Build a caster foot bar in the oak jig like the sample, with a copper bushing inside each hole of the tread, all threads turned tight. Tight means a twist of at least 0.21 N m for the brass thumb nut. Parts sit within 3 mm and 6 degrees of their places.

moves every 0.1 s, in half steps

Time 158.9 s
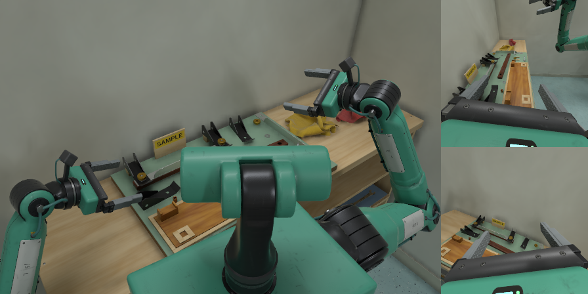C539 R550626464426524563552460576110e634694418 L446659413574531560558517420110e386717330

R498498496 L499498498
R498494496 L499494498
R500484496e500486500 L500484496e500486500
R501470497e499472498 L500472496e501472497
R500456496e500458500 L498458496e502460499
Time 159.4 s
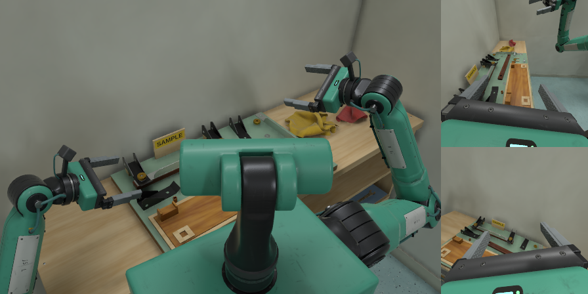C539 R550622464426524563552461576110e634690418 L447655413574531560558517420110e386714330

R498446496e504446503 L498448496e498452505
R498444496e504442505 L499444498e497450508
R499450498e503450501 L499450498e498454505
R501454497e500456500 L501456497e500458500
R500456496e499458498 L500456496e502458499
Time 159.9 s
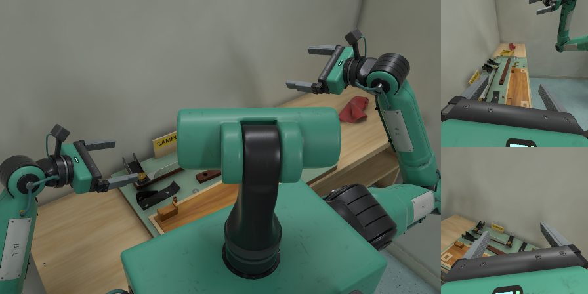C539 R550609464426524563552461576110e635677419 L447642413574531560557517420110e386701331

R500454496e500456500 L500454496e502456499
R498454496e500456500 L498456496e502458499
R498456496e500458500 L499458498e500458500
R498458496e500460500 L499458498e500460500
R500456496e500458500 L498456496e500458500
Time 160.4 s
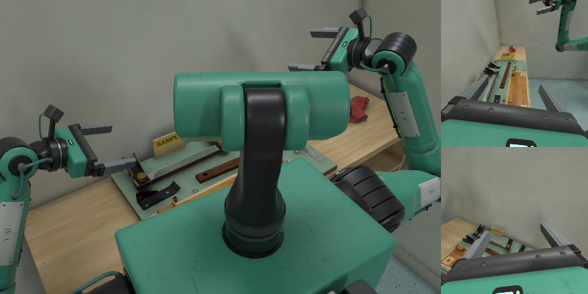C539 R550598464426524563552461576110e635666419 L446631414574531560558517420110e386690331

R500458496e499460498 L500458496e501460497
R500466496e496470495 L500468496e505466491
R498480496e494484496 L500482496e506480493
L498492496
hold
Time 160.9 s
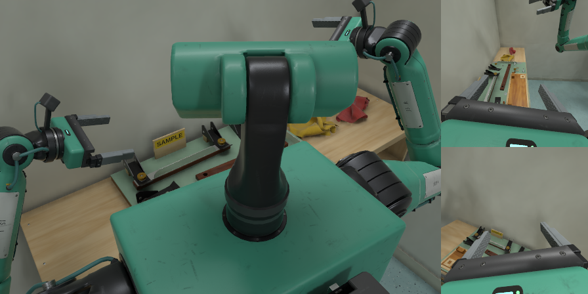C539 R550593464426524563552461576110e634660418 L446625413574531560558517420110e386683330

hold
hold
hold
B499497501
B497489503
B494478505
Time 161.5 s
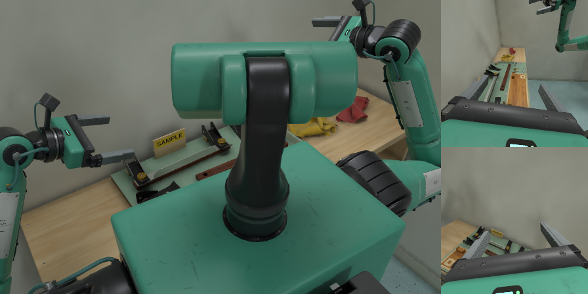C539 R550592464426524563552460576110e635660419 L447625413574531560558517420110e388683330

B491466508
B489455510
B487447513
R507500501 B485441514
B483437515
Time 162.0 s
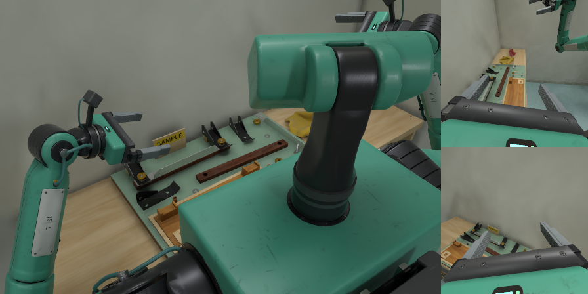C539 R569592472423524560549461578110e655660430 L467625417571531563561517422110e411683332

B483435515
B484435516
B484437515
B486443514
B487450512
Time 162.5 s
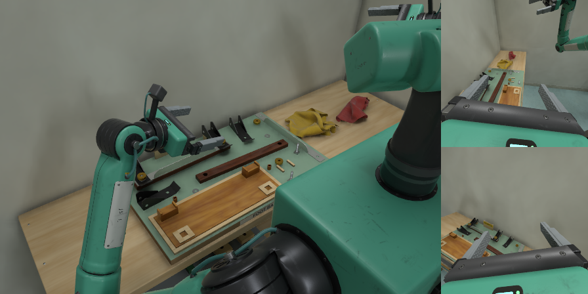C539 R591593483421524556545461580110e681660447 L493625423568532566565517426110e443683335

B489459510
B492471507
B495481504
hold
hold
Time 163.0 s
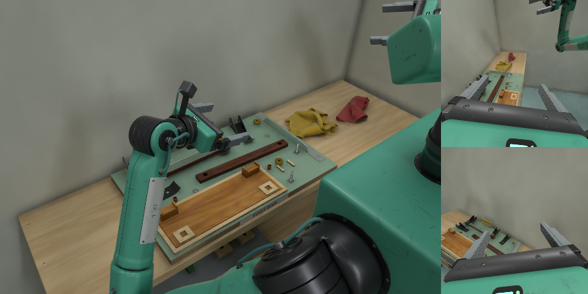C539 R603593490419524554542461582110e692659454 L506625427566532568567517427110e456683336

hold
hold
hold
hold
hold
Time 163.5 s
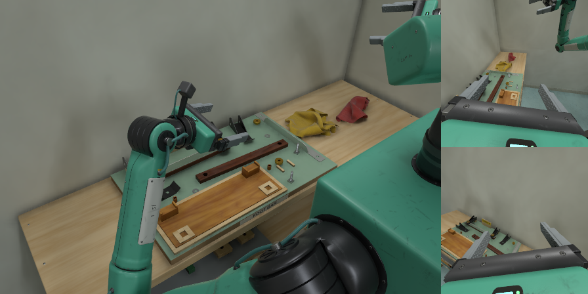C539 R603592489419524554543461582110e691660454 L506625427566531568567517427110e456683337

hold
R491518500496496497460 L509514505496498502460
R484546508492490493460 L524532518492494506460
R471586518485482487460 L545556539486490509460
R464612526480476481460 L558574554482486513460
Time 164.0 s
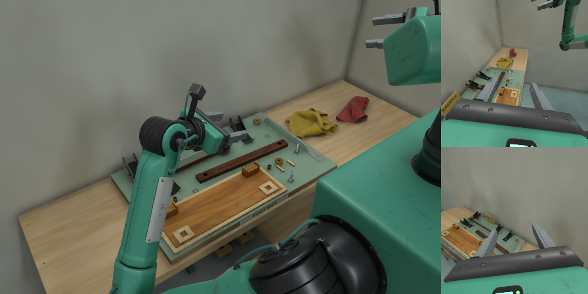C539 R599602491417531547535463586069e690664452 L511632431562537569569515429060e457684339

R458628528478474477460 L568586561478484515464e532510554
R460630528477472475476 L571588562475484514500e539510561
R459632526479472474500 L573590561475484512500e544510566
R459628526483472473500 L570588560475482514500e547506568
R457630527484472470500 L570588560474482514500e555508571
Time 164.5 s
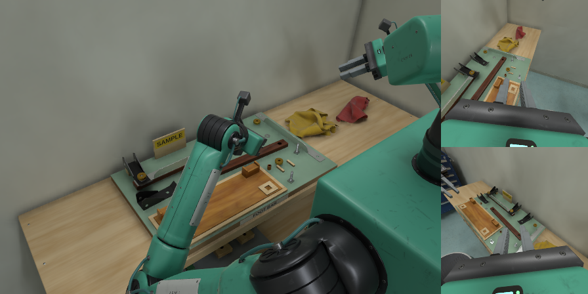C539 R588636499418555517505477597024e690667450 L529655448547559566577510437024e467686354

R461628529486472469500e479486532 L570588560473482513500
R463628530487474468500e462496537 L570588560474484510500
R465628529490474469500e448506540 L570588560474484510500
R465628529492474468500e436512539 L569588558474484510500
R464628528493474470500e427518538 L567590555475484507500
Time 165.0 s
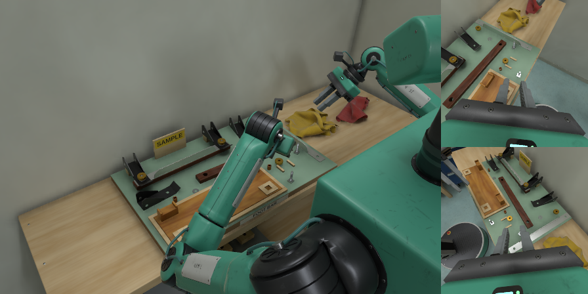C539 R579671507436576491475491596024e680667459 L548678464531578555585504447024e484687372

R466624527495476471500e425520533 L563590550477484507500
R473612523499478474500e430520526 L553584542480486505500
R481584516500484480500 L537564527486490504500
R490552507501492488500 L519544513
R496522502502498495500 L508520503498498501500
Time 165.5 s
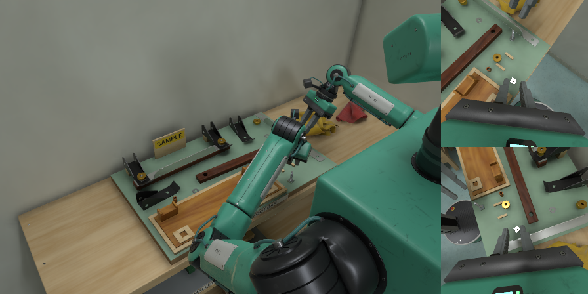C539 R572697513454586479458500591024e666671464 L560697474522586545589500455024e498687379

R499504498
hold
hold
hold
hold
R500496496 L497496495
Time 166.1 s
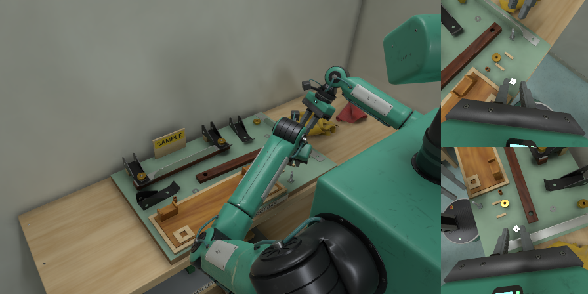C539 R572698513455587479458500591024e665671464 L560698474522587545590500456024e498687380

R499494494
hold
hold
hold
L504502503
R499502498 L507512506
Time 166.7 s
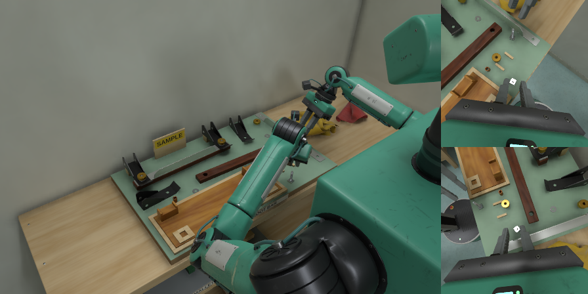C539 R572698513455587479458500591024e665671464 L561699475522586545590500456024e498687380

R497530499 L506534504
R496560497497498499500 L502554499
R496570497 L498560496
R499564498 L498552496
R499550498 L501542497
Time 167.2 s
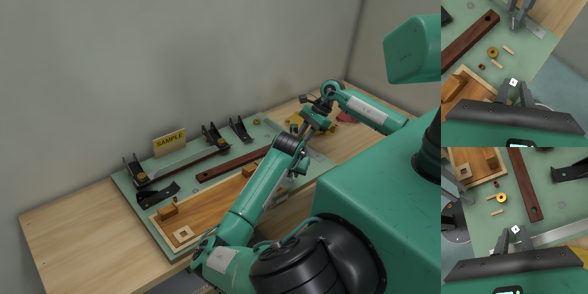C539 R572713513456587478457501590024e664675462 L561712475522587545590500456024e499691376

R501536497 L501530497
R500520496 L499516498
R500510496502500499476 L498506496499500498476
R499500498
hold
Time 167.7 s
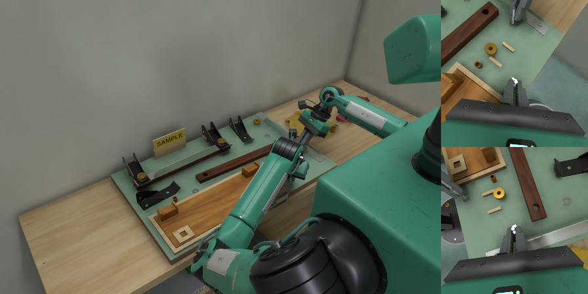C539 R572717513456587478457501590006e664676461 L561715475523587545590499456006e499692375

L499498498
R499496498 L499496498
R499488498 L496480495e502498504
R497478495 L489462490502502499500e493496503
R493464485500502500500 L461448469e466496489
R485456472500504500500 L430446449501504502500e440496471
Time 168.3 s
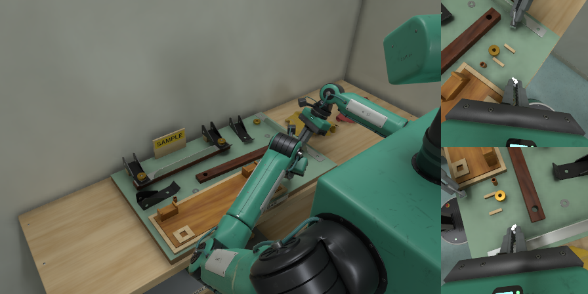C539 R571713512455587478458501591006e664675462 L558709473523586545589499455006e496691374

R471456452500508500500e501508493 L408454435500506500500e425498453
R462464438500512500500e499516487 L400468427500506500500e421500440
R458474429500514500500 L395478426500506500500e419500430
R457482427501514502500 L395484426500506500500e422496424
R457488427498514501500 L395488426498506501500e426492417
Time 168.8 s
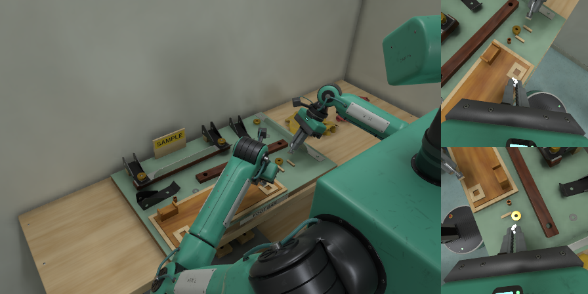C539 R562705497454587484467500595006e665679459 L532701455525586544587500450006e476691357

R455490428498514501500 L395492426498506501500
R455494426500514500500 L395496426500506500500
R455498426500514500500 L394500424500506500500
R457500427500514500500 L395502426500504500500
R456502425500514500500 L395504426500504500500e451476399
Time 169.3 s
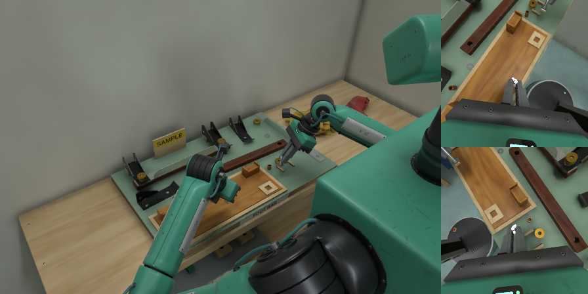C539 R550704479452587489480501598006e661684455 L504701437527586543584500446006e458687332

R458508429500514500500 L397508427500506500500e460474400
R460512433501514502500 L397512427500506500500
R468516446501512502500 L403518433500504500500
R477520460500508500500e478526477 L417526441500504500500
R488520479e485520483 L445530462
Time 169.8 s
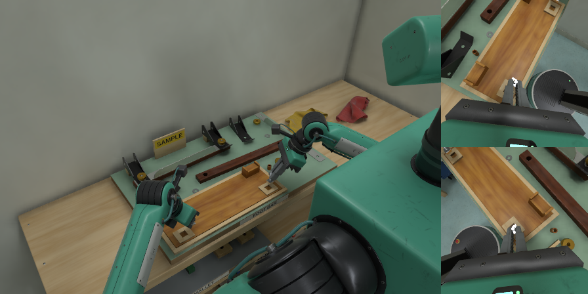C539 R541708464451587495491500600006e654692450 L479705419529586541582500443006e450679307

R498518490 L474528481
L493516494
R503502501
hold
hold
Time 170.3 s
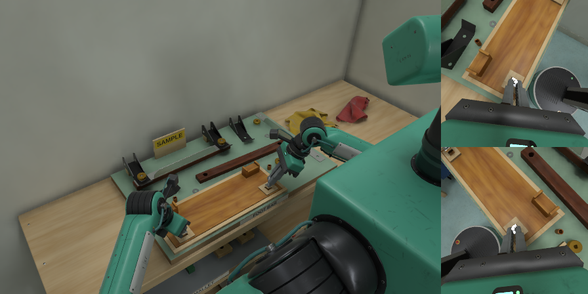C539 R541710463451587495491501600006e654693448 L475709417529586541582500442006e450678303

hold
hold
L504498500
R504500500
hold
L502498499
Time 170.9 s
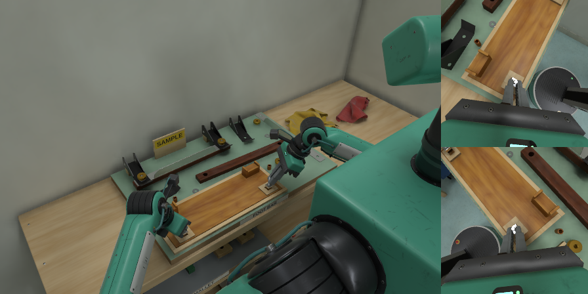C539 R541710463451587495491501600006e654693448 L476709417529586541582500442006e450678303

hold
hold
R500502500 L500504500
R500506500499498503500 L499506503
L499508503
R502502499 L500508500
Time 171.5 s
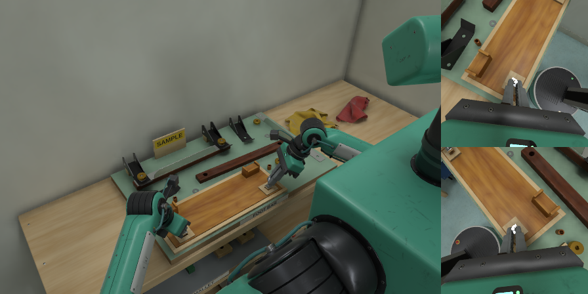C539 R541711463450586494490501600006e655693448 L475710418529586541582500442006e450679304

R501502497 L502508499
R501506497 L501508497
R499508498 L501508497
R500508500 L502508499
L503504501
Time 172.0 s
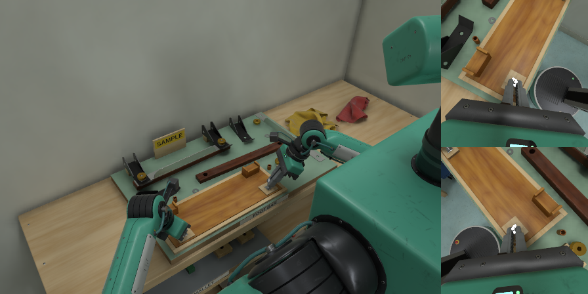C539 R541713463450586494490501600006e655694447 L475713417529586541582500442006e451679303

L502502499498500501500
hold
hold
L502498499
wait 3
R502500499500500500516 L502498499500500500516
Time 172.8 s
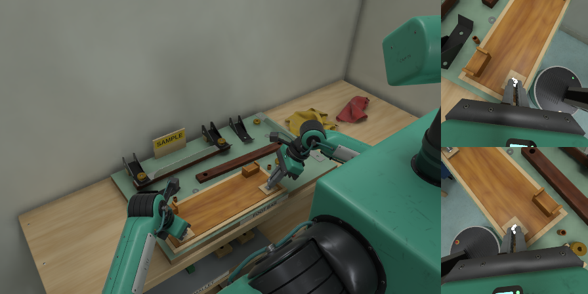C539 R541713463450586494490501600006e655694447 L475713418529587541582500442006e450679304

hold
hold
hold
R501496497
R501484497 L501486497
R500466500 L501468497
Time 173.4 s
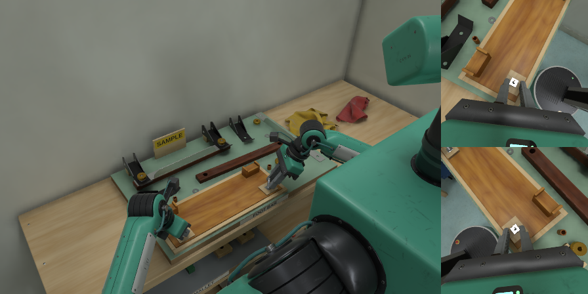C539 R540712463450586494490501600022e655694448 L475712418529587540582499442022e450679304

R494440511503496501500 L493442494500486500500
R487424528501490502500 L483420488500468500500
R469440556500478500500 L473420480500448500500
R453472584500468500518e430468553 L465436472498432501500
R445502599498462501500e420470546 L459452468498422501500
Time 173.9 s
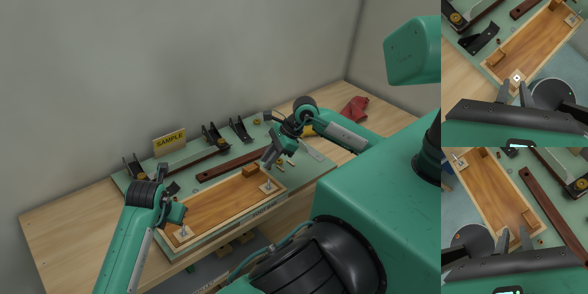C539 R534700474451586488476500597033e645687459 L470695414514587547596499473022e447674300

R444518601499462503500e417470541 L456458467500420500500
R450526596501464502500e419468535 L457460465500420500500e506508495
R457532584501468502500 L461460463497422499500
R470532558501476502500 L463460464497426499500
R483528534501488502500 L465464468498432501500e494498525
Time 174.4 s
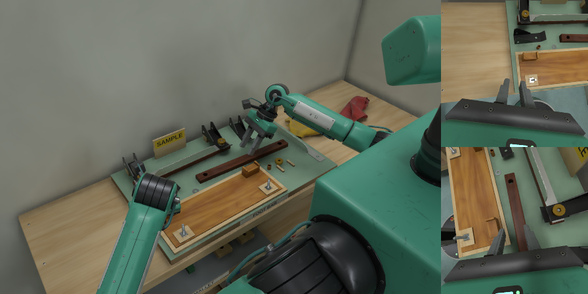C539 R522706496456585473450501586040e626679467 L460686406484587546594499535022e448675299

R493518514 L475470474500448500500e484480518
R499506503502498499500 L487478482500466500500e478470510
L492488488498482501500e483476506
hold
hold
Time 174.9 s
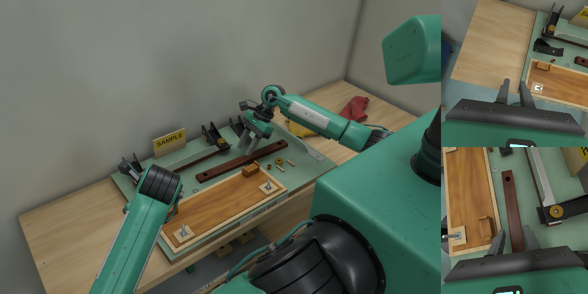C539 R521709499457586472446501584040e623678467 L454681401469588536576500565022e444670301

hold
R504524498
R504550498499500503500
R502556499
R502540499
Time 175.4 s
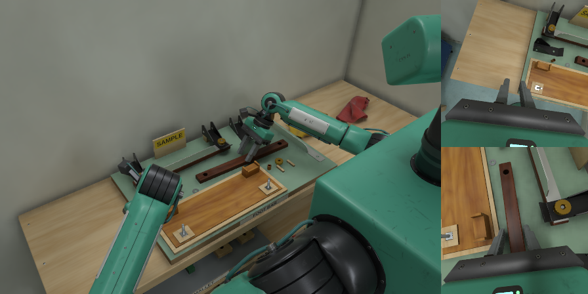C539 R521717499456585471446501584040e624681465 L454681401469588536576500565022e444670301

R502520499
R502508499502502499484
hold
R502500499500500500500
hold
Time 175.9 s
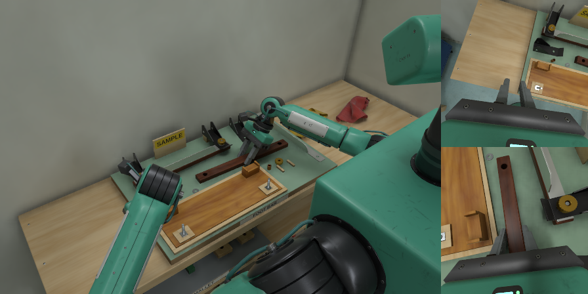C539 R521720499456585472447501585034e624681465 L454681401469588536576500565022e444670301

R502496499 L502498499
R503480496
R500456491
R494428468e496494506
R486412438500498500500e495498503
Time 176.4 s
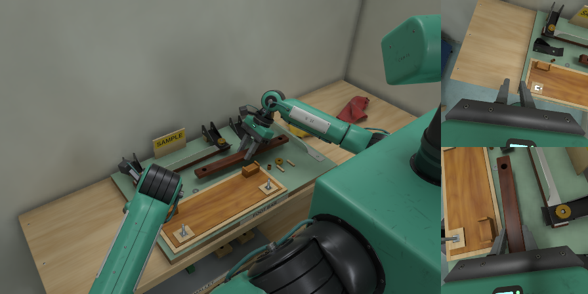C539 R520710495456585472447500585034e624680466 L454681401469588536576500565022e444670301

R478420406500496500500e491504495
R474440388500496500500e489510490
R473462376500496500500e483520482
R472476374498496501500e478524477
R469488371498494501500e471526471
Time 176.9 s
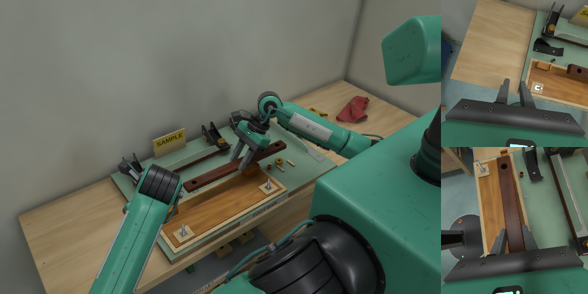C539 R513698465457585471444500583034e622684463 L454681401469588536576500565022e444670301

R470496370e468528469
R472508378500496500500e469530466
R476518392500496500500
R484524428
R494526463
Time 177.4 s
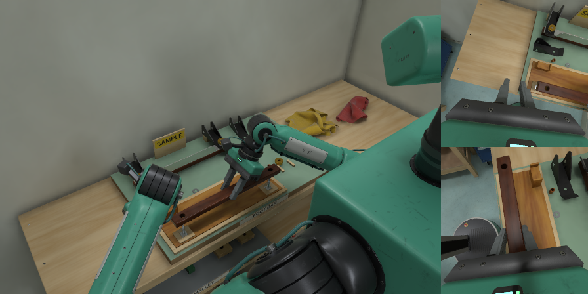C539 R506701440458586470442500581034e615691455 L454681401469588536576500565022e444670301

R501518488
hold
hold
hold
R503500501498498501500
R503504501
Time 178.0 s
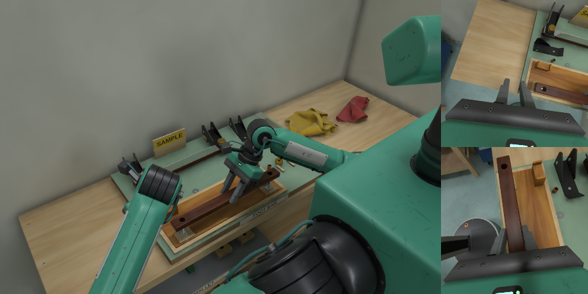C539 R506704439458585469441501581034e616692453 L454681401469588536576500565022e444670301

R503516501
R502526499501500502500
R504532498
R504532500
R503532501
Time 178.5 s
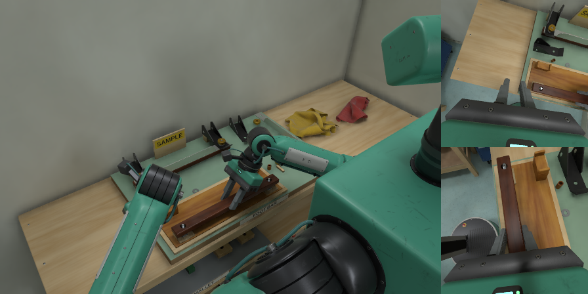C539 R506712439458585469441500581034e618694452 L454681401469588536576500565022e444670301

R503530501
R502518499
hold
hold
R502500499500500500511 L506506517500502500505
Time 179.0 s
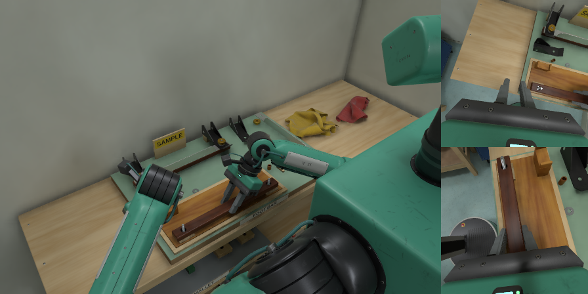C539 R506715439458585469441500581034e619695451 L454681401469588536576500565024e444670301

L511516539502506499500
L519530573503512501500
L521540598501516502500
L526546613501518502500
R504496500 L529548619504518503500
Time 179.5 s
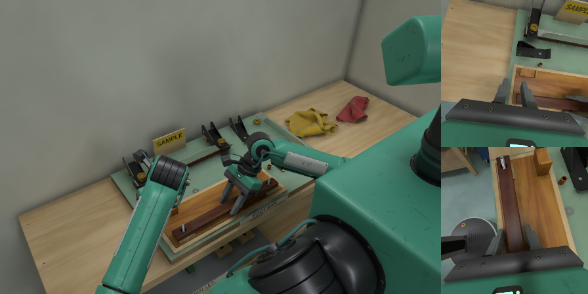C539 R506715439458585469441500581045e619695451 L459690424473587541583500555027e448677317

R504480498e493500499 L529548619504518503500
R507460501500504500500 L528548617504518503500
R526436514500516500500 L524550608504518500500
R552420531500532500500 L523552597504516500500
R579428547499548498500e564496510 L518544567503510501500
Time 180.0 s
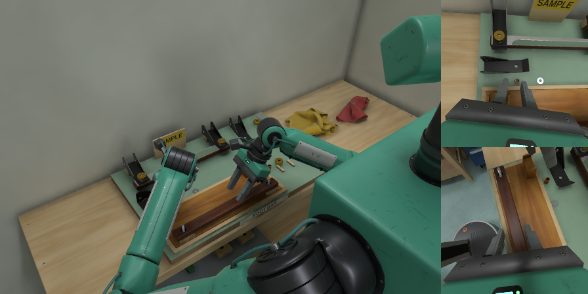C539 R513701443453585476454500589045e622693453 L465704452479586546591499542027e455682338

R595444557501560497500e580500500 L512530534503506501500
R604456562501564497500e589500496 L505516511
R607462563501566497500e590498493
R607470565499568498500e587498488 L499500498
R611472567499570498500e584494485
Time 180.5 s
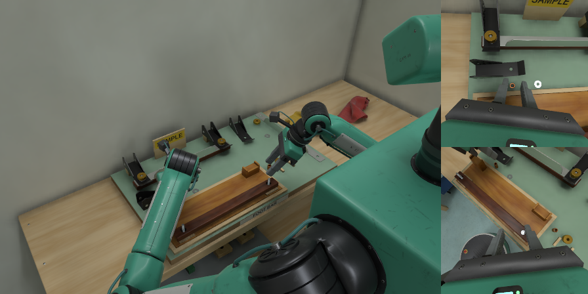C539 R540691460449586505512501599045e645693452 L466708455480586547591499541027e457683340

R614474568499570498500e579492485
R615474568499570498500e573488486
R617476567498570496500e582466501
R616476565498568496500e594438518
R616474565501568497500e595428520
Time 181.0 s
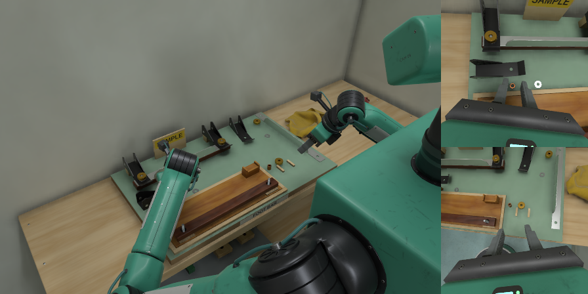C539 R567686476461587530562502578045e667685451 L466707455480586547591499541027e457683340

R615472563499568498500e592420517
R608470556499564498500e583412517
R596472550499556498500e568418513
R572478535499542498500e543448507
R546484523499528498500
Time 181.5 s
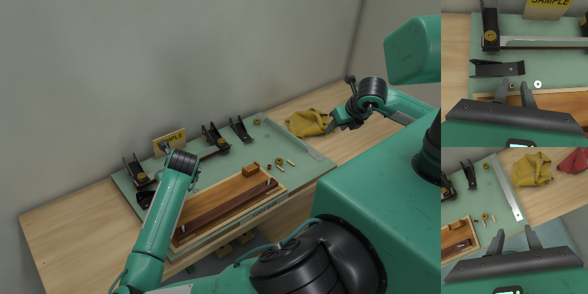C539 R593679490482588544593501536045e688666453 L466708455479586547591499541027e457683340

R522490510
R507496501500504500500
hold
hold
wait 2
R498496496 L498498496
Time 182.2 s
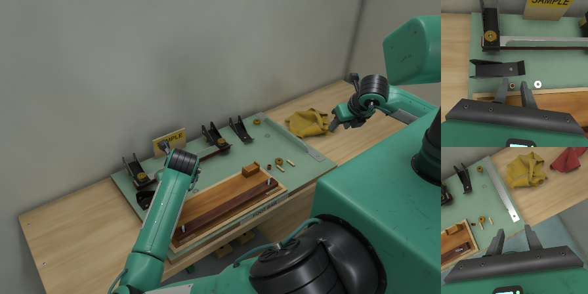C539 R595679492485588545595501531045e689665453 L466707455479586547591499541027e457683340

R497496495
L498498496
hold
hold
hold
R499498498 L499522498
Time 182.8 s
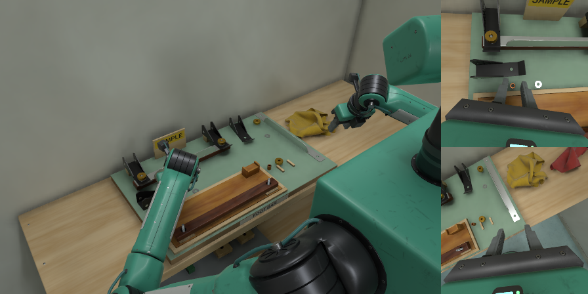C539 R595678492485588545595501531045e688665453 L466707455479586547591499541027e457683340

L499544498
L501550497
L501536497500500500500
L500520496
L501506497500500500479
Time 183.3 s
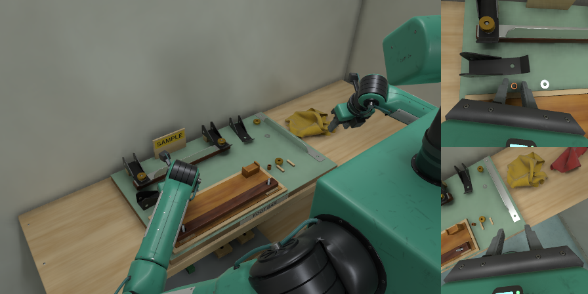C539 R595678492485588545595501531045e688665453 L466717455479586547591499541027e459686338

L501500497
hold
hold
hold
hold
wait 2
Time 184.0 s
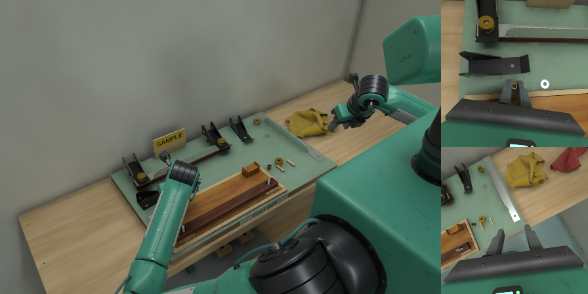C539 R595679492485588545595501531045e688665453 L466717455480586547591499541012e459686338

R499500498502500499474 L499496498
R489508514502498499500 L501480497
R475518532502494499500 L508460498500502500500
R455534561501488502500 L537442505500512500500
R440544585504484503500 L573432510500524500500
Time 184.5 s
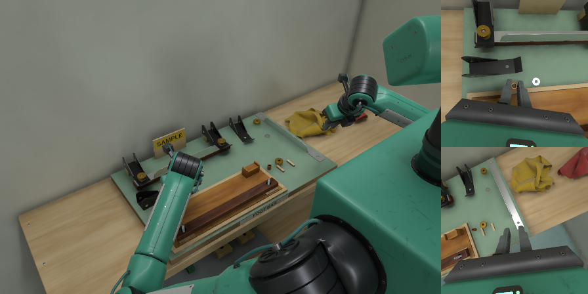C539 R588684501482588544593501536019e684668455 L471709455482586548593499536012e458684340

R433550597504480503500 L604440515500534500500
R430550601505480502500 L617452518500538500500
R428552602505480502500 L625464517500540500500
R429552599505482502500 L627472516500542500500
R432554591504482503500 L628480515500542500500
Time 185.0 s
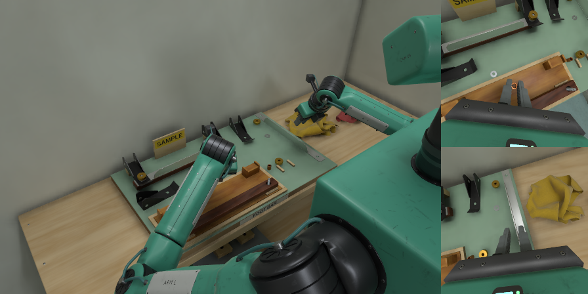C539 R570698528473586543586500552019e667674462 L502698460499586551600500501012e462682352

R439554582504484503500 L629482517501542497500
R460546556504488503500 L628488515501542497500
R477534531 L628494515500542500500
R492516511503498501500 L620504512500538500500e548504551
L604514511500534500500
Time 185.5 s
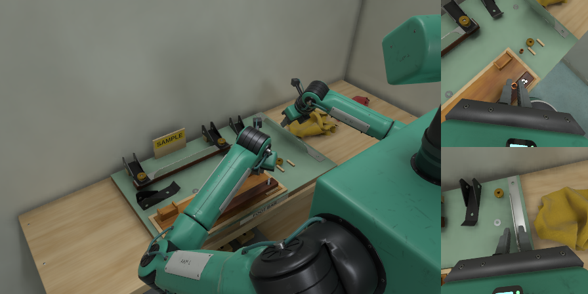C539 R562708539469585542582501558019e656677464 L535698465518586548594500466012e472682367

L569522505501524497500
R498498496 L531524501
R498498496 L508516498
L501506497500500500500
hold
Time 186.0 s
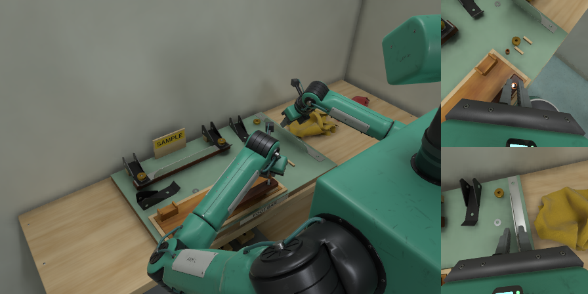C539 R562708538469585543582500558019e656677464 L542702465522586547591499459012e476683369

hold
hold
hold
L496500497
L496504497
L498516496
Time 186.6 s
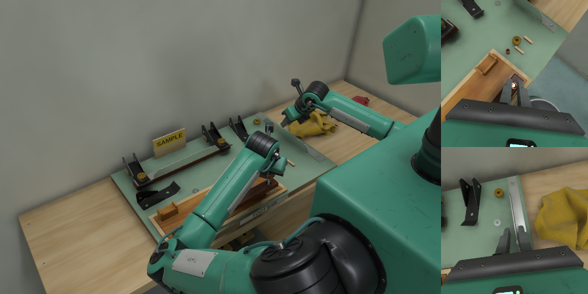C539 R562708538469585543582501558019e656677464 L541703466522586547591499459012e476683369

L499526498501500502500
L499532498
L499532498500500500510
L500520496
L500508496
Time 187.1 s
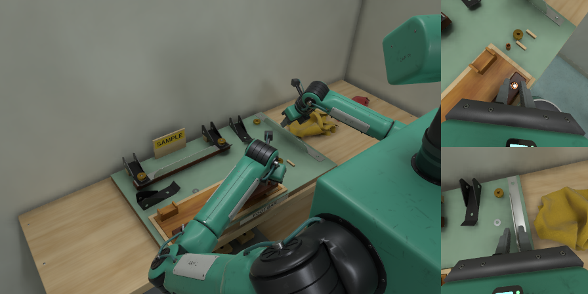C539 R562708538469585543582501558019e656677464 L541710465522586546591500459022e477686367

hold
L499496498496500502500
L497486495475500512500
L498478490449500524500
L498482492435500530500
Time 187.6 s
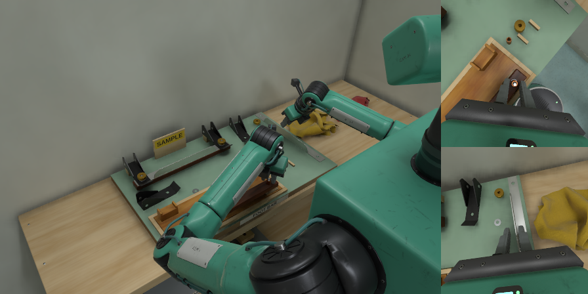C539 R562708538469585543582500558019e656677464 L541708465511596525591500459022e479680376

L502492495434500529487
L500496496457500518500e542448566
L499496494484500508500
L497498493
hold
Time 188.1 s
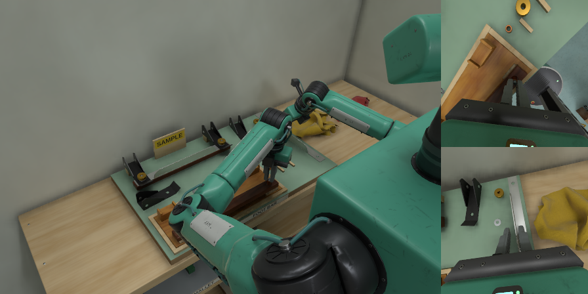C539 R562708538469585543582500558019e656677464 L541707464500600500591500459009e487669390

L500506500
L500514500
L499522498
L500530496
L498542496
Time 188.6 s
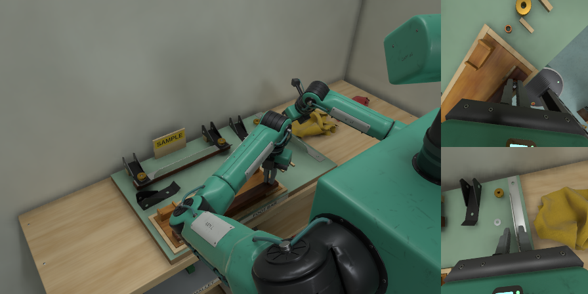C539 R562708538469585543582500558019e656677464 L541711464500600501591500459009e487670389

L498550496
L498542496
hold
hold
hold
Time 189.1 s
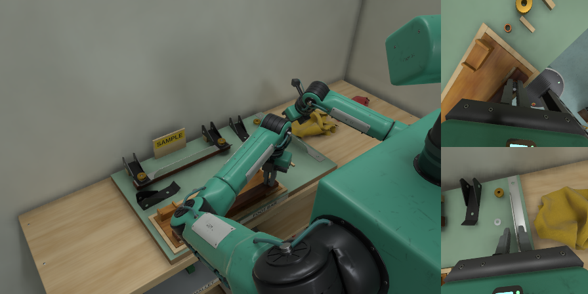C539 R562708538469585543582500558019e655677464 L541712464500600500591500459009e488671389

L498518496499500498507
L499496498
L500458504504502498500
L502422519513504494500e481462516
L508434556534512484500e472464506
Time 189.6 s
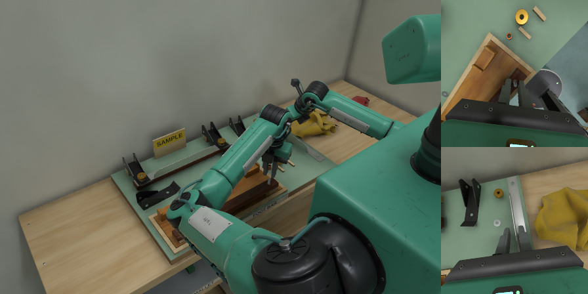C539 R562708539469585543582501558019e656677464 L542703468503600506590500456016e486667391

L514476593553518471511e478494490
L517510607557520467500e494526478
L515524599554520468500
L511524570540514477500
L505522540525508486500
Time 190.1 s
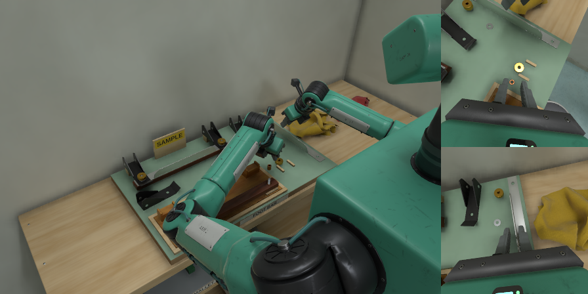C539 R562708539469585543582501558019e656677464 L545706491530585542582500443027e484671387

L505512515
hold
L501498497502500499500
hold
L498502496
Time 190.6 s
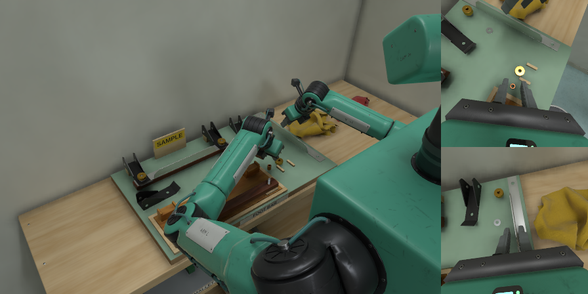C539 R562708538469585543582501558019e656677464 L546707492532584545582500442027e484673386

L499524498501500497500
L499544498
L498548496
L498536496
L500520496
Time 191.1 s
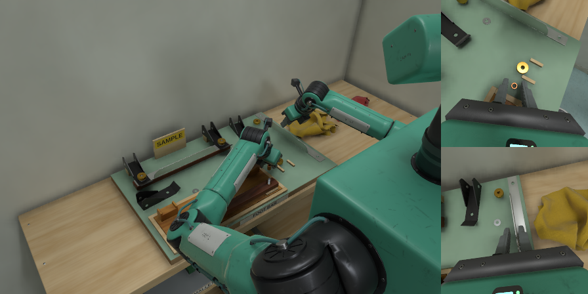C539 R562708538469585543582501558019e656677464 L546717492533583545582499442027e486676384

L501508497500500500480
hold
hold
hold
L498494496
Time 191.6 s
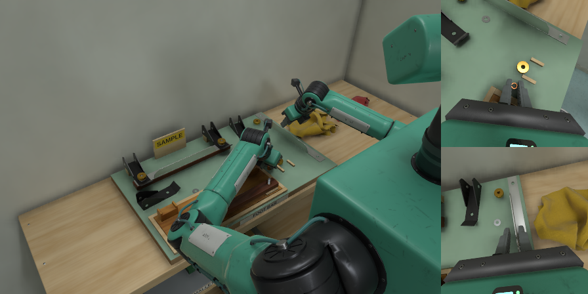C539 R562708538469585543582501558019e656677464 L546717492533583545582499442013e486676384

L498478496
L497458493500498500500
L480434476500494500500
L459422455500488500500
L436432433500482500500e436500453
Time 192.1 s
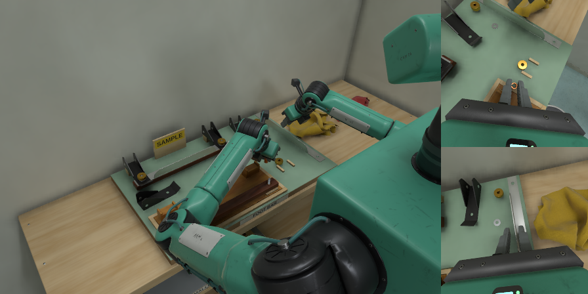C539 R562708538469585542582501558019e656677464 L540704486530583547585499447013e480674382

L421450416500478500500e431510433
L415468407500476500500e432514419
L411474405500474500500e433512414
L410482403498474501500
L408484402498474501500
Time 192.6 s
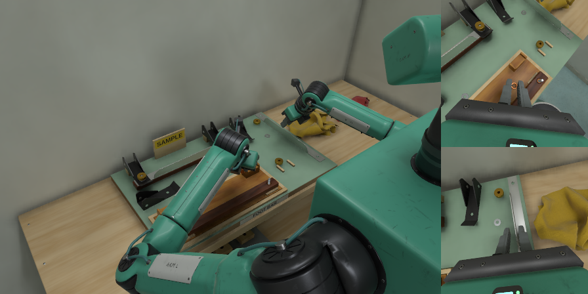C539 R562708538469585543582501558019e656677464 L518696463518583552595500467013e462677361

L408490402498474501500
L408492402500472500500
L410498403500472500500
L410500401500474500500
L408504402500474500500
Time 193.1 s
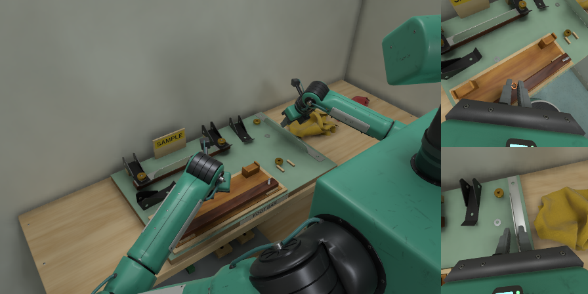C539 R562708538469585543582501558019e656677464 L494695438505583555600500491013e449676333

L409508404498474501500
L416516409498476501500
L427522419500478500500
L452526445500484500500
L476526472
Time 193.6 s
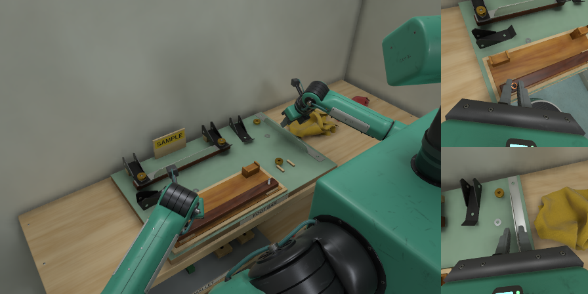C539 R562708538469585543582500558019e656677464 L476700420496583555600499509013e444671305

L492518493
hold
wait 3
L501498497
hold
L501502497500498500500
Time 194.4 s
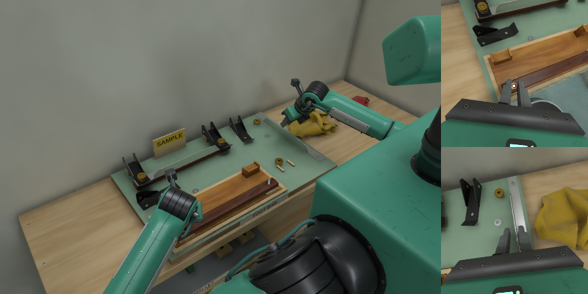C539 R562708538469585543582500558019e656677464 L475702419495584555600500509013e444671303

L502510499
L502522499
L501530497
L501536497
L501528497500500500510
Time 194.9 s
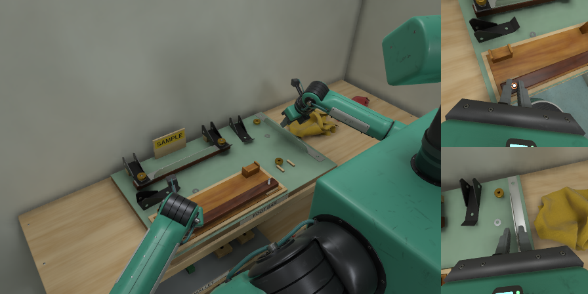C539 R562708538469585543582500558019e656677464 L476708419495584555600500510013e446673302

L501512497
hold
hold
L501494497483500497500
L501484493453500493500
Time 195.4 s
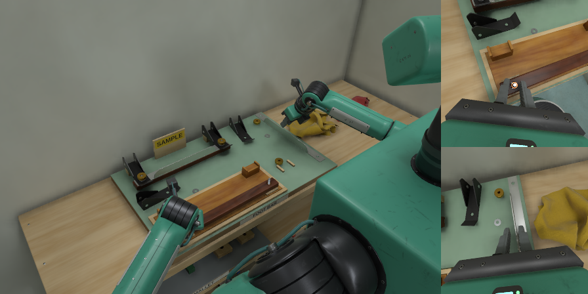C539 R562708538469585543582500558019e656677464 L476710419495586551599499510023e446673304

L501480493430500493500
L502488495420500493500
L503496496435502493487
L504496498465502496500
L502496495
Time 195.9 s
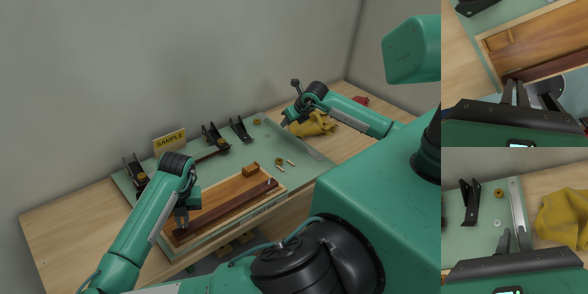C539 R562709539469585542582501558019e656677464 L476708419501600501600499510009e445670331

hold
L498502496
L500510500
L500518500
L501526497
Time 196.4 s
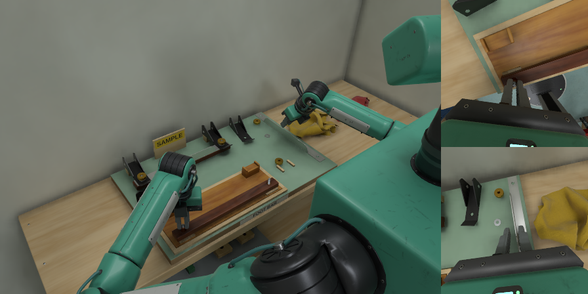C539 R562708538469585543582501558019e656677464 L476709418500600500600499510009e445671331

L500536496
L500546496
L501542497
L499536498
hold
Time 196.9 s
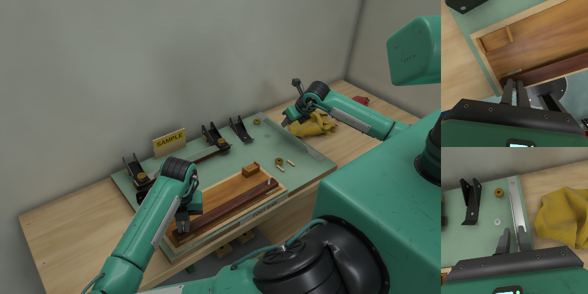C539 R562708538469585543582501558019e655677464 L476712418500600501600500510009e446672331

hold
hold
R496524502
R496550502
R496556500
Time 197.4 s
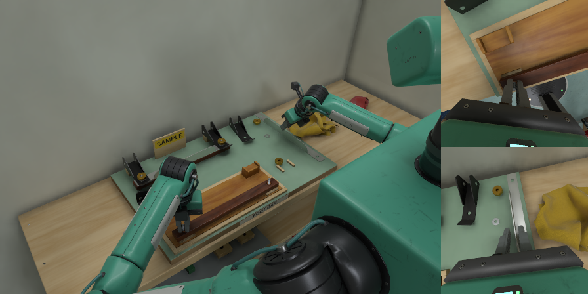C539 R562713538469585543582501558019e655679463 L476713418500600500600500509009e446672331

R496540500
R497522499
R497510499502498499482
hold
R497498499499500498500
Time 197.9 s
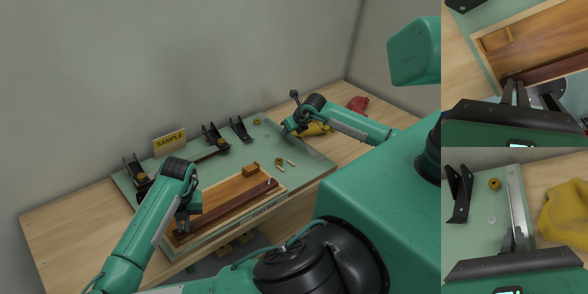C539 R562719538469585543581500559006e655680462 L476713418500600500600500509009e446672331

hold
R497496499 L500532496499498498507
R496478497500498500500e498500501 L500518496
R492456488500494500500 L500496496
R474434455500482500500 L500454496e483470506
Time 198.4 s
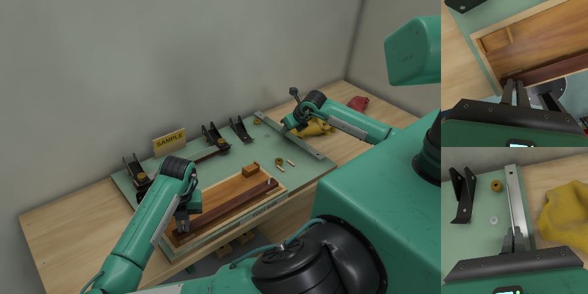C539 R561716538469585542580500560003e655680462 L476712418501600499600499510009e445672331

R457422418500466500500 L496412502504504500500e461426516
R445430391500454500500 L475406527512526501500e456410518
R437448379500448500500 L449430557520548500532
R431466376500446500500 L433462578524564495500
R427474373500444500500 L425484586527570492500
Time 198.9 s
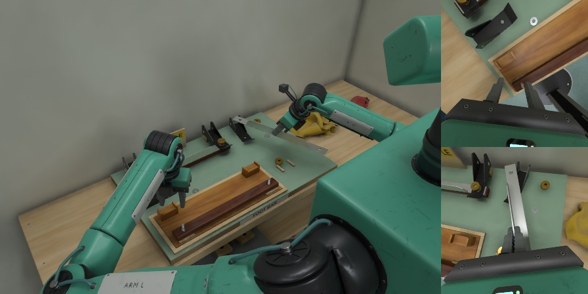C539 R549701515457585529556500583003e656677464 L469695426502600509599499487047e438656335

R428480370498442501500 L425502586527572492500
R430482369498442501500 L429510584528570489500
R432488368498442501500 L435518579525568486500
R432490368501442502500 L442524569520560486500
R436494371501444502500e436518499 L462526546513540490500
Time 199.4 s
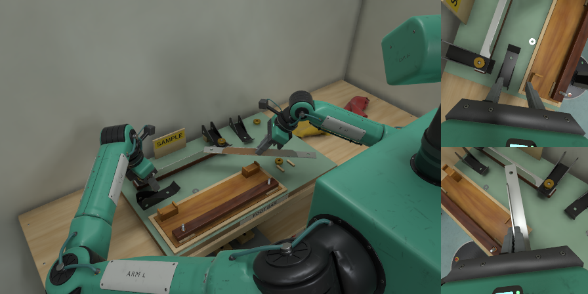C539 R529696479447585502503500600003e646679465 L449698450525594523569499428048e440654344

R435496369498444501500e428518496 L481524525508522494500
R436500367498444501500e420516495 L494514507504510498500
R437504370500444500500e418512494
R442514379500446500500e418514490 L503500496500500500500
R447520392500452500500 L502500499
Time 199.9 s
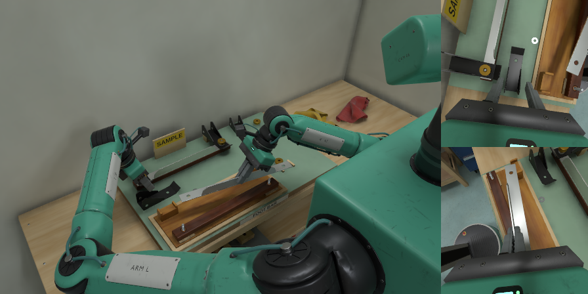C539 R513697446453585475454500589003e626683464 L446701453530592523561500421048e441655347

R466526427500468500500
R484526461500484500500
R499518487
hold
hold
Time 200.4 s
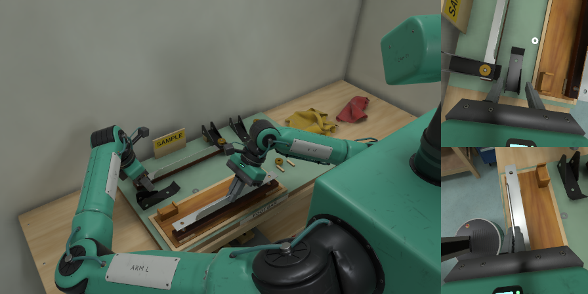C539 R508703436457585469441500581003e620685462 L446702453530592523561499421048e441655348

R502498499
hold
hold
R504498500 L504498498
L504498500
hold
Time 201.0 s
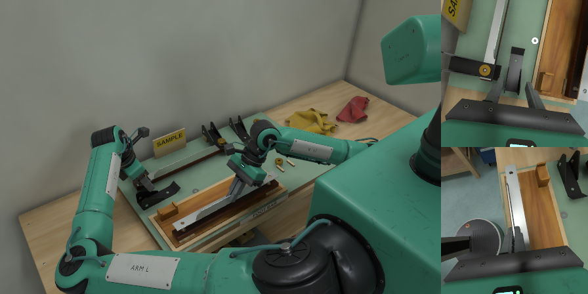C539 R508703436457585469441500581003e620685462 L446702453530592523561499421048e441655348

hold
hold
R502500499501498502500
R502504499502498504500
R503514501
R503522501
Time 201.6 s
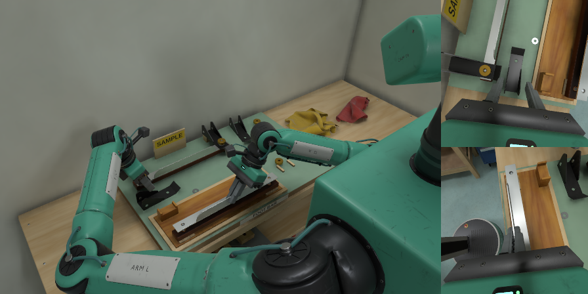C539 R508704436456584469441499580003e621685461 L446702453530592523561499421048e441655348

R502528499
R502528499
R502516499
R504504498
hold
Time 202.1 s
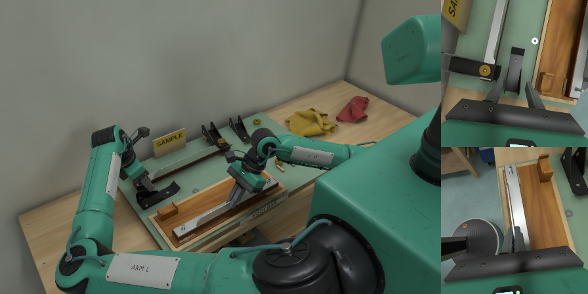C539 R508709436456584469441499581003e622687460 L446702453530592523561499421048e441655348

hold
R502500499500500500513
hold
hold
hold
R502494499
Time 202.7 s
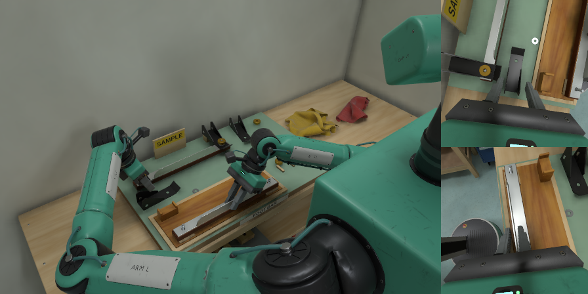C539 R508710436456584469441499581016e622687460 L446702453530592523561499421048e442655348

R502478499
R502454504500502500500
R503428525500512500500
R505416553501526497500
R510432592500544496500e502474523
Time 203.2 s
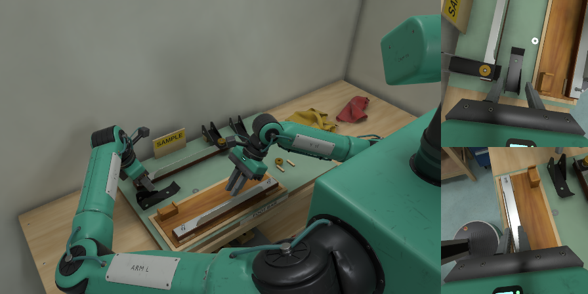C539 R508697441454585473448499586016e621682464 L446702453530592523561499421048e442655348

R513460622500556496539
R514484639502564495500 L504496498
R516492643502566495500 L504496498
R515500641500566496500
R516504643500566496500
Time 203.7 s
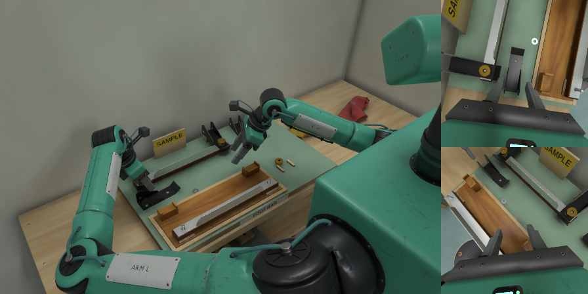C539 R511692476451587500501500600055e625677468 L447702453530592523561499421048e441655348

R519510639499566494500
R519512641499566494500e478490506
R519514639499566494500
R520518637500566496500
R519522635498566496500
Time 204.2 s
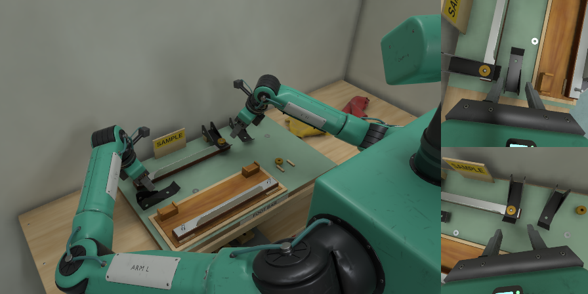C539 R516696513464590524556500583055e620674471 L447702453530592523561499421048e441655348

R520526632498564496500
R519530626496560497500
R518534609496554497500e443458515
R511532576499540498500e456462514
R508526545501524497500e471470509
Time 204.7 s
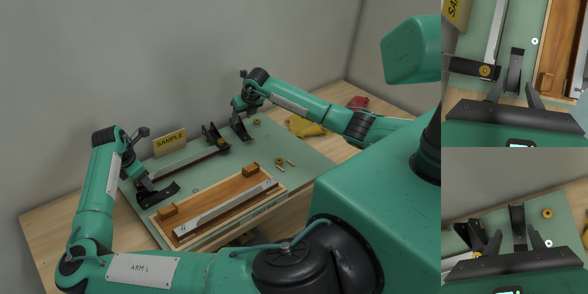C539 R520704543482592535589500546055e609665474 L447702453530592523561499421048e441655348

R503516516e484486503
Re491494500
hold
hold
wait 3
R500498496
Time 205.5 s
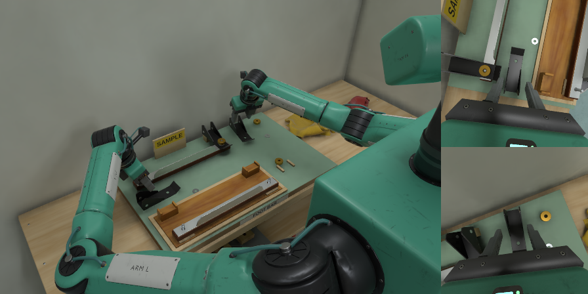C539 R520706545484592536591500542055e607664474 L447702453530592523561499421048e441655348

hold
hold
hold
R504532498 L501532497
R504562498 L501564497
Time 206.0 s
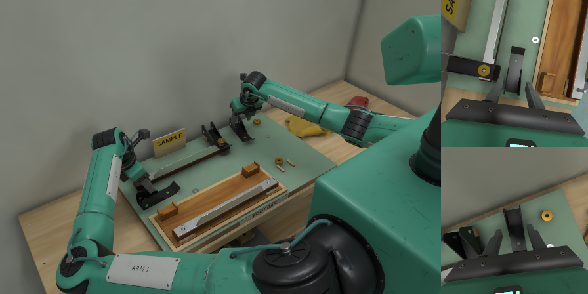C539 R520711545484592536591500542055e607665474 L447706453530593523561499421048e442656348

R504570498 L501572497
R500546500 L500548500
R504526498 L502528499
R503510496501502502477 L502510499501500502483
hold
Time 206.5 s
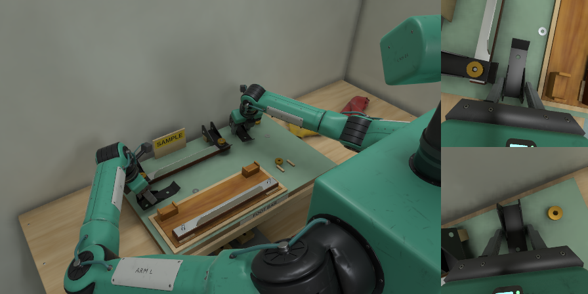C539 R520720545483592536591500542044e607668472 L447716453530593523561500421042e444661348

R502498499500500500500 L501498497
hold
R502494499 L501494497
R502480495 L501480497
R503460488 L503460496500504500500
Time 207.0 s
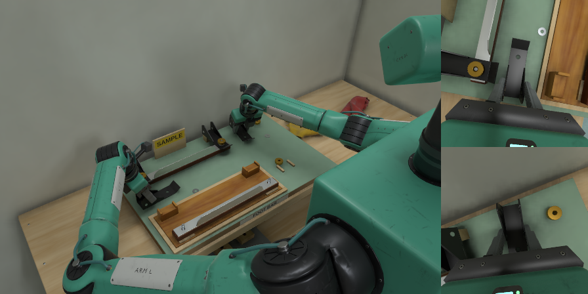C539 R520718544484592536591500542042e607668472 L447714453530593523561500421042e444660348

R508440456501496502500 L514436487500522500500
R516432422501494502500 L525424477500542500500
R522440395500492500500 L534434469500562500500
R523454383499492498500 L539454464500572500500
R520466378499490498500e544528486 L540472462499578498500
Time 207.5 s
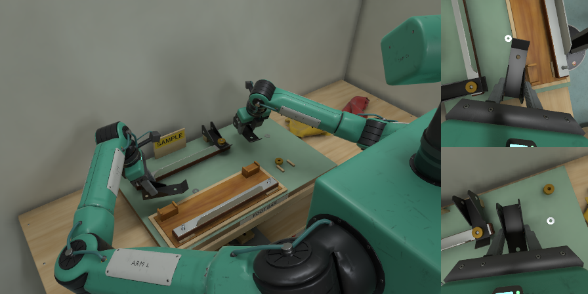C539 R524705525482592536589500546042e620671472 L452700447536593509525500403042e441654349

R520472378500490500500 L537478461499580498500
R524478376498490501500 L537482461499580498500
R525482374498490501500 L537486461500578500500
R523488374500490500500e531506495 L535490462502578499500
R522494373499490498500e526500499 L533492462502578499500e498470519
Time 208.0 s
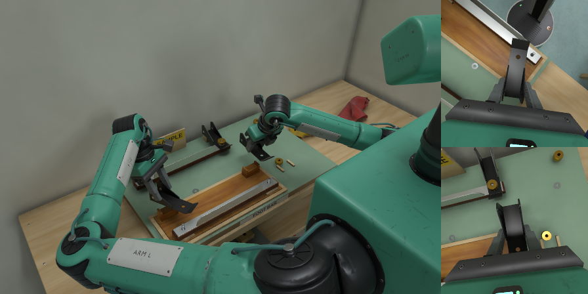C539 R530700490478591534584500555042e631677469 L462697437532593481449500414042e441650353

R520502382499492498500e521494503 L530500464500572500500e493454519
R518510397498492501500e517494503 L525506468498564501500e493454519
R514520431e513500499 L517512479499544498500e499470516
R508524465 L510516489499522498500e501486513
R502516486499498498500 L505510496500508500500e502494510
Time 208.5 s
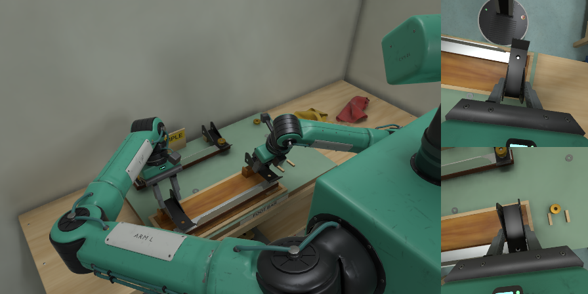C539 R534704472476592532581500559042e636677468 L467700431522592469419500442042e440641356

L501502497
L501496497500500500500
hold
R501496497501500502500
hold
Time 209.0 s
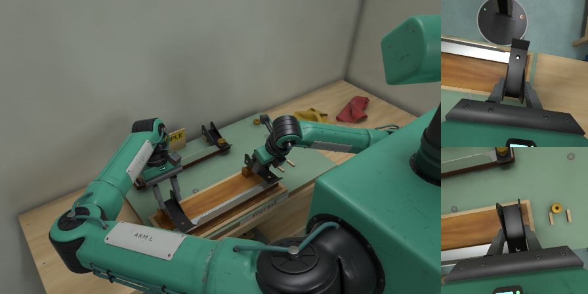C539 R533704472476592532581500559042e636677468 L467700431522593469419500442042e440641356

R502500499 L502498499
R504502498 L502502499
R504508498498502501500 L502508499
R504514498 L501516497
R502520499500500500500 L501522497
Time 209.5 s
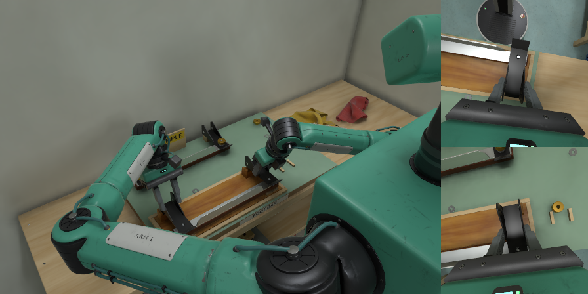C539 R534707472476592531581501558042e637678468 L467703431522593469419500442042e440642356

R501524497 L501524497
R501518497 L502518499
R501508497
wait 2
R502498499 L502498499
hold
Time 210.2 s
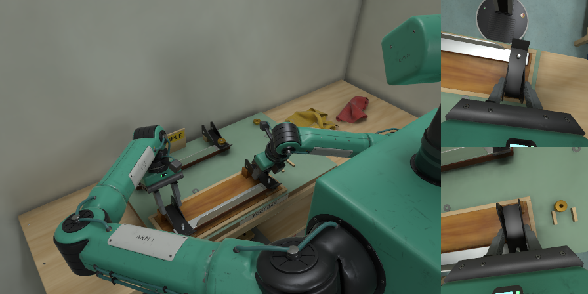C539 R534710472476592532581501559042e637679467 L467706431522592469419500442042e441644356

hold
hold
R502498499500500500510 L501498497500500500510
hold
hold
hold
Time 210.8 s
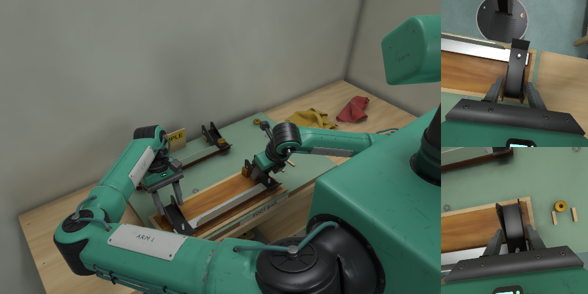C539 R534710472476592532581501559052e637679467 L467706431522592469419500442052e441644356

R501492497 L501492497
R501478497 L501472497
R502454504 L503450501500494500500
R505426520501502502500 L509430509499474498500
R509422549504504503500 L515430517497452499500
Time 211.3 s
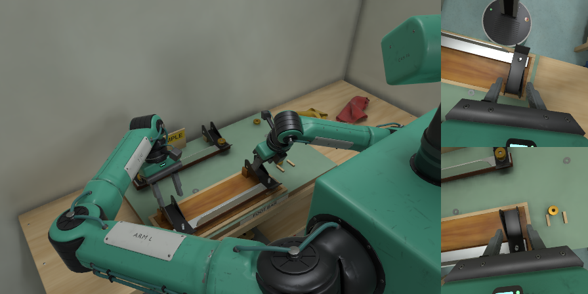C539 R534699475476592532581501558052e636676469 L467695433526592471426500433052e440640356

R516450585505504502500 L521454526496432497500
R522482613506506504479 L526484532498418496479
R524502623507506506500 L525500535498414496500
R525512625509506505500 L521504536500412496500
R524520623509506505500 L521508536499410494500
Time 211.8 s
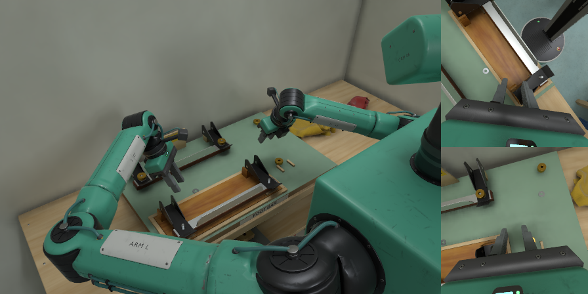C539 R539698504475589538584500554031e643669473 L473692442542591496491500400031e438642352

R523526620509506505500 L519510535500412496500
R523530620509506505500 L517512536502412495500
R521536616509506505500 L518514538502412495500
R520540605508506503500 L514516535503412496500
R517540585506506504500 L512516536503412496500
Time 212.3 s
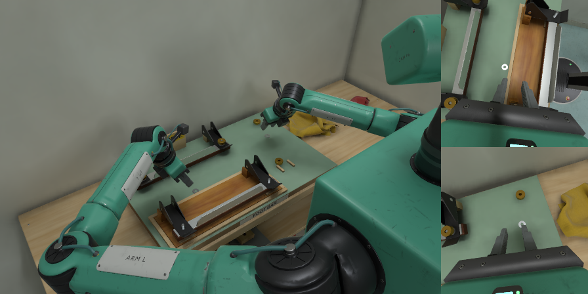C539 R545707534474585545587500549031e645667474 L477697452535589529565500424031e437647345

R510534555 L512518534505412496500
R505526524 L511520533505412497500
R501514506 L510522531505412497500
L508522532504412498500
L507524530504412500500
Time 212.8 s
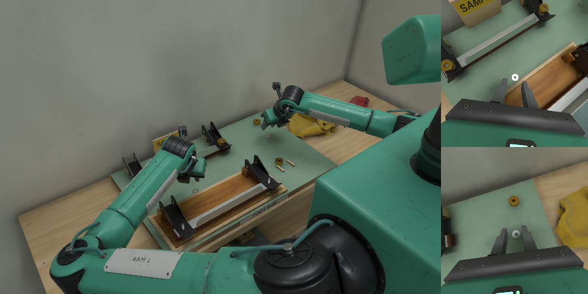C539 R545712540474585546587500549031e644668473 L480702461505587549600499491031e440653347

L506526528505414502500
L507530523505416502500
L504530518504428500500
L503528512503448501500
L500522504501468502500
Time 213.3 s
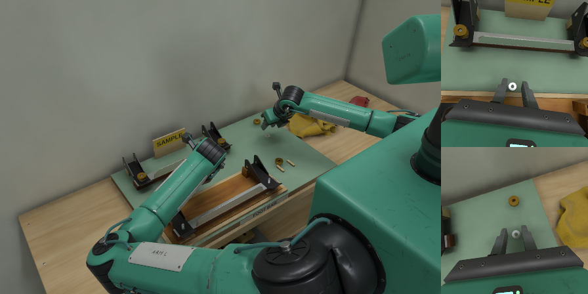C539 R545712540474585546587500549031e644668473 L481710466474586545587499550031e450663358

R500496496502500499500 L500510500501486502500
hold
hold
hold
R500498500
hold
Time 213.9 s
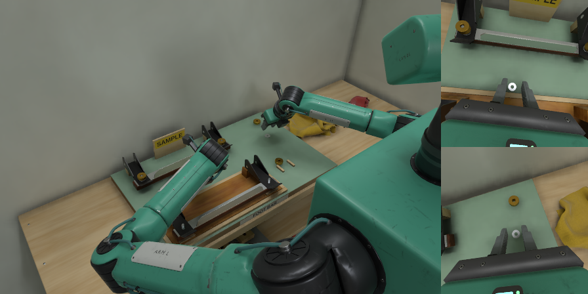C539 R546712540474585547587500548031e644668473 L481711466472585544585500553031e452665360

L498498496
hold
L498498496
hold
hold
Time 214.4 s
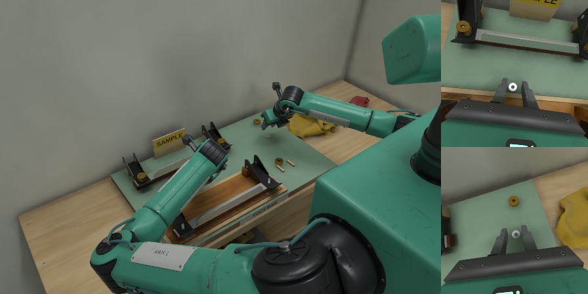C539 R546712540474585547587500549031e644668473 L481711466472585544585500553031e452664359

R498520496 L501522497
R498540496 L501542497
R500544496 L501546497499500498500
R499530498 L499532498
R501518497 L499518498
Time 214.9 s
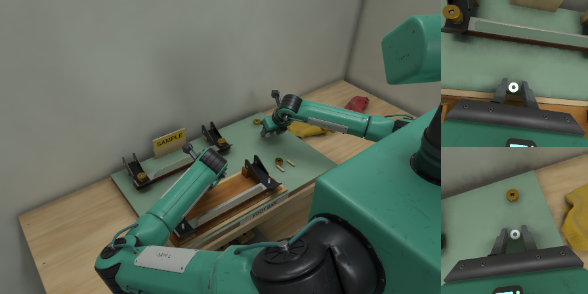C539 R545721540474585547587500548031e643671472 L481720466473586544585499553031e454668359

R500506496500500500480 L501508497502500499480
R501502497
L499502498500500500500
R499502498
R499498498 L499500498
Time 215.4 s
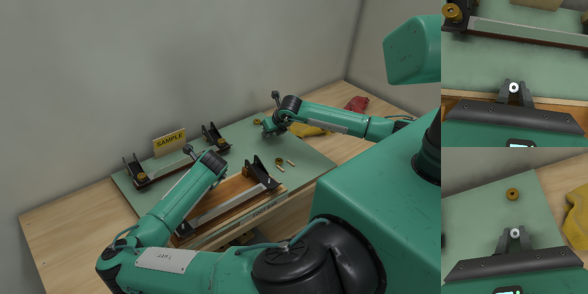C539 R545721540474584547588500548020e643671472 L481720466473585544585499553020e454668359

R499482494 L501490497
R498460486500498500500 L499474494
R495436456501490502500 L497450479
R493428419500480500500 L496434458500498500500
R491434391500474500500 L493430437e463470464
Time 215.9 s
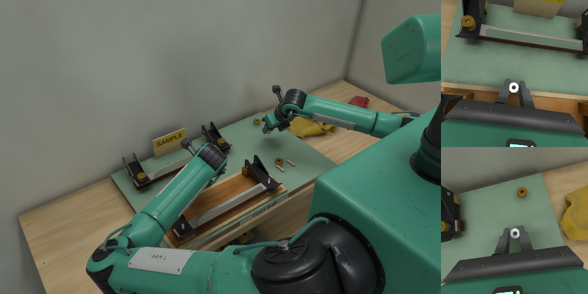C539 R544708529470584544583500556020e648668472 L480710461473585544584499554020e451666356

R488446380500470500500 L490438423500498500500
R486460374500468500500 L487448416500498500500
R486468370499468498500 L486454409500496500500
R487476367497468499500 L487462407
R488480365498468501500 L487470402498496501500
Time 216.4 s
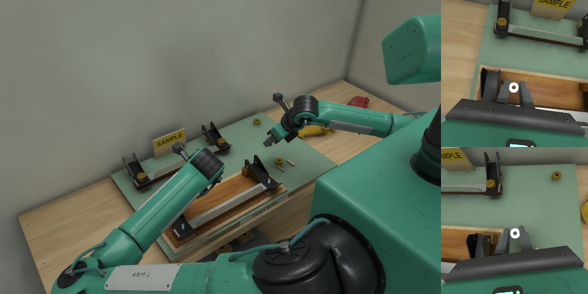C539 R541699496459584534564500577020e656667471 L477697439472585544583499556020e441660340

R488488365500468500500 L489484401498496501500
R487496367500468500500 L488500404500496500500
R487510378500470500500 L490524425
R490524392500474500500e493518490 L492542451
R494534430497482499500 L498542477497498499500
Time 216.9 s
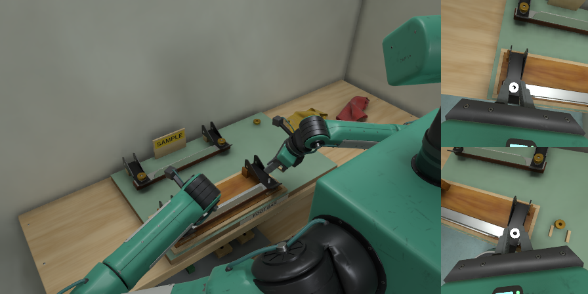C539 R538701465451584523543500590020e656671468 L474702420470585543582499557020e437659321

R499530470 L501528493
R501520493500498500500 L502514499
L502504499
hold
R501498497
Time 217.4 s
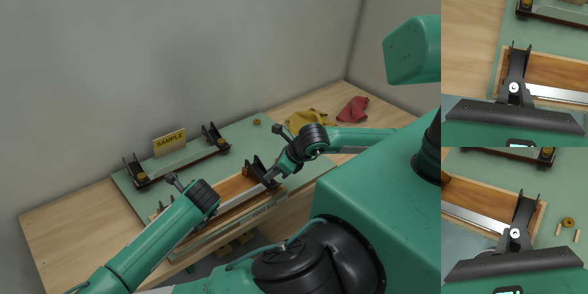C539 R538705464451584522541500591020e656673467 L474705420471586542581499558020e438660320

hold
hold
L502498499
L503498501
hold
hold
L501498497
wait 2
R503500496498498501500 L502500499501500502500
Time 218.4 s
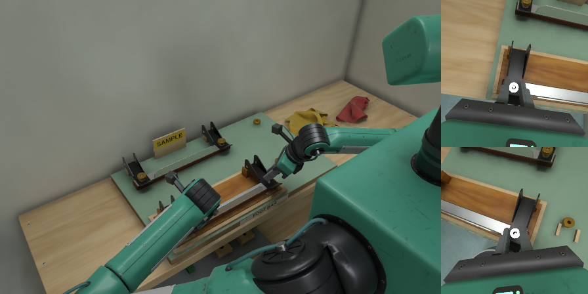C539 R538705464451584522541500591020e656673467 L475705420471586542581499558020e438660320

R505506497 L502506499
R504512498500500500500 L501514497
R502518499 L501518497e499500498
R501520497 L499520498
R501516497 L500514500
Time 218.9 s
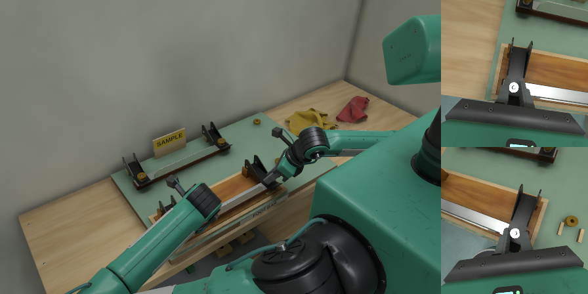C539 R539709463451584521540501591020e657674466 L474708420470585543581500558020e438661320

hold
hold
hold
R502498499500500500510 L501500497500500500510
R502498499500500500508 L501500497500500500508
hold
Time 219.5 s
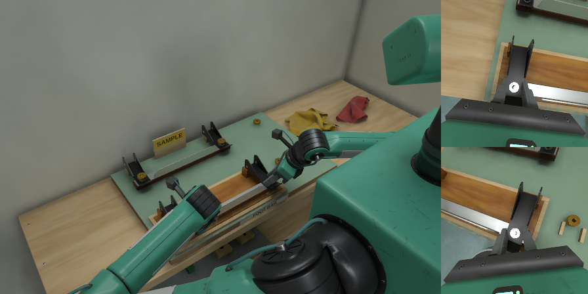C539 R539710463451584521540501591028e657674465 L474709420470585543581500558029e438661320

hold
R502488499 L502488499
R502468499 L501468497
R499448522500504500500 L488442484500496500500
R500436562500512500500 L464424457499490498500
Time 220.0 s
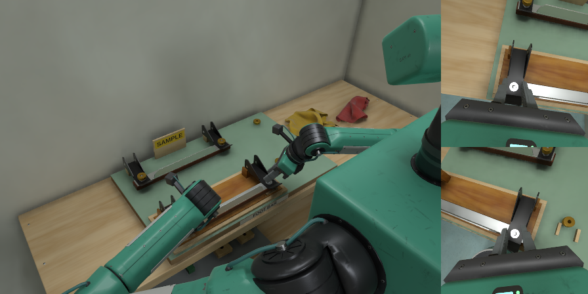C539 R539704465451584522541501591028e657672467 L474704419470585542581500559028e437659319

R498444600501520502511 L440422433499484498500
R499462622501524502500 L425432414499482498500
R498482629501526502500 L417442406497480499500e486428394
R499492635501528502500 L413448404496478497500e495424390
R498500633503528501500 L419452407496478497500e506430394
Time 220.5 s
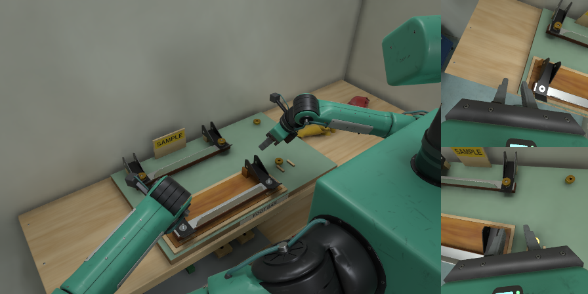C539 R538696496456584532560501580039e654667472 L454687398465587535570499571028e433642294

R499506635503528501500 L424452412497478499500e513432399
R500512637503528501500 L437458426497482499500
R501516634503526501500 L457470451499488498500
R500520637503526501500 L477482473
R501524634503526501500 L492492488
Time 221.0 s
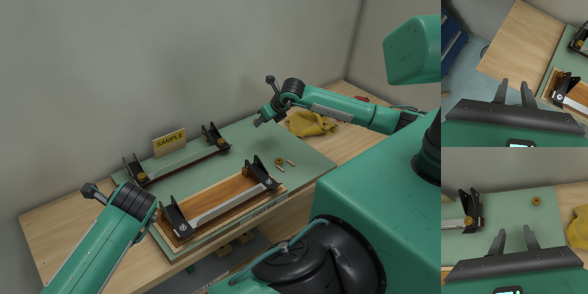C539 R537700532464583542577500564039e643665475 L440678382462588530560499580028e437629276

R500530628503526501500
R499534617503524501500
R501534592503520501500
R503532558503514501500
R502522528
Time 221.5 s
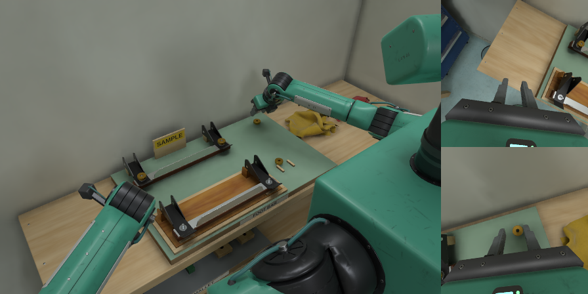C539 R537708559472583549588501548039e628664477 L439678382462588529560499580028e437628275

R502512508502502499500
hold
hold
hold
R501520497
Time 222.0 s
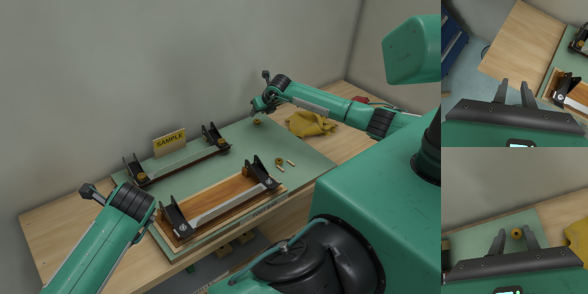C539 R537710560473583550588500547039e627664477 L440678382462588529560499580028e437628275

R501540497
R502544499
R502530499
R504516498 L502498499
R504506498502500499479
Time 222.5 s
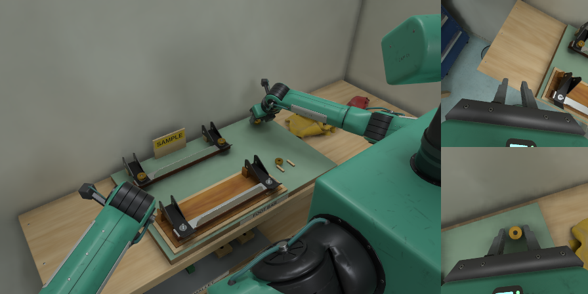C539 R537719560473583549588500547039e625667475 L440678382462588529560499580028e437628275

hold
hold
hold
R501494497
R499478494
R494460483500496500500
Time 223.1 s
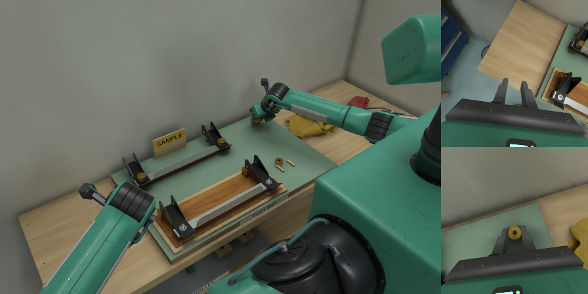C539 R536717559474582550588499548028e626667475 L439678382462588529560499580028e437628275

R478448448500490500500
R461446412500484500500
R451454386500480500500
R448464379498478501500
R446474375498476501500
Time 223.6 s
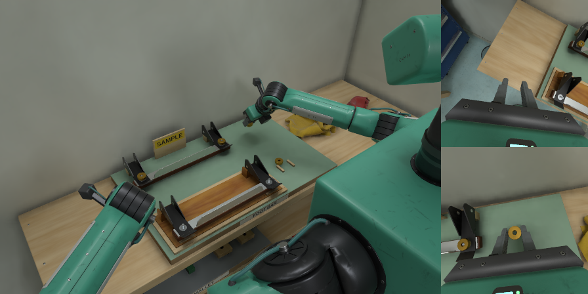C539 R525705534466582545579500561028e631667475 L440678382462588529560499580028e437628275

R443476374498476501500
R443480374500476500500
R445482373500476500500
R445486373498476501500
R445486373498476501500
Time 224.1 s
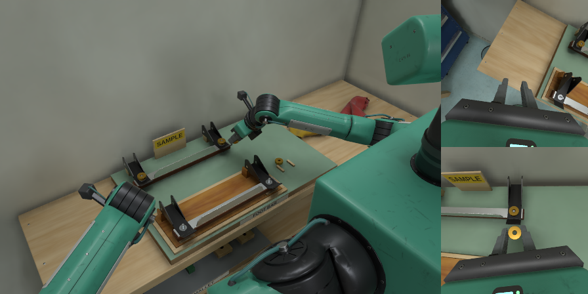C539 R511701502457582536565500576028e627671473 L439678382462588529560499580028e437628275

R445488373500476500500
R445488373500476500500
R446490375500478500500
R447490372500478500500
R448492374500476500500
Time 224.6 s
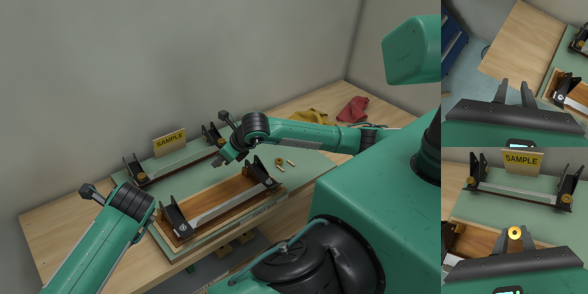C539 R496698469450582527548499588028e615675469 L439678382462588529560499580028e437628275

R448494374498476501500
R446496375498476501500
R448498374500478500500
R448500374500476500500
R449502376500476500500
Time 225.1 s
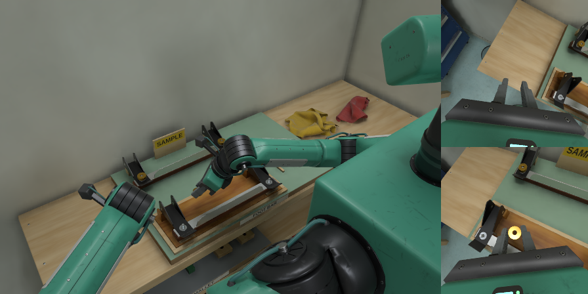C539 R482698436446582516528500596028e598678461 L439678382462588529560499580028e437628275

R450508380498478501500
R456514392498480501500
R472520427500486500500
R487522462
R499516487501498502500
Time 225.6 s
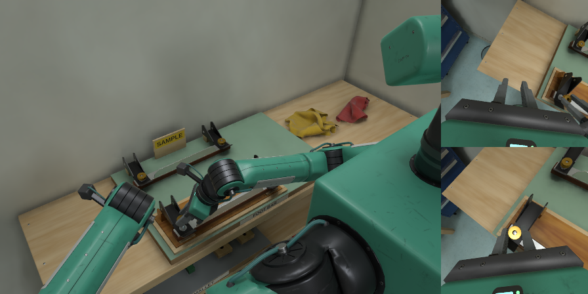C539 R473702416444583509516500599028e585680452 L439678382462588529560499580028e437629275

hold
R504498498
hold
hold
hold
R505498502
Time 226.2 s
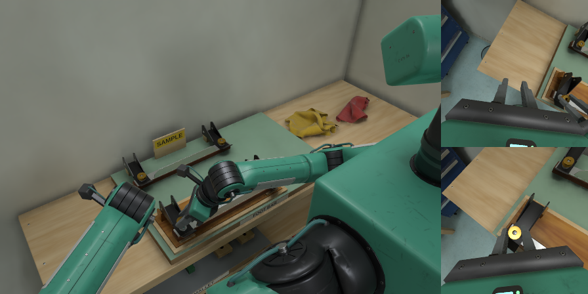C539 R473703416444582509516500599028e585681452 L439678382462588529560499580028e437629275

hold
hold
R503496501
hold
hold
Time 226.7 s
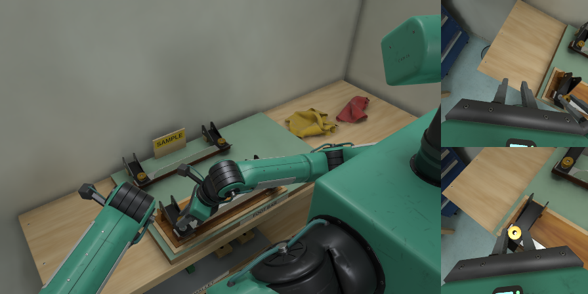C539 R474703417444582509516500599028e586681452 L439678382462588529560499580028e437629275

R503500501498500501500
R503504501
R504508500
R504512498
R502512499
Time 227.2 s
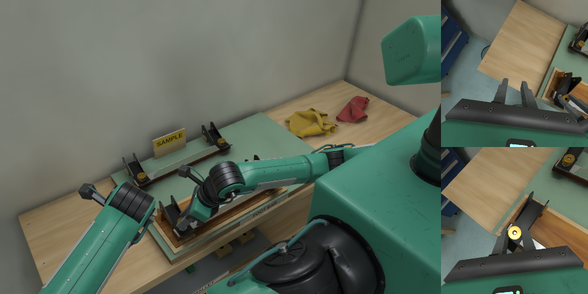C539 R474705417444582509516500599028e587682452 L439678382462588529560499580028e437629275

R502512499
hold
hold
hold
R503500501499500498510
hold
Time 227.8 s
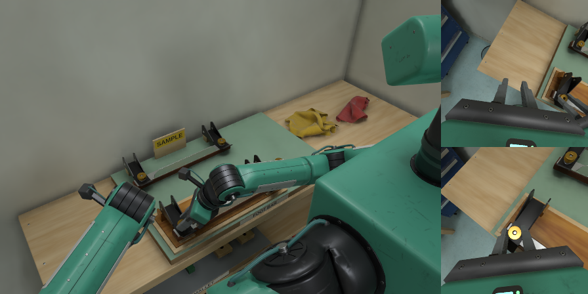C539 R474706417444582508515500599028e587682452 L439678382462588529560499580028e437629275

hold
hold
hold
hold
R504492498
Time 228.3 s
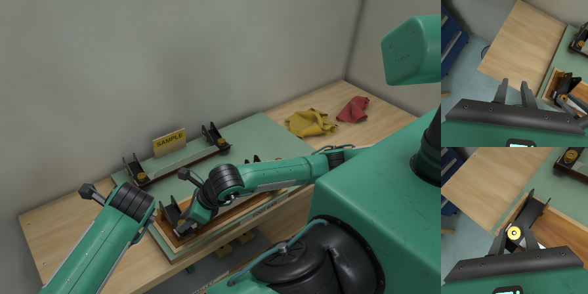C539 R474706417444583508516501599038e587682452 L439678382462588529560499580028e437629275

R504472500500498500500
R517452512499494498500
R546442542500484491500
R575448571500474485500
R592460587500466480500
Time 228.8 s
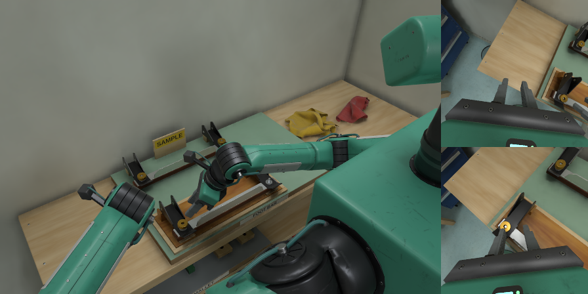C539 R482696424449586503505500600038e592676461 L439678382462588530560499580028e437629275

R597474594499464478500
R600482597501464478500
R604490599503462479500
R604496599505462478500
R605500601507462477500
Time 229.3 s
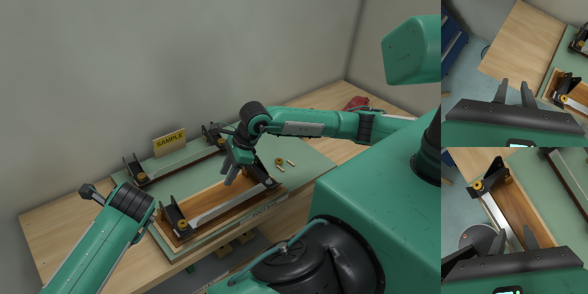C539 R507693450467594490472500596038e614663476 L439678382462588529560499580028e437628275

R602506600508464479500
R603510602509464481500
R602514600510464480500
R600518601511464482500
R599526599511464482500
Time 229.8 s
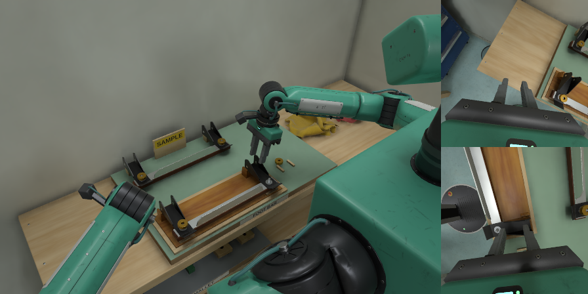C539 R533696476487599491443500582038e633653482 L439678382462588529560499580028e437628275

R596534597512466483500
R585546588513468485500
R572554574512472488500
R545550545508484494500
R521536521505494497500
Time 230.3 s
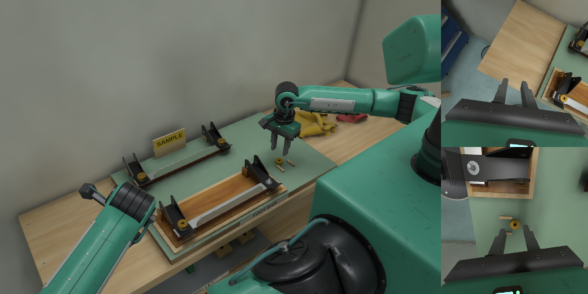C539 R552708497500600498424501565038e645650482 L440678382462588529560499580028e437628275

R506518504
R502506499
hold
R502498499
R502504499
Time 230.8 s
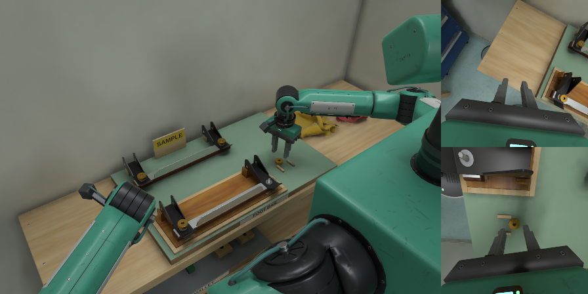C539 R553711497500600499424501565038e645651481 L440678382462588529560499580028e437628275

R501524497500498500500
R501540497
R501540497
R502530499
R504516498
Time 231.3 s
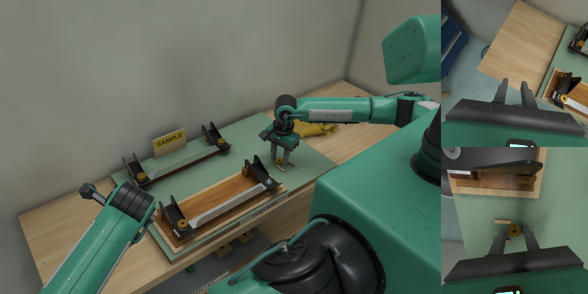C539 R553719497501600499423501564038e644654480 L440678382462588529560499580028e437628275

R502506499500500500481
hold
R502498499
hold
R502492499
R500472496500496500500
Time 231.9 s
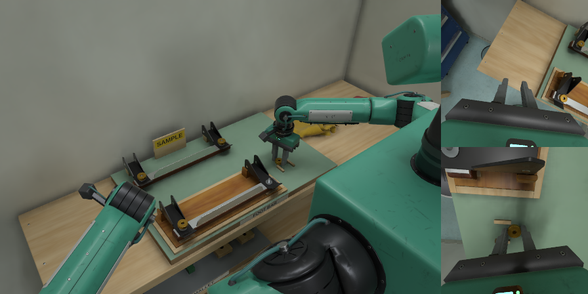C539 R553720497501600499423501564028e644654480 L440678382462588529560499580028e437628275

R496452486501484502500
R490436465500456500500
R483434444500430500500
R477440436500416500500
R476454434500414500500
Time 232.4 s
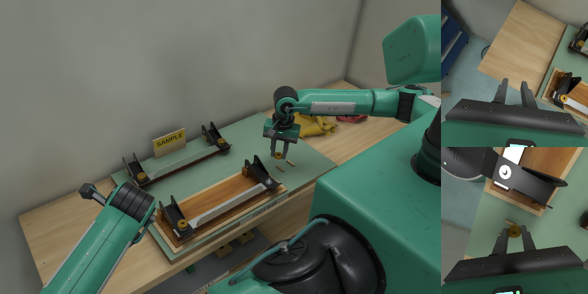C539 R549705488500600500403500525028e643648483 L440678382462588529560499580028e437628275

R477464436500414500500
R479470435500414500500
R479478435499414498500
R477486436499414498500
R478500438500418500500
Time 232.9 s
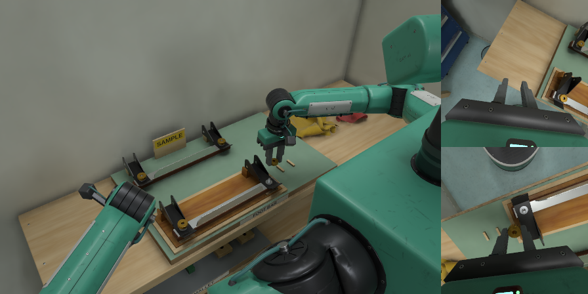C539 R543699471501600500414501449028e635645484 L440678382462588529560499580028e437628275

R482514447500430500500
R491526467500456500500
R497530484498480501500
R502518495498494501500
hold
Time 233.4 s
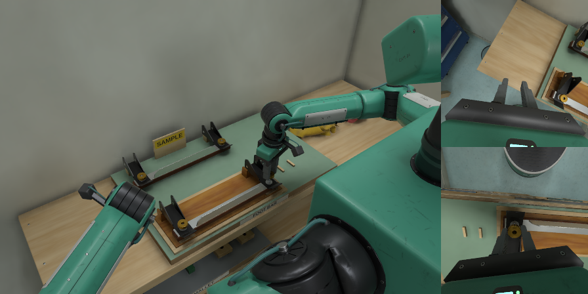C539 R540704463501600499437500422028e631647484 L439678382462588529560499580028e437628275

hold
R503500501
R503504501
R503510501
R502512499
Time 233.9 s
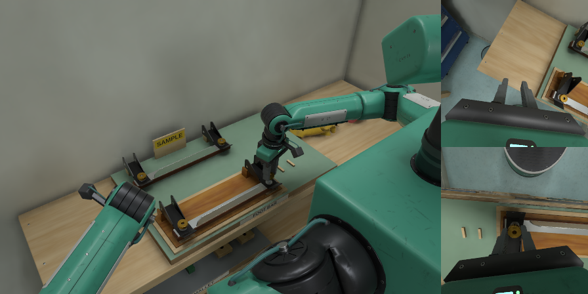C539 R540706463501600499437500422028e632648484 L439678382462588529560499580028e437628275

R502512499503500501500
R502512499
R504508498
hold
hold
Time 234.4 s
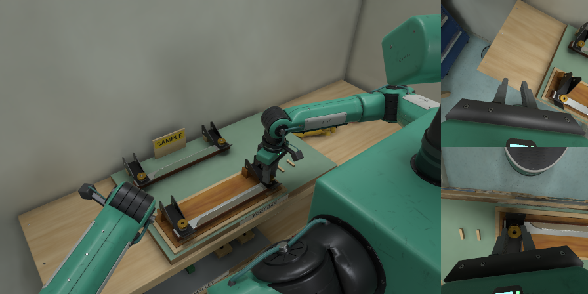C539 R540708463500600500437500422028e632649483 L439678382462588529560499580028e437628275

L514506511496488497511
L527514525494472492500
L548528546492452482500
L564538561491434476500
L576544573491424471500
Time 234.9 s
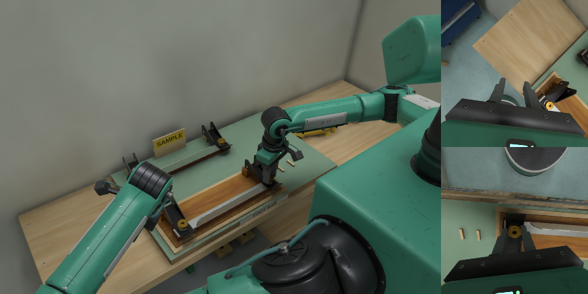C539 R540708463500600500437500422028e632649483 L450685392467594510525499597039e432641297

L579542576495422471500e503558649
L582542576499422470500e502518627
R502500499500500500500 L580542577504420470500e509514609
L575540575507424472500
L570536569511432475500
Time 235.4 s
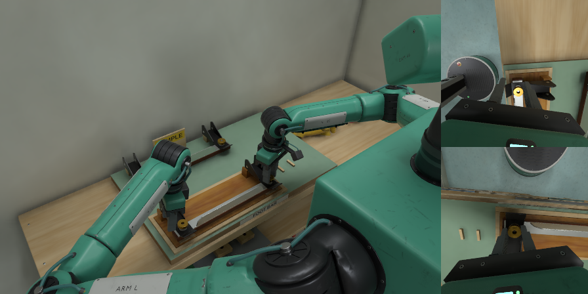C539 R540708463500600500437500422028e632649483 L470696412492600496457500590039e435651328

L553526552511448482500
L533516533508466489500
L516506515505484496500
hold
hold
hold
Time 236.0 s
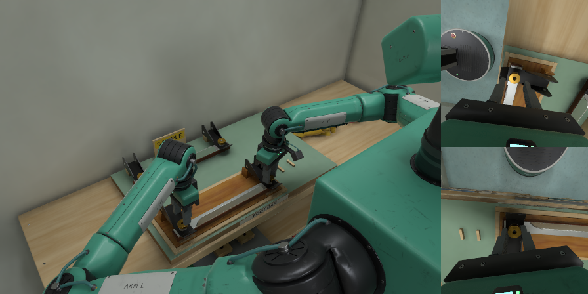C539 R540708463500600500437500422028e632649483 L476699418500600500439500579039e439658334

L500516500
L500532500
L501536497
L501526497
L501514497
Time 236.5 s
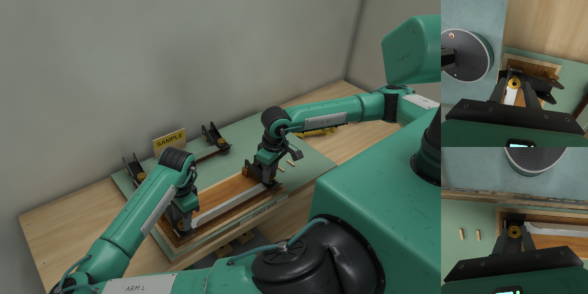C539 R540708463500600500437500422028e632649483 L476706418500600500439500580039e439660333

L502506499500500500479
hold
hold
hold
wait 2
R502500499500546500500 L502500499500548500500
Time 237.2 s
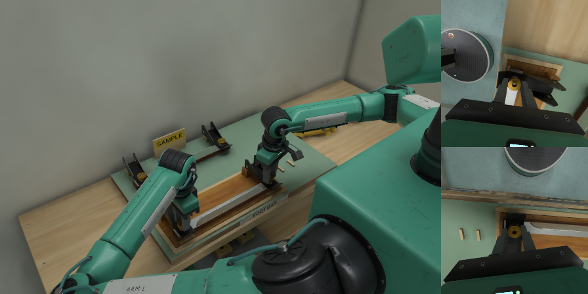C539 R540708463500600500435500424028e632649483 L476707418500600500442500581028e440661332

R502500499500592500500 L502500499500596500500
R502500499500612500500 L502500499500618500500
R502500499500614500500 L502500499500622500500
R502500499500614500500 L502500499500620500500
R502500499500614500500e500534487 L502500499500620500500
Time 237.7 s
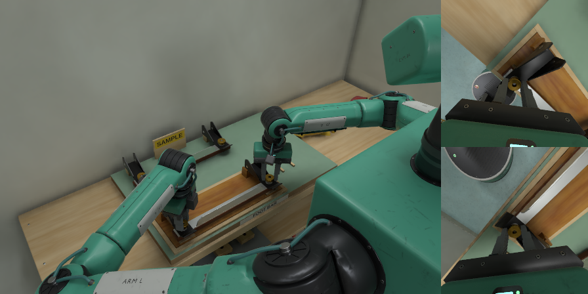C539 R540708463501600500401501513028e632654481 L476707418500600500542500591028e437655333

R502500499500614500500 L502500499500622500500
R502500499501616502500 L504500498500622500500e490470507
R502500499501614502500 L504500498500620500500
R502500499501614502500 L502500499500622500500
R502500499500614500500 L501500497500620500500
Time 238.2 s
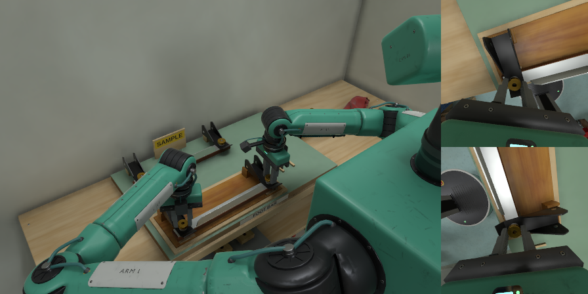C539 R540708463500600500460500592028e632662478 L476707418500600500600500505028e435648335

R502500499500614500500 L501500497500620500500
R500500500500614500500 L501500497500620500500
R500500500501614502500e498516490 L501500497500620500500
R502500499501616502500 L501500497500622500500
R502500499500614500500e497502499 L501500497498622501500
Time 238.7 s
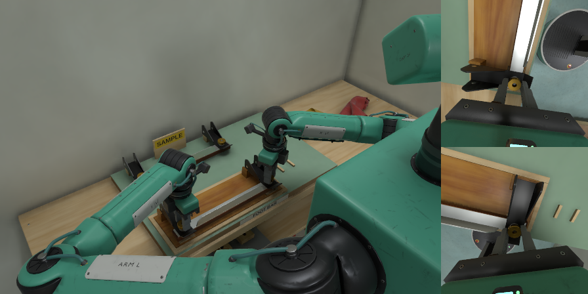C539 R540708463500600499550501587028e632668474 L476707418500600500560500420028e433643335

R500500500500612500500e496500502 L501500497498620501500
R500500500500614500500e497496504 L501500497500622500500
R502498499500616500500e496500500 L501500497500620500500
R500498500500616500500e496506495 L500500500500622500500
R500498500500614500500e495502498 L500500500498622501500
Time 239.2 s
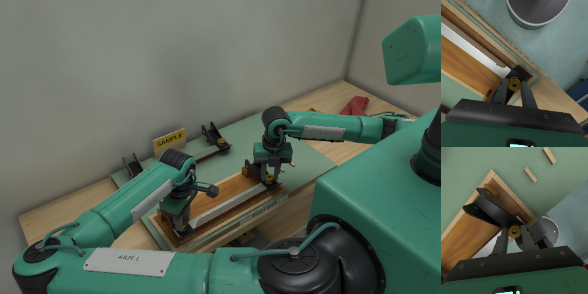C539 R540708463500600499600500503028e632669474 L476707418500600500458500409028e432639336

R500498500500614500500e496500500 L500500500501622502500
R500498500500614500500e497496504 L500500500501620502500
R500498500500616500500 L500500500500622500500
R500498500500614500500 L500500500500620500500e498478510
R502498499501606502500 L502500499501612502500
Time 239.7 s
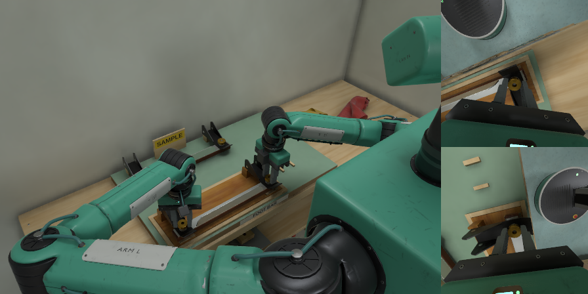C539 R540708463500600499546499411028e631671473 L476707418500600500400500506028e432634338

R502496499501566502500 L502500499501570502500
R502494499500516500510 L502500499500518500510
R502494499502454499508 L502500499500454500508
R501496497502406499500 L502500499500404500500
R502498499500382500500 L502498499500382500500
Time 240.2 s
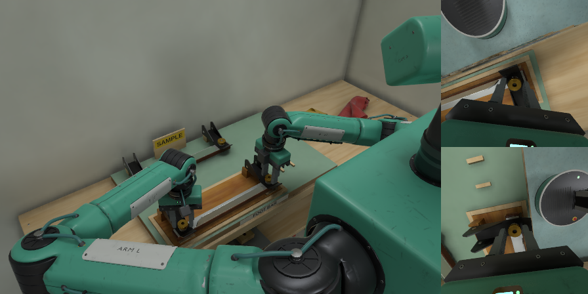C539 R540707463500600500558500418036e631671473 L476707418500600500400500494036e432634338

R502498499500376500500 L502498499500376500500
R502500499500376500500 L502498499501376502500
R501500497500378500500 L502498499500378500500
R502498499500378500500 L502498499502378499500
R501498497500380500500 L501498497500378500500
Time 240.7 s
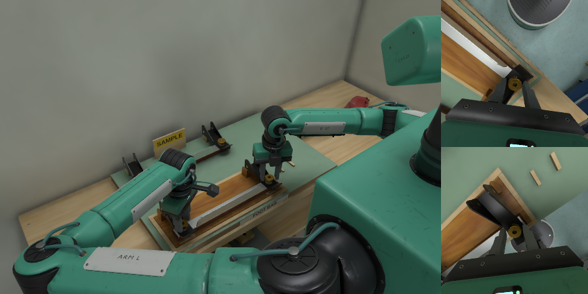C539 R540707463500600499597500525036e632662478 L476707418500600500471500404036e432639336

R501498497500376500500e499464516 L501498497500376500500
R504498498500376500500 L502498499500378500500
R502498499501376502500 L502500499500378500500
R501498497501378502500 L502500499500378500500
R502498499500378500500 L502498499500376500500e504516500
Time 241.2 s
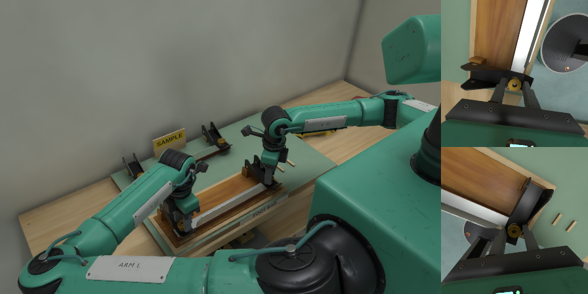C539 R540707463500600500521500598036e632653482 L476707418501600500572499431036e434644335

R502498499500378500500 L501498497500376500500
R502498499500378500500 L502498499501380502500
R502498499500378500500 L502498499500378500500
R501498497500378500500 L502498499500378500500
R501498497500378500500 L499498498500376500500
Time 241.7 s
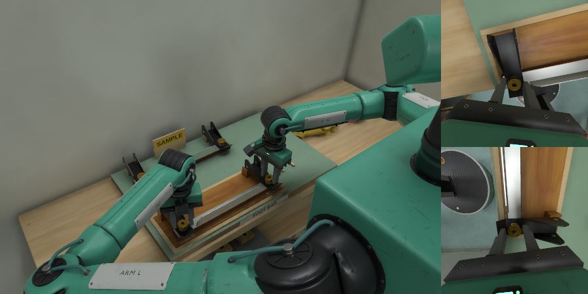C539 R540707463500600499423501564036e631647484 L476707418501600500595499532036e435649334

R502498499500378500500 L501500497500378500500
R502498499500376500500 L501498497500376500500
R502498499500378500500 L502498499500378500500
R502498499500380500500e493474508 L502498499500380500500e510520502
R502498499500378500500 L502500499500378500500
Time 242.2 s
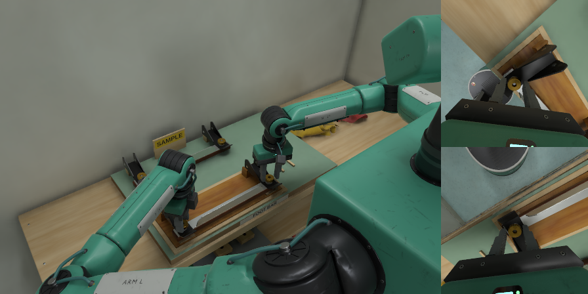C539 R540707463501600499408500461036e631641486 L476707418500600501514499599036e437655333

R499498498500376500500 L501500497500376500500
R501498497500378500500 L501498497500378500500
R501498497500386500483 L501498497500386500482
R502498499500424500500 L502498499498424501500
R502498499500466500500 L502498499498468501500
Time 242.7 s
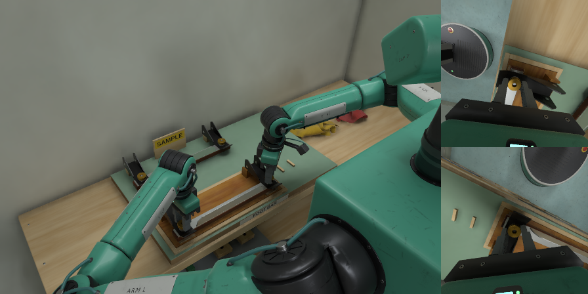C539 R540707463501600499470500405028e630637487 L476707418500600500434500575028e440662332

L502498499500492500500
hold
hold
hold
hold
R502500499501548502500 L502498499500548500500
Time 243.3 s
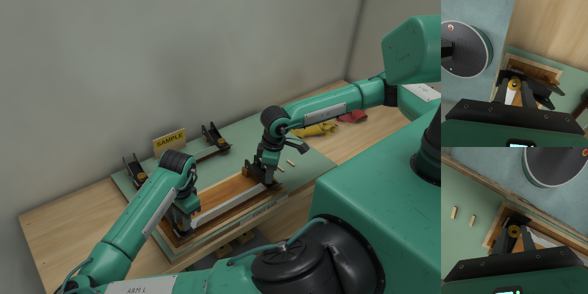C539 R540707463501600499471499404028e630637487 L476707418500600500433500574028e440662332

R502500499501596502500 L502498499500598500500
R502500499500618500500 L502500499500622500500e485466507
R502500499500620500500 L502498499500622500500
R502500499500620500500 L502498499500622500500
R502500499500620500500 L502498499500624500500
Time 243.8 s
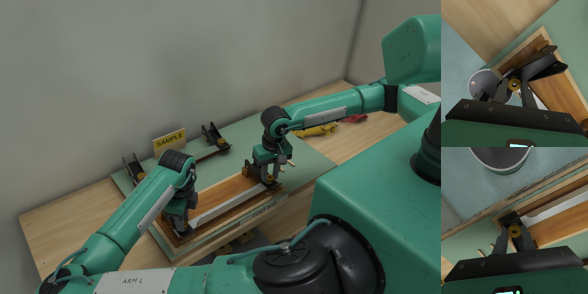C539 R540707463501600500403500478028e631642486 L476707418501600500534500594028e437655333

R502500499500618500500 L502498499501624502500
R502500499500618500500e500516496 L502498499501624502500
R502500499500620500500 L502498499500622500500
R502500499500620500500 L502498499500622500500
R502500499500620500500 L502498499500624500500
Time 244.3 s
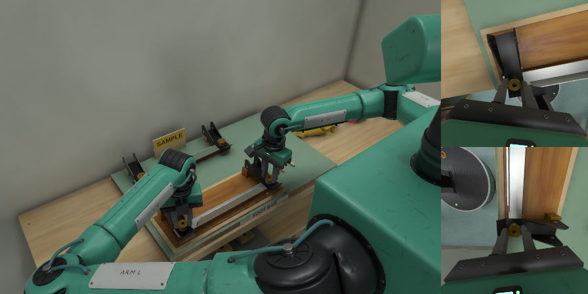C539 R540707463501600499434501575028e631646484 L476707418500600500599500512028e435649334

R502500499501620502500 L502498499500624500500
R502500499500620500500 L501498497500622500500e492472506
R502500499500620500500 L501498497502622499500
R502500499500620500500 L501498497500624500500
R502500499502618499500 L502498499500622500500
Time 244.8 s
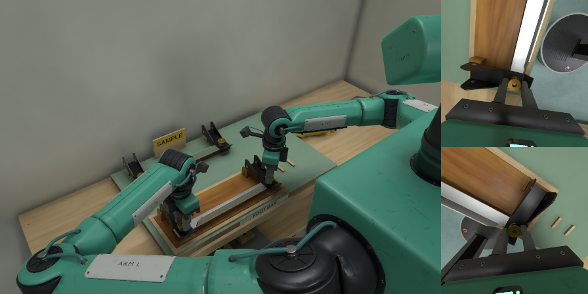C539 R540707463500600499524501597028e632653482 L476707418500600500564500423028e433643335

R502500499502618499500 L502498499500622500500
R502500499500620500500 L502498499500624500500
R502500499500622500500 L502498499500626500500
R502500499500620500500 L502498499500622500500
R502500499500618500500 L502498499500622500500e496478506
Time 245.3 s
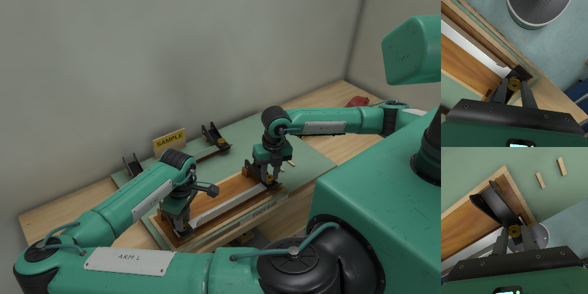C539 R540707463500600499597500525028e632661479 L476707418500600499460499408028e433639337

R502500499500620500500 L502498499502624499500
R502500499500620500500 L502498499500624500500
R502500499500618500500 L502498499500622500500
R502500499500618500500 L502498499500622500500
R502500499500614500500e492528484 L502498499502616499500
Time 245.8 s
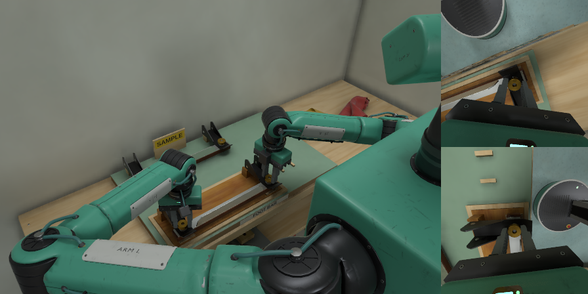C539 R540707463500600499561499420028e632669474 L476707418500600500400500505028e432634338

R502500499500572500500 L502498499500574500500
R502500499500516500510 L502498499500518500510
R502500499500452500508 L502498499500452500508
R502498499500406500500 L502498499500404500500e502510499
R502496499500382500500 L501500497500382500500
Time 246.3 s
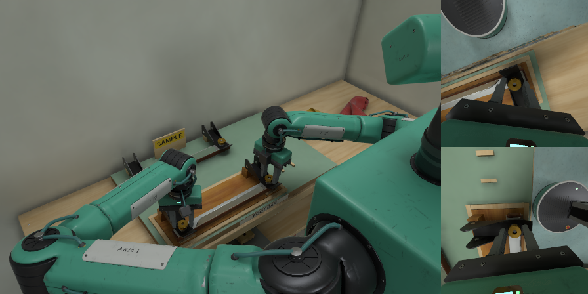C539 R540708463500600499577499437036e632668474 L476707418500600500402500482036e432634338

R501498497500376500500 L502498499500378500500
R501498497500378500500 L501498497500378500500
R502498499501378502500 L502498499500378500500
R502498499501378502500 L502498499500376500500
R501498497500376500500 L504500498500376500500e502514499
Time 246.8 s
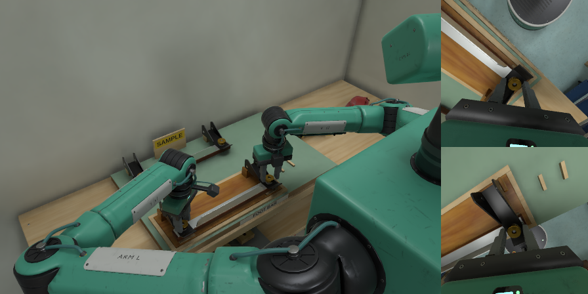C539 R540708463500600500591500541036e632659479 L476707418500600499472499404036e433639336

R501498497500378500500 L502500499500380500500
R502498499500378500500 L502498499500380500500
R502498499500378500500 L502498499500376500500
R502498499500378500500 L501498497501376502500
R502498499500378500500 L501498497501378502500
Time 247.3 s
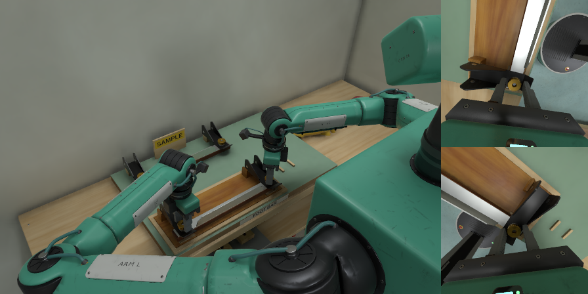C539 R540708463501600500506500600036e632653482 L476707418500600500572500431036e433643335

R501498497500378500500 L502498499500378500500
R499498498500376500500 L502500499500376500500
R502498499500378500500 L500498500500378500500
R502498499500380500500 L499498498500380500500
R501498497500378500500 L501498497500378500500e505516497
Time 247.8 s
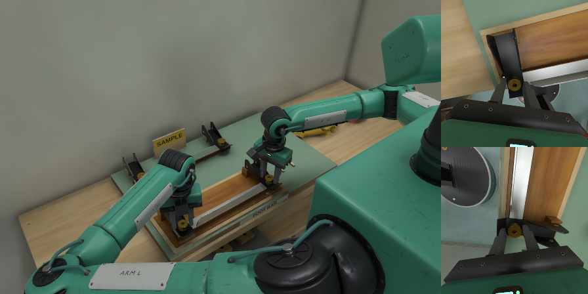C539 R540708463501600500414501551036e631646484 L476707418501600500594499533036e435649334

R502498499500376500500 L501500497500378500500
R502498499500378500500 L502498499500378500500
R502498499500378500500 L502500499500376500500
R501498497500378500500e492476506 L502498499500378500500
R502498499500378500500 L501498497498380501500
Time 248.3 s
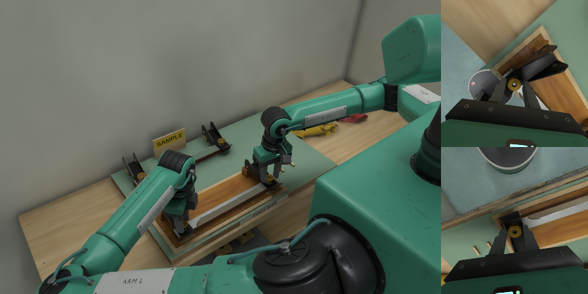C539 R540708463500600500416500446036e630641486 L476707418501600501514499599036e437655333

R502498499500378500500 L501498497498378501500
R502498499500378500500 L502498499500378500500
R502498499502386499482 L502500499500386500482
R499498498502422499500 L501498497500422500500
R501498497500466500500 L501498497500466500500
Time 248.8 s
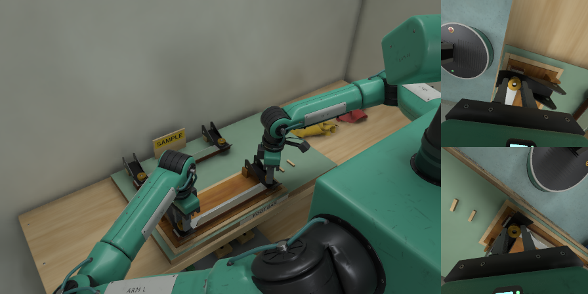C539 R540708463501600500488500401028e629636487 L476707418500600500432500573027e440662332

hold
hold
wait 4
R500500496
hold
hold
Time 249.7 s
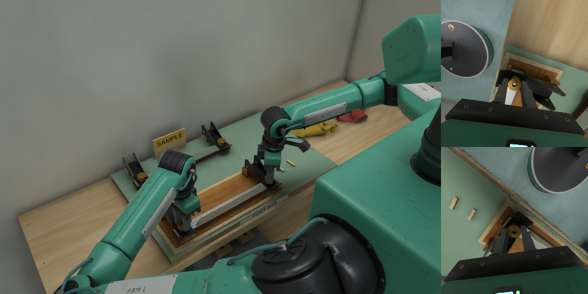C539 R540708463501600500489500401028e629636487 L476707418500600500431500573027e440662332

hold
R500498496498548501500 L502498499500548500500
R501500497498598501500 L502498499501598502500
R501500497498620501500 L501498497501620502500e485466507
R501500497498624501500 L501498497500622500500
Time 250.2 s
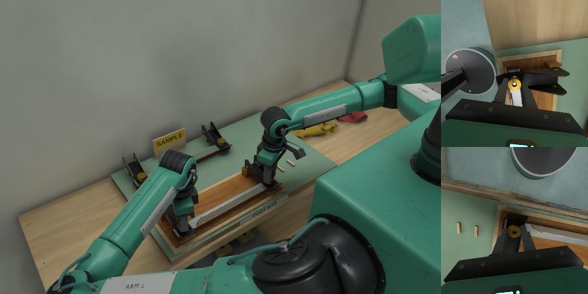C539 R540708463501600500439501421028e630639486 L476707418500600501480499598027e438658333

R499500498499624503500 L500498500500622500500
R499500498499624503500e500516496 L502498499500624500500
R499500498501622502500 L502498499500624500500
R499500498501622502500 L502498499500624500500
R499500498499624503500 L502498499500624500500
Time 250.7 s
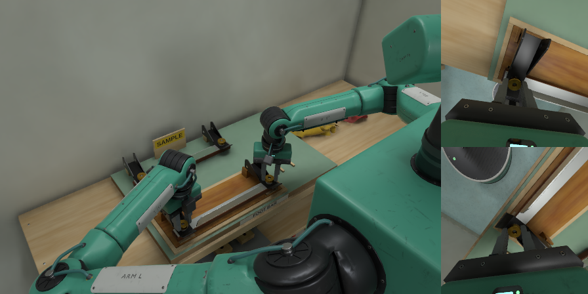C539 R540708463501600500402501518028e630643485 L476708418500600500578500562027e436651334

R500498500499624503500 L502498499502624499500
R500500500501624502500 L502498499502622499500
R502500499501624502500 L502498499502622499500e493474508
R502500499501622502500 L502498499500622500500
R502500499501622502500 L502498499500624500500
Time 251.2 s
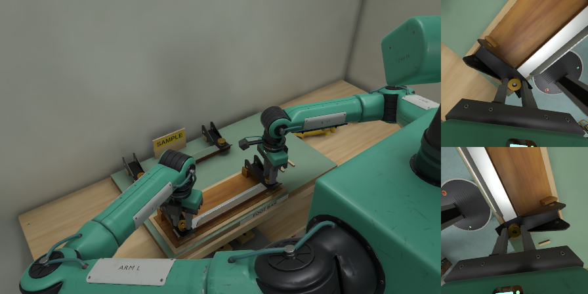C539 R540708463500600499473501596028e632650483 L476708418500600500591499458027e434645335

R502500499500624500500 L502498499500624500500
R502500499502624499500 L502498499502624499500
R502500499502624499500 L502498499502624499500
R502500499500622500500 L502498499500622500500
R502500499500624500500 L502498499501624502500e498480510
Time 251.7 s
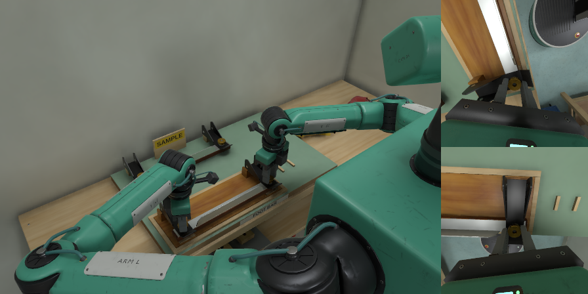C539 R540708463500600499574500568028e632657480 L476708418500600500503500400027e433641336

R502500499500624500500 L502498499501624502500
R502500499500622500500 L502498499500622500500
R501500497500622500500 L502498499500622500500
R501500497499624498500 L502498499500624500500
R501500497499624498500e492528484 L502498499500624500500e497478508
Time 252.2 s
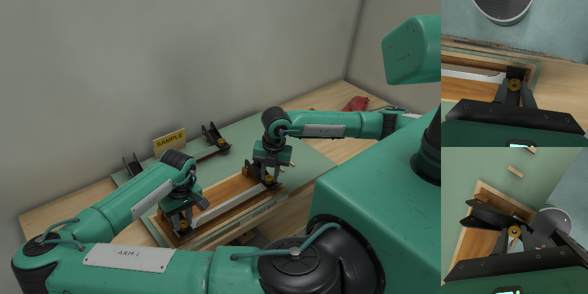C539 R540708463500600500593500464028e632666476 L476708418500600500412500453027e432636337

R501500497498622501500 L502498499500622500500
R503500496498616501500 L501498497502616499500
R501500497500572500500 L501498497502572499500
R501498497500518500510 L502498499500518500510
R501498497500454500509 L502498499500454500509
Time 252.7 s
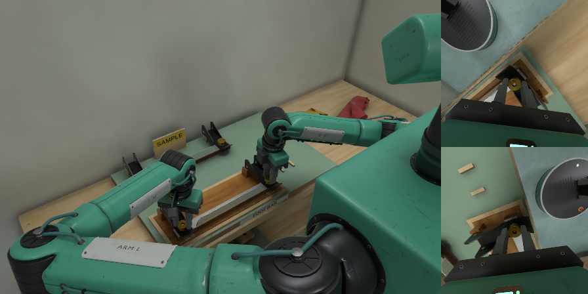C539 R540708463500600500544500410034e631671473 L476708418500600500403500524027e432633338

R502498499500406500500 L502498499500406500500
R502498499499382498500 L501498497500382500500
R501498497499376498500 L501498497500378500500
R501498497500378500500 L502498499500378500500e502514499
R502498499500378500500 L502498499500376500500
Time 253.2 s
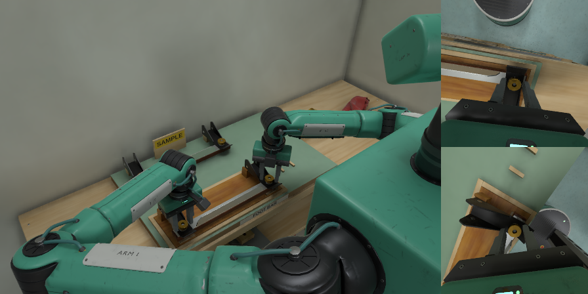C539 R540708463500600500599500487037e632663477 L476708418500600500425500433036e432637337

R502498499500378500500 L502498499500378500500
R502498499500378500500 L502498499500378500500
R502498499500378500500 L501500497500378500500
R502498499500378500500 L502498499502378499500
R501498497500378500500 L502498499502378499500
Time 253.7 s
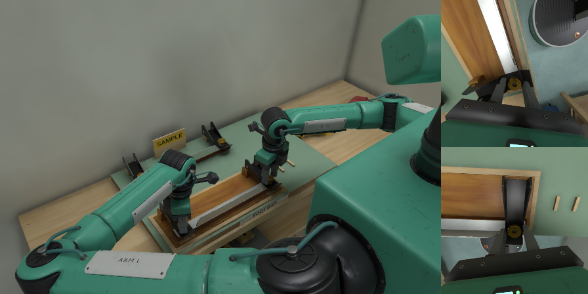C539 R540708463500600500557500582037e632655481 L476708418500600500525500403036e433642336

R501498497500376500500 L502498499500376500500e504514500
R502498499500378500500 L501500497500378500500
R502498499500378500500 L502498499500378500500
R501498497500378500500 L503500496500378500500
R501498497500378500500 L502498499500378500500
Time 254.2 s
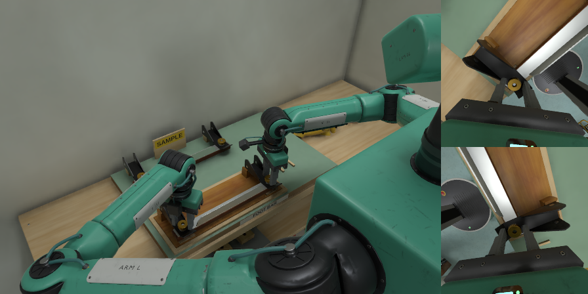C539 R540708463500600500453500588037e631648483 L476708418501600500598499478036e434646334

R500498500500378500500 L502498499500378500500
R502498499500378500500 L500498500500378500500
R502498499500378500500 L501498497500378500500
R502498499500378500500 L501498497500378500500
R502498499502376499500 L501498497500376500500e507520501
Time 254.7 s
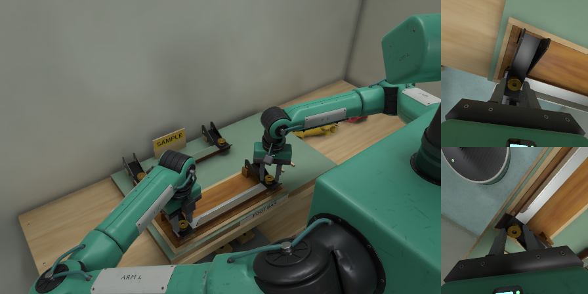C539 R540708463500600499400500498037e631643485 L476708418501600501564499577036e436653333

R501498497500378500500 L502500499500378500500
R501498497500378500500e492474506 L502498499500378500500
R502498499500378500500 L502498499500378500500
R502498499502378499500 L501498497498378501500
R502498499502384499482 L501500497500384500482
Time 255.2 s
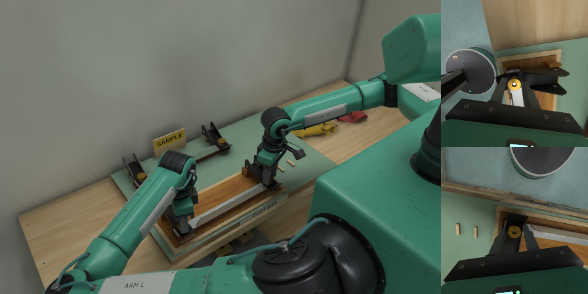C539 R540708463500600500456500410037e630637487 L476708418500600500460500592036e439659332

R500498500500424500500 L501500497500424500500
R501498497500468500500 L502498499500468500500
R501498497500492500500 L502498499500492500500
hold
hold
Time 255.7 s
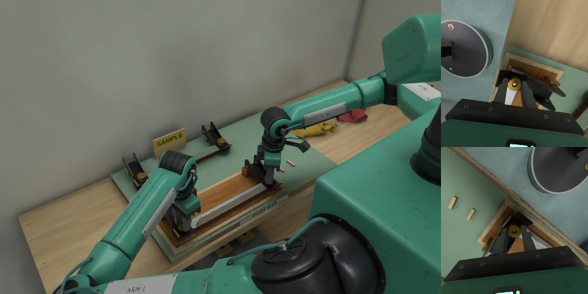C539 R540708463501600500490500401028e629635487 L476708418500600500431500572028e440661332

hold
hold
R502498499500550500500 L502498499500550500500
R502498499500598500500 L502498499500598500500
R501498497500620500500 L502498499500620500500
R501498497500624500500 L502498499500624500500
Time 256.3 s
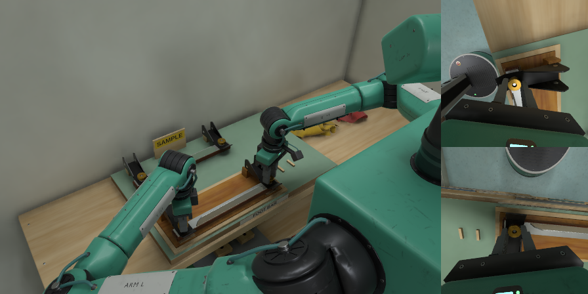C539 R540708463501600500431501428028e629638486 L476708418500600500490500600028e438658333

R501498497499622503500 L501498497500622500500
R501498497499624503500 L501498497502624499500e487468506
R501498497498622501500 L502498499501622502500
R501498497500624500500 L502498499501624502500
R501498497500622500500e500516496 L502498499500622500500
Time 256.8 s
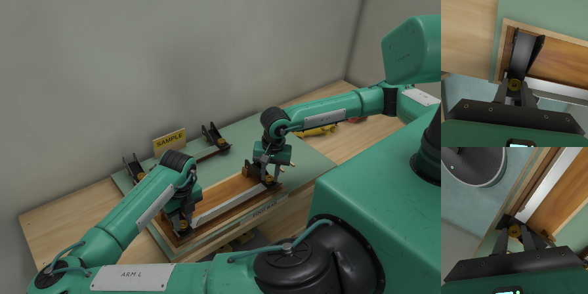C539 R540708463501600500404501530028e631644485 L476708418500600500585500553028e436651334

R501498497501624502500 L502498499502624499500
R501498497499624503500 L502498499502624499500
R502498499499624503500 L502498499500624500500
R502498499500624500500 L502498499500624500500
R501498497500622500500 L502498499500622500500
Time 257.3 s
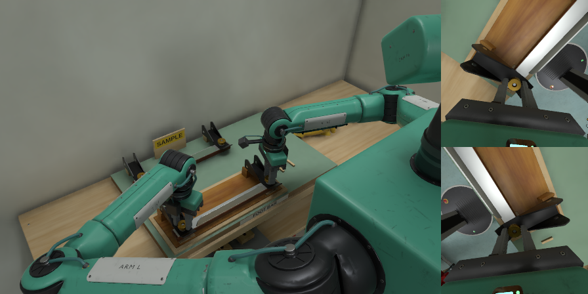C539 R540708463501600500484500599028e632650483 L476708418500600500585500448028e434645335

R501498497500622500500 L501498497500624500500
R501498497500622500500 L501498497500624500500e494476507
R501498497500624500500 L501498497500624500500
R501498497500624500500 L501498497500622500500
R502498499500624500500 L502498499500624500500
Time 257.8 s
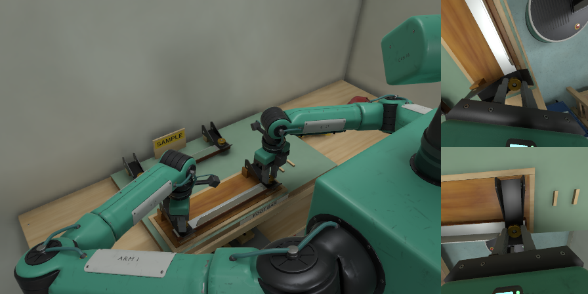C539 R540708463501600500581500559028e632657480 L476708418500600500492500400028e433640336

R502498499498622501500 L502498499500622500500
R501498497501622502500 L502498499500622500500
R501498497500624500500e496526486 L501498497500624500500e497478508
R501498497500622500500 L502498499500624500500
R502498499498624501500 L502498499500624500500
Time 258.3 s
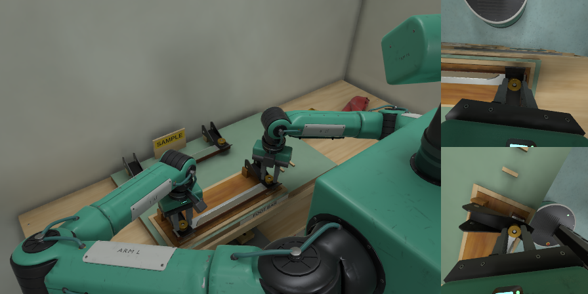C539 R540708463500600500589500455028e632664477 L476708418500600499407500463028e432635337

R501498497500624500500 L502498499500624500500
R501498497500614500500 L502498499502614499500
R501498497500572500500 L502498499502572499500
R501498497498518501510 L502498499500518500510
R502498499498454501508 L502498499500454500508
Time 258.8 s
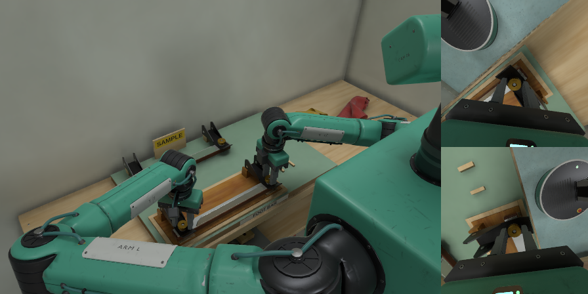C539 R540708463500600499549499413037e631671473 L476708418500600500402500520036e432633338

R502498499500406500500 L502498499500406500500
R502498499500382500500 L501498497500384500500e502512499
R501498497500376500500 L501498497500378500500
R502498499500378500500 L501498497500378500500
R502498499500380500500 L502500499500378500500
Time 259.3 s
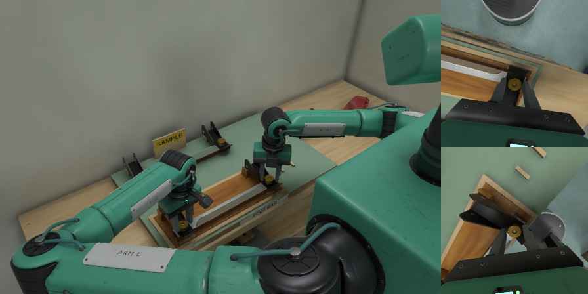C539 R540708463501600499600499499036e632663478 L476708418500600499433500426036e432636337

R502498499500378500500 L502500499500378500500
R501498497500378500500 L502498499500378500500
R501498497500378500500 L501498497500378500500
R502498499500378500500 L501498497501376502500
R502498499500376500500 L502498499501376502500e504516500
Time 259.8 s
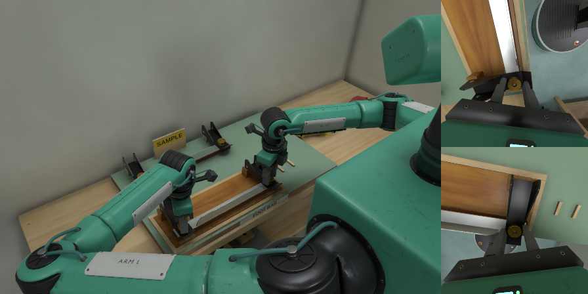C539 R540708463501600500547500588036e632655481 L476708418500600500536500407036e433642336

R502498499500378500500 L502498499500378500500
R502498499500378500500 L502498499500380500500
R501498497500378500500 L502500499500378500500
R501498497498378501500 L502498499500378500500
R502498499500378500500 L502498499500376500500
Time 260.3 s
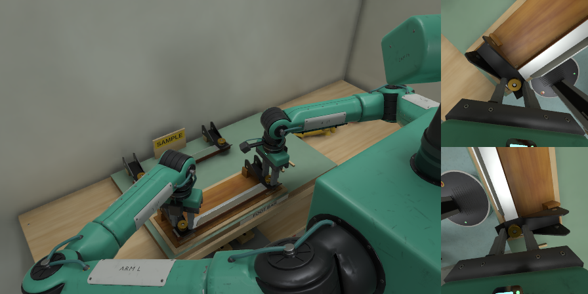C539 R540708463501600500452501588036e631649484 L476708418501600500598499478036e434647335

R502498499500376500500 L501498497500376500500e505518497
R501498497500378500500 L501498497501378502500
R502498499500378500500 L500498500501378502500
R502498499500376500500e493472508 L502500499500376500500
R502498499500378500500 L501500497500378500500
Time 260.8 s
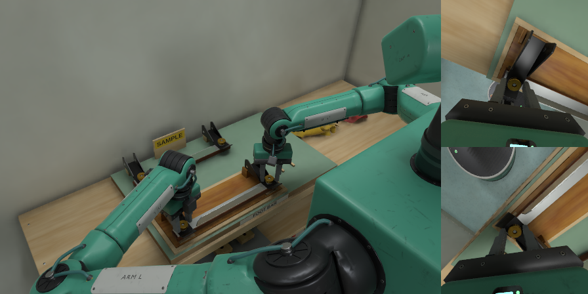C539 R540708463500600500401500486036e631642485 L476708418500600500554500584036e436652333

R500498500500378500500 L501498497500378500500
R501498497500378500500 L501498497500378500500
R501498497500378500500 L502498499500378500500
R501498497502376499500 L502498499500378500500e512524501
R500498500502386499482 L502498499500386500482
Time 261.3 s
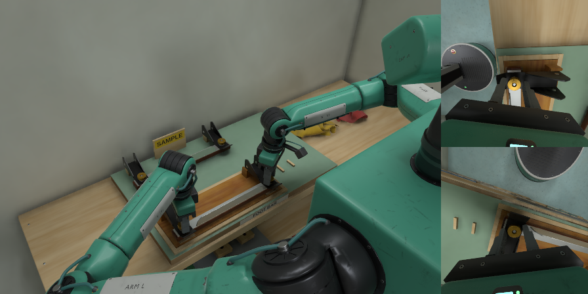C539 R540708463500600500467500406036e629637487 L476708418500600501451500587036e439659332

R502498499500424500500 L501498497500422500500
R502498499500468500500 L501500497500468500500
hold
hold
L502500499500500500500
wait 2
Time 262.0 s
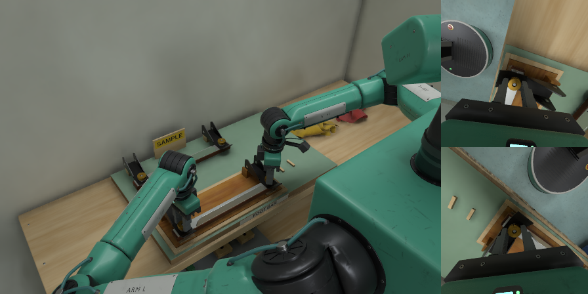C539 R540708463500600500490500400028e629636487 L476708418500600500431500572028e440661332

R502498499500548500500 L502500499500550500500
R501498497500598500500 L502500499500598500500
R501498497500622500500 L502500499500622500500
R501498497500622500500 L502500499500624500500
R501498497498622501500 L502500499500622500500e487470506
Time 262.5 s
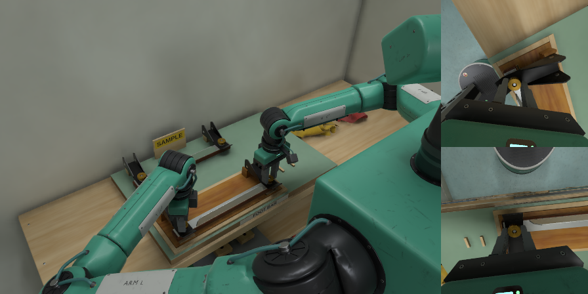C539 R540708463501600500417501444028e630639486 L476708418500600500513500599028e438657333

R501498497498624501500 L502500499500622500500
R501498497498622501500e503516496 L502500499503622501500
R501498497500622500500 L502500499502624499500
R501498497500624500500 L502500499502624499500
R501498497501624502500 L502500499500622500500
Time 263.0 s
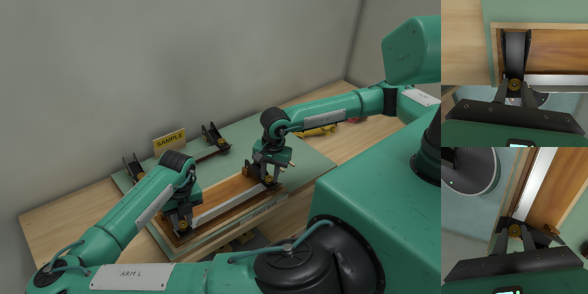C539 R540708463501600500413501549028e630644485 L476708418501600500594499533028e435650334

R501498497501624502500 L502500499501624502500
R501498497498622501500 L502500499502624499500e494476507
R501498497498622501500 L502500499502624499500
R501498497500622500500 L501498497500622500500
R501498497500624500500 L502498499500622500500
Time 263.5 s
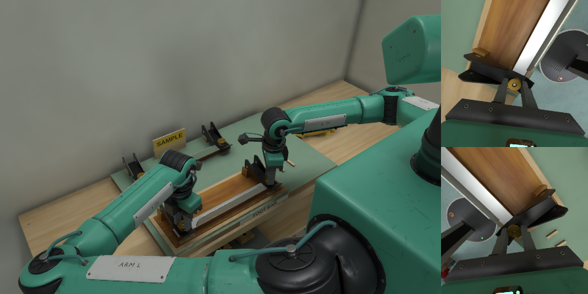C539 R540708463501600500504500600028e632651483 L476708418500600500572500431028e434644335

R499498498498624501500 L502498499500624500500
R499498498498624501500 L501498497500624500500
R499498498500620500500 L501498497500620500500e496480506
R499498498501592502500 L501498497500592500500
R500498500501560502500 L501498497500562500500
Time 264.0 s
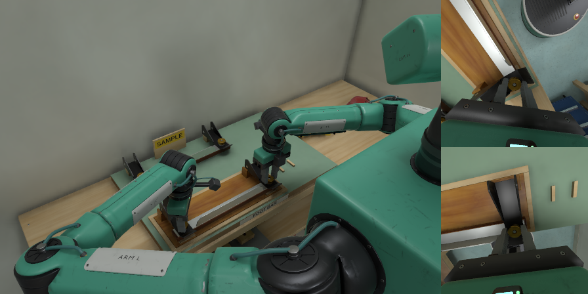C539 R540708463500600500584500554028e632657480 L476708418500600500485500401028e433639336

R501498497500546500500 L502498499500546500500
R501498497500542500500 L502498499500542500500
R501498497500492500500 L501498497500492500500
hold
hold
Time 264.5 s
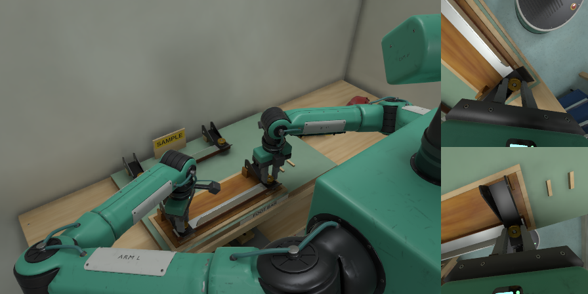C539 R540708463500600500589500547028e632658480 L476708418500600500476500403027e433639336

hold
hold
R501498497500528500500
R501498497501558502500
R501498497501572502500
R501498497498572501500
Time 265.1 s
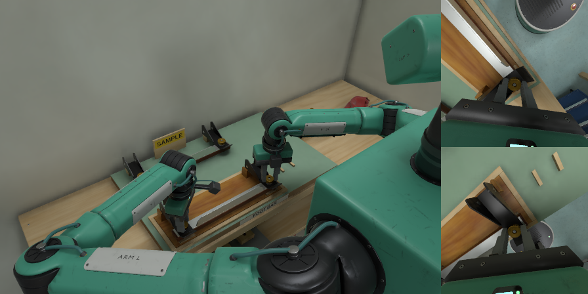C539 R540708463500600500599500517028e632661478 L476708418500600500477500403027e433639336

R499498498498556501500
R500498500500540500500
R500498500500530500500
R501498497500494500500 L501498497500500500500
hold
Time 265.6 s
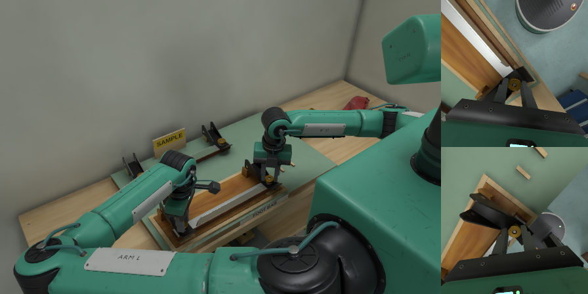C539 R540708463500600499600500492028e632663477 L476708418500600500477500403027e433639336

hold
hold
hold
R501498497500532500500 L499498498500534500500
R499498498500566500500 L499498498500566500500
R499498498500584500500 L499498498500584500500
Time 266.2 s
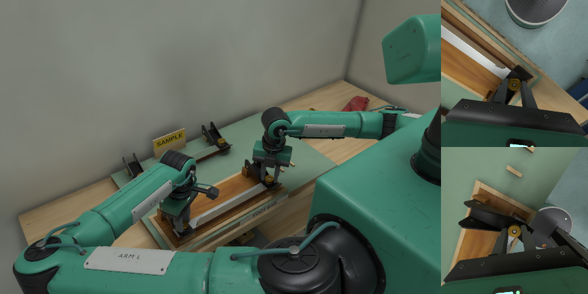C539 R540708463500600499594499466029e632664477 L476708418500600500450500413027e432638336

R500498500500586500500 L499498498500586500500
R500498500501586502500 L499498498500586500500
R499498498501580502500 L501498497501580502500
R499498498500554500500 L501498497501554502500
L499498498500524500500
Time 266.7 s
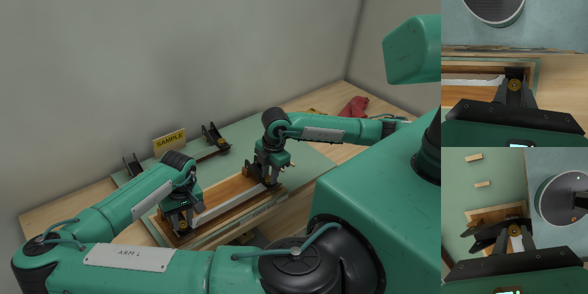C539 R540708463500600499559500419029e631670473 L476708418500600500410500456028e432636337

L499498498
hold
R502500499500502500510 L499498498500500500510
R502500499500502500509 L499498498500500500509
hold
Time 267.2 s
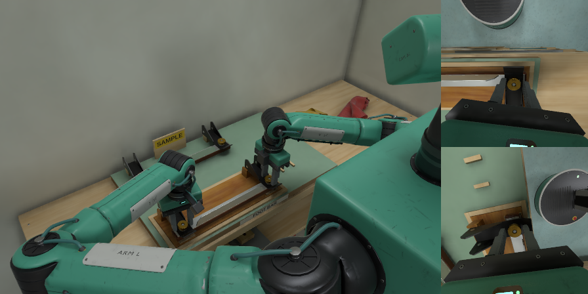C539 R540708463500600499557499418037e631670473 L475708418500600500409500458037e432636337

hold
R502494499 L504496498
R504476498 L504484498
R508452503 L502466495
R531424514 L500442476
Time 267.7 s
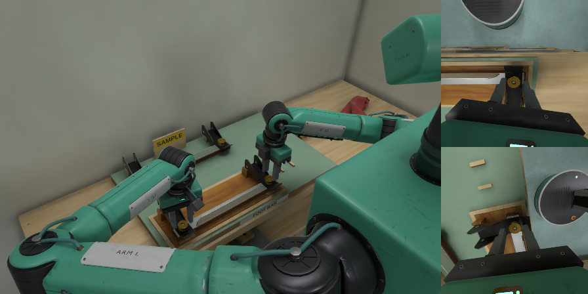C539 R541702464500600499557499418037e631669474 L475704417500600500409500458037e432635336

R557406527500500500523e546426538 L499426456500500500523
R572400537e568392547 L499416436
R572408537e572392537 L500418425e485456434
R557430527500500500500e556422520 L498426426
R534456515e531454510 L496438435
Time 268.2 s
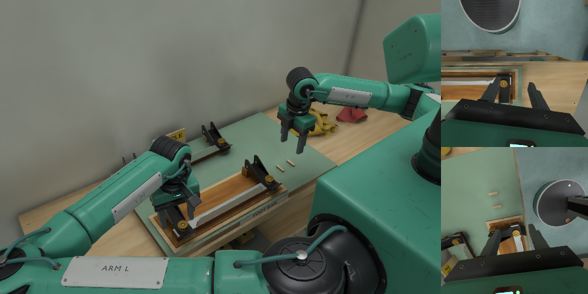C539 R557681472500600500557500418060e646647482 L475684401500600500409500458060e428625321

R515480508 L498456453500500500500
L498472472
R502498499 L500486487
hold
hold
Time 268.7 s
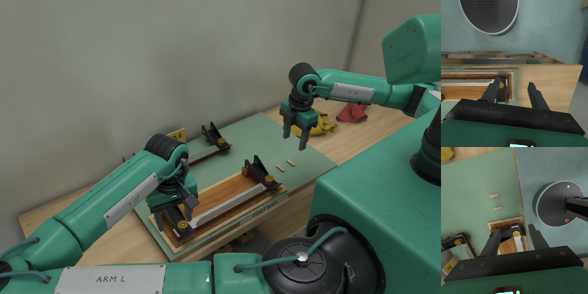C539 R557679473500600500557500418060e648644483 L474679396500600500409500458060e428622314

hold
hold
hold
hold
hold
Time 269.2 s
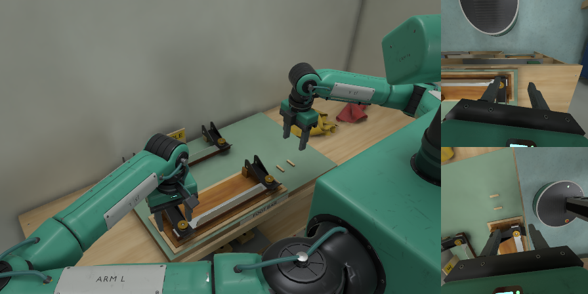C539 R557679473500600500557500418060e648644483 L474679396500600500409500458060e428622315

done
